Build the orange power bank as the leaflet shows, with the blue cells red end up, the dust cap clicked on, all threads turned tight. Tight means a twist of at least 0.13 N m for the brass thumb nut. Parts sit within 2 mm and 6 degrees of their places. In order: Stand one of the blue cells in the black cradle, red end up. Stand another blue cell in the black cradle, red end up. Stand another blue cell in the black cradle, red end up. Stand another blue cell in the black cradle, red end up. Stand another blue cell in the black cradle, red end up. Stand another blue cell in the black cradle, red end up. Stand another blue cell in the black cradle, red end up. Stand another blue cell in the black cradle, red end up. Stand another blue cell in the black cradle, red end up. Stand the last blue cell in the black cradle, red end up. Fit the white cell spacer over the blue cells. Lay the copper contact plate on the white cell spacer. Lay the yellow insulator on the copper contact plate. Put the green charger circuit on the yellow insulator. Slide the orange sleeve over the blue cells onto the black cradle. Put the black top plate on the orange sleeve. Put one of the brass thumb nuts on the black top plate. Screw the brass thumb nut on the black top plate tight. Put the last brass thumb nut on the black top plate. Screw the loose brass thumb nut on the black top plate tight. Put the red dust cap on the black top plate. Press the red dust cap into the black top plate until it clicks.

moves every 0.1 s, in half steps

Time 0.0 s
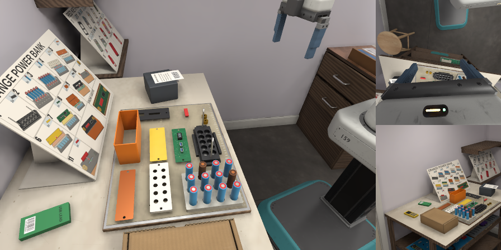C541 R569559394501600500540499408110e654470375

hold
B504500500
B514500500
B526500500
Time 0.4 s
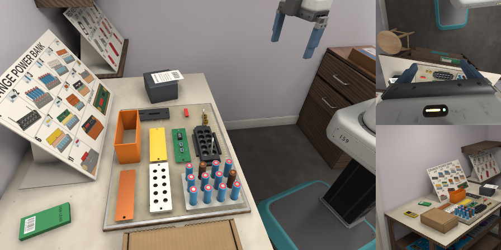C541 R567559394501600500540499408110e652470374

B536500500
B540500500
B540500500
B533500500
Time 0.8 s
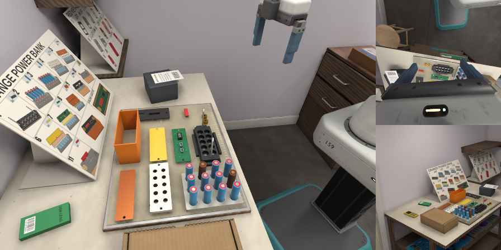C541 R551559387501600500540499408110e639470368

B522500500
hold
hold
hold
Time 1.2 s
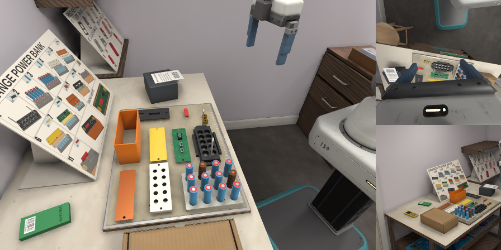C541 R548559385501600500540499408110e634470366

hold
R476504484500510500500
R454506466500522500500
R426510446500534500500
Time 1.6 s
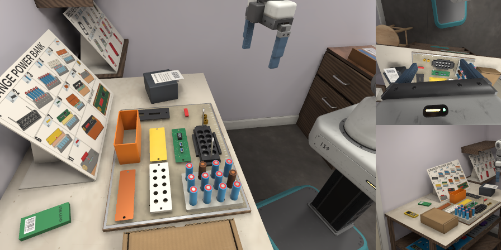C541 R544559382501600500533500406110e630470367

R414512436500542500500
R411512433500544503500
R416510439500540503500
R435508452499532501500
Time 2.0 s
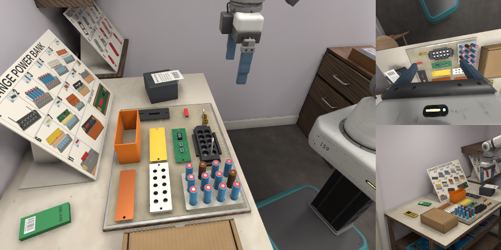C541 R526562368500600501503501400110e615472367

R457506467499522501500
R479502484
hold
hold
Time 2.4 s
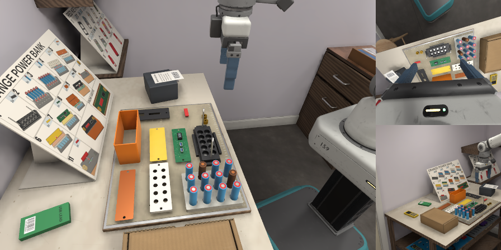C541 R522562365500600500496500400110e610473366

hold
hold
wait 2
R489516486500506500460
R478532468500518500460
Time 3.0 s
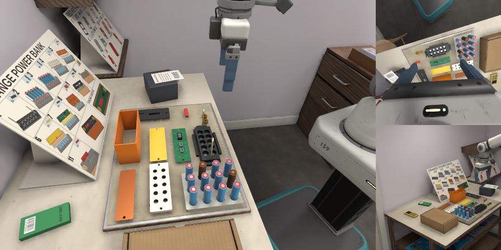C541 R521564363500600500493500400110e609473366

R468548455499548499460
R464554451499576499460
R460568444500592500460
R453582437500594500460
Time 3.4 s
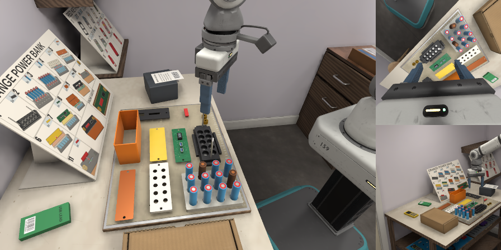C541 R515574354501600500452501412081e598477363

R451588431499592501460
R452586432499590501460
R459574443499590501460
R466562453500586500500
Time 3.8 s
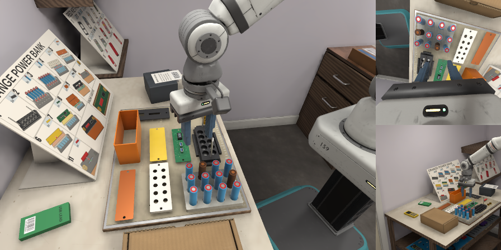C541 R505593340501600501406501465041e583484356

R474552464499562501500
R479548470499534501500
R485542478
R489536486500504500500
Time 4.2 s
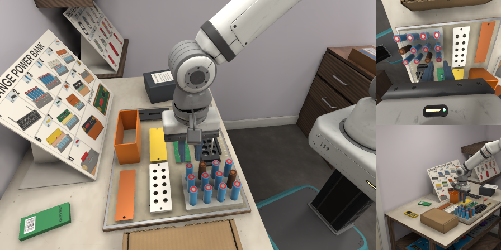C541 R501602334501600500401501486023e575490352

R496522493
hold
hold
hold
hold
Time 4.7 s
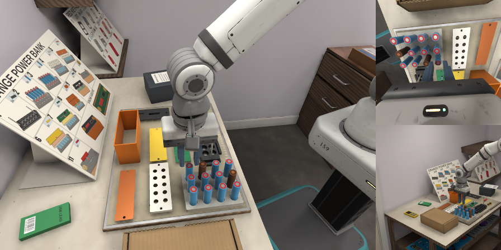C541 R501604333501600500401501487023e574491352

R500500500
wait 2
R500510500
R501520501
R501524501
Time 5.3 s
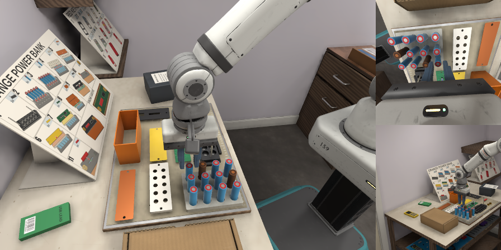C541 R501607334501600500401501487023e573492351

R501520501
hold
R500504500
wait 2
R501500499500500500490
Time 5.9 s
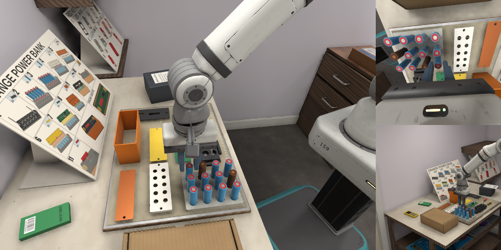C541 R501609334501600500401501487023e572493351

hold
hold
hold
R500494500
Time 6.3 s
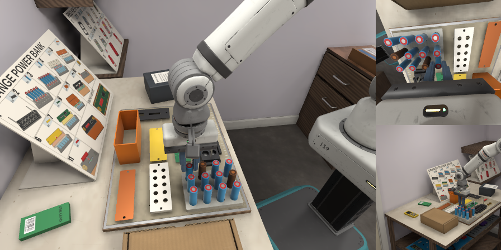C541 R501609333501600500401501487017e572493351

R500472500500500500496
R501446507
R506432533
R514440564
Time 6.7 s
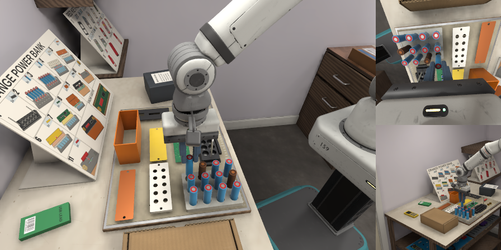C541 R501602334501600500401501487017e576489353

R523470594
R527498610
R529516617
R526518617
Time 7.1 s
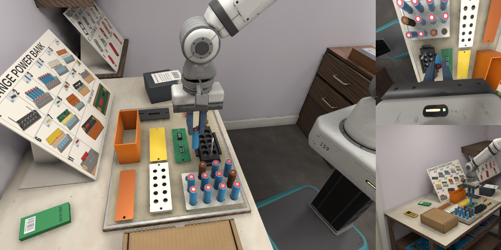C541 R506598356501600500401501487017e581485362

R523518605
R521518588
R514520561
R509522538
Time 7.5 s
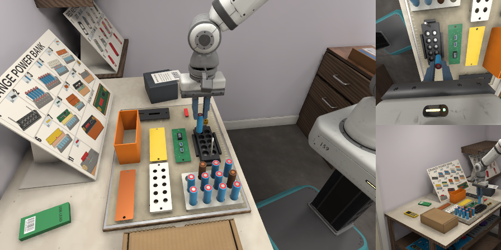C541 R509601374501600500401501487017e581485370

R504516518
hold
hold
hold
R500498500
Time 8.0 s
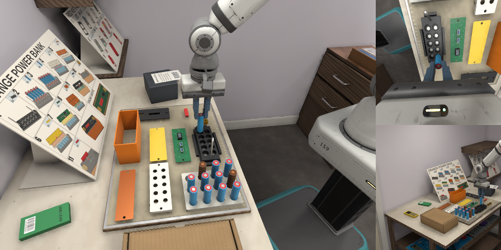C541 R510604376501600500401501487017e580485371

hold
hold
R500498500
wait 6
R501504501
R503508500
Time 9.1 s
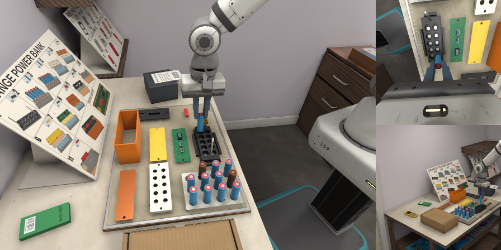C541 R510604376501600500401501487017e580485371

R503510500
R500510500
R500510500
R500512500
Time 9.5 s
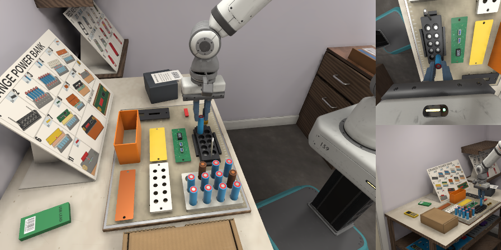C541 R510606376501600500401501487017e579486371

R500512500
R500510500
R500506500
hold
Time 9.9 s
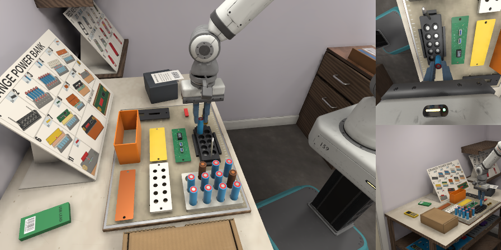C541 R510608376501600500401501487017e578487371

hold
hold
R500500500500500500510
R500500500500500500507
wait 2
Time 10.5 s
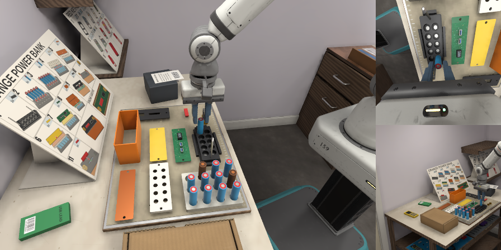C541 R510608376501600500401501487023e578487371

R500486500
R500462500
R500444483
R501440452
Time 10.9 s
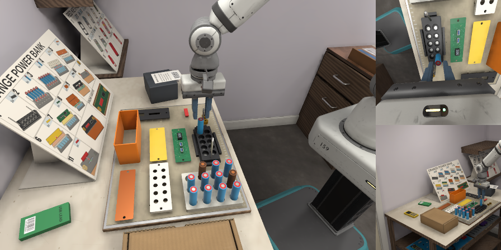C541 R510602376501600500401501487024e581485370

R499458421
R498484400
R497504390
R497512387
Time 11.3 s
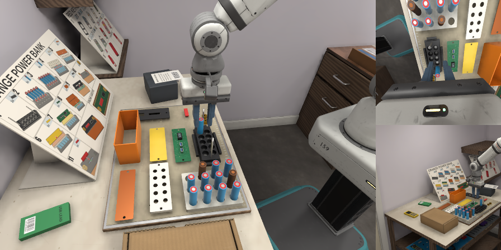C541 R510597357501600501401501487024e584483363

R497510390
R498510391
R498512400
R499514415
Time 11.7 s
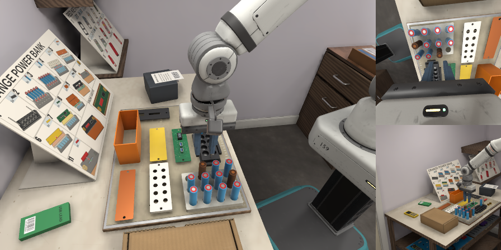C541 R510599338501600501401501487024e582485354

R497518439
R498522463
R500522480
hold
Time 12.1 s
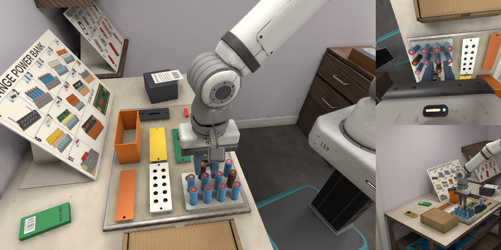C541 R510604327501600501401501487024e579488349

hold
hold
hold
hold
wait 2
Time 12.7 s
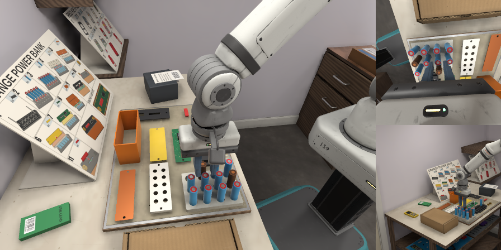C541 R510604327501600500401501487024e579488349

R500510500
R501520501
R501526501
R501522501
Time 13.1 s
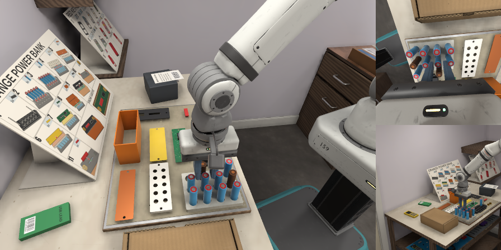C541 R510608327501600500401501487024e578489349

hold
hold
hold
R500500500500500500489
hold
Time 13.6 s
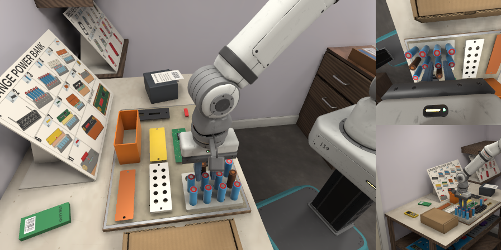C541 R510609327501600500401501487024e577489348

hold
hold
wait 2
R500494500
R500470500
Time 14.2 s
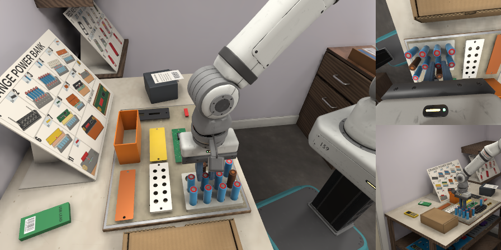C541 R510609327501600500401501487017e577489348

R500440500
R501408507
R501396518
R503420552
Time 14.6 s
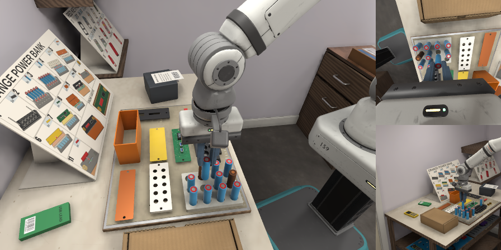C541 R510596327501600500401501487017e585484351

R504460588
R503506610
R503532613
R505548612
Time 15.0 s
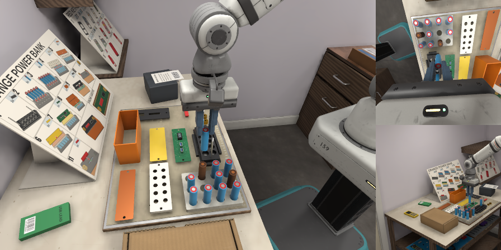C541 R510591347501600500401501487017e587482359

R505548609
R502542595
R503536575
R502532551
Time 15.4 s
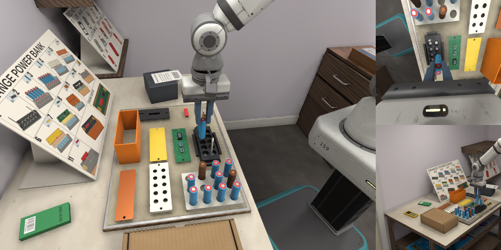C541 R510599366501600500401501487017e583483366

R502528534
R501516518
hold
R500500500
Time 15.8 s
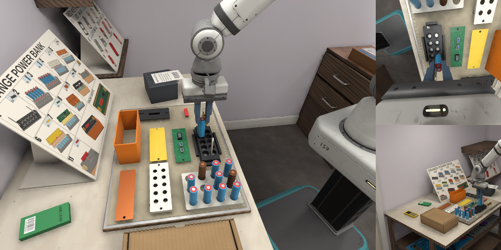C541 R511603371501600500401501487017e581485368

hold
hold
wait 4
R501502501
R503506503
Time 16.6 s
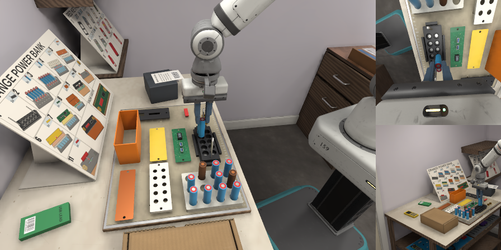C541 R510603371501600500401501487017e581485368

R501510501
R500512500
R500512500
R500512500
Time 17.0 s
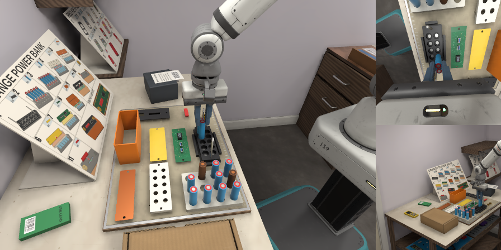C541 R511606371501600500401501487017e580486368

R500512500
R500510500
hold
hold
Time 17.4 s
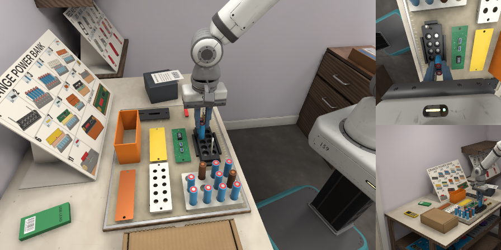C541 R511608371501600500401501487017e579486368

hold
R500500500500500500510
R500500500500500500507
hold
hold
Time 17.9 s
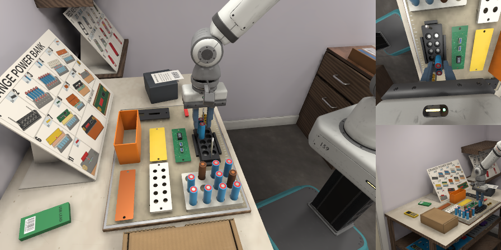C541 R511608371501600500401501487027e579486368

R500484500
R500458497
R495442477
R489446442
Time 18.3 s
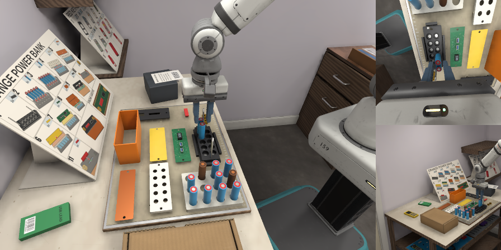C541 R510601370501600500401501487024e582484368

R481470408
R477494389
R474512383
R473518382
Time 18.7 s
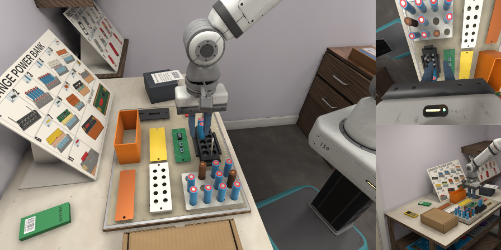C541 R507598350501600501401501487024e581485359

R476518388
R478516399
R483516422
R487520446
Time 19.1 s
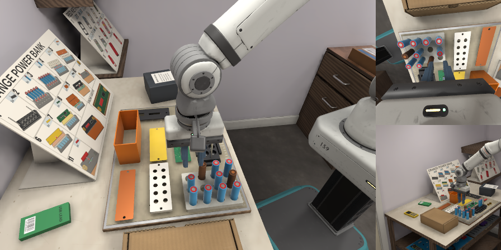C541 R503602329501600501401502487024e575490350

R494516470
hold
R500500497
hold
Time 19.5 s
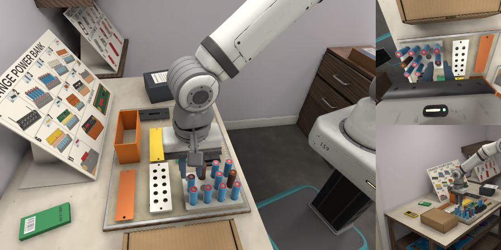C541 R502604325501600501401501487024e574492348

hold
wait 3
R501510501
R501520501
R501524501
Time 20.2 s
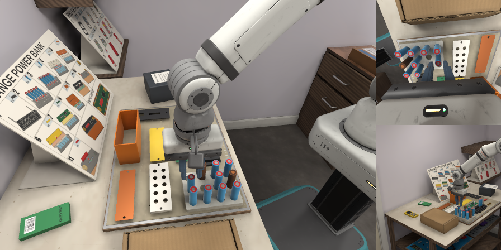C541 R502606325501600500401501487024e573492348

R500520500
R503512500
hold
R500500500
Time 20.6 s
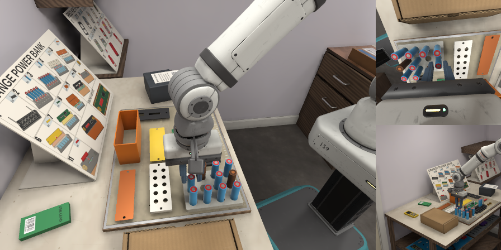C541 R502609326501600500401501487024e572493347

hold
hold
hold
R500498500499500501489
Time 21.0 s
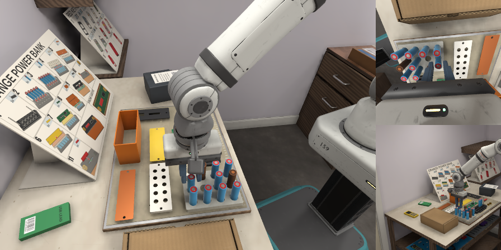C541 R502609325501600500401501487024e572493347

hold
hold
hold
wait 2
R501496501
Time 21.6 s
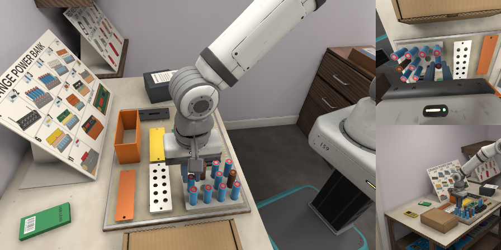C541 R502609325501600500401501487017e572493347

R501478501
R501452501
R503424509
R507410521
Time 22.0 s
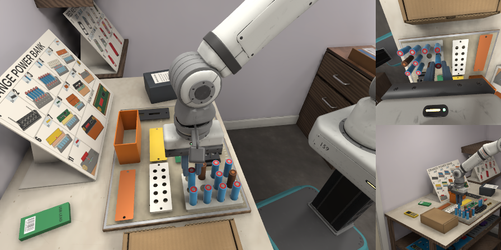C541 R502600326501600500401501487017e576490349

R514424553
R521454580
R525490598
R526510602501500499500
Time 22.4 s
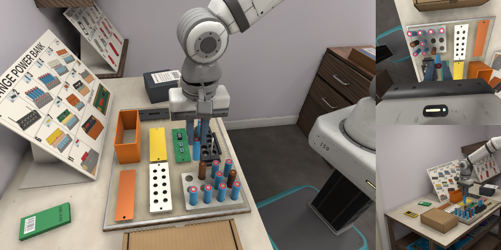C541 R505590337501600499401500487017e584484356

R526524602
R526530600
R524540588
R520548570
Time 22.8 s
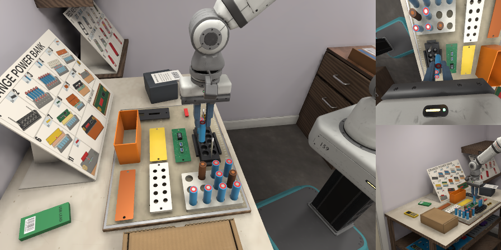C541 R510596360501600499401501487017e585483364

R510546543
R505536520
R503520506
hold
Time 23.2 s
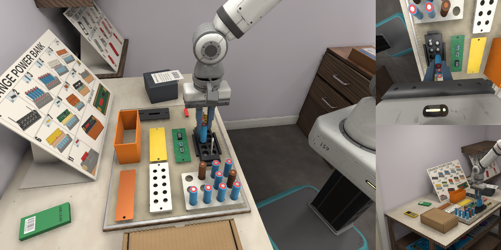C541 R512604365501600500401501487017e582484366

hold
hold
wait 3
R499502501
R497504503
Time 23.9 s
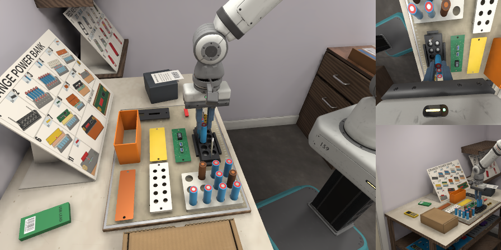C541 R511604365501600500401501487017e582484366

R497508503
R499508501
R500512500
R501512499
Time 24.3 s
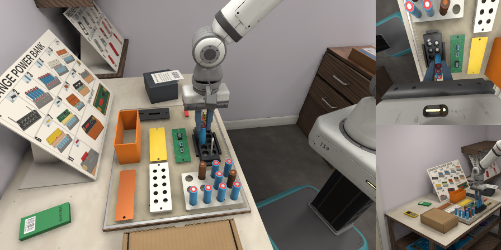C541 R511606366501600500401501487017e580485366

R501514499
R500510500
hold
hold
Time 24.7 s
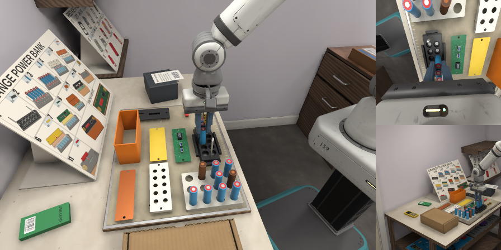C541 R511608366501600500401501487017e579486366

hold
R500500500500500500510
R500500500500500500507
hold
hold
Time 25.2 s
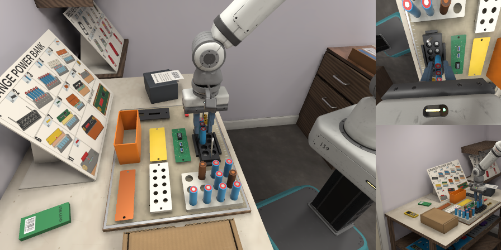C541 R511608366501600500401501487024e579486366

R500496500
R500476500
R500454494
R501442469
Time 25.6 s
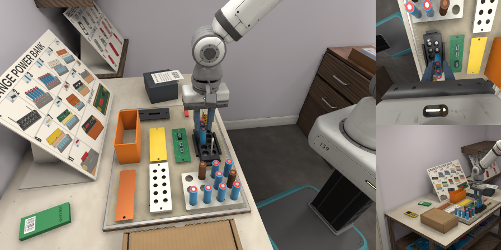C541 R511605366501600500401501487024e581484366

R500446442
R498470414
R498494400
R497510392
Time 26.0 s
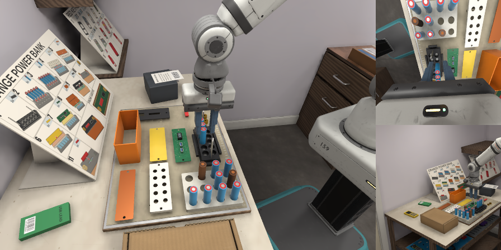C541 R511597350501600500401501487024e585483360

R497512392
R498512394
R498512397
R499514412
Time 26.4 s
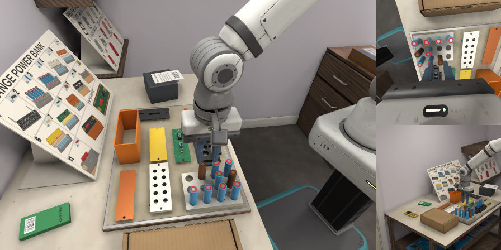C541 R511599329501600501401501487024e582485351

R499516429
R500520456
R499522473
R499516490
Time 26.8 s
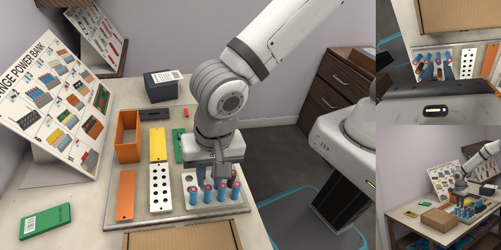C541 R511603319501600501401501487024e580488346

hold
hold
R501500501
hold
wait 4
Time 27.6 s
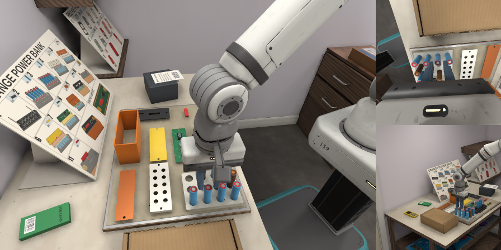C541 R511604318501600500401501487024e579488345

R500510500
R501520501
R501524501
R501520501
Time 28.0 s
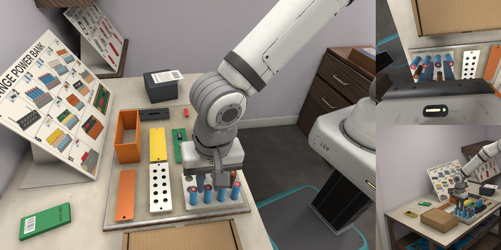C541 R511608318501600500401501487024e578490345

hold
R501504499
hold
R500500500
hold
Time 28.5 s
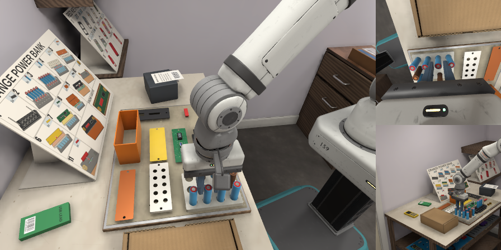C541 R511609318501600500401501487024e577490344

hold
R500500500500500500489
hold
hold
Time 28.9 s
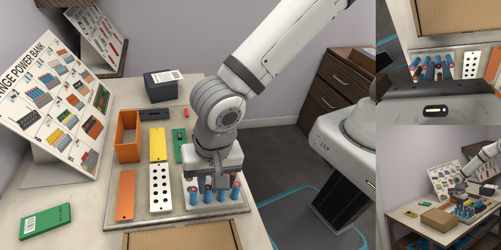C541 R511609318501600500401501487017e577490344

hold
R500496500
R501476499
R501450501
R501422510
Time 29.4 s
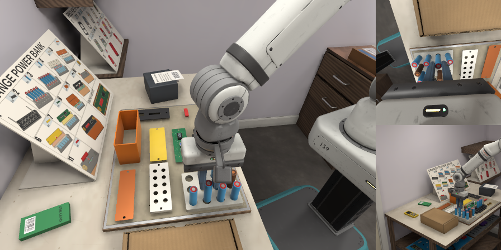C541 R511602319501600500401501487017e579488345

R502410526
R503426555
R505454584
R503488602
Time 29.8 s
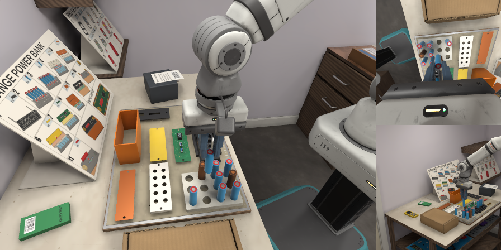C541 R512590331501600500401501487017e587483352

R503510605
R505524606
R505528603
R505538592
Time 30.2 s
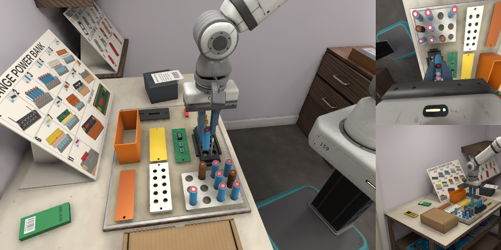C541 R512594351501600499401501487017e587482360

R504548574
R502548545
R500536523
R500520506
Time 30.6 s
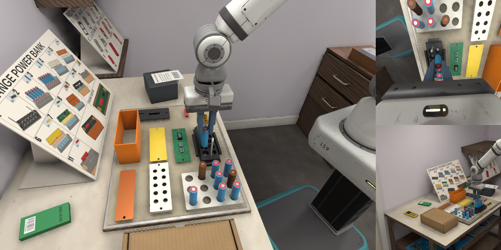C541 R512603360501600500401501487017e583484364

hold
hold
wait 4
R500502503
R500506503
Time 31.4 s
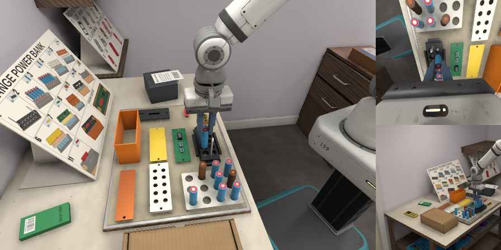C541 R512604360501600500401501487017e582484364

R500510503
R500510503
R501512501
R501512501
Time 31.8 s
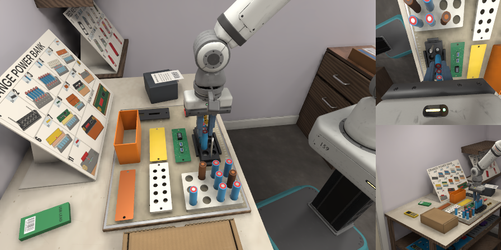C541 R512606360501600500401501487017e581485364

R500512500
R500510500
R500506500
hold
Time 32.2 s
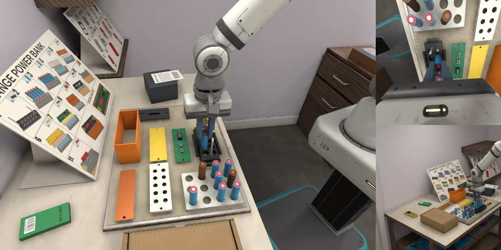C541 R512608360501600500401501487017e580486364

hold
R500500500500500500510
R500500500500500500507
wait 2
R500494500
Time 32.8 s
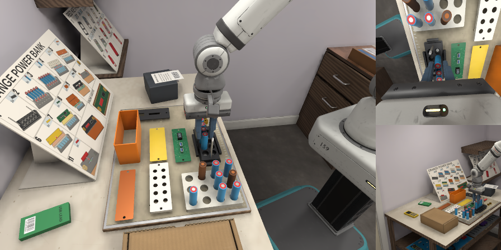C541 R512608360501600500401501487024e579486364

R501472499
R499450493
R492442463
R483454430
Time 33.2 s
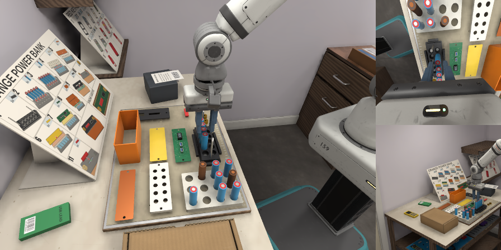C541 R511600358501600500401501487024e584483363

R477482400
R474504389
R474516386
R474518389
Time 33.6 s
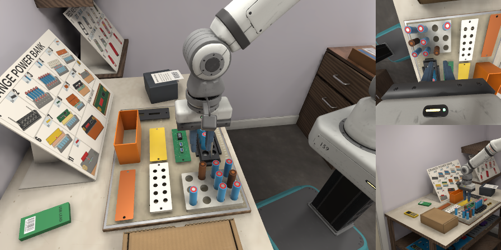C541 R508598340501600500401501487024e580486354

R478516399
R481516413
R486518439
R490518460
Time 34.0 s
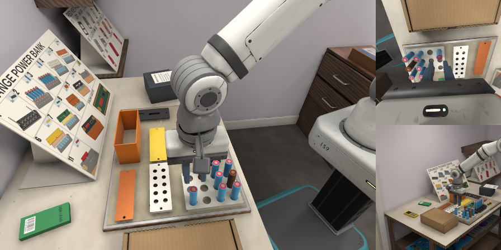C541 R504602320501600501401501487024e575491345

R496512482
hold
hold
hold
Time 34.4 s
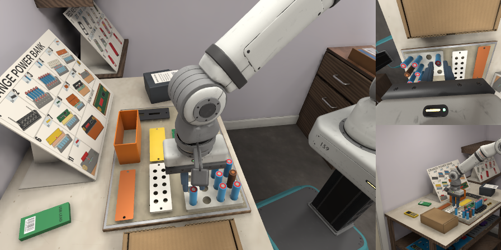C541 R503604317501600500401501487024e574492344

hold
R500500500
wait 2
R501510501
R501520501
R501526501
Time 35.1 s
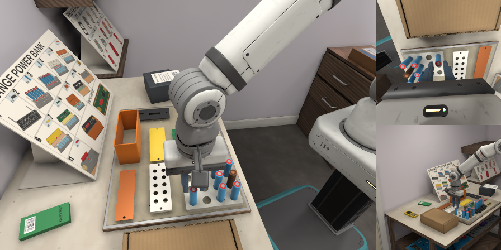C541 R503605317501600500401501487024e574493344

R501520501
R501512501
hold
hold
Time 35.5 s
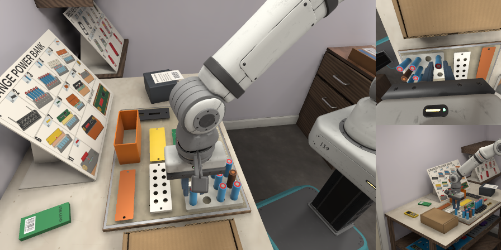C541 R503609317501600500401501487024e572494343

hold
hold
R500500500500500500489
hold
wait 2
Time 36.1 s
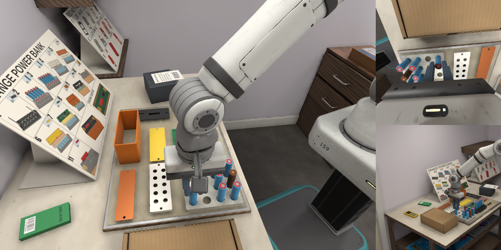C541 R503609317501600500401501487017e572494343

hold
hold
R500486500
R500462500
R503434506
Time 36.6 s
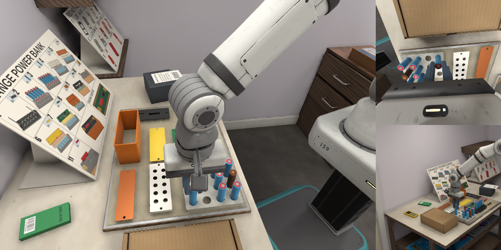C541 R503607317501600500401501487017e574493344

R507410516
R512416541
R520446573
R528478598
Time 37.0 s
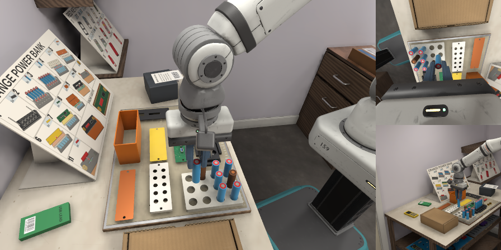C541 R505591325501600500401501486017e582486350

R530492607
R530498607
R530504607
R525524590
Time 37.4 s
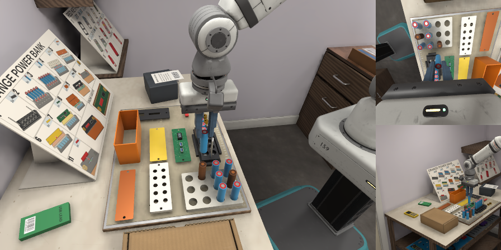C541 R511591346501600500401501487017e587482359

R517554561
R509568530
R503558511
R501532501
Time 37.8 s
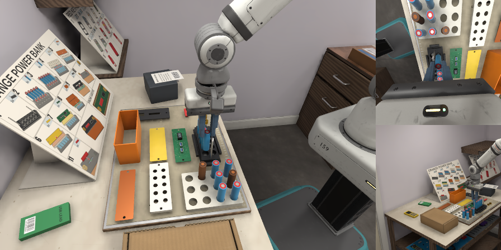C541 R513600355501600500401501487017e584483362

R500512500
hold
R500500500
hold
hold
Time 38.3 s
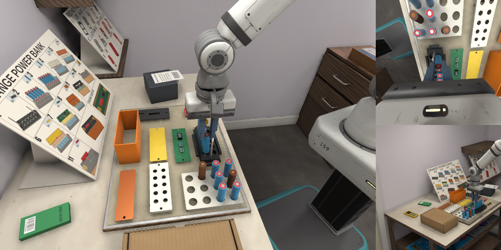C541 R513603355501600500401501487017e583484361

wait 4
R500502500
R500506500
R500510500
R500510500
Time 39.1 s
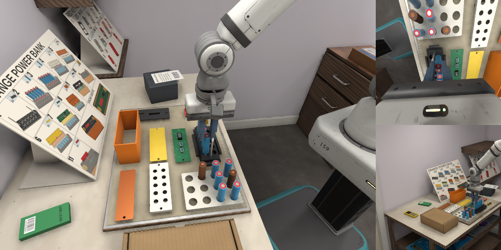C541 R513604355501600500401501487017e582484361

R500512500
R500512500
R501512501
R501510501
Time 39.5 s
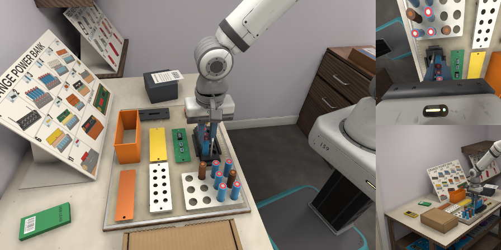C541 R513607355501600500401501487017e580485361

R500506500
hold
hold
hold
R501500501500500500510
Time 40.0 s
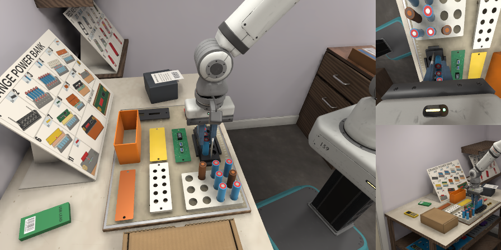C541 R513608355501600500401501487017e580486361

R500500500500500500507
hold
hold
R501494501
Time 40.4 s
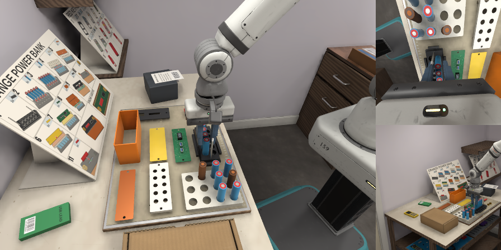C541 R513608355501600500401501487024e580486361

R503472500
R506450494
R522448465
R540466437
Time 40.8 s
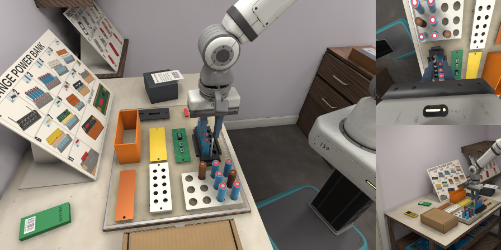C541 R514600353501600500401501487024e585483361

R551496420
R548518426
R537528446
R522524465
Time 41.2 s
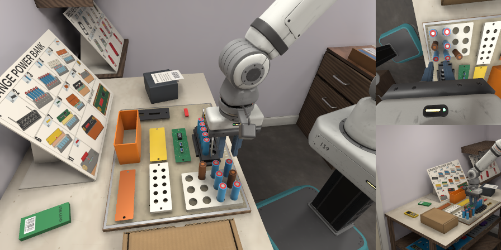C541 R524603338501600501401501487024e590481355

R510514485
R504506496
hold
R500500500
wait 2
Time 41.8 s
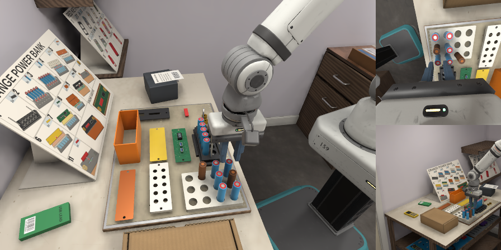C541 R525604337501600500401501487024e590481354

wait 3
R501506501
R503514503
R503520503
R500516500
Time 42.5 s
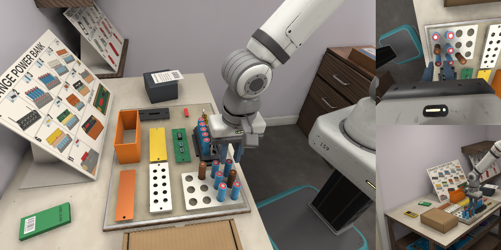C541 R526606337501600500401501487024e588482354

R500510500
hold
hold
hold
R501500499500500500489
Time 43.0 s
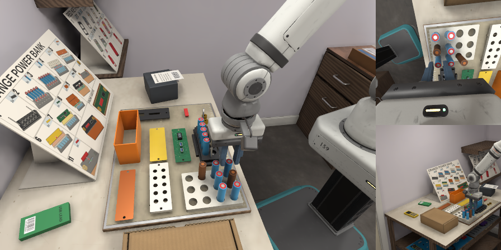C541 R526608337501600500401501487024e587482354

hold
hold
hold
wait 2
R500484500
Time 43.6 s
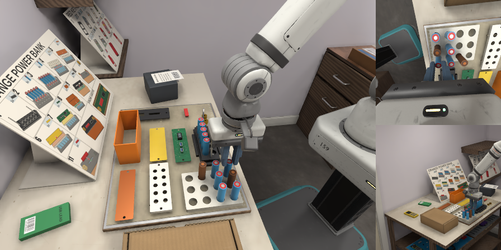C541 R526608337501600500401501487017e588482354

R500460500
R497438517
R491432545
R483450575
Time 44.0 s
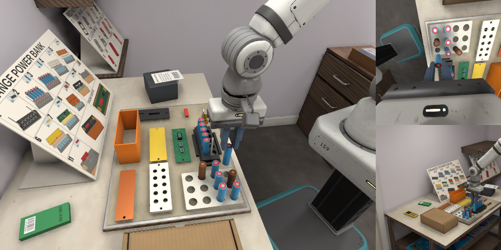C541 R524596342501600500401501487017e593479357

R479484597
R476510608
R473520614
R475518607
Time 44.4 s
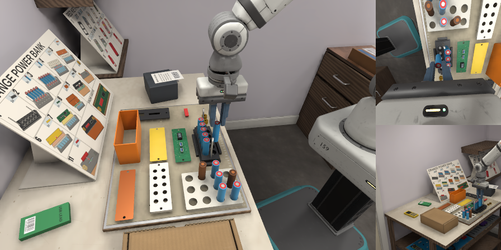C541 R519597363501600499401501487017e591479364

R480518594
R484518570
R490522548
R494518525
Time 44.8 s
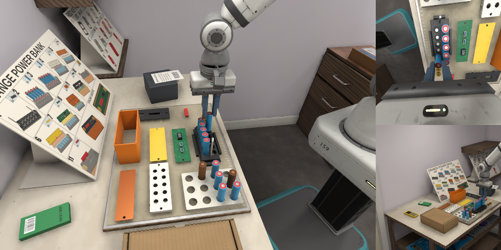C541 R516601376501600500401501487017e586482370

R498510510
hold
hold
hold
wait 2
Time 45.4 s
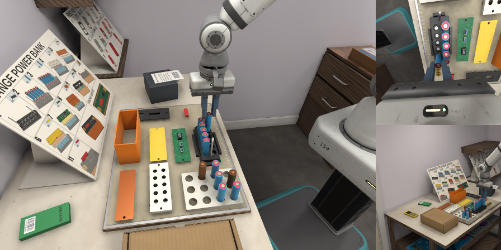C541 R516602377501600500401501487017e585483371

hold
R499504501
R499508501
R499510501
R500510500
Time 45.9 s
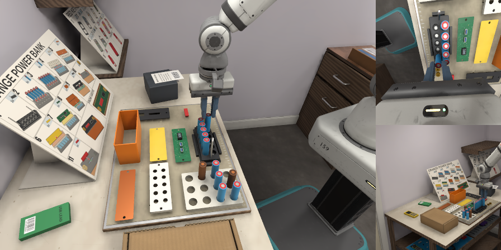C541 R515603377501600500401501487017e584483371

R501510501
R501510501
R500506500
hold
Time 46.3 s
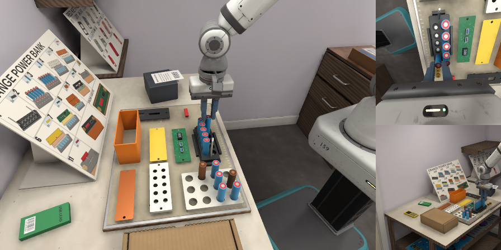C541 R515605377501600500401501487017e583484371

hold
hold
R500500500500500500510
R500500500500500500507
hold
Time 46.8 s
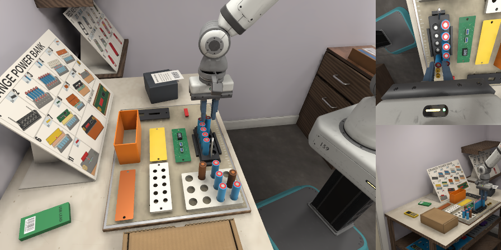C541 R515605377501600500401501487023e583484371

hold
R501488499
R502466496
R501454475
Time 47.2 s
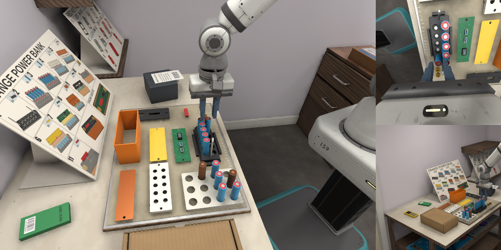C541 R515604377501600500401501487024e585483371

R500462439
R501482408
R501500394
R502510393
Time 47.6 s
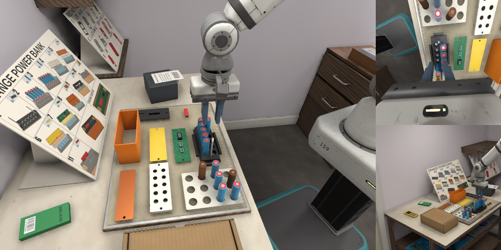C541 R516598361501600500401501487024e588481364

R501516394
R501516402
R502514415
R501514435
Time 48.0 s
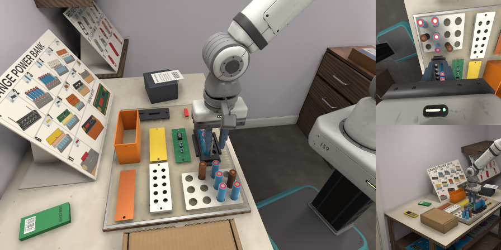C541 R517601342501600501401501487024e586483356

R501516455
R501516475
hold
hold
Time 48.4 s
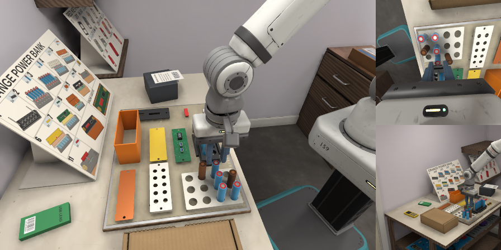C541 R517604336501600500401501487024e584484353

hold
hold
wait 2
R501508501
R504514502
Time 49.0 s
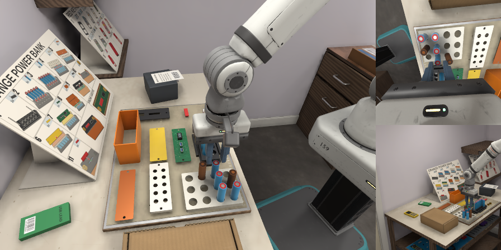C541 R517604336501600500401501487024e584484353

R503518500
R500516500
hold
hold
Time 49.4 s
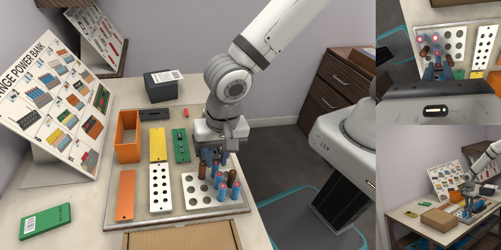C541 R517608336501600500401501487024e582485353

hold
R500500500500500500489
R500500500
hold
hold
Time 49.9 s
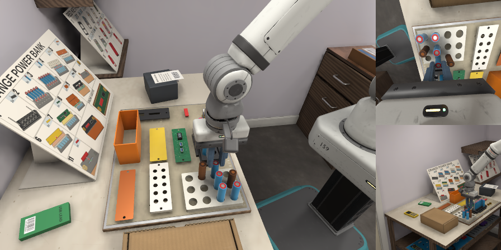C541 R517608336501600500401501487017e582485353

hold
hold
R500494500
R500470500
R501440501
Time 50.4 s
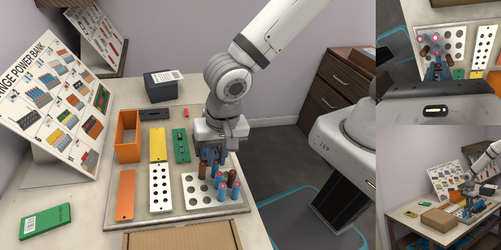C541 R517606336501600500401501487017e583484353

R501408507
R502394517
R500400547
R500424578
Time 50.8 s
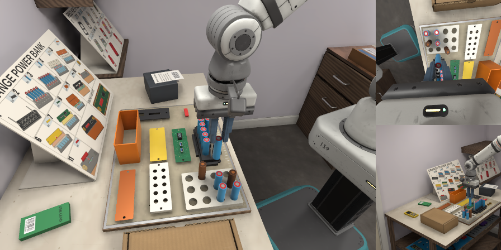C541 R517589338501600500401501487017e594479357

R499458606
R499488617
R499520615
R499548603
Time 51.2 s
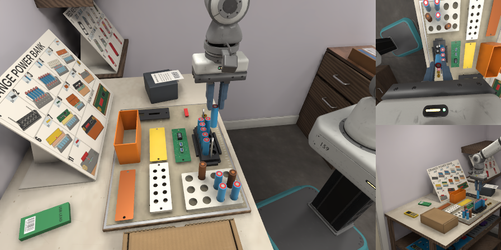C541 R517582359501600499401501487017e596477365

R500578572
R499594540
R500582514
R500556503
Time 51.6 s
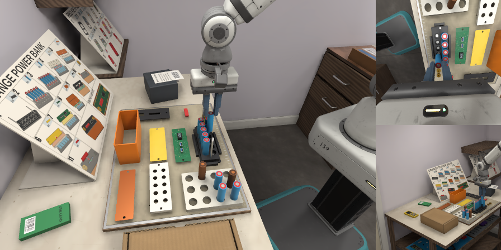C541 R516599371502600500401502487017e587481368

R501526501
hold
hold
hold
hold
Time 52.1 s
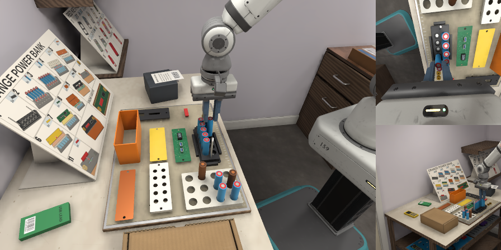C541 R516602372501600500401501487017e586482369

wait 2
R499504499
R497508500
R497510500
R499510501
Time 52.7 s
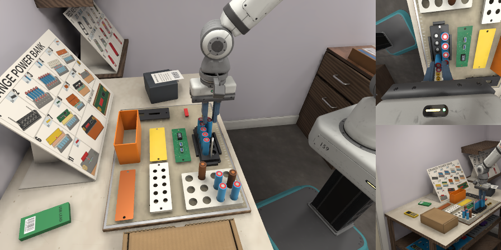C541 R516604372501600500401501487017e584483369

R500510500
R500510500
R500506500
hold
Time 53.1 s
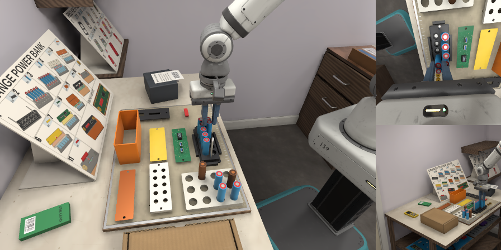C541 R516605372501600500401501487017e583483369

hold
R500500500500500500510
R500500500500500500507
hold
hold
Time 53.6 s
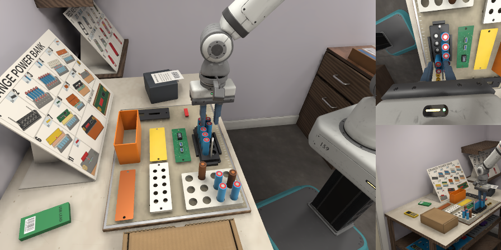C541 R516605372501600500401501487027e583483369

R501496499
R502476496
R500456486
R500456453
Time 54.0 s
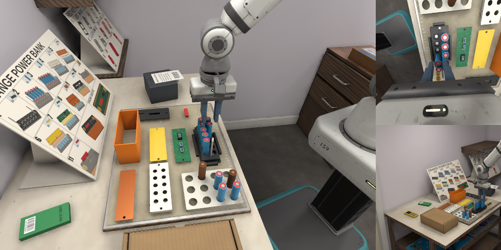C541 R516601371501600500401501487024e586482368

R502472418
R504494394
R502506390
R504514388
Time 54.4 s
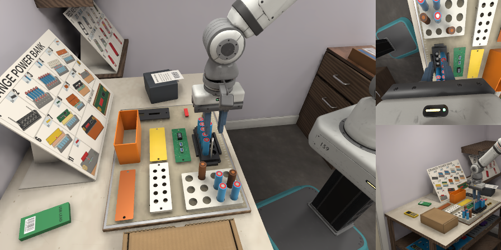C541 R517598352501600501401501487024e588481361

R502514390
R502514401
R502514418
R501516443
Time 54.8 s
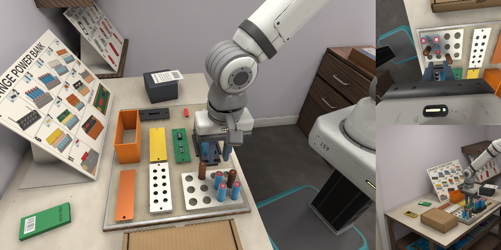C541 R518601332501600501401501487024e586483352

R501518463
R500512483
hold
hold
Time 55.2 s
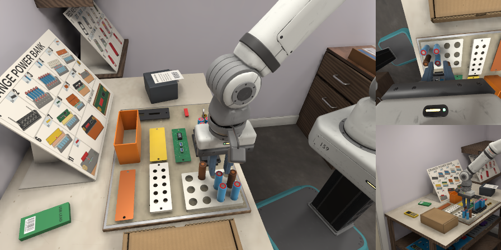C541 R518604327501600501401501487024e584484350

hold
hold
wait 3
R503508500
R504516502
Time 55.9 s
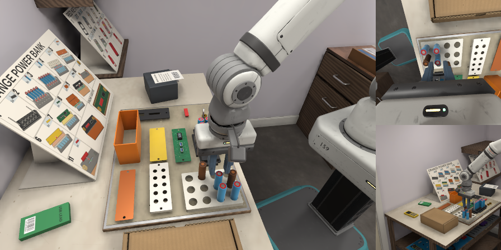C541 R518604328501600500401501487024e584484350

R504520502
R501516501
R500510500
hold
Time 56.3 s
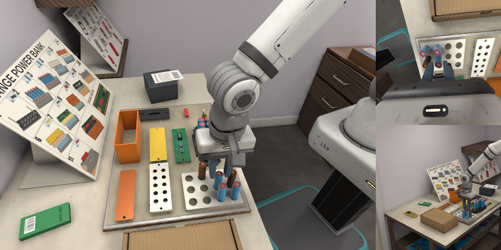C541 R519607328501600500401501487024e583485349

hold
hold
R500500500500500500489
hold
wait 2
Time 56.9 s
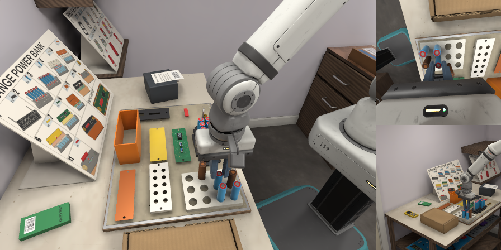C541 R518608328501600500401501487018e582486349

hold
hold
R501486501
R501464501
R501434501
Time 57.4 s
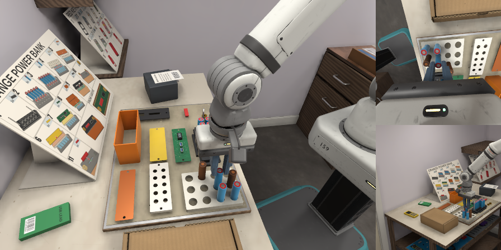C541 R519605328501600500401501487017e584484350

R501408504
R500398520
R500406544
R498432571
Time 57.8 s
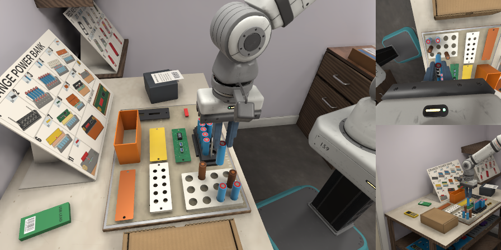C541 R518585333501600500401501487017e594479355

R498460593
R499486606
R499502612
R499520603
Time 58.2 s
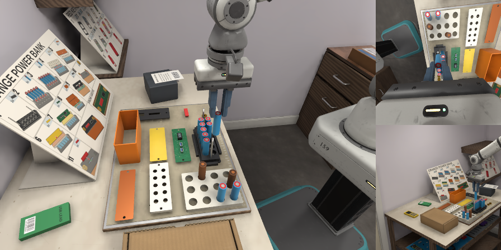C541 R517582354501600499401501487017e597477362

R498546590
R499572568
R499586540
R500580514
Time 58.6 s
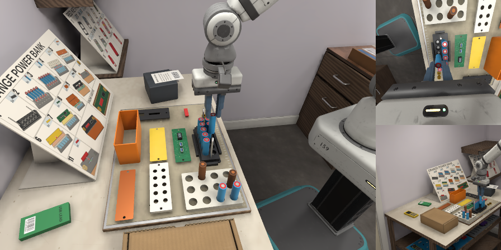C541 R517596366502600500401502487017e591480366

R500558503
R500534500
hold
hold
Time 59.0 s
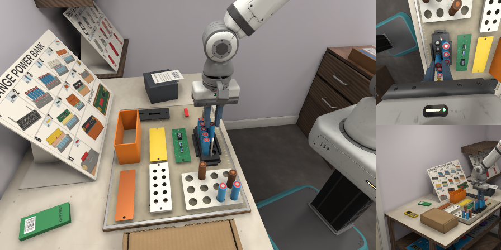C541 R517603366501600500401501487017e586482366

hold
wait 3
R500502500
R499506501
R499510501
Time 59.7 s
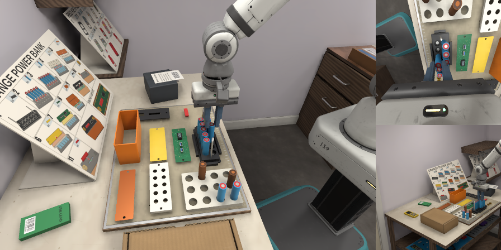C541 R517603366501600500401501487017e585482366

R499510501
R500510500
R500508500
R500506500
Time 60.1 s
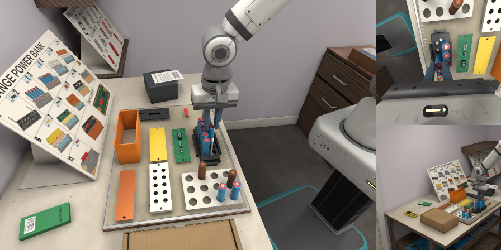C541 R517605366501600500401501487017e584483366

hold
hold
hold
R501500501500500500510
R501500501500500500507
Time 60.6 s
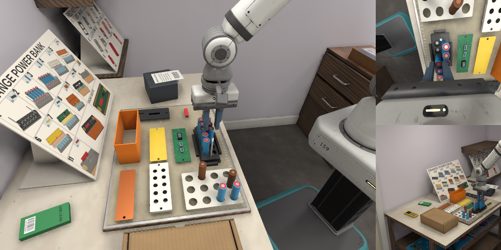C541 R517605366501600500401501487025e584483366

hold
hold
R502486496
R502462490
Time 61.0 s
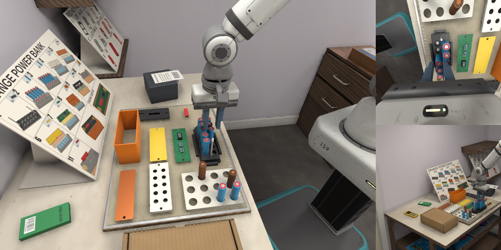C541 R517604366501600500401501487024e585483366

R505452468
R514464431
R522486401
R525502387
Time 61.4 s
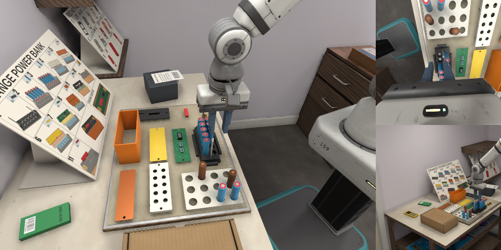C541 R520598352501600500401501487024e590480362

R524512386
R524516386
R522516393
R519514404
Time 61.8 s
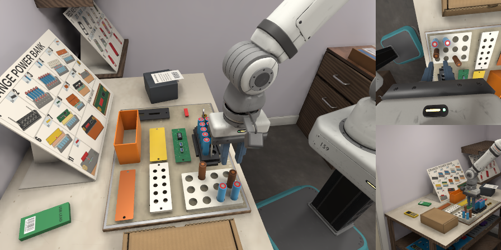C541 R526601330501600501401501487024e591480353

R514514425
R511518448497500500500
R508516470
hold
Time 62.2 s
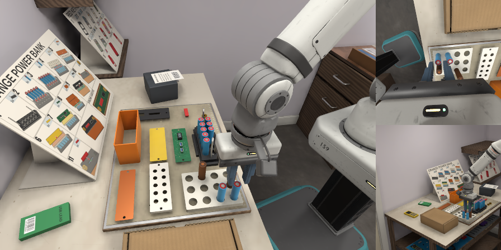C541 R528604321501600500401501487024e590482348

hold
hold
hold
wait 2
R500508500
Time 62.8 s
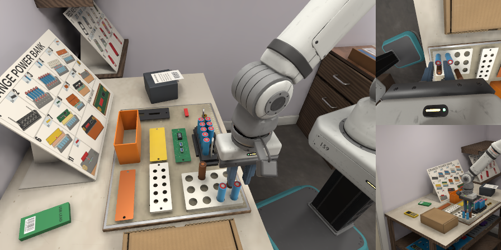C541 R528604321501600500401501487024e590482348

R501516501
R501520501
R501514501
R500508500
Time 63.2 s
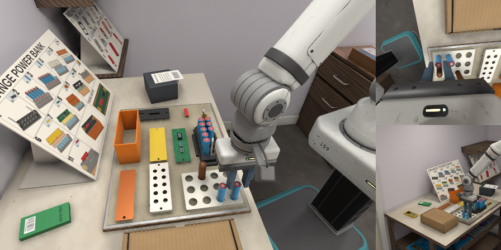C541 R528607321501600500401501487024e588483347

hold
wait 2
R500498500500500500489
hold
hold
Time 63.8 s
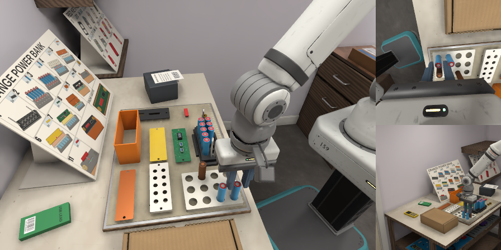C541 R528608321501600500401501487024e588483347

hold
hold
hold
R500486500
R500460500
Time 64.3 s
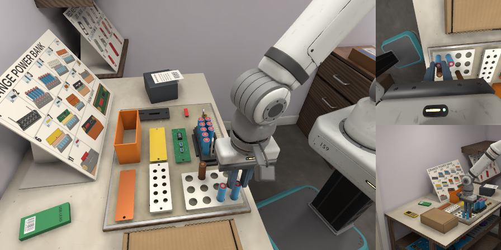C541 R528607321501600500401501487017e588483347

R500428503
R500402508
R495406530
R486434563
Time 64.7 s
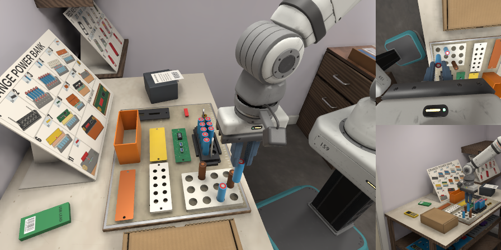C541 R527589324501600499401501486017e597478352

R480480594
R476518606
R476542606
R477550603503500500500
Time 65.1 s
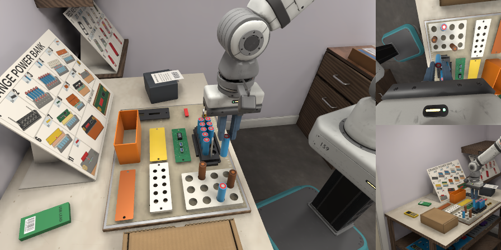C541 R523591342502600499401501487017e596478358

R478546593
R483540577
R489534558
R491530539
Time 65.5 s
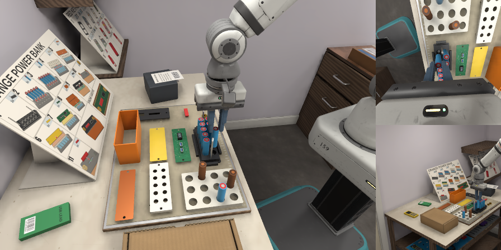C541 R518600359501600500401501486017e589481363

R495524524
hold
hold
hold
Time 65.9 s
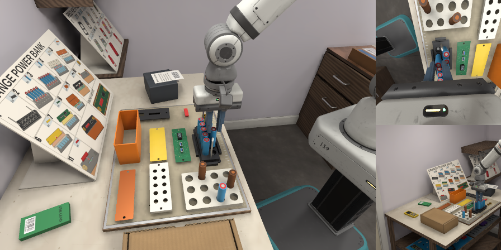C541 R518602361501600500401501487017e586482364

hold
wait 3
R500502500
R499506501
R499508501
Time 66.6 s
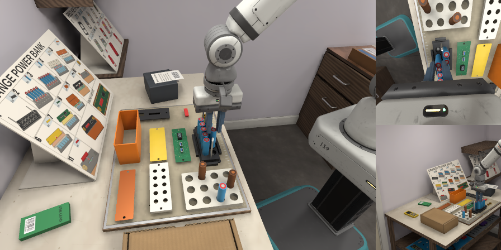C541 R518603361501600500401501487017e586482364

R500510500
R500510500
R500510500
R500506500
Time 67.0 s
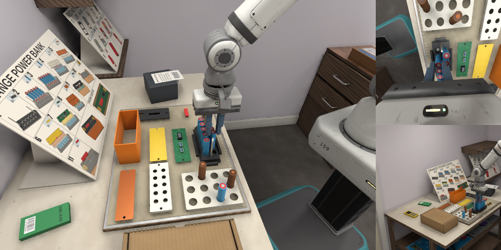C541 R518605361501600500401501487017e585483364

hold
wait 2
R500500500500500500510
R500500500500500500507
hold
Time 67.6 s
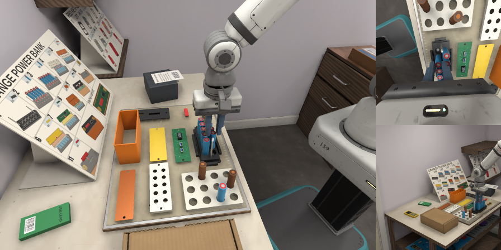C541 R518605361501600500401501487018e584483364

hold
R500496500
R502476496
R500456486
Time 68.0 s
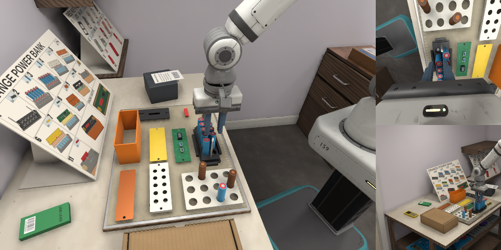C541 R518603360501600500401501487024e586482364

R501454455
R500470419
R499490395
R501504391
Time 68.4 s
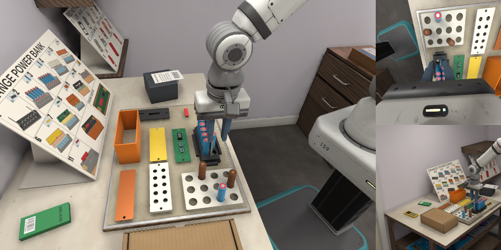C541 R518598344501600501401501487024e589481359

R504510391
R501512394
R501514405
R502518426
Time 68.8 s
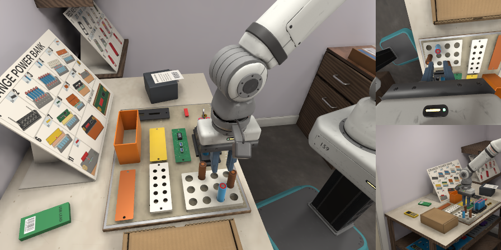C541 R519600325501600501401501487024e587483350

R501520452
R502522473
R500516489
hold
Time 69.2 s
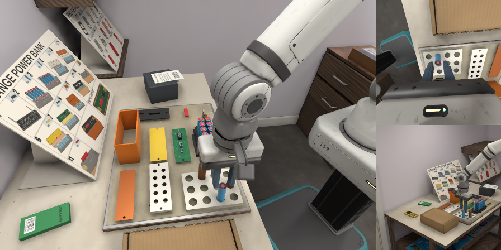C541 R519604319501600501401501487024e585485346

hold
hold
R500500500
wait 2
R500508500
R501516501
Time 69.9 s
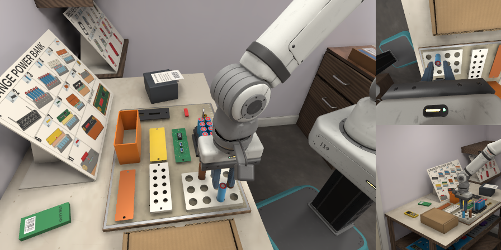C541 R519604319501600500401501487024e584485346

R501520501
R501516501
hold
hold
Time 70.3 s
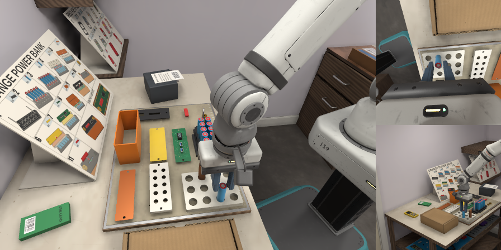C541 R520608320501600500401501487024e583486346

hold
R500500500500500500489
hold
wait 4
R500496500
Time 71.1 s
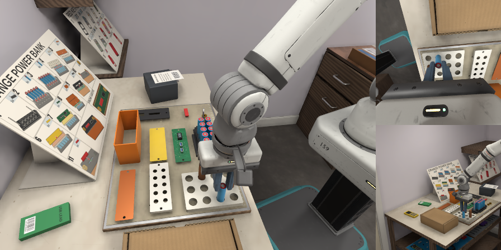C541 R520608320501600500401501487017e583486346

R500476500
R500450503
R501424516
R502414534
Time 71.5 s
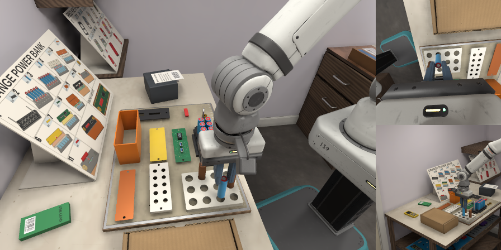C541 R520599321501600500401501486017e587483348

R500422561
R500438583
R499450598
R499454600
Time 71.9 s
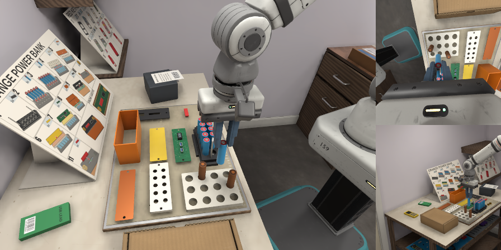C541 R519587333501600500401501486017e595478356

R501460602
R501476596
R500522572
R499570540
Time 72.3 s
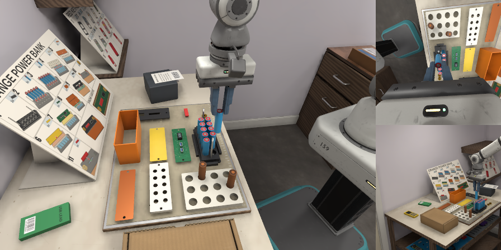C541 R519582354501600499401501487017e598477363

R500596514
R500592503
R500568500
R500546500
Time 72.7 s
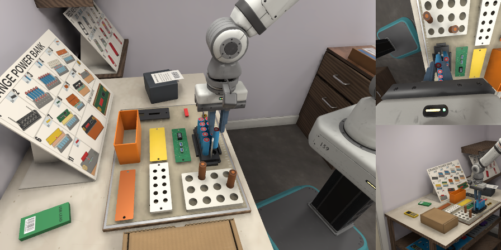C541 R519598356502600500401502487017e589481362

R500522500
hold
hold
hold
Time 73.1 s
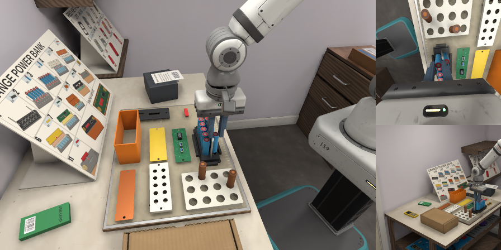C541 R519602356501600500401501487017e587482362

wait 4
R499502499
R499506499
R499510499
R500510500
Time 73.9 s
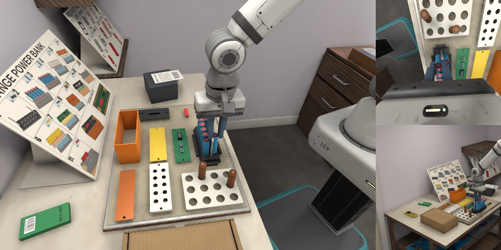C541 R518603355501600500401501487017e586482362

R500510500
R500510500
hold
hold
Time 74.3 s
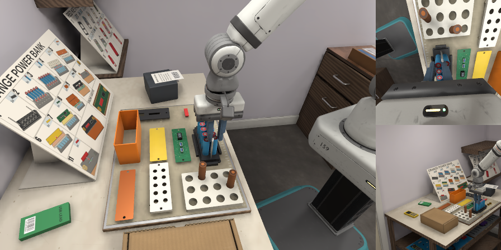C541 R518605355501600500401501487017e585483362

hold
R500500500500500500510
R500500500500500500507
hold
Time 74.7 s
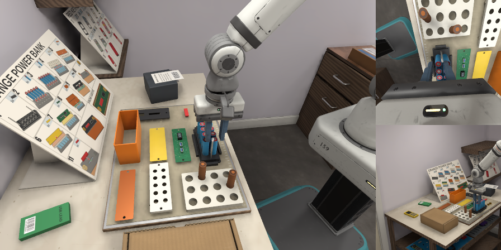C541 R518605355501600500401501487026e585483362

hold
R500494500500500500538
R500472500
R493448496
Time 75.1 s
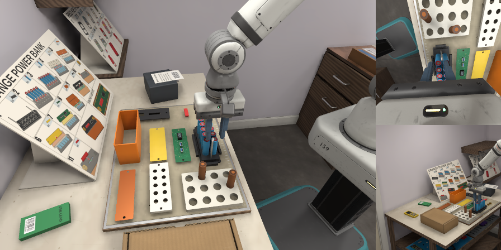C541 R518602355501600500401501487031e586482362

R465448478
R432470457
R408502441
R404524437
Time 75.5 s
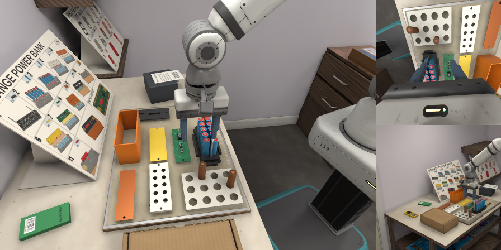C541 R505598346502600500401502487062e582485359

R404534437
R402538438
R409546443
R423554452
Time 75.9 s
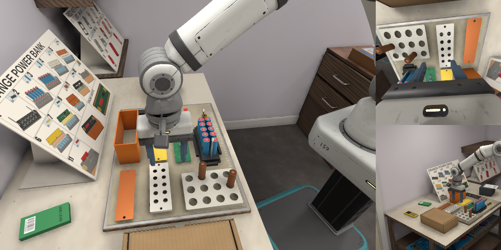C541 R487606334502600501401502487062e565498352

R454554469
R479544487
R496524498
R500508500
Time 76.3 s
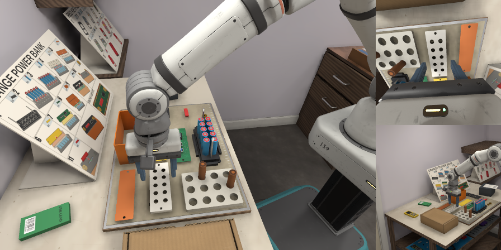C541 R482613331502600500401502487062e559506349

R500502500
hold
hold
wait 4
R501516501
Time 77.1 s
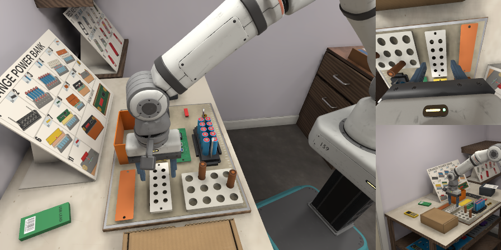C541 R482614331501600500401501487062e558506349

R501530501
R501540501
R500532500
R501520499
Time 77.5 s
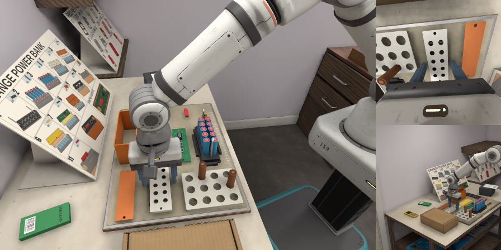C541 R482621331501600500401501487062e556508348

hold
R500500500
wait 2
R500498500500500500484
hold
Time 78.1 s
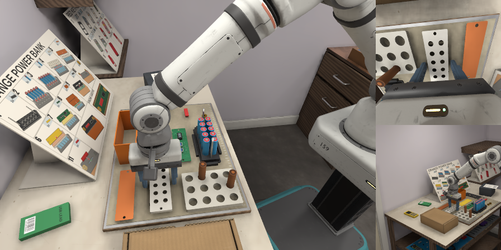C541 R482621331501600500401501487062e556509348

hold
hold
hold
hold
R501486501500500500495
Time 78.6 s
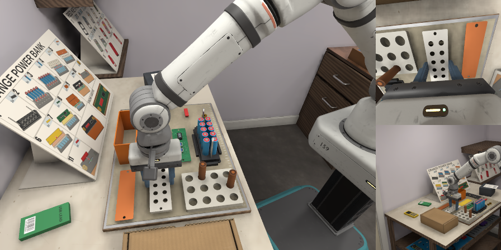C541 R482621331501600500401501487049e556509348

R504462504
R514442520
R532434545
R547440569
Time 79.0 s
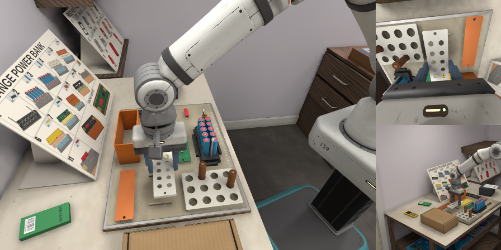C541 R486610337501600500401501486049e561502351

R558450583
R560460589
R560464592
R558466586
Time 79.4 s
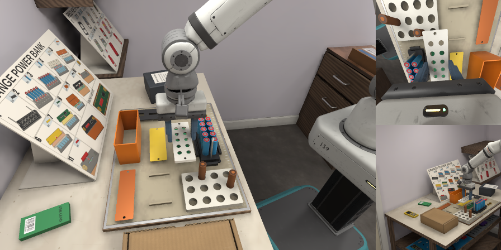C541 R498602355501600500401501487049e572491360

R553468579
R544474563
R531482547
R518490527
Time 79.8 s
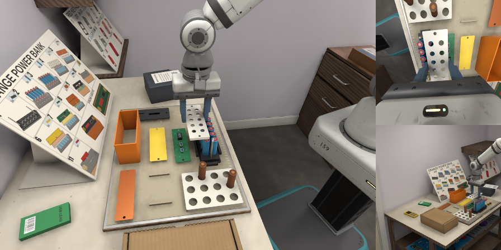C541 R505597367501600500401501487049e580485366

R508496511
hold
hold
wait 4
R518502502
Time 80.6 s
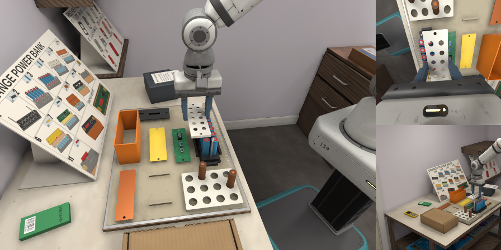C541 R506597367501600500401501486049e581485367

R535506505
R542508507
R532510505
R518514502
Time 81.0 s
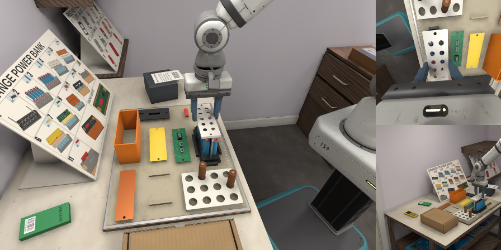C541 R512599369501600500401501486049e585482367

R508518500
R503524500
R500532500
R500532500
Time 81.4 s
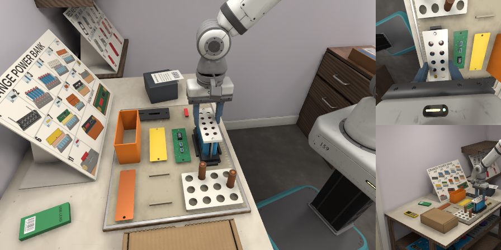C541 R514603369501600500401501487049e583484367

R500528500
R500516500
hold
hold
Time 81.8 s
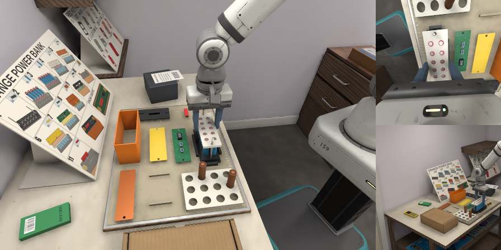C541 R514607369501600500401501487049e581485367

R500500500
hold
hold
R500500500500500500510
R500500500500500500509
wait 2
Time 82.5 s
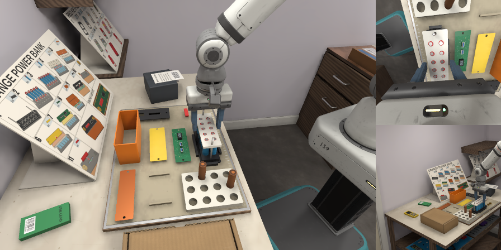C541 R513607369501600500401501487058e581485367

R500494500
R500474500
R496454496500500500494
R469458477
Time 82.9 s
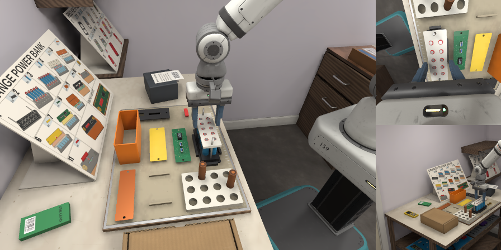C541 R513603368501600500401501487052e583484367

R440480455
R418506437500500500500
R412520432
R414524430
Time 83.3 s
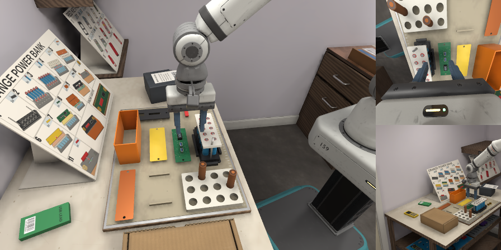C541 R500602357502600500401502487052e574489362

R412526432
R411526433
R411526433
R412526432
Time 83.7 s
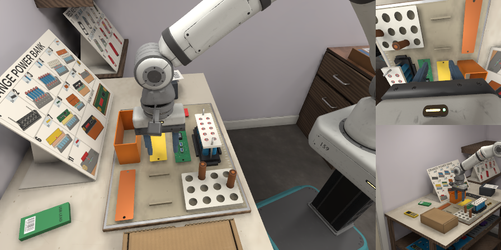C541 R482607343502600500401502487052e561502355

R412526432
R419524436
R428522445
R449522461
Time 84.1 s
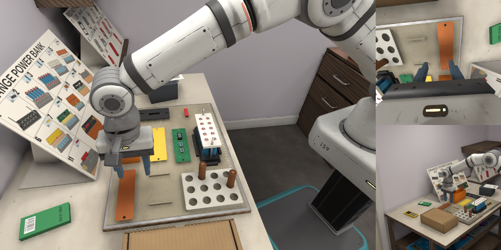C541 R468612331502600501401502487052e549518348

R469522477
R487514490
hold
hold
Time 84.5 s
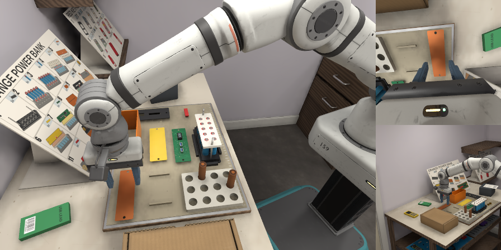C541 R462615327501600500401501487052e546524346

hold
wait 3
R500514500
R500526500
R501534499
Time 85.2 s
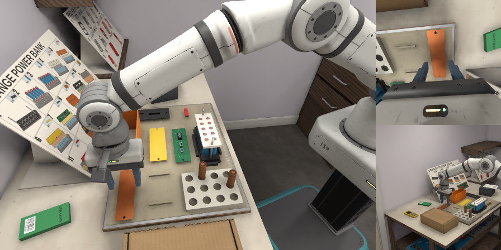C541 R462618327501600500401501487052e546525346

R500528497
R501516499
hold
hold
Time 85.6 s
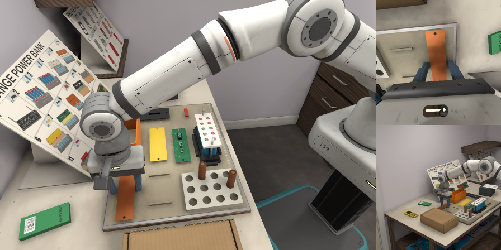C541 R462621326501600500401501487052e545527346

hold
R500500500500500500483
hold
hold
hold
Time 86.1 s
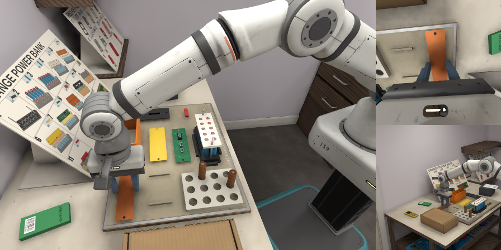C541 R462621326501600500401501487040e545527346

hold
hold
R500486500
R500460500
R507428507
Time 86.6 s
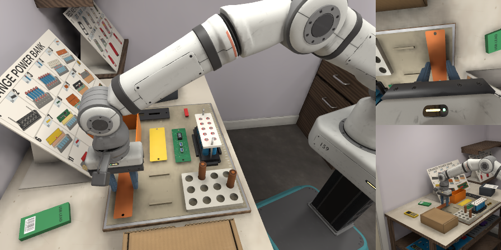C541 R462617326501600500401501487039e546525346

R519406517
R539410535
R561430552
R578458567
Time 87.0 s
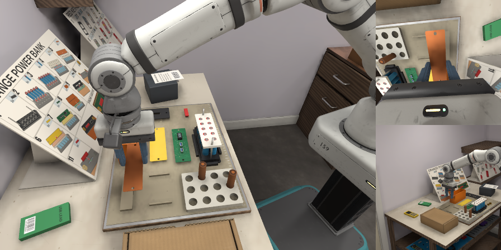C541 R471601334501600500401501486039e554511350

R586478575
R587490577
R587492577
R587492577
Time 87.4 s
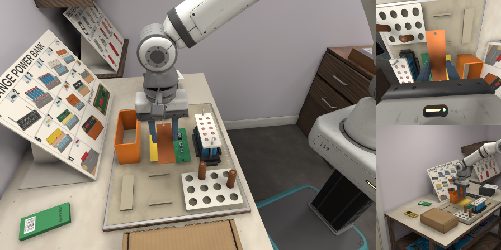C541 R488599350501600500401501487039e566496358

R587492577
R581492570
R567492558
R551494545
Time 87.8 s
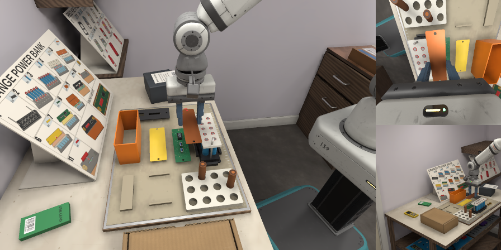C541 R502597364501600500401501487039e578487365

R539498535
R526498522
hold
R501498501
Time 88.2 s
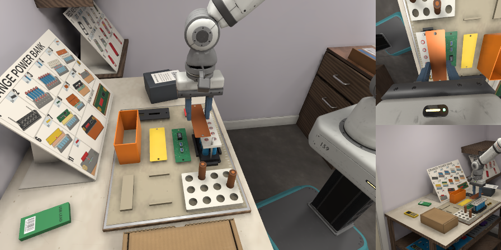C541 R507597368501600500401501487039e582484367

hold
hold
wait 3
R520504503
R538510505
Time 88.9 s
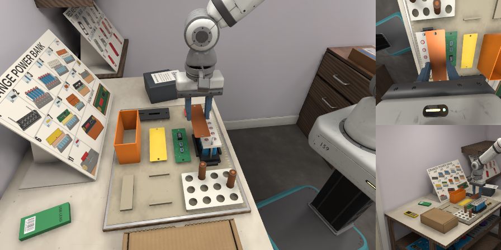C541 R508598368501600500401501487039e582484367

R541512505
R527512502
R511518500
R503522500
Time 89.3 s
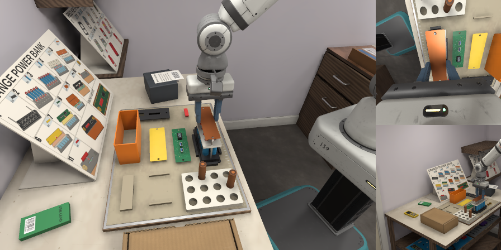C541 R514600368501600500401501487039e585482367

R501528501
R500528500
R500518500
R500506500
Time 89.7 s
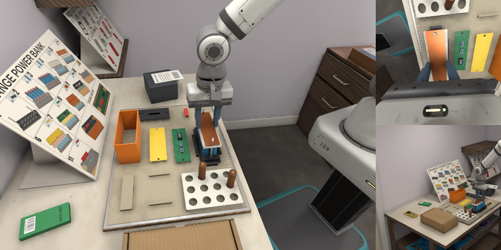C541 R514605369501600500401501487039e582484367

hold
hold
R500500500500500500510
R500500500500500500509
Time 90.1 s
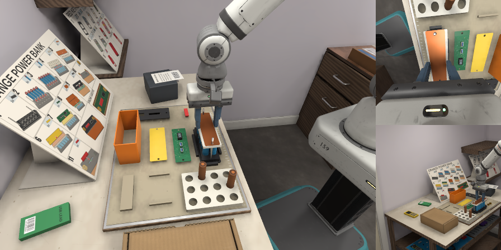C541 R514605369501600500401501487041e582484367

hold
hold
R499490501
R496468501
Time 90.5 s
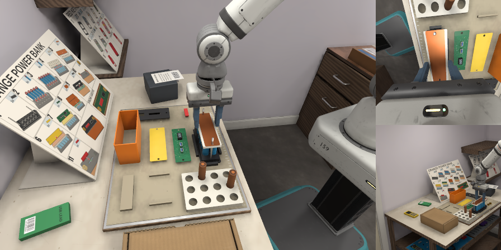C541 R514605369501600500401501487048e582484367

R476460501500500500512
R443472502
R412498504
R398518503
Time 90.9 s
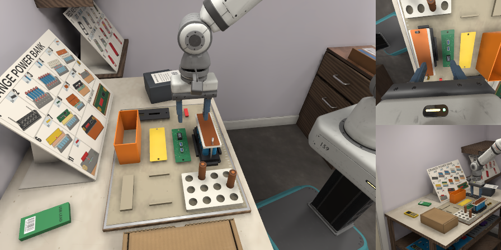C541 R504600369501600500401501487060e578486367

R399528505
R401532503
R409540504
R425550503
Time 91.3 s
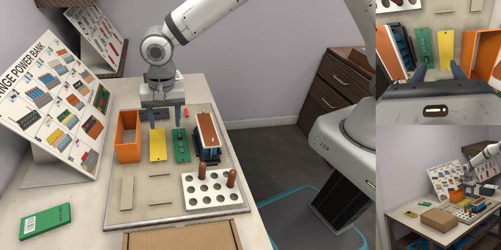C541 R482607369502600500401502487060e563499368

R450552503
R474544502
R492526500
R500510500
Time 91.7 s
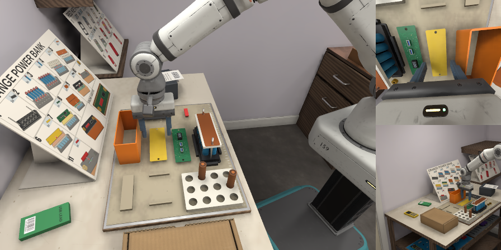C541 R477615369501600500401501487060e555507368

hold
hold
R500500500
hold
hold
hold
hold
R500500500
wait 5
R501514499
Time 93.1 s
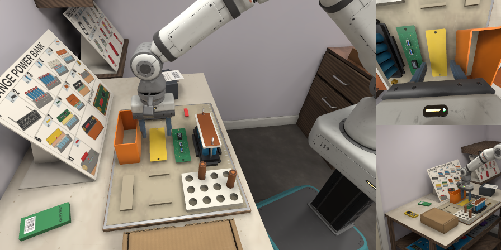C541 R477615369501600500401501487060e555507368

R500526497
R500534497
R499528499
R501516499
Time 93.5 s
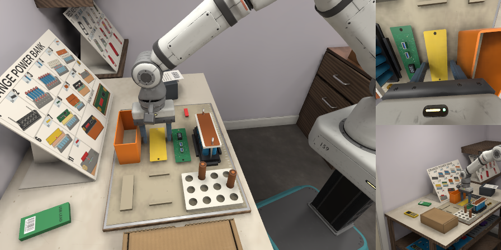C541 R477621369501600500401501487060e553510368

hold
hold
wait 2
R501500501500500500483
hold
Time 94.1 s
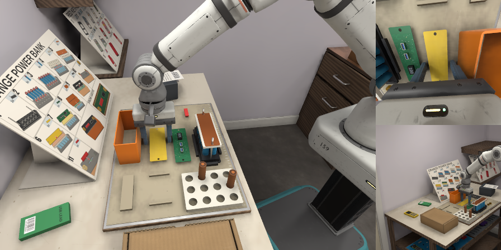C541 R477622368501600500401501487060e553510367

hold
hold
hold
hold
R501488499
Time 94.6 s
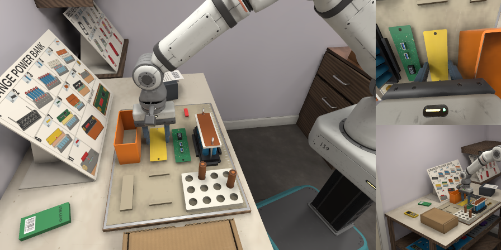C541 R477622369501600500401501487047e553510368

R507466499
R526444498
R552432497
R575432495
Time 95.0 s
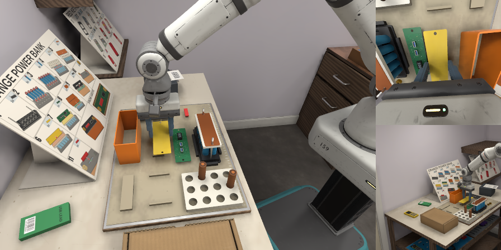C541 R480614368501600500401501487047e559502367

R588438493
R588446493
R581452495
R567462494
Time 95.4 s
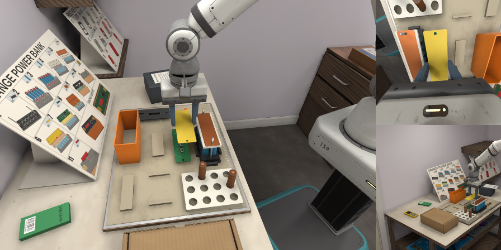C541 R499601368501600500401501487047e575489367

R548472495
R528484498
hold
hold
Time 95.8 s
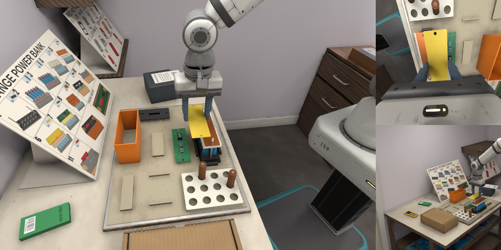C541 R506597367501600500401501487047e581485367

hold
hold
hold
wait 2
R516502502
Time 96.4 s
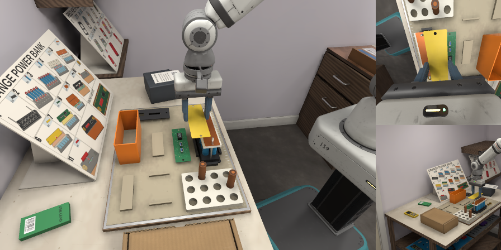C541 R506597367501600500401501487047e581485367

R532506505
R539508507
R534508506
R521512505
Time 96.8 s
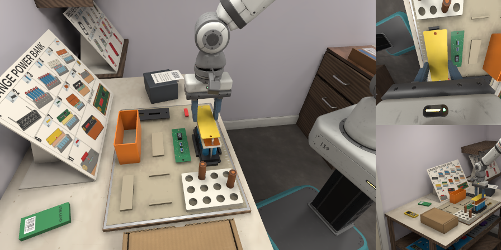C541 R513599369501600500401501487047e585483367

R513512502
R503516500
R500522500
R500526500
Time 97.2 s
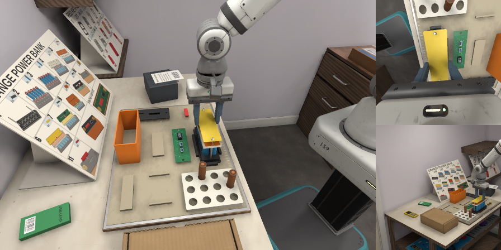C541 R513603369501600500401501487047e584483367

R500524500
R500514500
hold
hold
R500500500500500500510
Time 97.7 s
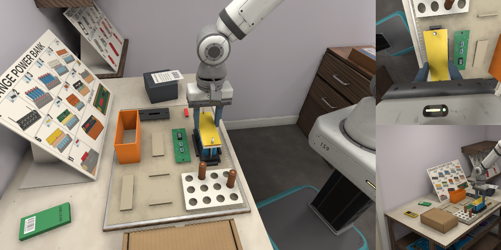C541 R514605369501600500401501487047e582484367

R500500500500500500509
hold
hold
hold
hold
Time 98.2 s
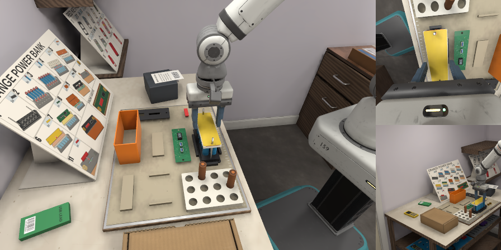C541 R514605369501600500401501487056e582484367

R500488500
R497466500
R475456499500500500497
R441462499
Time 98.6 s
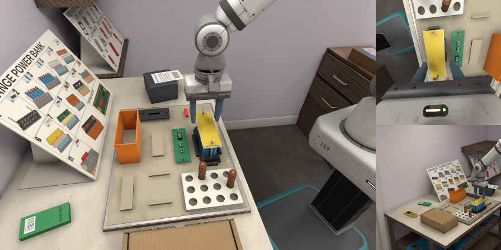C541 R512600369501600500401501487056e584483367

R415490498
R411524499
R434556500
R463576499
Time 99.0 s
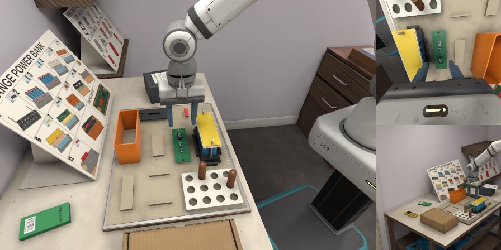C541 R495605368502600500401502487053e572491367

R487574498
R500554500
R501532501
hold
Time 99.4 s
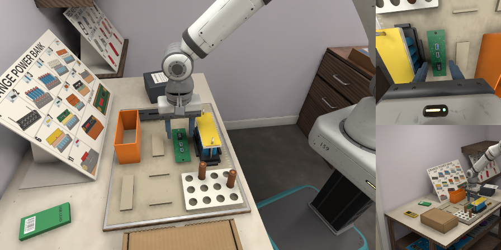C541 R495615368501600500401501487053e565496367

hold
hold
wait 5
R500514500
R500526500
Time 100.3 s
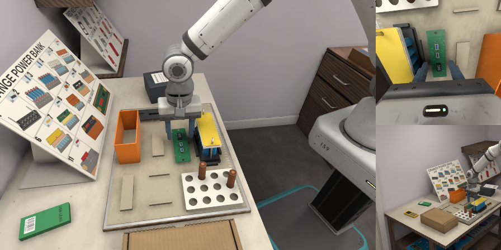C541 R495616368501600500401501487053e565497367

R501534499
R500528497
R501516499
R500506500
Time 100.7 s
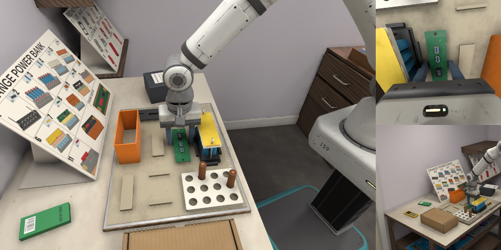C541 R495622368501600500401501487053e562499367

hold
hold
R500500500500500500486
hold
hold
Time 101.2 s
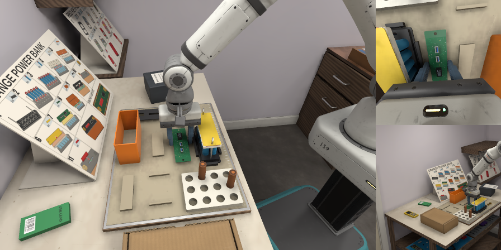C541 R495622368501600500401501487044e562499367

hold
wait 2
R500486500
R500462500
R503432500
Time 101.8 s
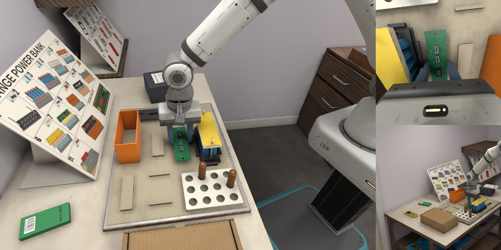C541 R494620368501600500401501487043e564498367

R510408499
R524404499
R545420498
R557446498
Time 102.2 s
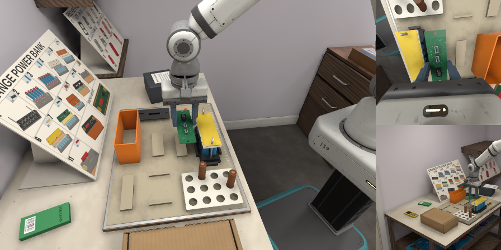C541 R499601368501600500401501487043e575489367

R548470498
R531486498
hold
hold
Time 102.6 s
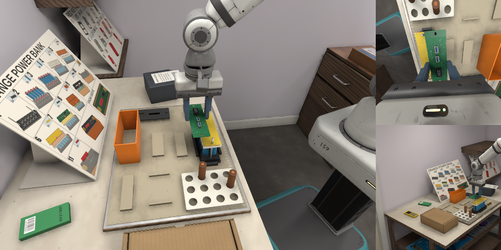C541 R506597367501600500401501487043e581484367

R500500500
hold
hold
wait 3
R520504503
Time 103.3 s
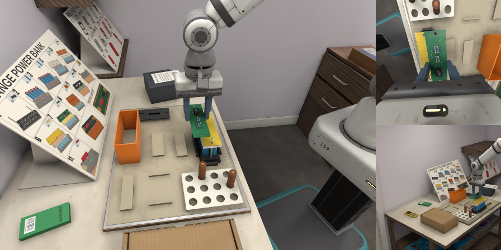C541 R506597367501600500401501487043e581485367

R537508506
R541510508
R530512505
R516516502
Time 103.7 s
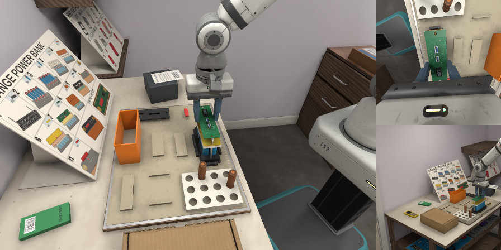C541 R513600369501600500401501486043e585483367

R506520500
R501524501
R500526500
R500518500
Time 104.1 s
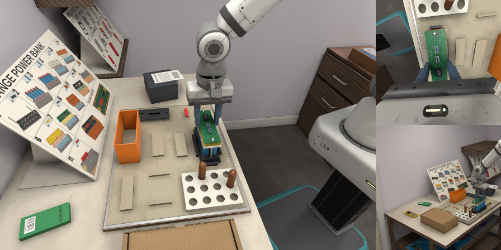C541 R514604369501600500401501487043e583484367

hold
hold
hold
R500500500500500500510
R500500500500500500509
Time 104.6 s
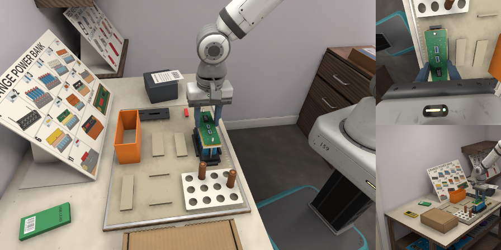C541 R514605369501600500401501487043e582484367

hold
hold
R500496500
R500476500
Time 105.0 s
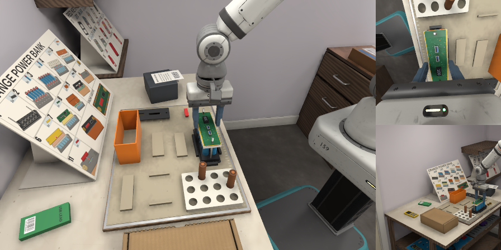C541 R514605369501600500401501487052e582484367

R494452500500500500518
R470440501
R442442500
R415464501
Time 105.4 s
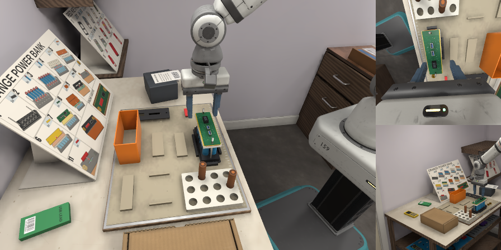C541 R508594369501600500401501487063e584483367

R400488502
R394504502
R391506502
R392504500
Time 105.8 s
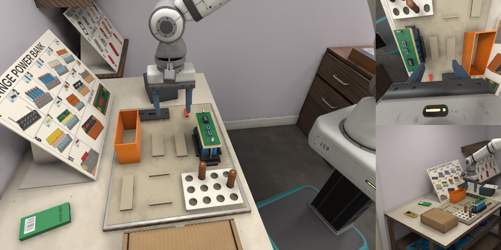C541 R487593368502600500401502487070e570493367

R392504500
R394504502
R400506502
R418512501
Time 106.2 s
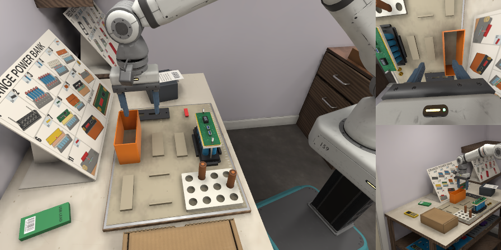C541 R469594368502600500401502487070e554508367

R438520501
R462526501
R479526501
R494518500
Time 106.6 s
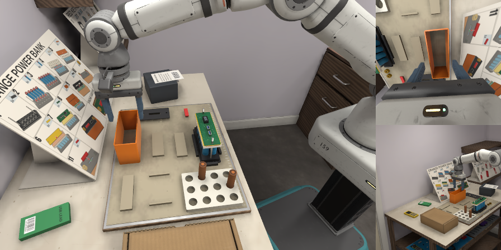C541 R457599368502600500401502486070e547519367

hold
hold
hold
hold
hold
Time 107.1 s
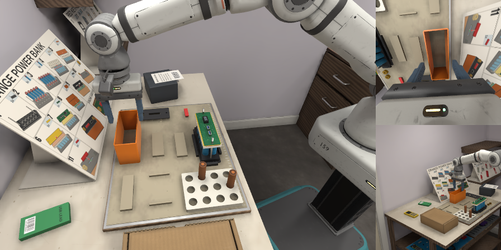C541 R457600368501600500401501486070e547519367

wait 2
R500514500
R499528499
R499538499
R501532499
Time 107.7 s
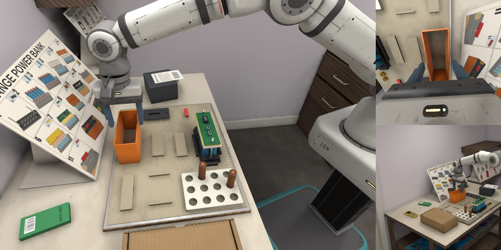C541 R457604368501600500401501486070e546521367

R501520499
hold
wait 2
R501498501
hold
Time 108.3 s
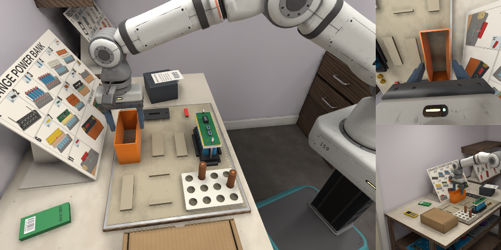C541 R457607368501600500401501486070e545522367

R500498500500500500483
hold
R500500500
hold
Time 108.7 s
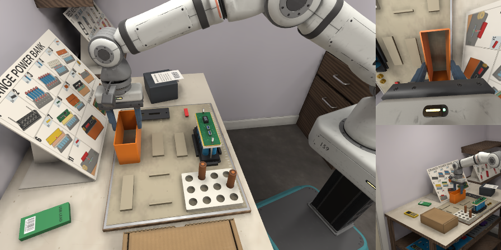C541 R457607368501600500401501486057e545522367

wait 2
R503486500
R506460500
R527438499
R559432498
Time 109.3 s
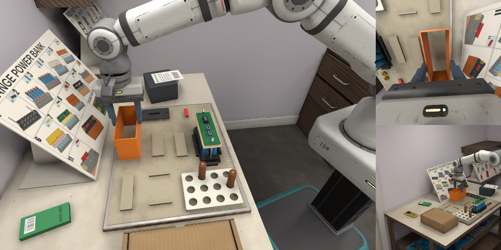C541 R459601368501600500401501486057e548517367

R592440498
R608450497
R613460497
R613466497
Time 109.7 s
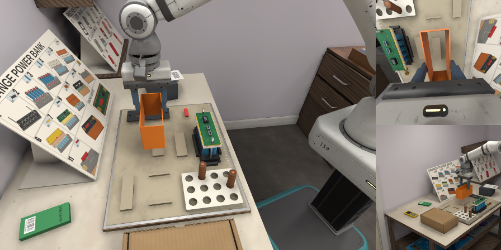C541 R476591368501600500401501486057e565497367

R615466498
R615466498
R609466498
R598470498
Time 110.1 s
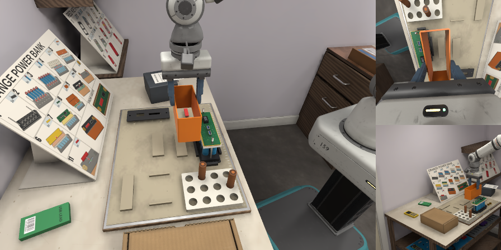C541 R501584368501600500401501486057e584483367

R578480497
R557494498
R533500499
hold
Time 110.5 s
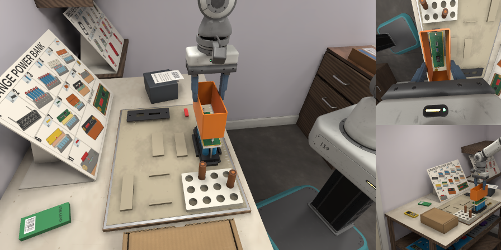C541 R513582368501600500401501486057e594478367

hold
hold
R500500500
hold
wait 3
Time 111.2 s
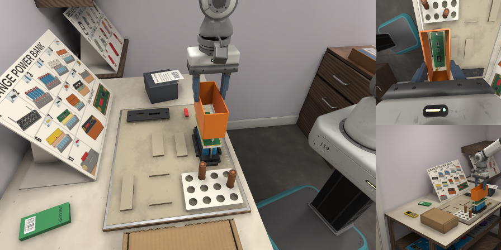C541 R514582368501600500401501486057e595478367

R499514501
R499532501
R499554501
R500564500
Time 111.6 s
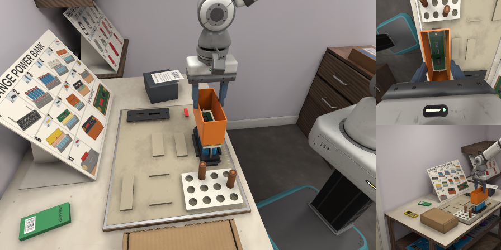C541 R513589368501600500401501486057e592479367

R501568501
R500566500
R500556500
R500544500
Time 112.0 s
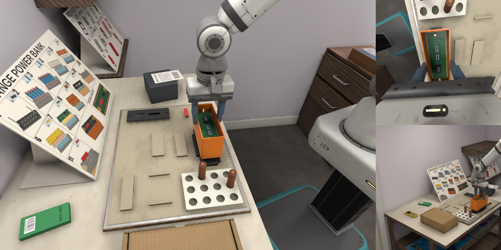C541 R513602368501600500401501487057e585483367

R500532500
R501524501
R500514500
hold
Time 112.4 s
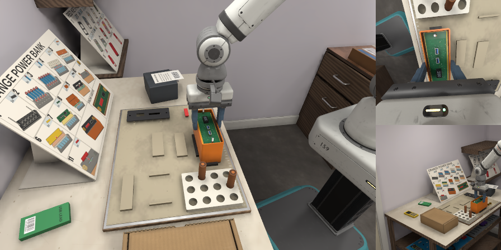C541 R514606368501600500401501487058e582484367

hold
R500500500500500500510
R500500500500500500509
hold
hold
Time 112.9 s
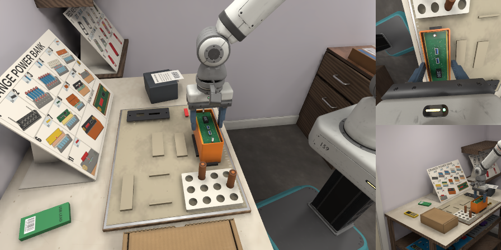C541 R514606368501600500401501487066e582484367

R500494500500500500504
R500472500
R497448503500496500500
R480444514500480500500
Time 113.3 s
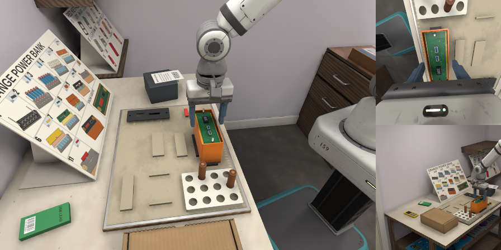C541 R513603368501600500401501486070e584483367

R457460530500460500500
R430492548500438500500
R415518559500424500500
R407532564500416500500
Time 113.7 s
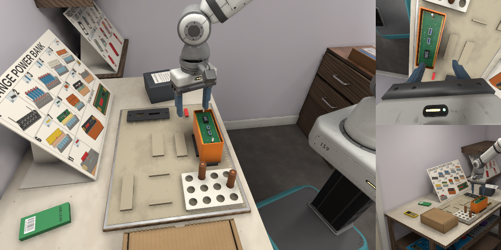C541 R501598376501600500413501450070e577487370

R405534566500414500500
R407534564500412500500
R407534564500412500500
R405534563501414501500
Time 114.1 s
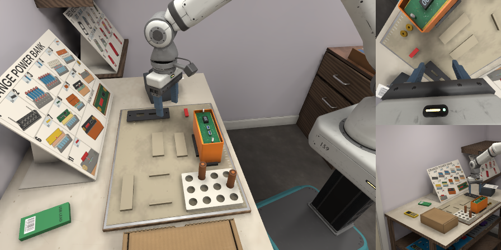C541 R484604387502600500450501413070e561501377

R408532563501416501500
R424528553500424503500
R443526541499438501500
R464528526500464500500
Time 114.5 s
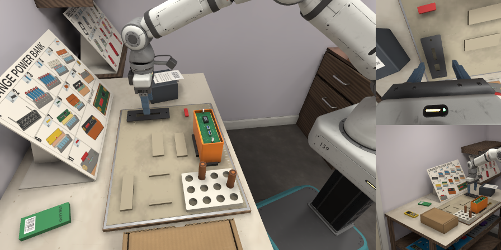C541 R466611399501600499507499400070e550517383

R479530512
R491522503501498501500
R499508501
hold
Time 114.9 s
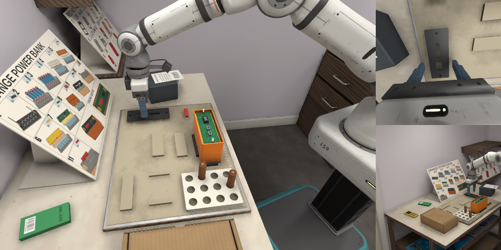C541 R463615400502600500514500401070e547521383

hold
hold
hold
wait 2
R499514499
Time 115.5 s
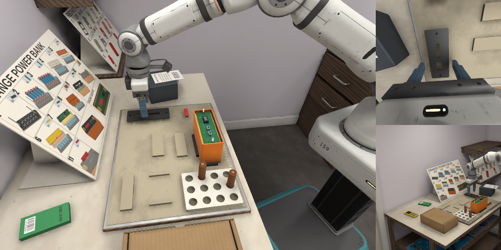C541 R463615400501600500514500401070e547521383

R499528496
R499534496
R499526499
R500514500
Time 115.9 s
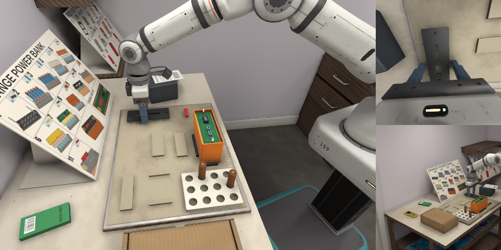C541 R463621400501600500514500401070e546524383

hold
hold
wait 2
R500500500500500500483
hold
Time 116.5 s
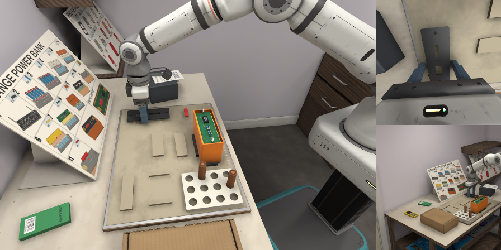C541 R463621400501600500514500401065e546524383

hold
hold
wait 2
R503494500
R504474499
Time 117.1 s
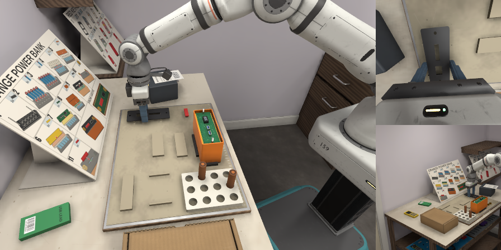C541 R463621400501600500514500401057e546524383

R507452496500502500500
R517440486500512500500
R529442475500526500500
R542452466500540500500
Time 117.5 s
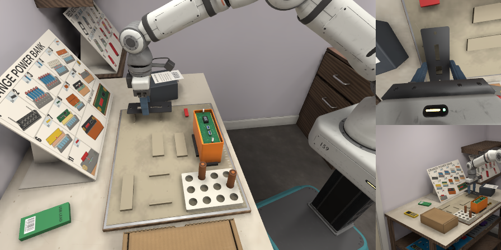C541 R466611397501600500505500400057e550516382

R548462460500552500500
R555468456499558499500
R558466453499558499500
R560466450500558500500
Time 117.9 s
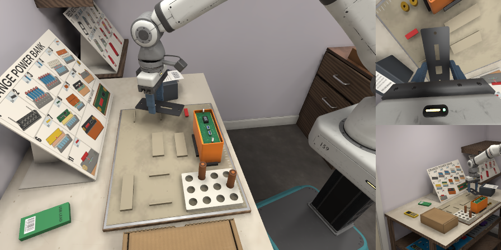C541 R475605390501600500473500404057e559504377

R560466450500558500500
R560468450499558499500
R559466452499558499500
R559466452500558500500
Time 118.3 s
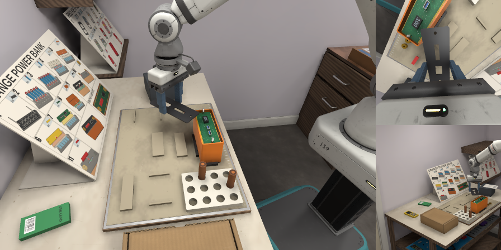C541 R489597380501600500433500425057e570493372

R559466452500558500500
R552472456499558499500
R543482464499558499500
R537502470499556499500
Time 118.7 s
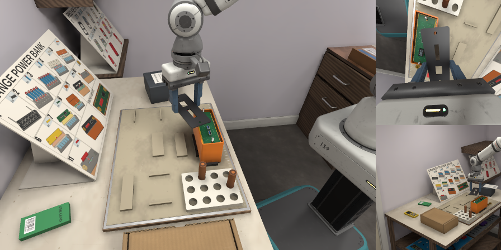C541 R500592371501600500410501457057e579486368

R533518474500552500500
R522528482500538500500
R507526493500526500500
R500516500
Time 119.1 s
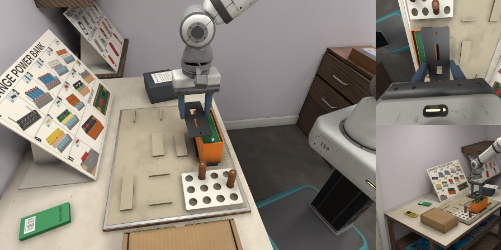C541 R505596368501600500401501484057e581485367

hold
R501500499500500500500
hold
R500500500
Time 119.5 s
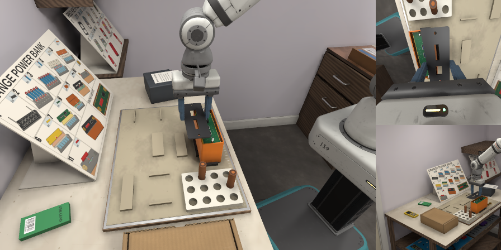C541 R505597368501600500401501486057e580485367

hold
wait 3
R518502502
R537506504
R545508507
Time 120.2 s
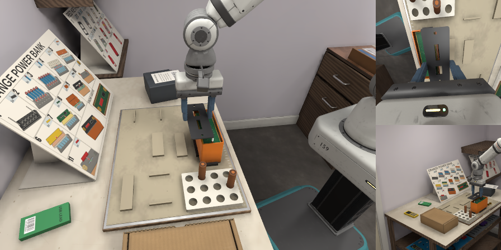C541 R508598368501600500401501486057e582484367

R539508507
R525512503
R513514502
R503516500
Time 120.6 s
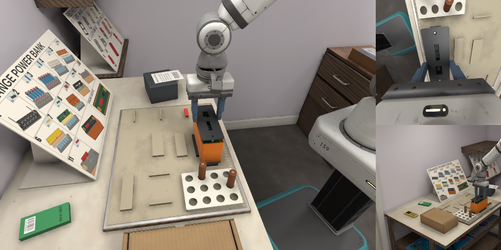C541 R513600369501600500401501486057e585482368

R500520500
hold
hold
R500500500
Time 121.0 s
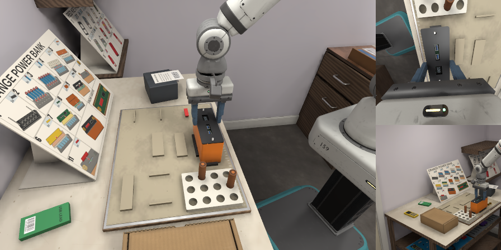C541 R513602369501600500401501486057e584483368

hold
hold
R501500501500500500510
R501500501500500500509
hold
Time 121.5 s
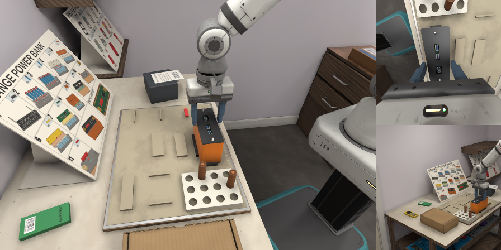C541 R514602369501600500401501486061e584483368

hold
R500492511
R501476530
R501470562500492500461
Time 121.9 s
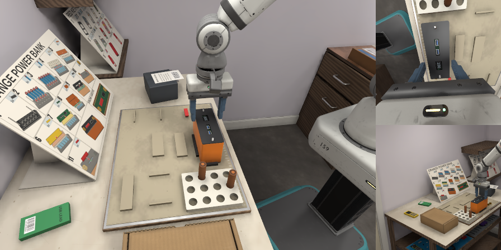C541 R513600373501600500401501486062e585483369

R504480596500482500500
R503496608500476500500
R503508599501478499500
R503514575503484500500
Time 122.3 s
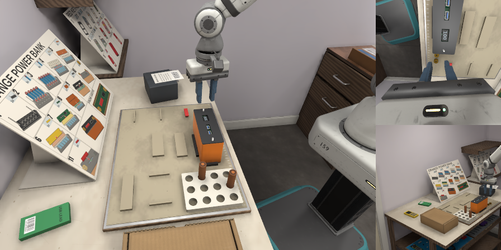C541 R514599391501600499404501473030e585483376

R502520551
R499520528
R500512511500500500500
hold
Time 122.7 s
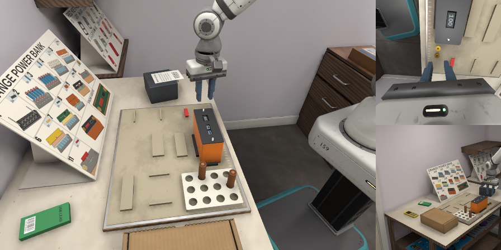C541 R513602398501600500405501470028e583485380

hold
hold
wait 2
R503520492
R505542485
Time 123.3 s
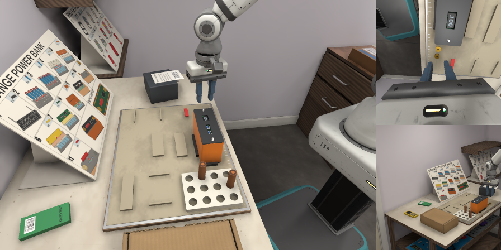C541 R514603397501600500405501470028e582485379

R506562478
R505568476
R505560482
R502548487
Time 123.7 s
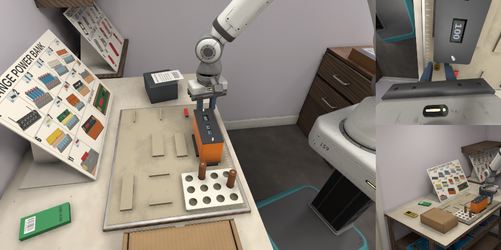C541 R515616393501600500405501470028e576489379

R502534493
R502528496
R501516499
hold
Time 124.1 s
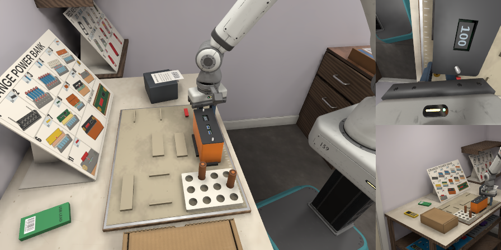C541 R515622392501600500405501470028e573492379

hold
hold
R500500500
R500500500500500500485
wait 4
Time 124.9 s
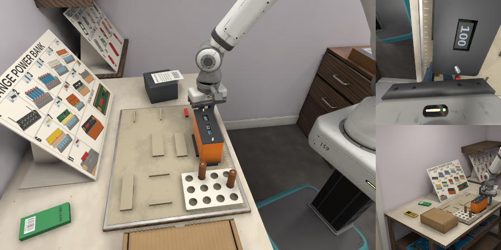C541 R515622392501600500405501470018e573492379

hold
R500494500500500500495
R500472500
R501442499
R500410492
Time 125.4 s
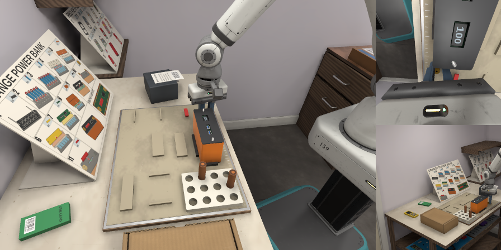C541 R515617392501600500405501470017e576489379

R500392483500496500500
R499400473500476500500
R501420469499454499500
R501440466499428499500
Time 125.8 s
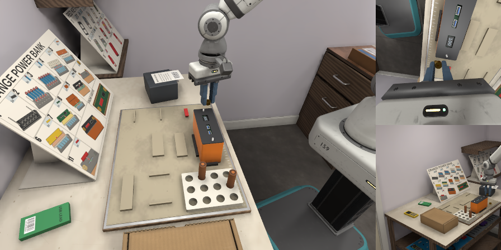C541 R515599388501600500408501460017e587482375

R499448465500412500500
R501448458500404500500
R501444449500404500500
R500442445499402499500
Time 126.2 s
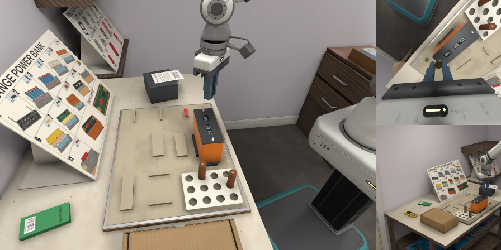C541 R515587379501600500454500411017e593478371

R500442445499402499500
R500442445500402500500
R500442445500402500500
R501442443500402500500
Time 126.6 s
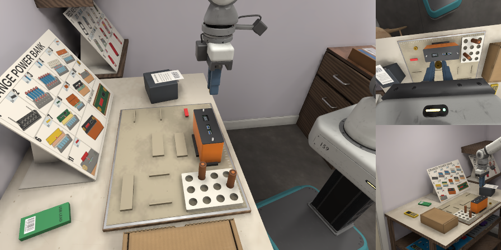C541 R516575368501600500520500402017e599476367

R500444445499402499500
R501450449499404499500
R501460455500404500500
R499474462499402501500
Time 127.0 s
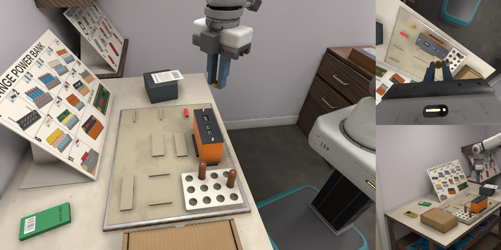C541 R516565358501600500577499436017e603475364

R501488466500402500500
R499508470499402499500
R499526476500402500500
R499548484499402501500
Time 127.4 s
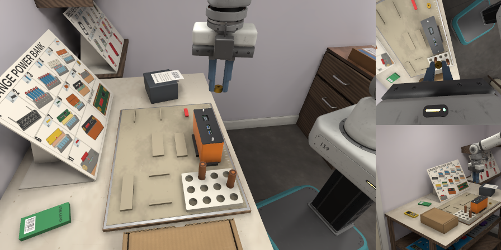C541 R516566352502600500600498499017e602475362

R500562492499402501500
R500574497500402500500
R500578500500404500500
R500576500500406500500
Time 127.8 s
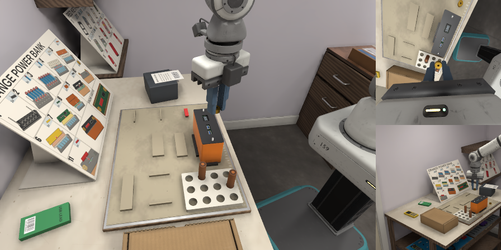C541 R516580350501600500579499561017e597477361

R500570500499412501500
R500554500500432500500
R500536500500454500500
R500516500500478500500
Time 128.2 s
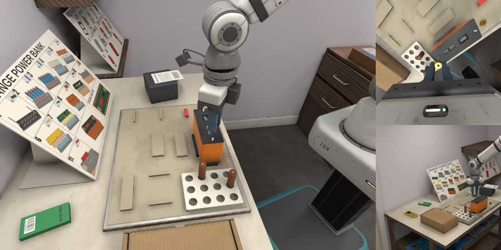C541 R516590351502600500544499590017e591479361

R501506501
hold
R500498500500500500500
hold
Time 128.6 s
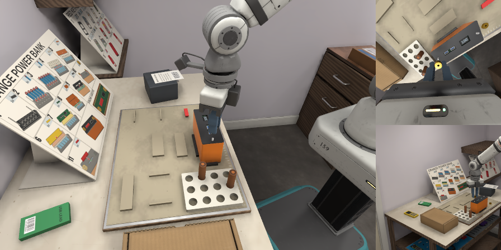C541 R516592351501600500538500592017e591480361

hold
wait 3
R501518501
R503534500
R500540500
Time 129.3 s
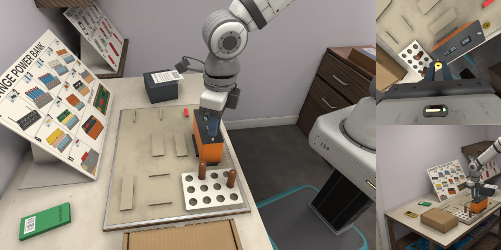C541 R516595351501600500538499593017e589480361

R500532500
R501522501
R501516501
R500508500
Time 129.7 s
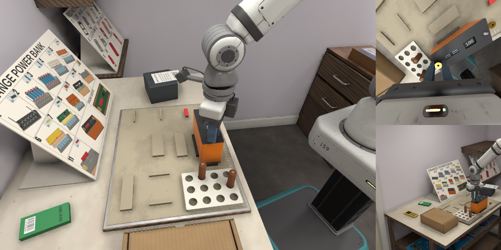C541 R516600351501600500538500593017e587482360

R500504500
hold
hold
R500502500500546500500
R500502500500592500500
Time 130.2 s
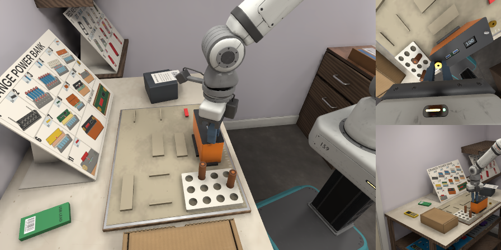C541 R516600351501600500546499589017e586482360

R500502500500620500500
R500502500500622500500
R500502500500622500500
R500502500501622499500
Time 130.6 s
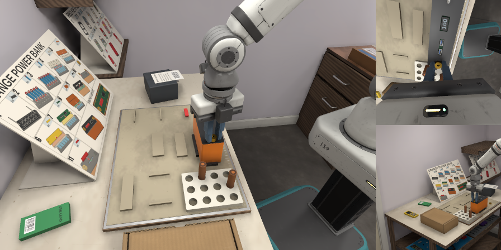C541 R516600351501600499596499527017e587482360

R500502500501622499500
R500502500501622499500
R500502500500622500500
R500502500500624500500
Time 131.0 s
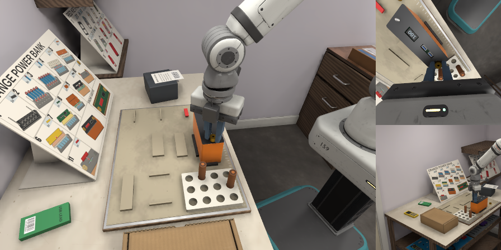C541 R516600351501600500584499447017e586482360

R500502500500624500500
R500502500500622500500
R500502500500622500500
R500502500500622500500
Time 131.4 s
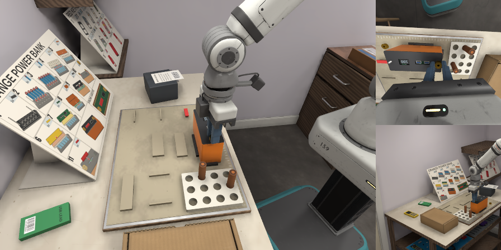C541 R516600351501600500516500401017e587482360

R500502500500622500500
R500502500500622500500
R500502500500622500500
R500502500499622499500
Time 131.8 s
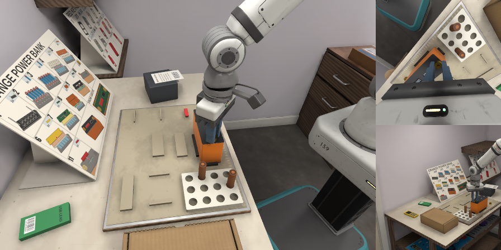C541 R516600351501600500438501422017e586482360

R501504499500622500500
R501504499500624500500
R501502499500622500500
R500502500499622499500
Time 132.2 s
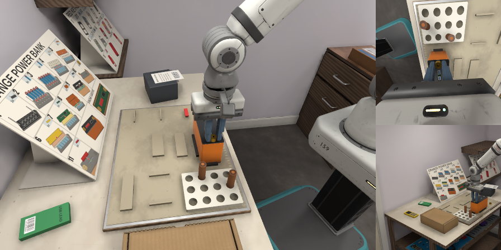C541 R516600351501600500400501494017e586482360

R500502500500622500500
R500504500500624500500
R500504500500622500500
R500504500500614500500
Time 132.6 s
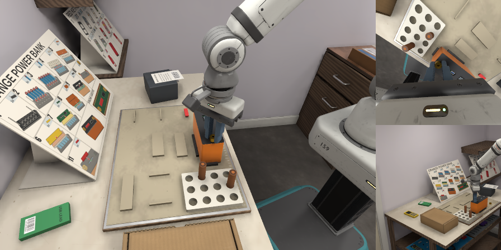C541 R516600351501600500429501570017e586482360

R500504500500576500500
hold
hold
hold
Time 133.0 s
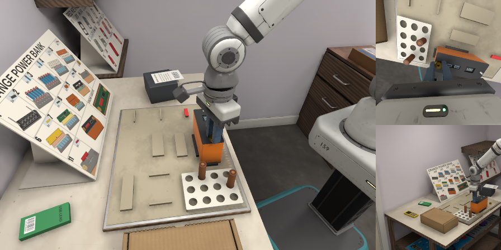C541 R516600351501600500456500590017e586482360

R500502500500500500510
R500502500500492500506
R500502500500454500500
R500500500500412500500
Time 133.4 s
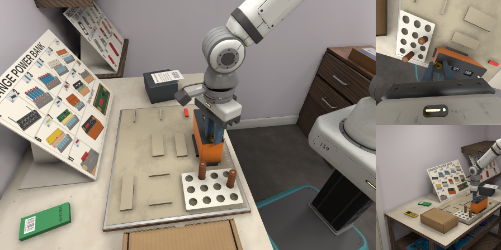C541 R516601351501600500446501584023e586482360

R500500500500386500500
R500500500500380500500
R500500500500378500500
R501500501500378500500
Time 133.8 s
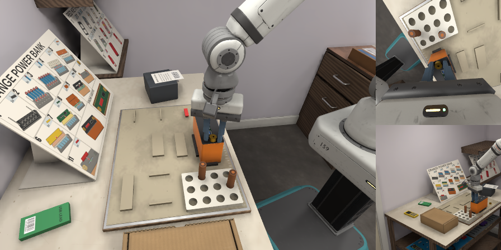C541 R516601351501600500400501509023e586482360

R500500500500378500500
R500500500500378500500
R500498500500378500500
R501498499500380500500
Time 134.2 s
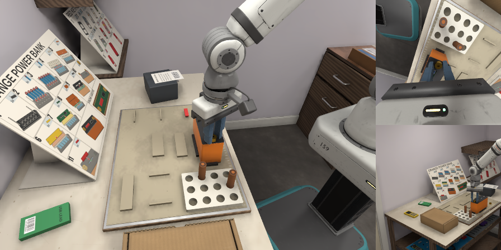C541 R516601351501600500427501432023e586482360

R500500500499380499500
R500500500500378500500
R500500500500378500500
R503498500500378500500
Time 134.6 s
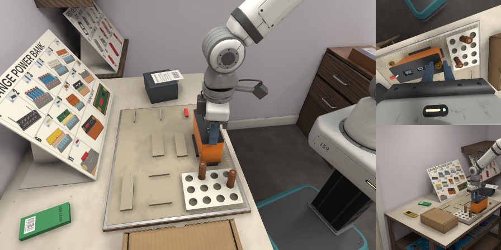C541 R516601351501600500502500400023e586482360

R500500500500378500500
R499500501500378500500
R500500500500380500500
R500500500500380500500
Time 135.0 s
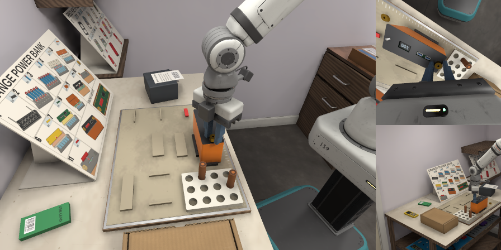C541 R516601351501600500575499434023e586482360

R500500500500378500500
R500500500500378500500
R500500500500378500500
R500498500500380500500
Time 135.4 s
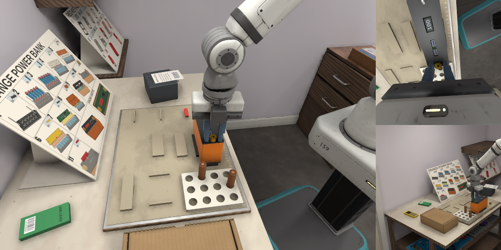C541 R516601351501600500600499502023e586482360

R500498500500380500500
R501500501499378501500
R501500501499378501500
R500500500500386500500
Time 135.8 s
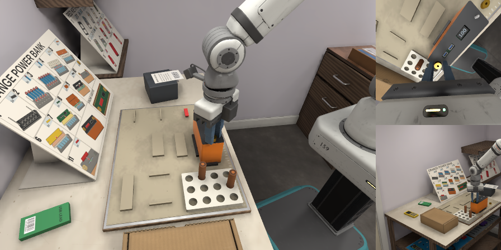C541 R516601351501600500566500575023e586482360

R500500500500426500500
R501500499500468500500
hold
hold
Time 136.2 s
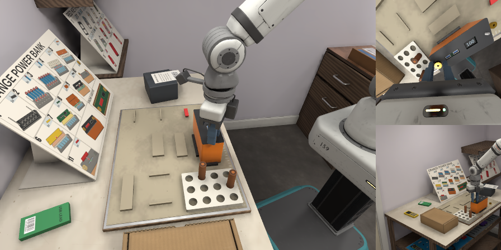C541 R517601351501600500537500593023e586482360

hold
R499500501500500500486
hold
R500500500
hold
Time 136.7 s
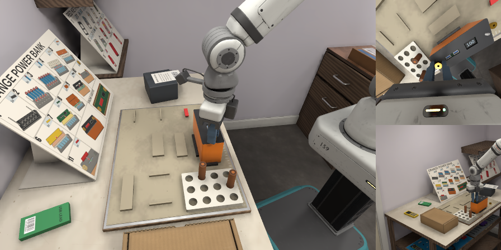C541 R516601351501600500537500593017e586482360

hold
hold
R500500500500526500500
R500500500500570500500
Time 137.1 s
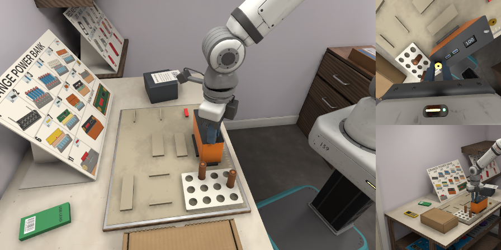C541 R516601351501600500542500591017e586482360

R500500500500606500500
R500500500500618500500
R501500501500620500500
R501500501500622500500
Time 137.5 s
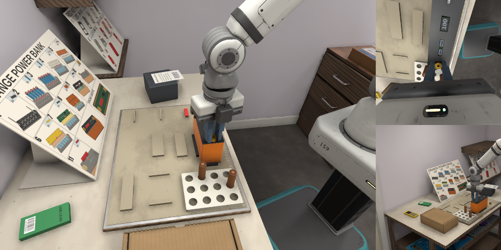C541 R516601351501600500596499526017e586482360

R501500501500622500500
R501500501501622499500
R501500499501622499500
R501500499500622500500
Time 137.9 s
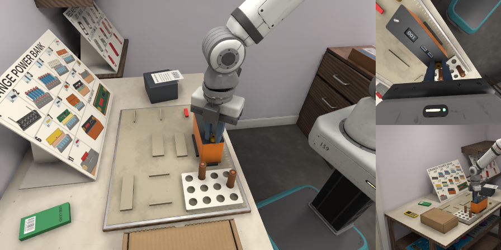C541 R516601351501600500584499446017e586482360

R501500499500622500500
R501500499500620500500
R501500499500620500500
R501500499500622500500
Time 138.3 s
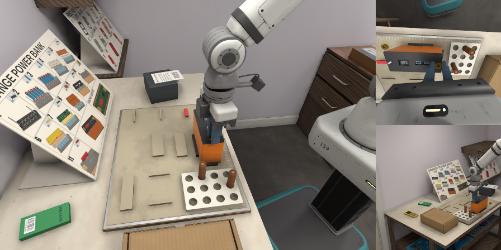C541 R516601351501600500516500401017e586482360

R501500499500622500500
R501500499500622500500
R501500499500622500500
R501500499500622500500
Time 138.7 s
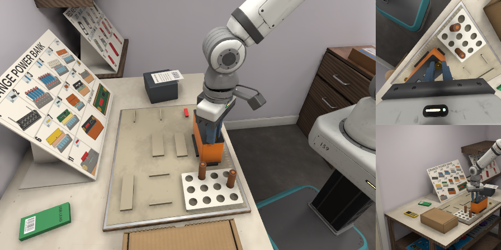C541 R516601351501600500437501422017e586482360

R500500500500622500500
R500500500500620500500
R500500500500620500500
R500500500500622500500
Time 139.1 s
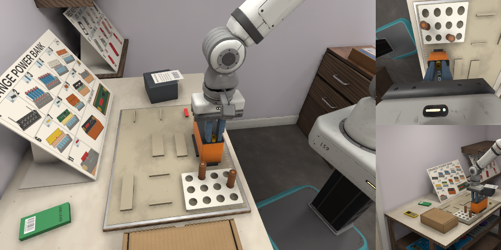C541 R516601351501600500400501494017e586482360

R500500500500622500500
R500500500500622500500
R500500500500622500500
R500500500500622500500
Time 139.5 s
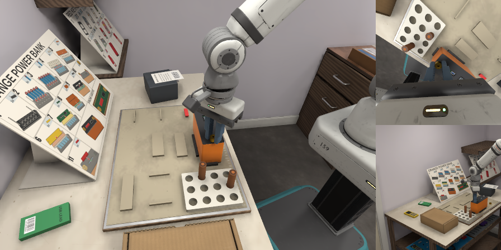C541 R516601351501600500429501570017e586482360

R500500500500596500500
R500500500500552500500
hold
hold
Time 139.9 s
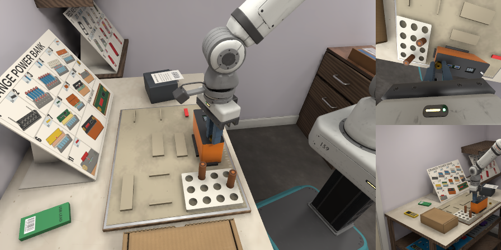C541 R516601351501600500456500590017e586482360

hold
R500500500500500500510
R500500500500492500506
R500500500500452500500
R500500500500410500500
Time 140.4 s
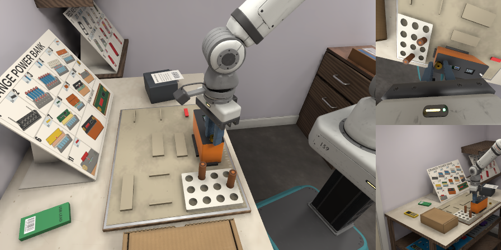C541 R516601351501600500452500588025e586482360

R500500500500386500500
R500500500500380500500
R500498500500378500500
R500498500499378499500
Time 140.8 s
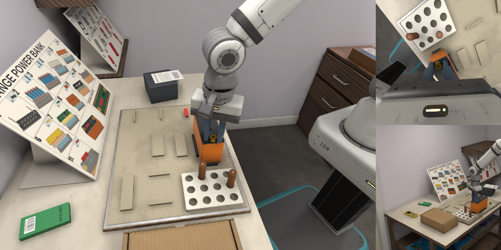C541 R516601350501600500402501519023e586482360

R500500500499378499500
R500500500500378500500
R500500500500378500500
R501498499500380500500
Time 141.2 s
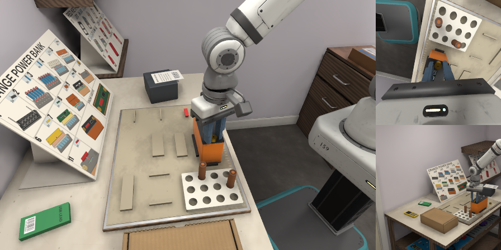C541 R516601350501600500414501448023e586482360

R500500500500380500500
R500500500500378500500
R501500501500378500500
R501498501500378500500
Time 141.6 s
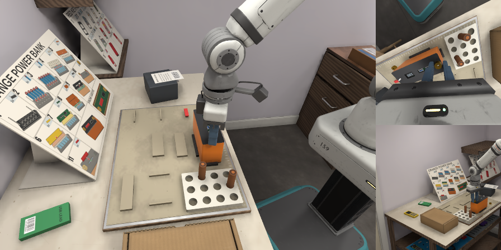C541 R516601350501600500491500400023e586482360

R500498500500380500500
R500498500500380500500
R500500500500378500500
R500500500499378499500
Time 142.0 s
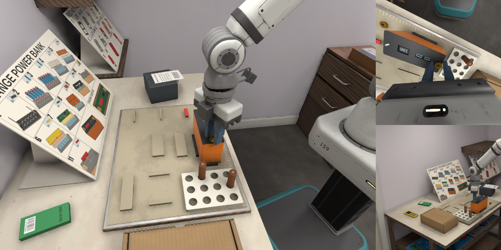C541 R516601350501600500568499427023e586482360

R500500500500378500500
R500500500500380500500
R500500500500378500500
R500498500500378500500
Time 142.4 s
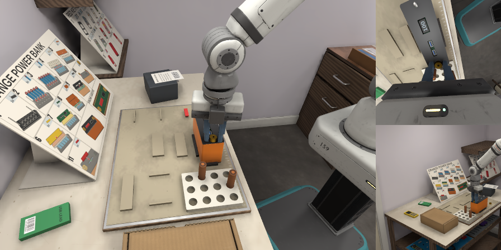C541 R516601350501600500600499501023e586482360

R500500500500378500500
R500498500499380501500
R501500501500380500500
R501500501500386500500
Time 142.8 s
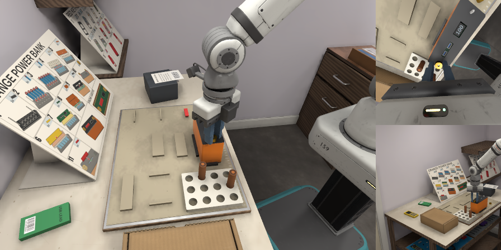C541 R516601351501600500566499575023e586482360

R501500499500424500500
hold
hold
R500500500500500500500
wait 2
R500500500500500500487
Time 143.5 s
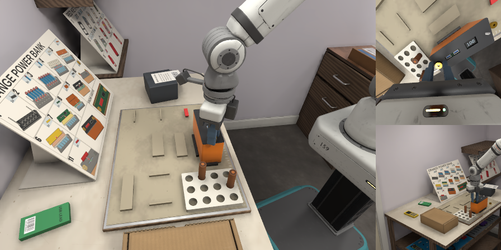C541 R516601350501600500538499593023e586482360

hold
hold
hold
hold
hold
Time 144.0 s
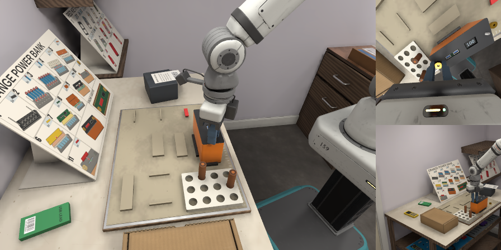C541 R516601350501600500537499593017e586482360

R500498500500526500500
R500498500500570500500
R501498501500606500500
R501498501500618500500
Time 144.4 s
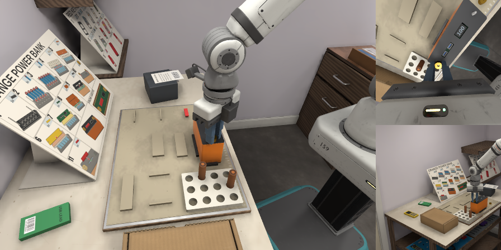C541 R516601350501600500571499571017e586482360

R500498503500620500500
R499498501500622500500
R500498500500622500500
R500500500500622500500
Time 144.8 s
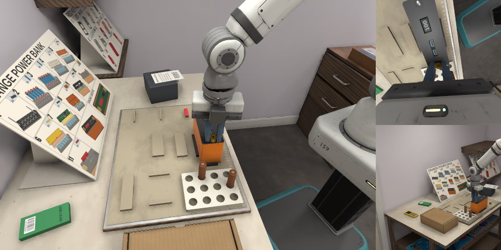C541 R516601351501600500599499485017e586482360

R501498501500622500500
R501498501500622500500
R500500500500620500500
R500500500500620500500
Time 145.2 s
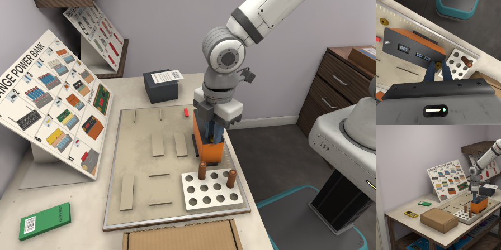C541 R516601351501600500555499416017e586482360

R500500500500622500500
R500498500500622500500
R500498500500622500500
R500500500500622500500
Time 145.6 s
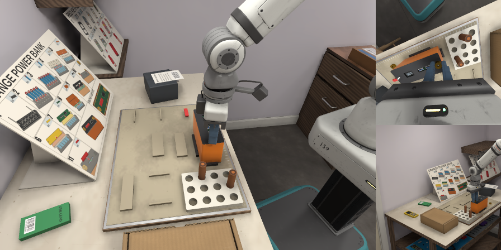C541 R516601351501600500474500403017e586482360

R500500500500622500500
R500500500500620500500
R500500500500620500500
R500500500500622500500
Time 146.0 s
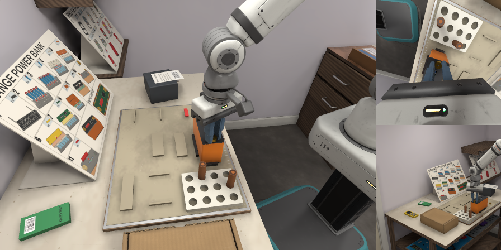C541 R516601351501600500417501445017e586482360

R500500500500622500500
R500500500500622500500
R500500500500622500500
R500500500500622500500
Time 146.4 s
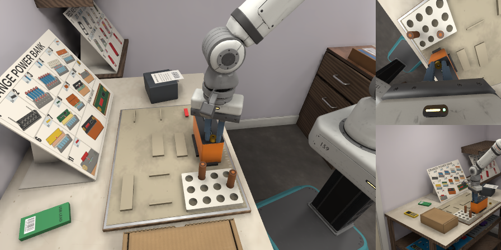C541 R516601351501600500407501536017e586482360

R500500500500622500500
R500500500500620500500
R500500500500596500500
R500500500500552500500
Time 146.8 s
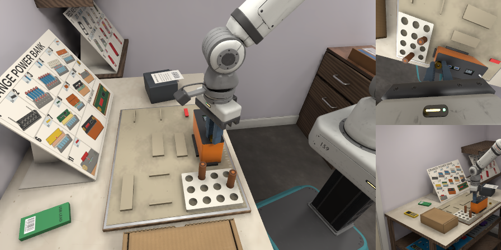C541 R516601351501600500454500589017e586482360

hold
hold
hold
R500500500500500500510
R500500500500492500506
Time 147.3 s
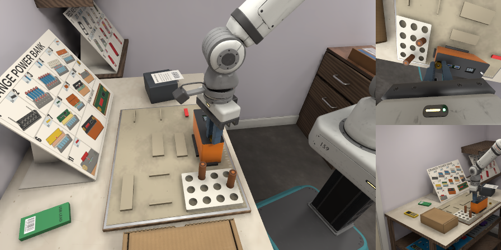C541 R516601351501600500456500590017e586482360

R500500500500454500500
R500498500500410500500
R501498501499384499500
R500498500499380499500
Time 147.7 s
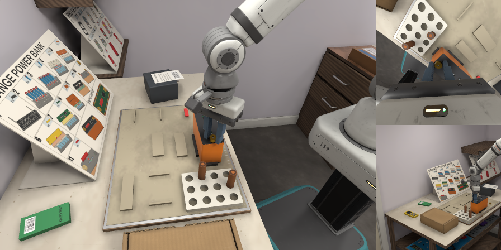C541 R516601351501600500412501548023e586482360

R500500500500380500500
R500500500500378500500
R501500501500378500500
R500500500500378500500
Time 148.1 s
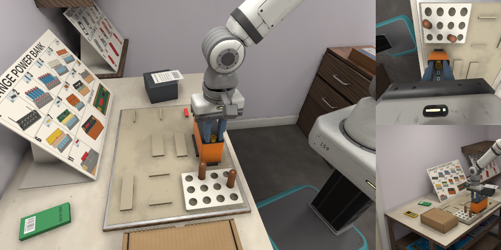C541 R516601351501600500405501468023e586482360

R500500500500378500500
R501498499499378499500
R500498500499380499500
R500500500500380500500
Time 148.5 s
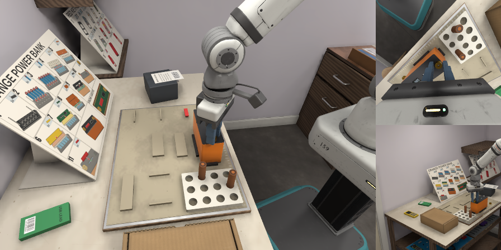C541 R516601351502600500461501408023e586482360

R500500500499378501500
R500500500500378500500
R501498501500378500500
R500500500500378500500
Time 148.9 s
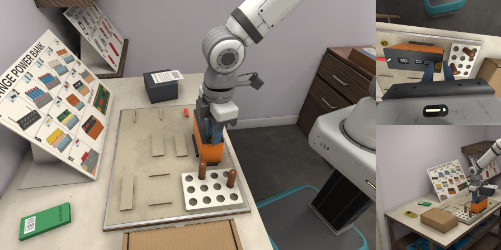C541 R516601351501600500542500409023e586482360

R500500500500380500500
R500500500500380500500
R500498500500378500500
R500498500500378500500
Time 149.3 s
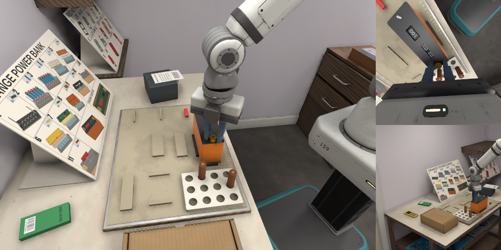C541 R516601351501600500596499471023e586482360

R500500500500378500500
R500500500500380500500
R500500500500380500500
R501498501500378500500
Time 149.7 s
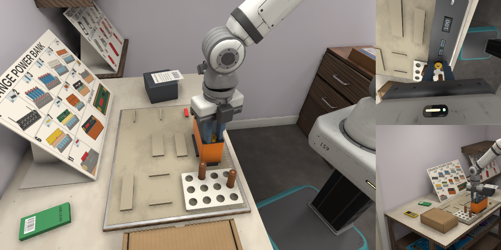C541 R516601351501600500586499551023e586482360

R500500500500378500500
R500500500500386500500
R500500500499426499500
R500498500499468499500
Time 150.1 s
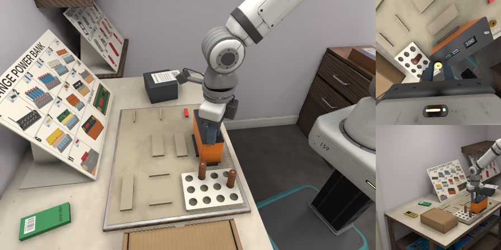C541 R516601351502600500538499592023e586482360

hold
hold
hold
R500500500500500500487
hold
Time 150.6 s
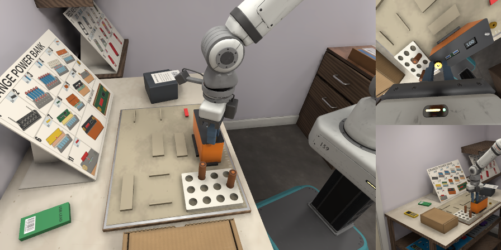C541 R516601351502600500537499593018e586482360

hold
hold
R501500501501526501500
R501500501501570501500
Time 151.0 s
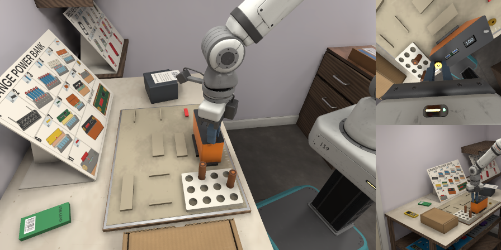C541 R516601351501600500548499588017e586482360

R500500500500606500500
R500500500500620500500
R500500500500622500500
R500500500500620500500
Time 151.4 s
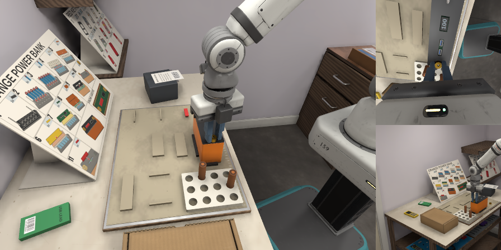C541 R516601351501600500593499536017e586482360

R500500500500620500500
R500500500500622500500
R500500500500622500500
R500500500501622499500
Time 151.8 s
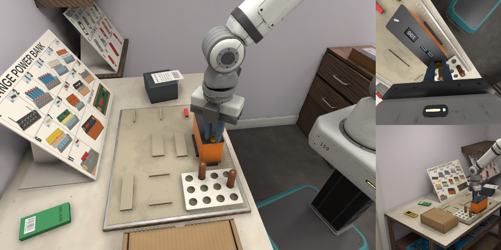C541 R516601351501600500584499446017e586482360

R500500500501622499500
R501500499500622500500
R501500499500620500500
R501500499500620500500
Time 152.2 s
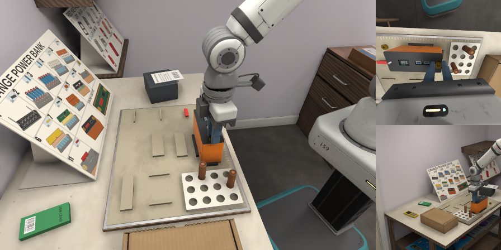C541 R516601351501600500526500403017e586482360

R500500500500622500500
R500500500500622500500
R500500500501622499500
R501500499501622499500
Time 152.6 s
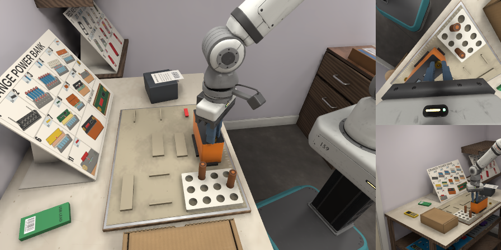C541 R516601351501600500437501422017e586482360

R501500499500622500500
R501500499500620500500
R500500500500620500500
R500500500500622500500
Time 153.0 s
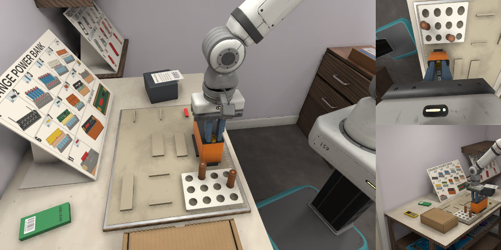C541 R516601351501600500400501494017e586482360

R500500500500622500500
R500500500500622500500
R500500500500622500500
R500500500500622500500
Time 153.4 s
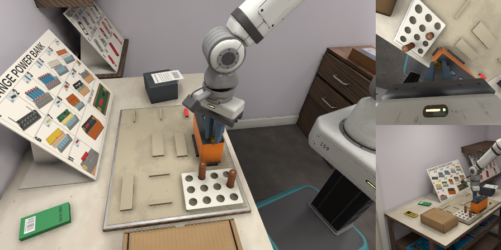C541 R516601351501600500429501570017e586482360

R500500500500596500500
R500500500500552500500
hold
hold
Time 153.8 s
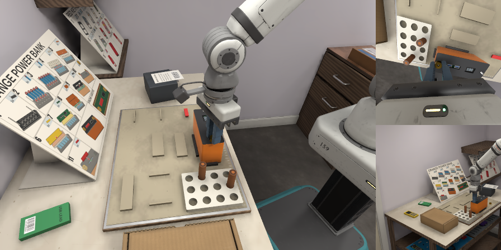C541 R516601351501600500456500590017e586482360

hold
R500500500500500500510
R500500500500492500506
R500500500500456500500
R500500500500416500500
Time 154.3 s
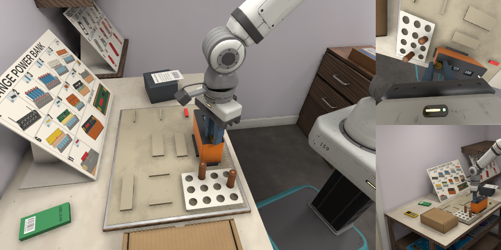C541 R516601351501600500440501580023e586482360

R500500500500392500500
R500500500500386500500
R500500500500386500500
R500500500500386500500
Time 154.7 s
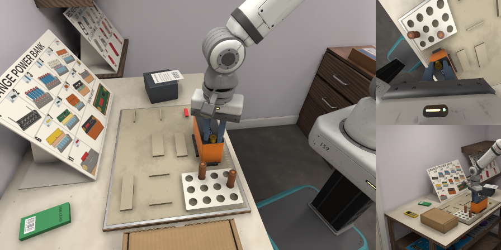C541 R516601350501600500401501515023e586482360

R500500500500386500500
R500500500500386500500
R500500500500386500500
R500498500500386500500
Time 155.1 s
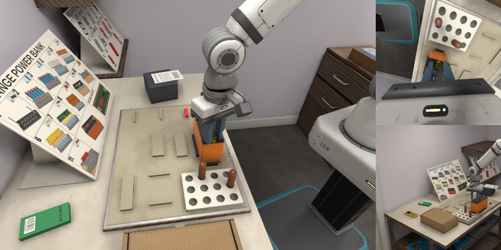C541 R516601350501600500420501440023e586482360

R501498501500386500500
R501500501500388500500
R500500500500388500500
R500500500500386500500
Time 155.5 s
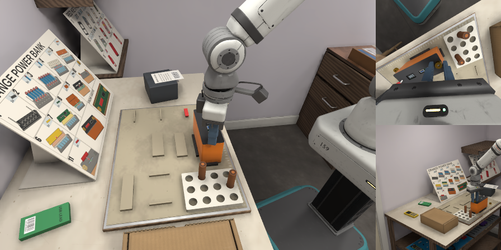C541 R516601351501600500485500401023e586482360

R500500500500386500500
R500500500500386500500
R500500500500386500500
R500500500500386500500
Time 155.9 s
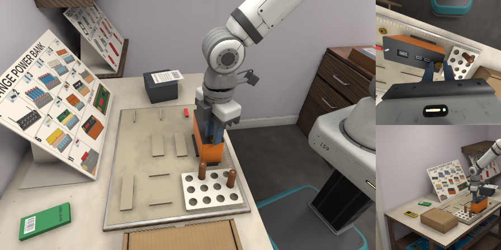C541 R516601351501600500559499419023e586482360

R500500500500386500500
R500498500500386500500
R500498500500386500500
R500498500500386500500
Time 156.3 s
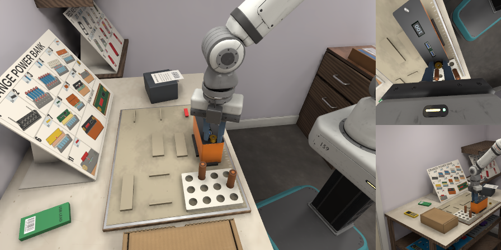C541 R516601351501600500597499475023e586482360

R500500500500386500500
R500500500500394500500
R500500500500430500500
hold
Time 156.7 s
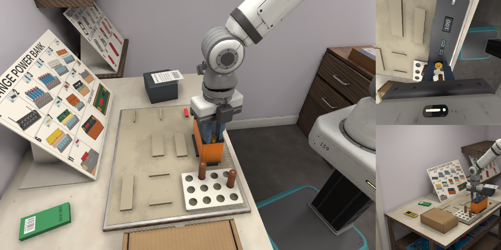C541 R516601351501600500590499544023e586482360

hold
R501500501500500500500
hold
hold
R501500499500500500487
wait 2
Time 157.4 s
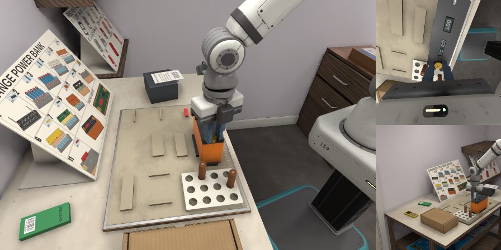C541 R516601350501600500590499544017e586482360

hold
hold
hold
R500498500500524500500
R500500500500564500500
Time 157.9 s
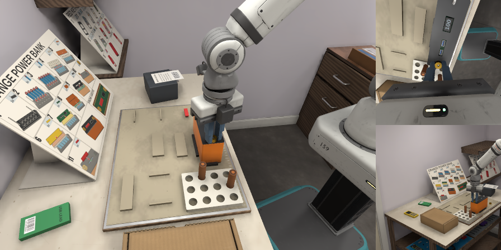C541 R516601350502600500592499540017e586482360

R500500500500596500500
R501500501500606500500
R501500501500608500500
R501500501500610500500
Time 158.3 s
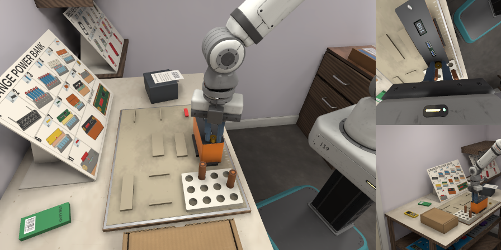C541 R516601350501600500598499482017e586482360

R501500501500610500500
R501500501501610499500
R501500501501608499500
R503500500501608499500
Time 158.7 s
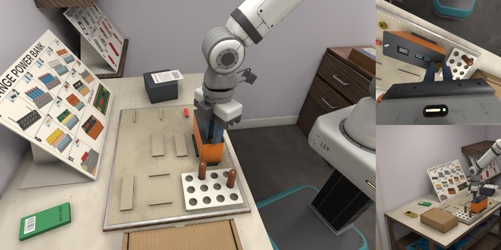C541 R516601351501600500551499414017e586482360

R503500500500610500500
R503500500501610499500
R503500500501610499500
R501500499501610499500
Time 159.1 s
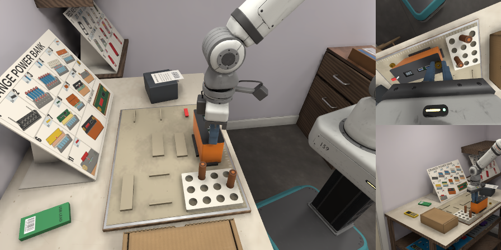C541 R516601351501600500478500402017e586482360

R503500500500610500500
R501500499500608500500
R501500499500586500500
R501500499501548499500
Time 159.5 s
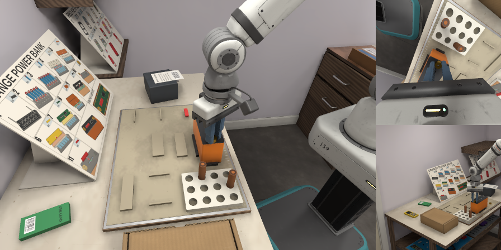C541 R516601351501600500420501440017e586482360

hold
hold
hold
R501500499499546499500
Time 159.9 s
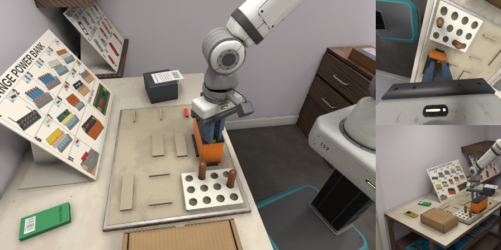C541 R516601351501600500416501446017e586482360

R501500499499584499500
R501500499500572500500
R501500499500532500500
hold
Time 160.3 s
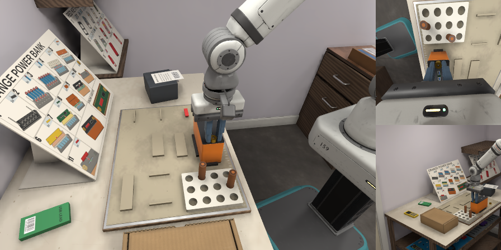C541 R516601351501600500401501483017e586482360

hold
R501500499500534500500
R501500499500562500500
R501500499500552500500
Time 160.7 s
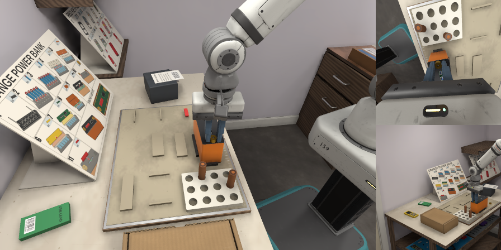C541 R516601351501600500400501498017e586482360

R501500499499524499500
hold
hold
R501500501500502500510
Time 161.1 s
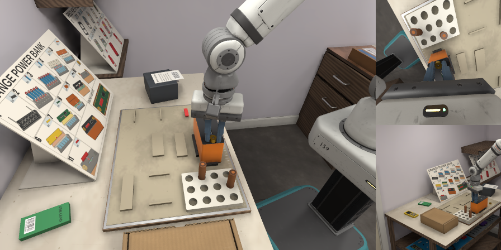C541 R516601350501600500401501514017e586482360

R501500501500502500508
hold
hold
R500494500
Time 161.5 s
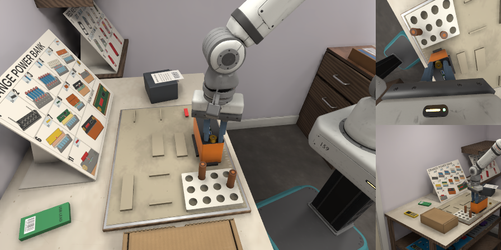C541 R517601351501600500401501514025e586482360

R500472500
R500450503500496500503
R501444521500480500500
R501454541500460500500
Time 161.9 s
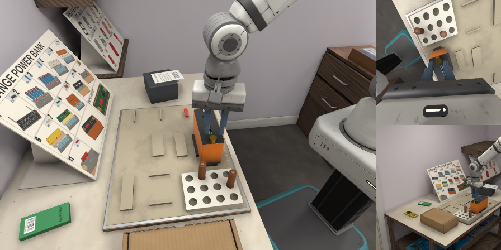C541 R517593352501600500400501510025e591480361

R499480559500436500500
R500502569500418500500
R500518578500410500500
R498522582500406500500
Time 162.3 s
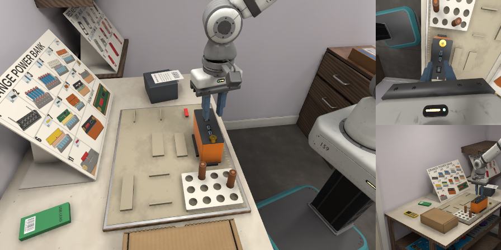C541 R516592365501600499409501460028e591479366

R500522583501406499500
R500520583501406499500
R500520583500406500500
R500522581500406500500
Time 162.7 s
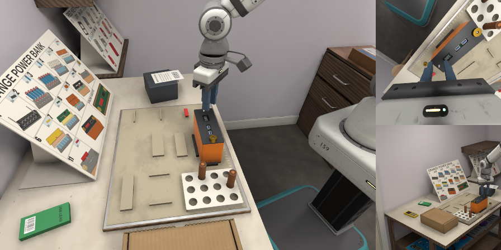C541 R515596382502600499451500413028e588481372

R500522575501406501500
R500524566501406501500
R499538557500406500500
R498556544500408500500
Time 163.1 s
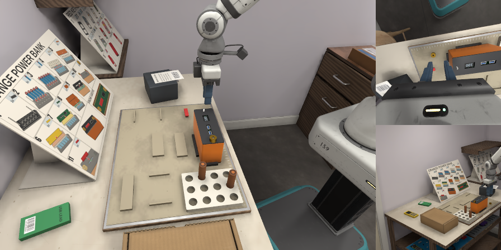C541 R515602395501600499514499401028e584484378

R499570525500412500500
R501570510501418501500
R501554501501436501500
R500536500500458500500
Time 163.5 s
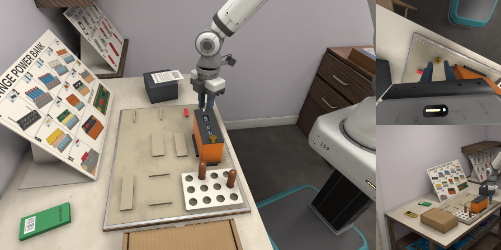C541 R515615399501600500564499423028e576489382

R500518500500480500500
R500506500500492500500
hold
hold
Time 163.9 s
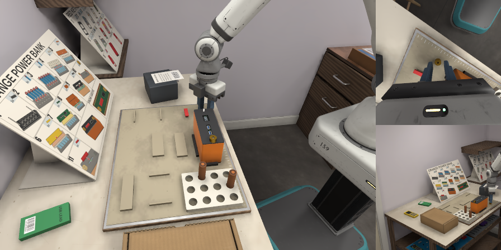C541 R515617398501600500571499429028e575490382

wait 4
R500510500
R500520500
R500524500
R499520501
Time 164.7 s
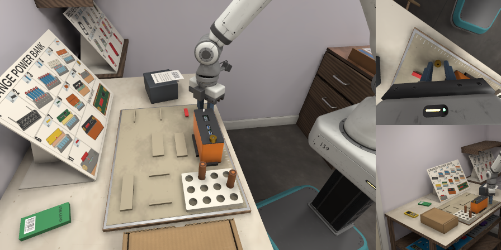C541 R515621398501600500571499429028e573492383

hold
R500504500
hold
hold
R500500500500500500485
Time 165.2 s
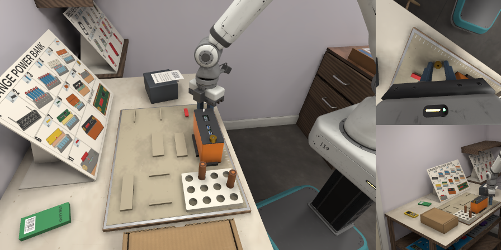C541 R515622399501600500571499429028e572492383

hold
hold
hold
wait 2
R500486497500500500494
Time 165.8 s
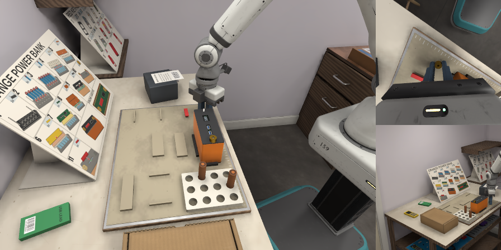C541 R515622399501600500571499429018e572492383

R499460493
R497438486500482500500
R496432479500448500500
R495430472500420500500
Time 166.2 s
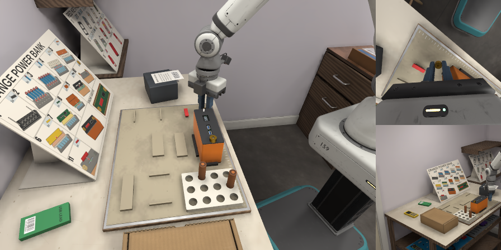C541 R514612396501600500580499441018e578488380

R494422464500408500500
R492412460500406500500
R492410457500404500500
R492418460499404499500
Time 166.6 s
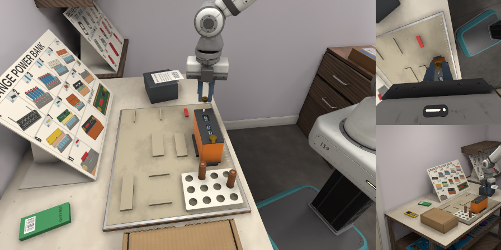C541 R513596388501600500600499501018e586482375

R495430466499406499500
R496460473499408499500
R496498479500412500500
R497526486500424500500
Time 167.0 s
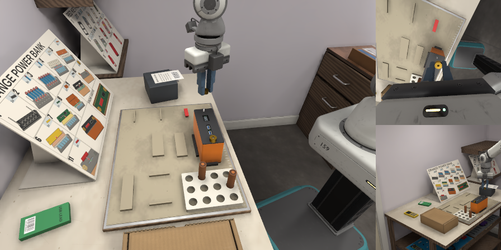C541 R512587383501600500580499561018e590480372

R499536493499446501500
R499526499499468501500
R500514500500486500500
hold
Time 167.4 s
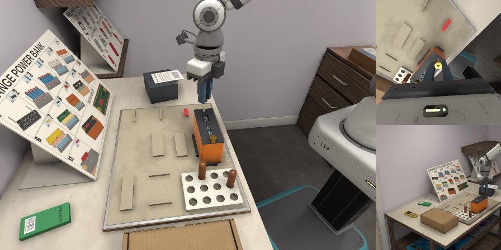C541 R512592382501600500560499580018e588481372

R500500500
hold
hold
hold
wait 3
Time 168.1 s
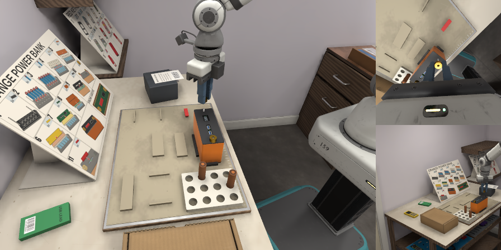C541 R512592382501600500560499580018e588481372

R501516499
R501532499
R503538497
R501530499
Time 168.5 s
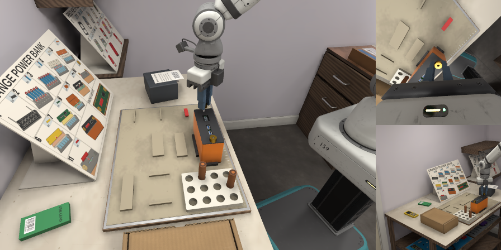C541 R512597381502600500560499580018e585483372

R501520499
R500516500
hold
hold
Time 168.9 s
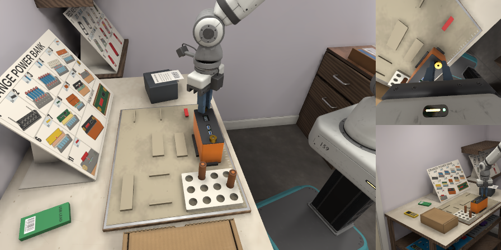C541 R512600381501600500560499580018e584483372

hold
R500502500500546500500
R500502500500592500500
R500502500500620500500
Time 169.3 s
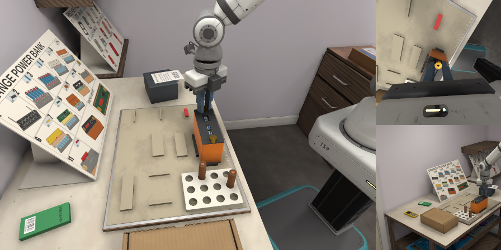C541 R512600381501600500586499551018e584483372

R500502500500622500500
R500502500500622500500
R500502500500622500500
R500502500500622500500
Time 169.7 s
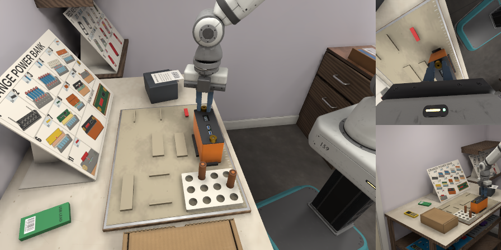C541 R512600381501600500598499480018e583484372

R500502500500622500500
R501502501500622500500
R501502501500624500500
R501502501500624500500
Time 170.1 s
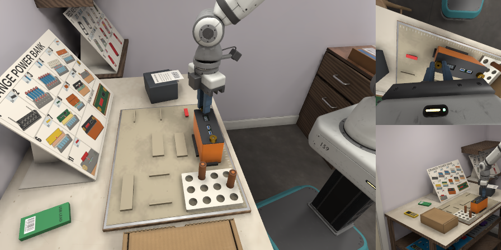C541 R512601381501600500541499409018e583484373

R501502501500622500500
R501502501501622499500
R501502501501622499500
R501502501500622500500
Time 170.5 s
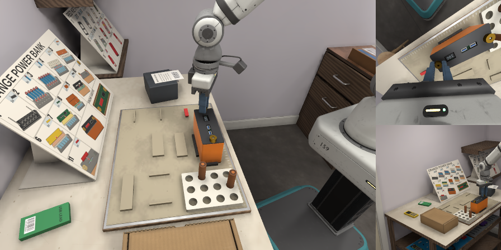C541 R512601382501600500460500408018e583484373

R503502500500622500500
R503502500500622500500
R503502500500622500500
R503502500500622500500
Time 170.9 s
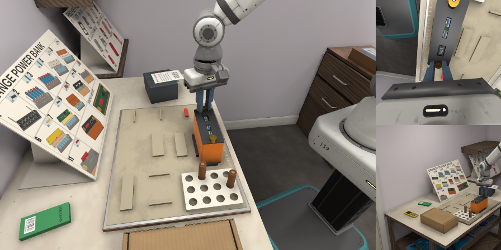C541 R512601382501600500405501468018e584483373

R503502500500622500500
R501502499500622500500
R501502499500624500500
R501502499500622500500
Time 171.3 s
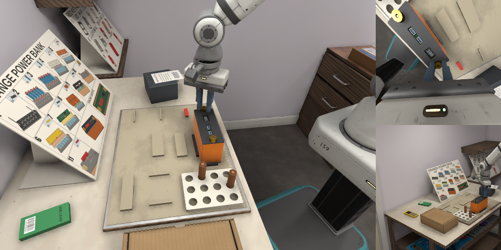C541 R512601382501600500408501540018e584483373

R501502499500622500500
R501502499500622500500
R501502499500614500500
R500502500500576500500
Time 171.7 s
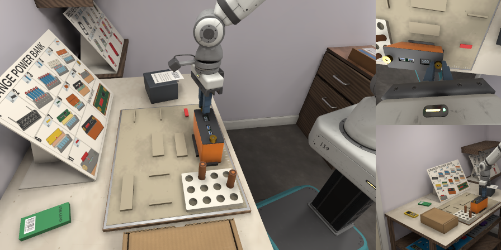C541 R512601382501600500467500594018e584483373

hold
R500502500
hold
R500502500500500500500
R500502500500500500510
R500502500500500500505
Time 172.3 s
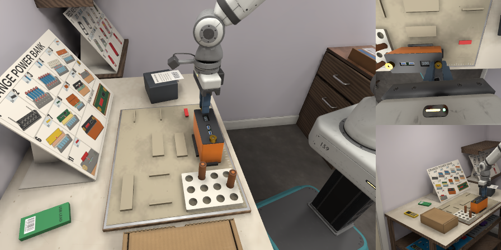C541 R512601381501600500481500598018e584484373

R500502500500476500500
R500500500500434500500
R500498500500402500500
R500498500500388500500
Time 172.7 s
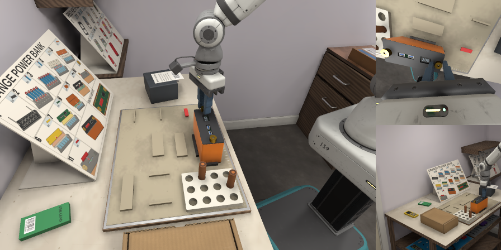C541 R512601381501600500446501584023e583484373

R500498500500386500500
R500500500500386500500
R500500500500386500500
R500500500499386499500
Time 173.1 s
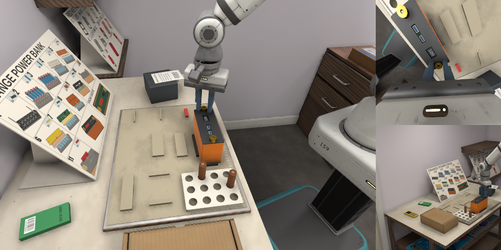C541 R512601381501600500405501531023e583484372

R500500500499386499500
R500500500500386500500
R500500500500386500500
R500498500500386500500
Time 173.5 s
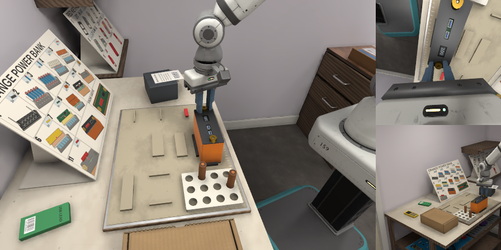C541 R512601381501600500416501446023e583484373

R500500500500388500500
R500500500500388500500
R500500500500386500500
R500498500500386500500
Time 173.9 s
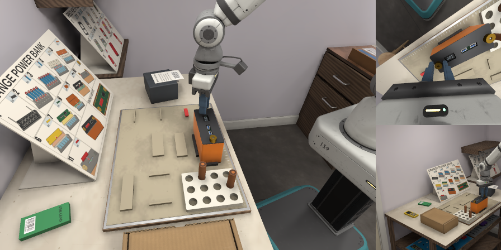C541 R512601381501600500478500402023e583484373

R500498500500386500500
R501498501500386500500
R500500500499386499500
R500500500500386500500
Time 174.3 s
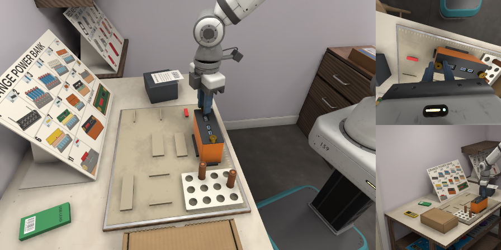C541 R512601382501600500554499416023e583484373

R500500500500386500500
R500500500500386500500
R500500500500386500500
R500500500500386500500
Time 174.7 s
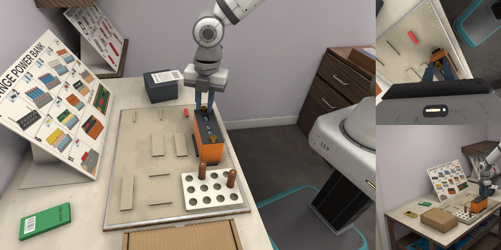C541 R512601381501600500595499469023e583484373

R501498499500386500500
R500498500500386500500
R500500500500410500500
R500500500500452500500
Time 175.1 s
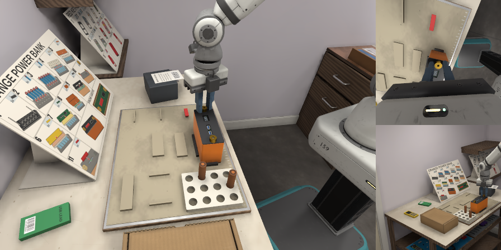C541 R512601381501600500589499545023e583484373

hold
hold
hold
R501500501500500500487
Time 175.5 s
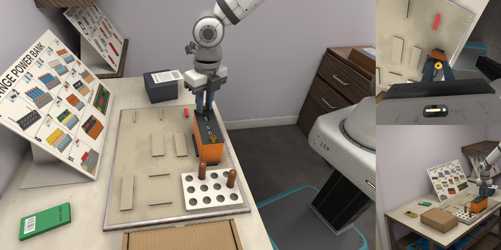C541 R512601381501600500583499555023e583484372

hold
hold
hold
R500500500500524500500
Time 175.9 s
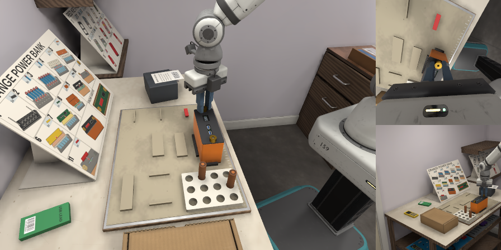C541 R512601381501600500583499555017e583484373

R500500500500566500500
R500500500500600500500
R500500500500612500500
R500500500500614500500
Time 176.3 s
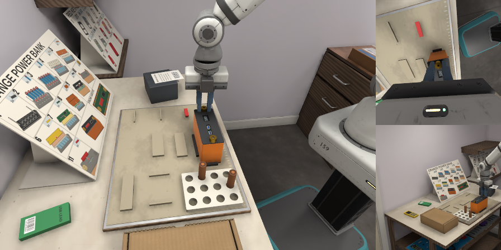C541 R512601381501600500600499492017e583484373

R500500500500614500500
R500500500500614500500
R500500500500614500500
R500500500501614499500
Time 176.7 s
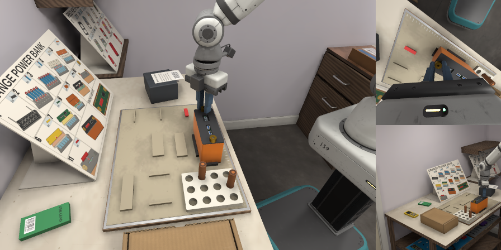C541 R512601381501600499564499424017e583484373

R501500501501614499500
R501500501500614500500
R501500501501614501500
R500500500503614500500
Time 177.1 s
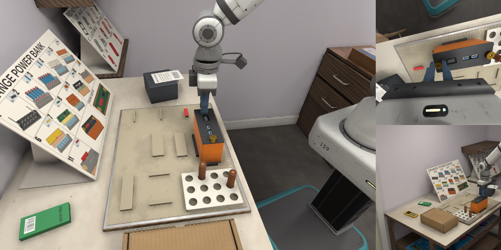C541 R512601382501600500492500400017e583484373

R500500500501614499500
R500500500500614500500
R500500500500614500500
R500500500500614500500
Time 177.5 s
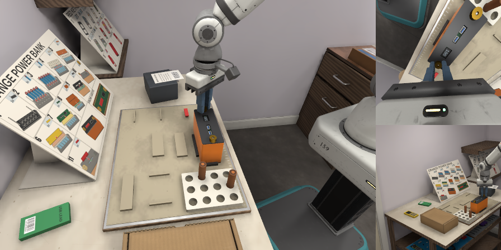C541 R512601382501600500424501436017e583484373

R500500500500614500500
R501500499500614500500
R501500499500614500500
R500500500500614500500
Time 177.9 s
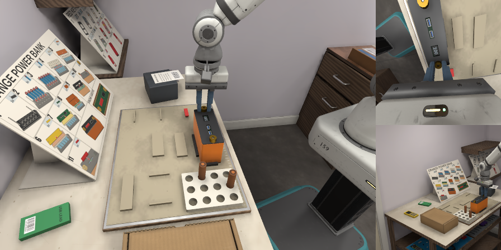C541 R512601382501600500400501499017e583484373

R500500500500614500500
R500500500501614499500
R500500500501614499500
R500500500500614500500
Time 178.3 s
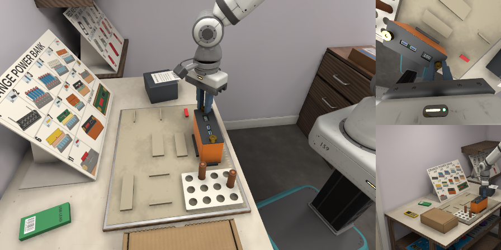C541 R512601382502600500436501577017e583484373

R500500500501614501500
R500500500501590501500
R500500500500548500500
R500500500500516500500
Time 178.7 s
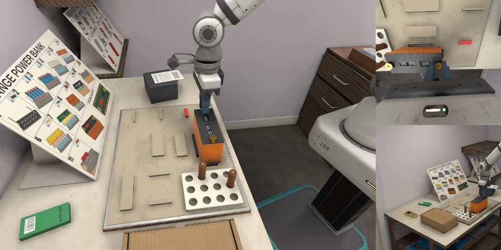C541 R512601382501600500481501598017e583484373

hold
hold
R500500500500498500510
R500500500500492500506
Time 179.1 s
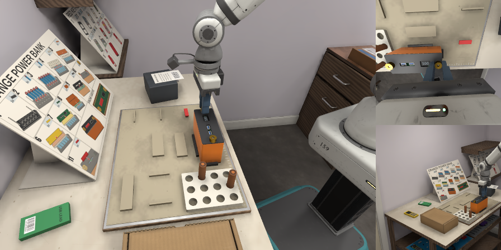C541 R512601381501600500481501598023e583484373

R500500500500456500500
R500500500500416500500
R500500500500392500500
R500498500500388500500
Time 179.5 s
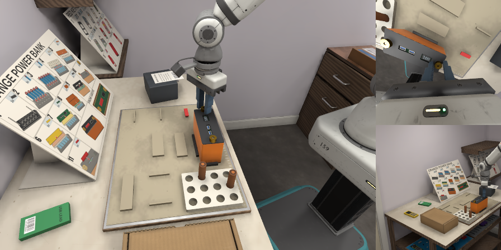C541 R512601381501600500431501573023e583484373

R500498500500386500500
R500498500500386500500
R500500500500386500500
R500500500500386500500
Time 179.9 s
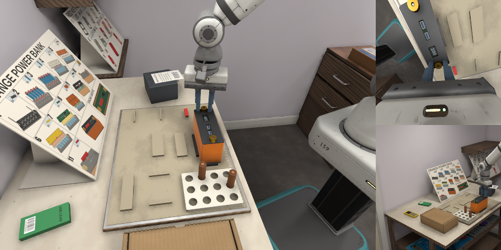C541 R512601381501600500400501503023e583484372

R501500501499386499500
R501500501499386499500
R500500500500386500500
R500500500500386500500
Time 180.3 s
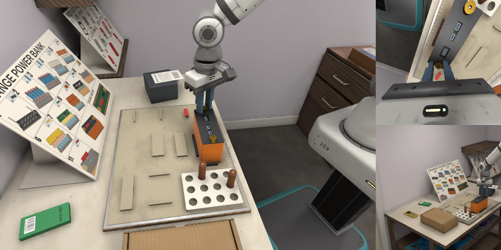C541 R512601382501600500427501431023e583484373

R501498499500386500500
R500500500500386500500
R500500500500386500500
R500500500500386500500
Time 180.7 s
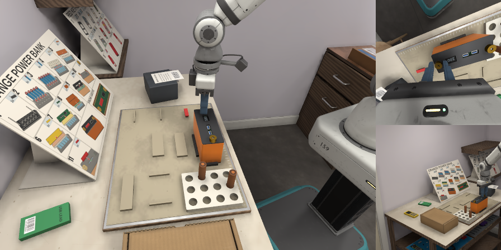C541 R512601381501600500497500400023e583484373

R500498500499386499500
R500498500500386500500
R500500500500388500500
R500500500500388500500
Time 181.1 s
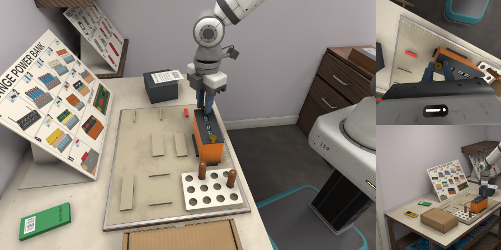C541 R512601381501600500568499427023e584483373

R500500500500386500500
R500500500500386500500
R500498500500386500500
R500498500500386500500
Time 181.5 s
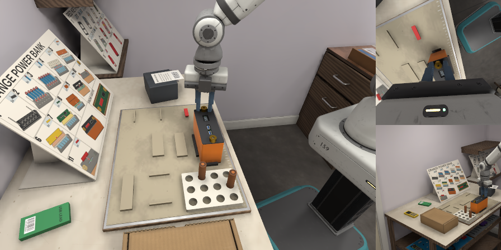C541 R512601381501600500600499497023e583484373

R500500500500386500500
R501500501500394500500
R500500500500430500500
R500498500500470500500
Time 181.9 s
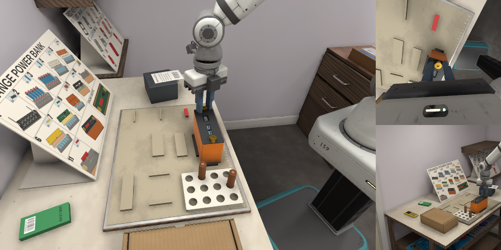C541 R512601382501600500584499554023e583484373

hold
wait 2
R500500500500500500486
hold
hold
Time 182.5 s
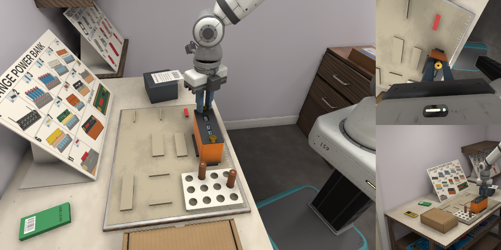C541 R512600381501600500584499555018e584484372

hold
hold
hold
R500500500500524500500
R501500501500566500500
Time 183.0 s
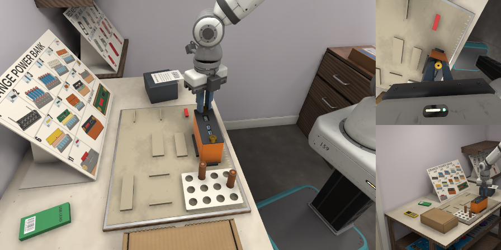C541 R512600381501600500586499551017e583484372

R501500501500600500500
R501500501500612500500
R500500500500612500500
R501500499500614500500
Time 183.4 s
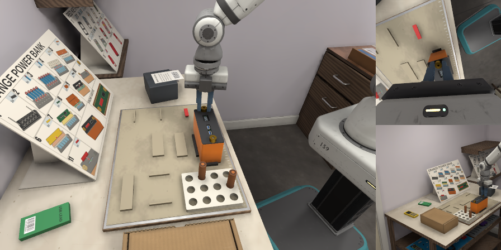C541 R512600381501600500598499482017e584483373

R501500499500614500500
R501500499500614500500
R501500499500614500500
R501500499500614500500
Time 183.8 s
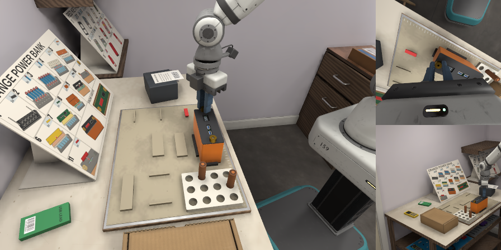C541 R512600381501600500556499417017e584483373

R501500499500614500500
R501500499501614499500
R501500499501614499500
R501500499500614500500
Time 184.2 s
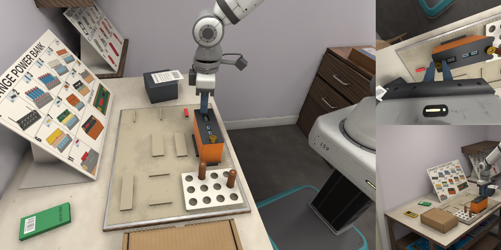C541 R512600381501600500481500402017e583484373

R503500497500614500500
R502500496500614500500
R500502497500614500500
R500500497500614500500
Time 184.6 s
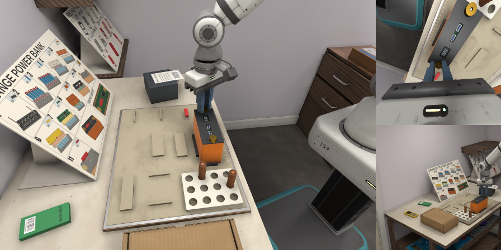C541 R512601381501600500417501444017e584483372

R500500497500614500500
R500500497500614500500
R500500497500614500500
R500500497500614500500
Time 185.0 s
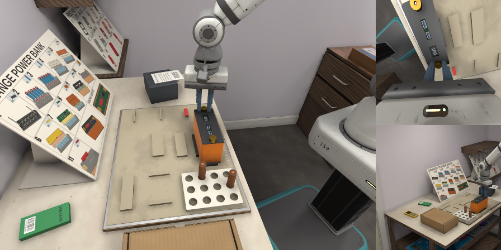C541 R512601381501600500400501509017e583484372

R500500497500614500500
R500500497500612500500
R499500499500612500500
R499500499500614500500
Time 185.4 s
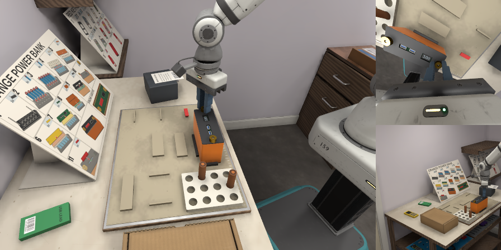C541 R512601381501600500436501576017e583484372

R499500499500592500500
R499500499500550500500
hold
hold
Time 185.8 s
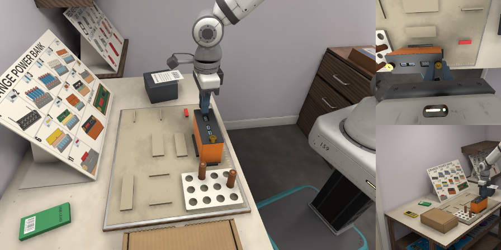C541 R512601381501600500482500598017e583484373

hold
R501500499500498500510
R501500499500492500506
R501500499500456500500
R500500500500416500500
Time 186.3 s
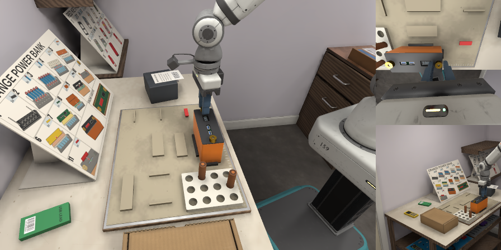C541 R512601381501600500478500598025e583484372

R499500501500392500500
R500500500500386500500
R500500500500386500500
R500500500500386500500
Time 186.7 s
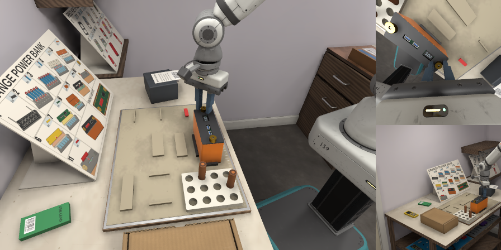C541 R512601381501600500418501558023e583484372

R500500500499386499500
R500500500499386499500
R500500500499386499500
R501500501500386500500
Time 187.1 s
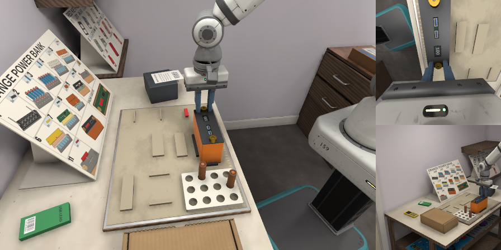C541 R512601381502600500404501474023e583484372

R501498501500386500500
R500498500500386500500
R500500500500386500500
R500500500499386499500
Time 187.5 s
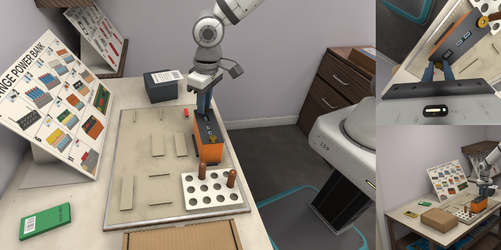C541 R512601381501600500451501413023e583484372

R500500500499386499500
R500500500500386500500
R500500500500386500500
R501498499500388500500
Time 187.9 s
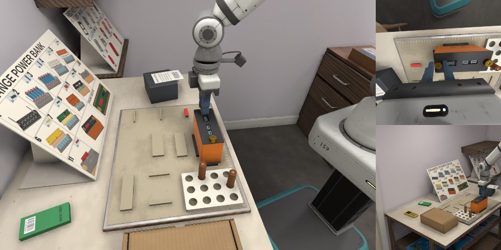C541 R512601381501600500517500401023e583484372

R500500500500388500500
R500500500500386500500
R500500500500386500500
R500500500499386499500
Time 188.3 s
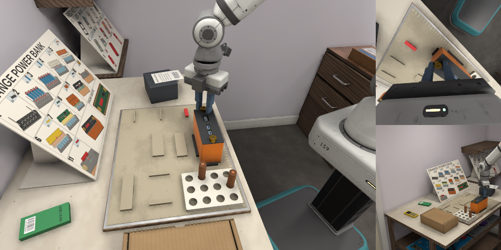C541 R512601381501600500587499450023e583484372

R501500501499386499500
R501500501500386500500
R500498500500386500500
R501498499500394500500
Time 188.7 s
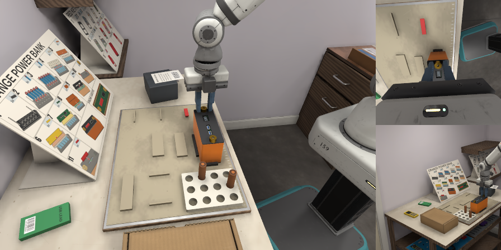C541 R512601381501600500599499517023e583484372

R500500500500430500500
R500500500499470501500
hold
hold
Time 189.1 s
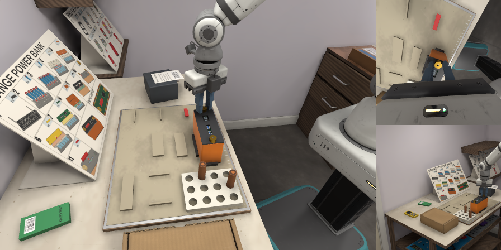C541 R512601381501600500583499555023e583484373

hold
R500500500500500500486
hold
hold
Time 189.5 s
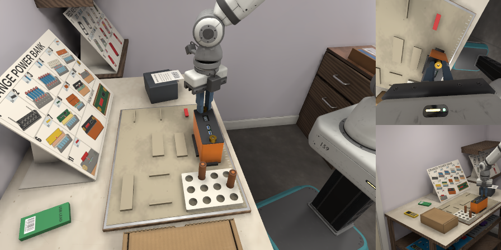C541 R512601381501600500583499555018e583484373

hold
R500500500500524500500
R500500500500566500500
R500500500501600499500
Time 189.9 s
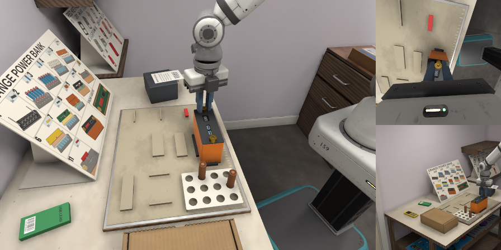C541 R512601381501600500596499530017e583484373

R500500500501612499500
R500500500500614500500
R500500500500614500500
R500500500500614500500
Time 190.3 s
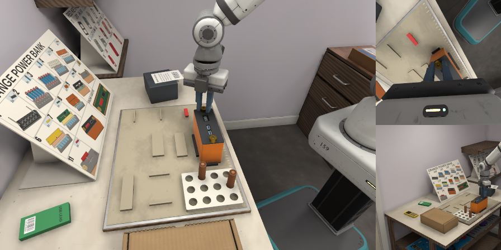C541 R512601381501600500589499453017e583484372

R500500500500614500500
R500500500500614500500
R500500500500614500500
R500500500500614500500
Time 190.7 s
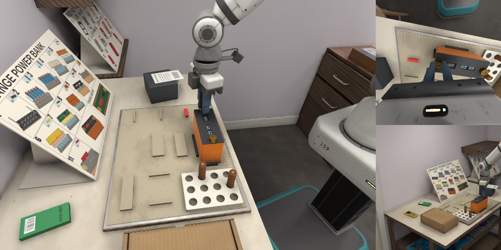C541 R512601381501600500530499404017e583484373

R500500500500614500500
R500500500500614500500
R500500500500614500500
R500500500500614500500
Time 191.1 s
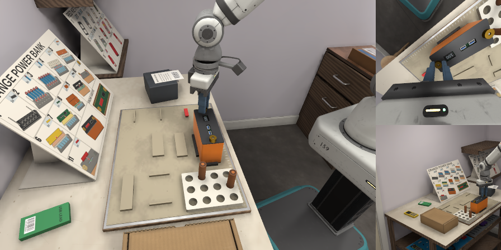C541 R512601382501600500453500412017e583484373

R500500500500614500500
R501500499500614500500
R501500499501614499500
R501500499501614499500
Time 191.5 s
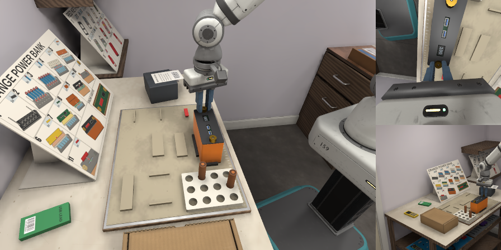C541 R512601382501600500404501471017e583484373

R501500499500614500500
R501500499500614500500
R501500499500614500500
R500500500500614500500
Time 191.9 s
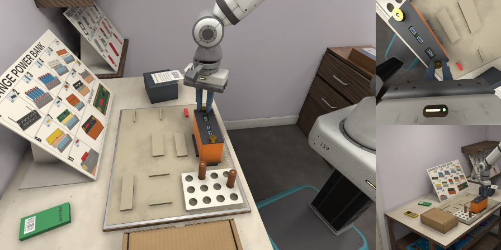C541 R512601382501600500412501547017e583484373

R500500500500614500500
R500500500500614500500
R500500500500614500500
R500500500500590500500
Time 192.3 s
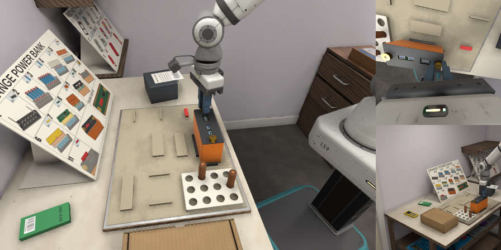C541 R512601382501600500461501592017e583484373

R500500500500548500500
hold
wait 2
R500500500500500500510
R500500500500492500506
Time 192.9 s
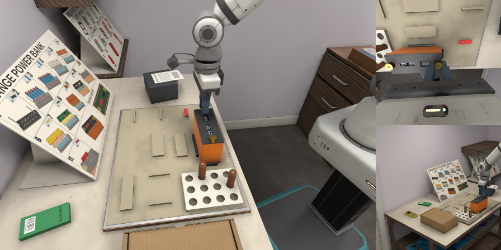C541 R512601381501600500482501598017e583484373

R500500500500456500500
R500500500500416500500
R500500500500392500500
R500500500500388500500
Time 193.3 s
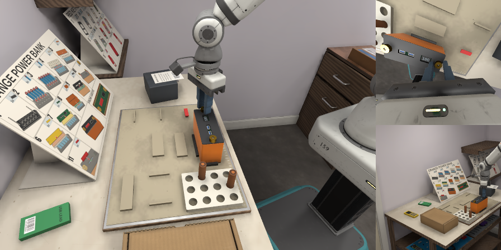C541 R512601381501600500447501585023e583484373

R500500500500386500500
R500500500500386500500
R500500500500386500500
R500500500500386500500
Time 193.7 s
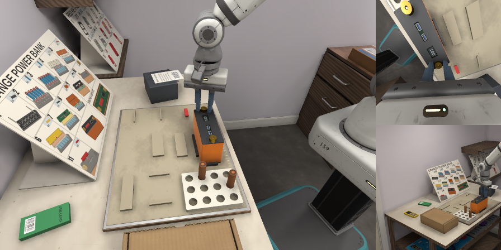C541 R512601381501600500401501513023e583484372

R500500500499386499500
R500500500499386499500
R500500500500386500500
R500498500500386500500
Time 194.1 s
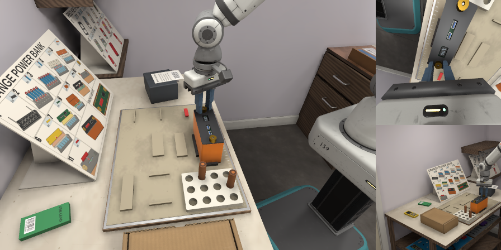C541 R512601381501600500421501439023e583484373

R501498499500386500500
R500500500499386499500
R500500500500386500500
R501500501500388500500
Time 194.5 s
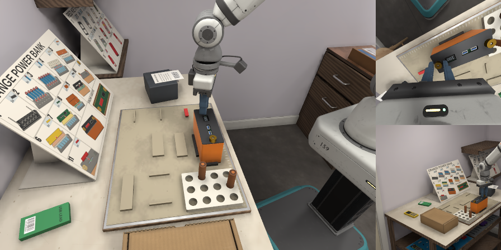C541 R512601381501600500487500401023e583484373

R500500500500388500500
R500500500499386499500
R500500500500386500500
R500498500500386500500
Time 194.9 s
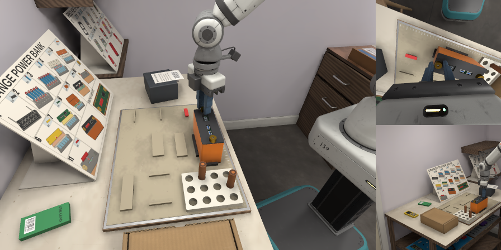C541 R512601381501600500561499421023e583484373

R500498500500386500500
R500500500500386500500
R500502500500386500500
R501500501500386500500
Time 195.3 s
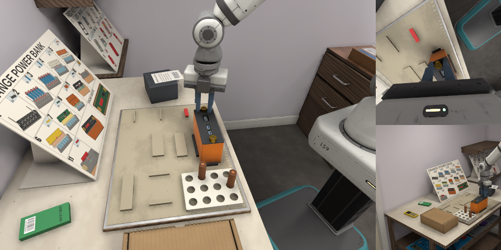C541 R512601381501600500599499487023e583484372

R500498500500386500500
R500498500500394500500
R500500500500430500500
R500500500500470500500
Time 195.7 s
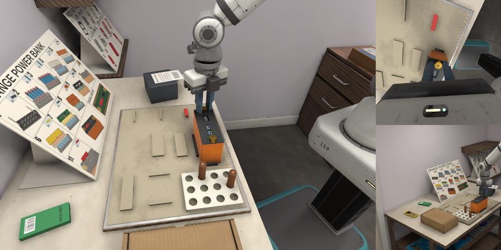C541 R512601381501600500585499553023e583484372

hold
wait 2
R500500500500500500486
hold
hold
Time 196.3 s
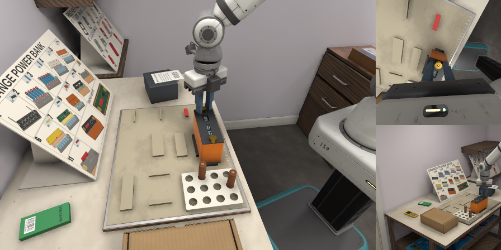C541 R512601381501600500584499555023e583484372

hold
hold
hold
R500500500500524500500
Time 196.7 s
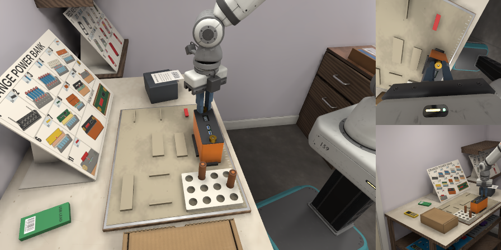C541 R512601381501600500584499554017e583484372

R500500500500568500500
R500500500500602500500
R500500500500614500500
R500500500500616500500
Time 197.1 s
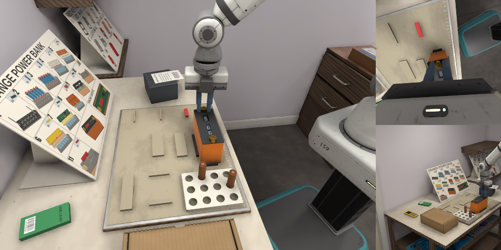C541 R512601381501600500599499489017e583484372

R500500500500616500500
R500500500500616500500
R500500500500616500500
R500500500500618500500
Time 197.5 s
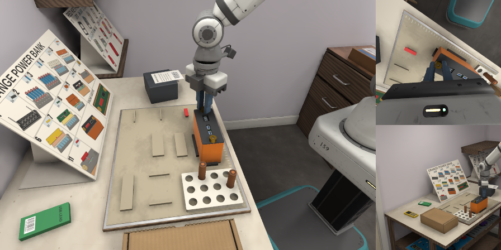C541 R512601381501600500562499421017e583484373

R500500500500618500500
R500500500500616500500
R500500500500616500500
R500500500500616500500
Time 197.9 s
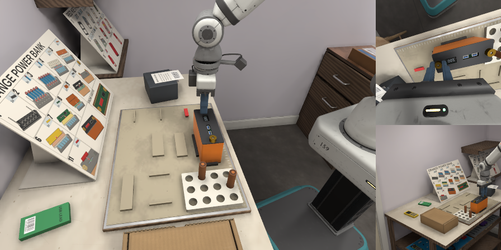C541 R512601381501600500486500401017e583484373

R500500500500616500500
R500500500501616499500
R500500500501618499500
R500500500500618500500
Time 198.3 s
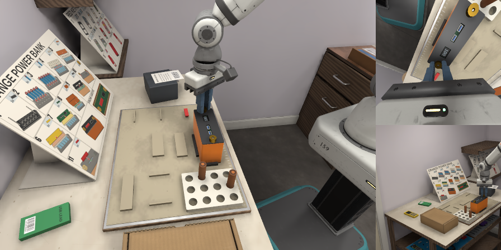C541 R512601381502600500419501442017e583484373

R500500500501616501500
R500500500501616501500
R500500500500616500500
R500500500500592500500
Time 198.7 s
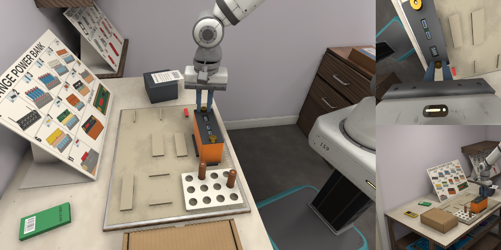C541 R512601382501600500401501517017e583484373

R500500500500550500500
hold
hold
hold
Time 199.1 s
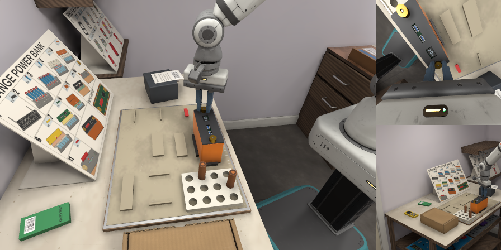C541 R512601382501600500404501530017e583484373

R500500500500546500500
R500500500500586500500
R500500500500574500500
hold
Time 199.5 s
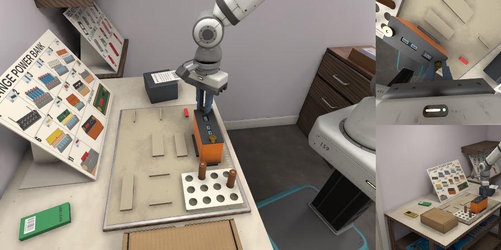C541 R512601381501600500424501565017e583484373

hold
hold
R500500500500548500500
R500500500500586500500
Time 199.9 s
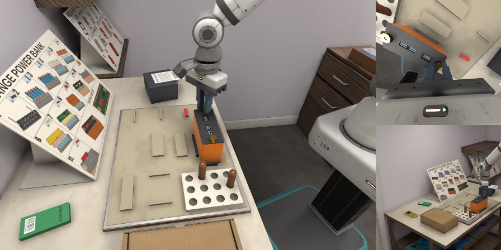C541 R512601381501600500439501579017e583484373

R500500500500574500500
hold
hold
hold
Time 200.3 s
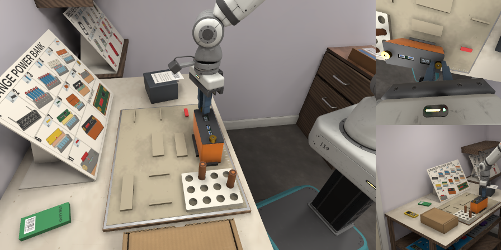C541 R512601381501600500457501590017e583484373

R500500500500528500500
R500500500500550500500
R500500500500544500500
hold
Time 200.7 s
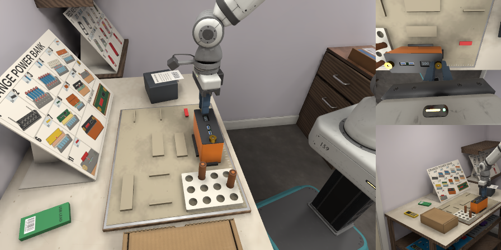C541 R512601381501600500480501598017e583484373

hold
hold
R500500500500502500510
R500500500500502500508
hold
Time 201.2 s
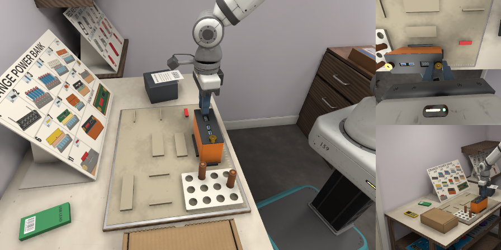C541 R512601381501600500480501598025e583484373

hold
R500486500500488500500
R500462500500468500500
R496450510500444500500
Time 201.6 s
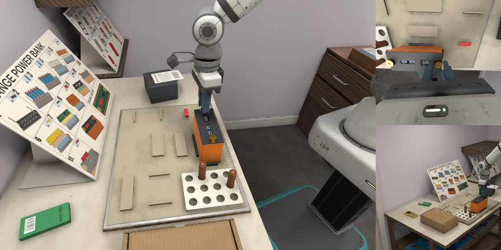C541 R512598381501600500472501596025e585483372

R490460524500424500500
R478492543500412500500
R468530559500408500500
R462556570500406500500
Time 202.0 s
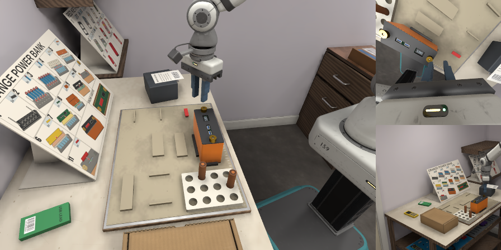C541 R508595389501600500425501566025e583484375

R459566573500406500500
R465566564500410500500
R473568548500420500500
R484562532501434501500
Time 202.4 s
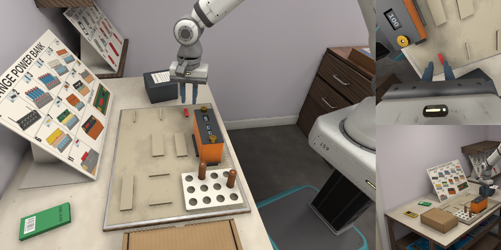C541 R500609401502600499401502510025e571493383

R491550517501452501500
R497532506501472501500
R500516500500488500500
hold
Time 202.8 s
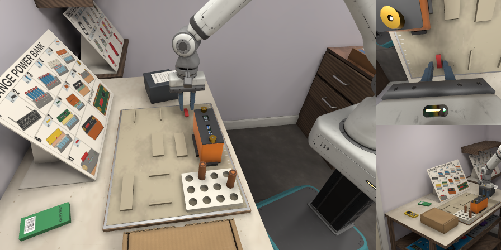C541 R499616403501600500401501487025e567497385

R500498500
hold
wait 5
R500508500
R499518499
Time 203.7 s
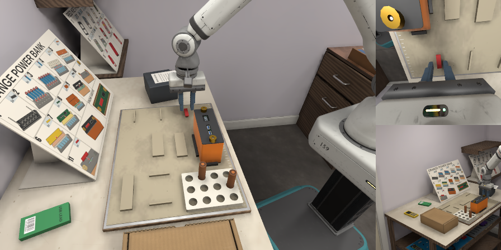C541 R499617403501600500401501487025e567497385

R499522499
R499518499
R501510499
hold
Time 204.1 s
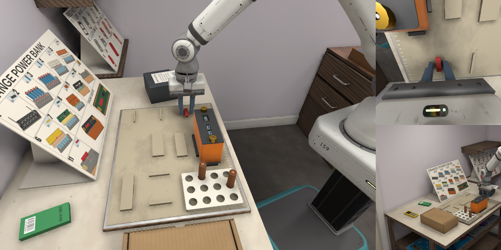C541 R499620403501600500401501487025e565499385

R500500500
hold
hold
R500500500501500501485
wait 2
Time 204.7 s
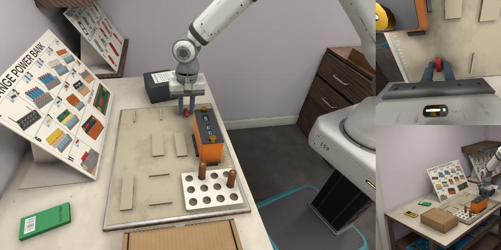C541 R499621403501600500401501487020e565499385

hold
hold
hold
R500484500
R500456500500500500497
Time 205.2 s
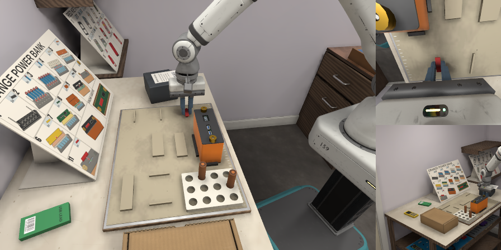C541 R499621403501600500401501487012e565499385

R504426490
R510404473
R521408447
R531428420
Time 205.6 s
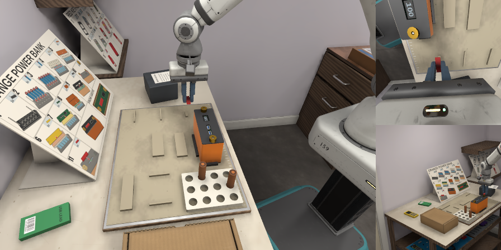C541 R501603398500600500401500487012e574490380

R540456400
R542474391499500499500
R539486396
R533494410
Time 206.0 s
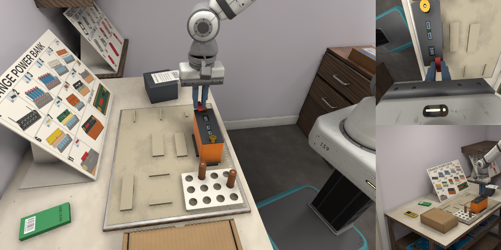C541 R508597380501600500401501487012e584483371

R526502431499500499500
R518512452
R512514472
hold
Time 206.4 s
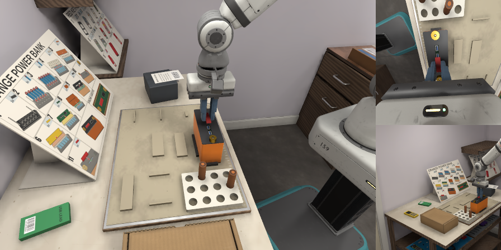C541 R514598367501600500401501487012e586482367

hold
R500500500
hold
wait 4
R502504487
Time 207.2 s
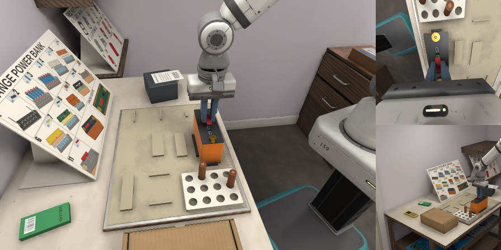C541 R514598367501600500401501487012e586482366

R503510475
R504512469
R502510476
R502510484497502500500
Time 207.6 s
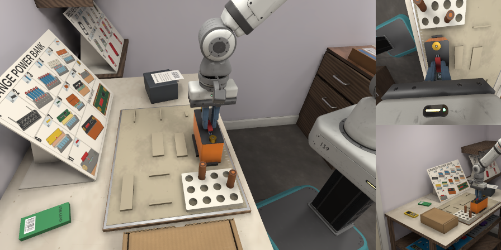C541 R515600362501600500401501487012e586482364

R502510493
hold
hold
R500504500500500500507
hold
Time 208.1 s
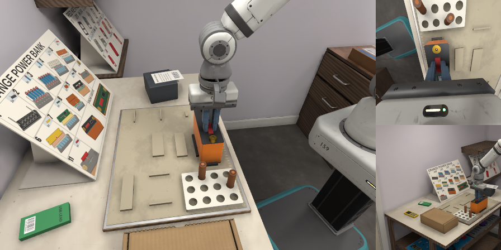C541 R515601361501600499401501488012e585482364

hold
hold
R499500501
R499492501
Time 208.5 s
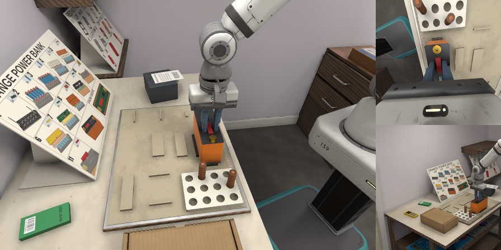C541 R515602361501600499401501488019e585483364

R500486500500498500481
R500486500
hold
hold
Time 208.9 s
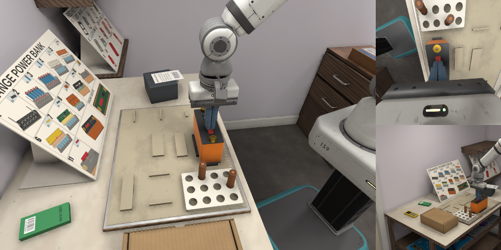C541 R515600361501600499401501487000e586482364

R500500500
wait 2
R500504500
R500508500
hold
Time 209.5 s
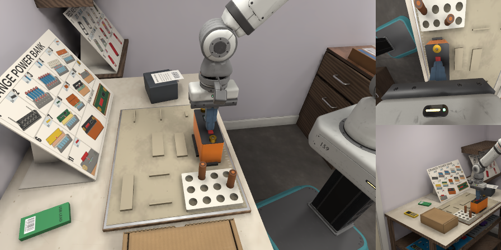C541 R515600361501600499401501487000e586482364

hold
R500512500
R500520500
R500526500
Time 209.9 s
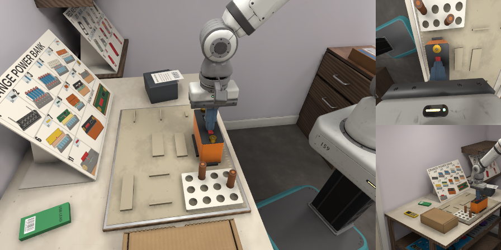C541 R515600361501600499401501487000e585482364

R500532500
R500532500
hold
R500524500
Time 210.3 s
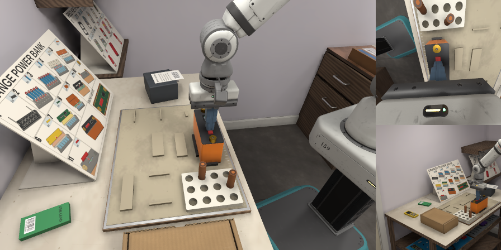C541 R515600361500600499401500487000e585482364

R500518500
R500510500
R501504499
hold
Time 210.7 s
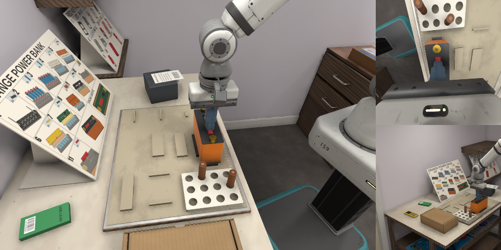C541 R515600361501600499401501487000e586482364

hold
R500502500
R500498500500500500521
hold
hold
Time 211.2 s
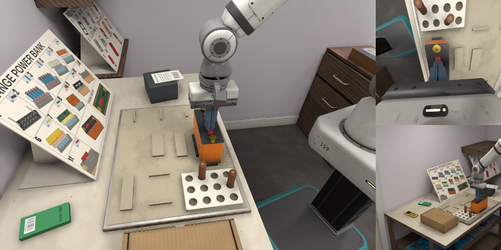C541 R515600361501600499401501487000e586482364

hold
hold
hold
hold
R500504500
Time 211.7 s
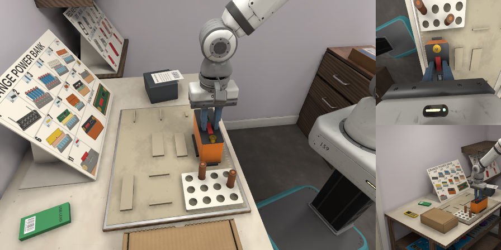C541 R515600361501600499401501487021e586482364

R500508500
R500508500
hold
hold
hold
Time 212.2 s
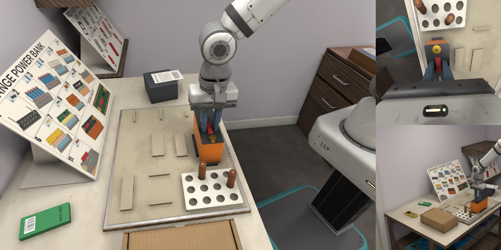C541 R515601361501600499401501487021e585482364

R500500500500500500488
hold
hold
hold
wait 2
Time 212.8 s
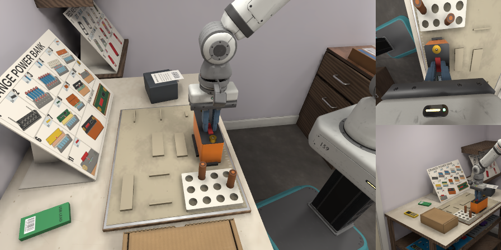C541 R515601361501600499401501487012e585482364

hold
hold
hold
R500498500
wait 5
R500498500500500500512
hold
hold
hold
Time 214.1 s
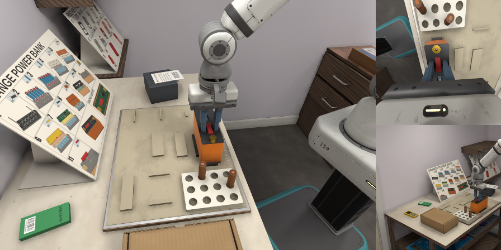C541 R515601361501600499401501487024e585482364

hold
hold
R503488500500500500540
R503468500500500500540
R500444500500500500537
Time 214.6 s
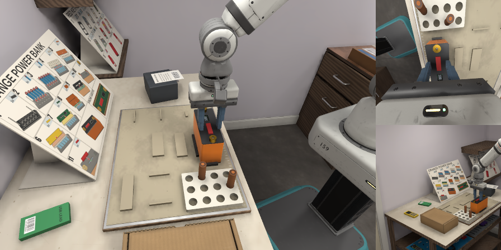C541 R515599361501600499401501487042e587482364

R500426500
R500426500
R500444500
R500468500
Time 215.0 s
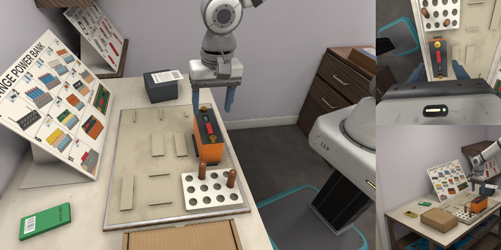C541 R515586361501600499401501487070e594478365

hold
hold
hold
hold
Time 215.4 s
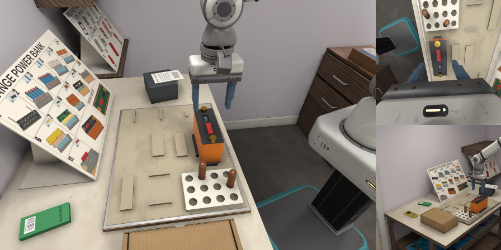C541 R515584361501600499401501487070e594478365

hold
hold
hold
hold
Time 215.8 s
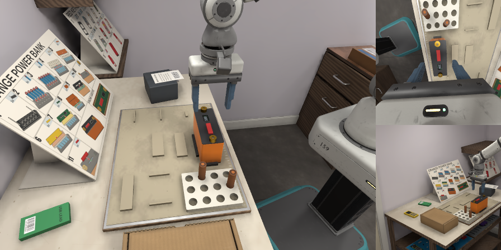C541 R515584361501600499401501487070e594478365

hold
hold
hold
hold
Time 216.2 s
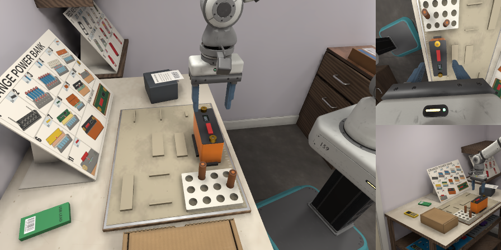C541 R515584361501600499401501487070e594478365

done
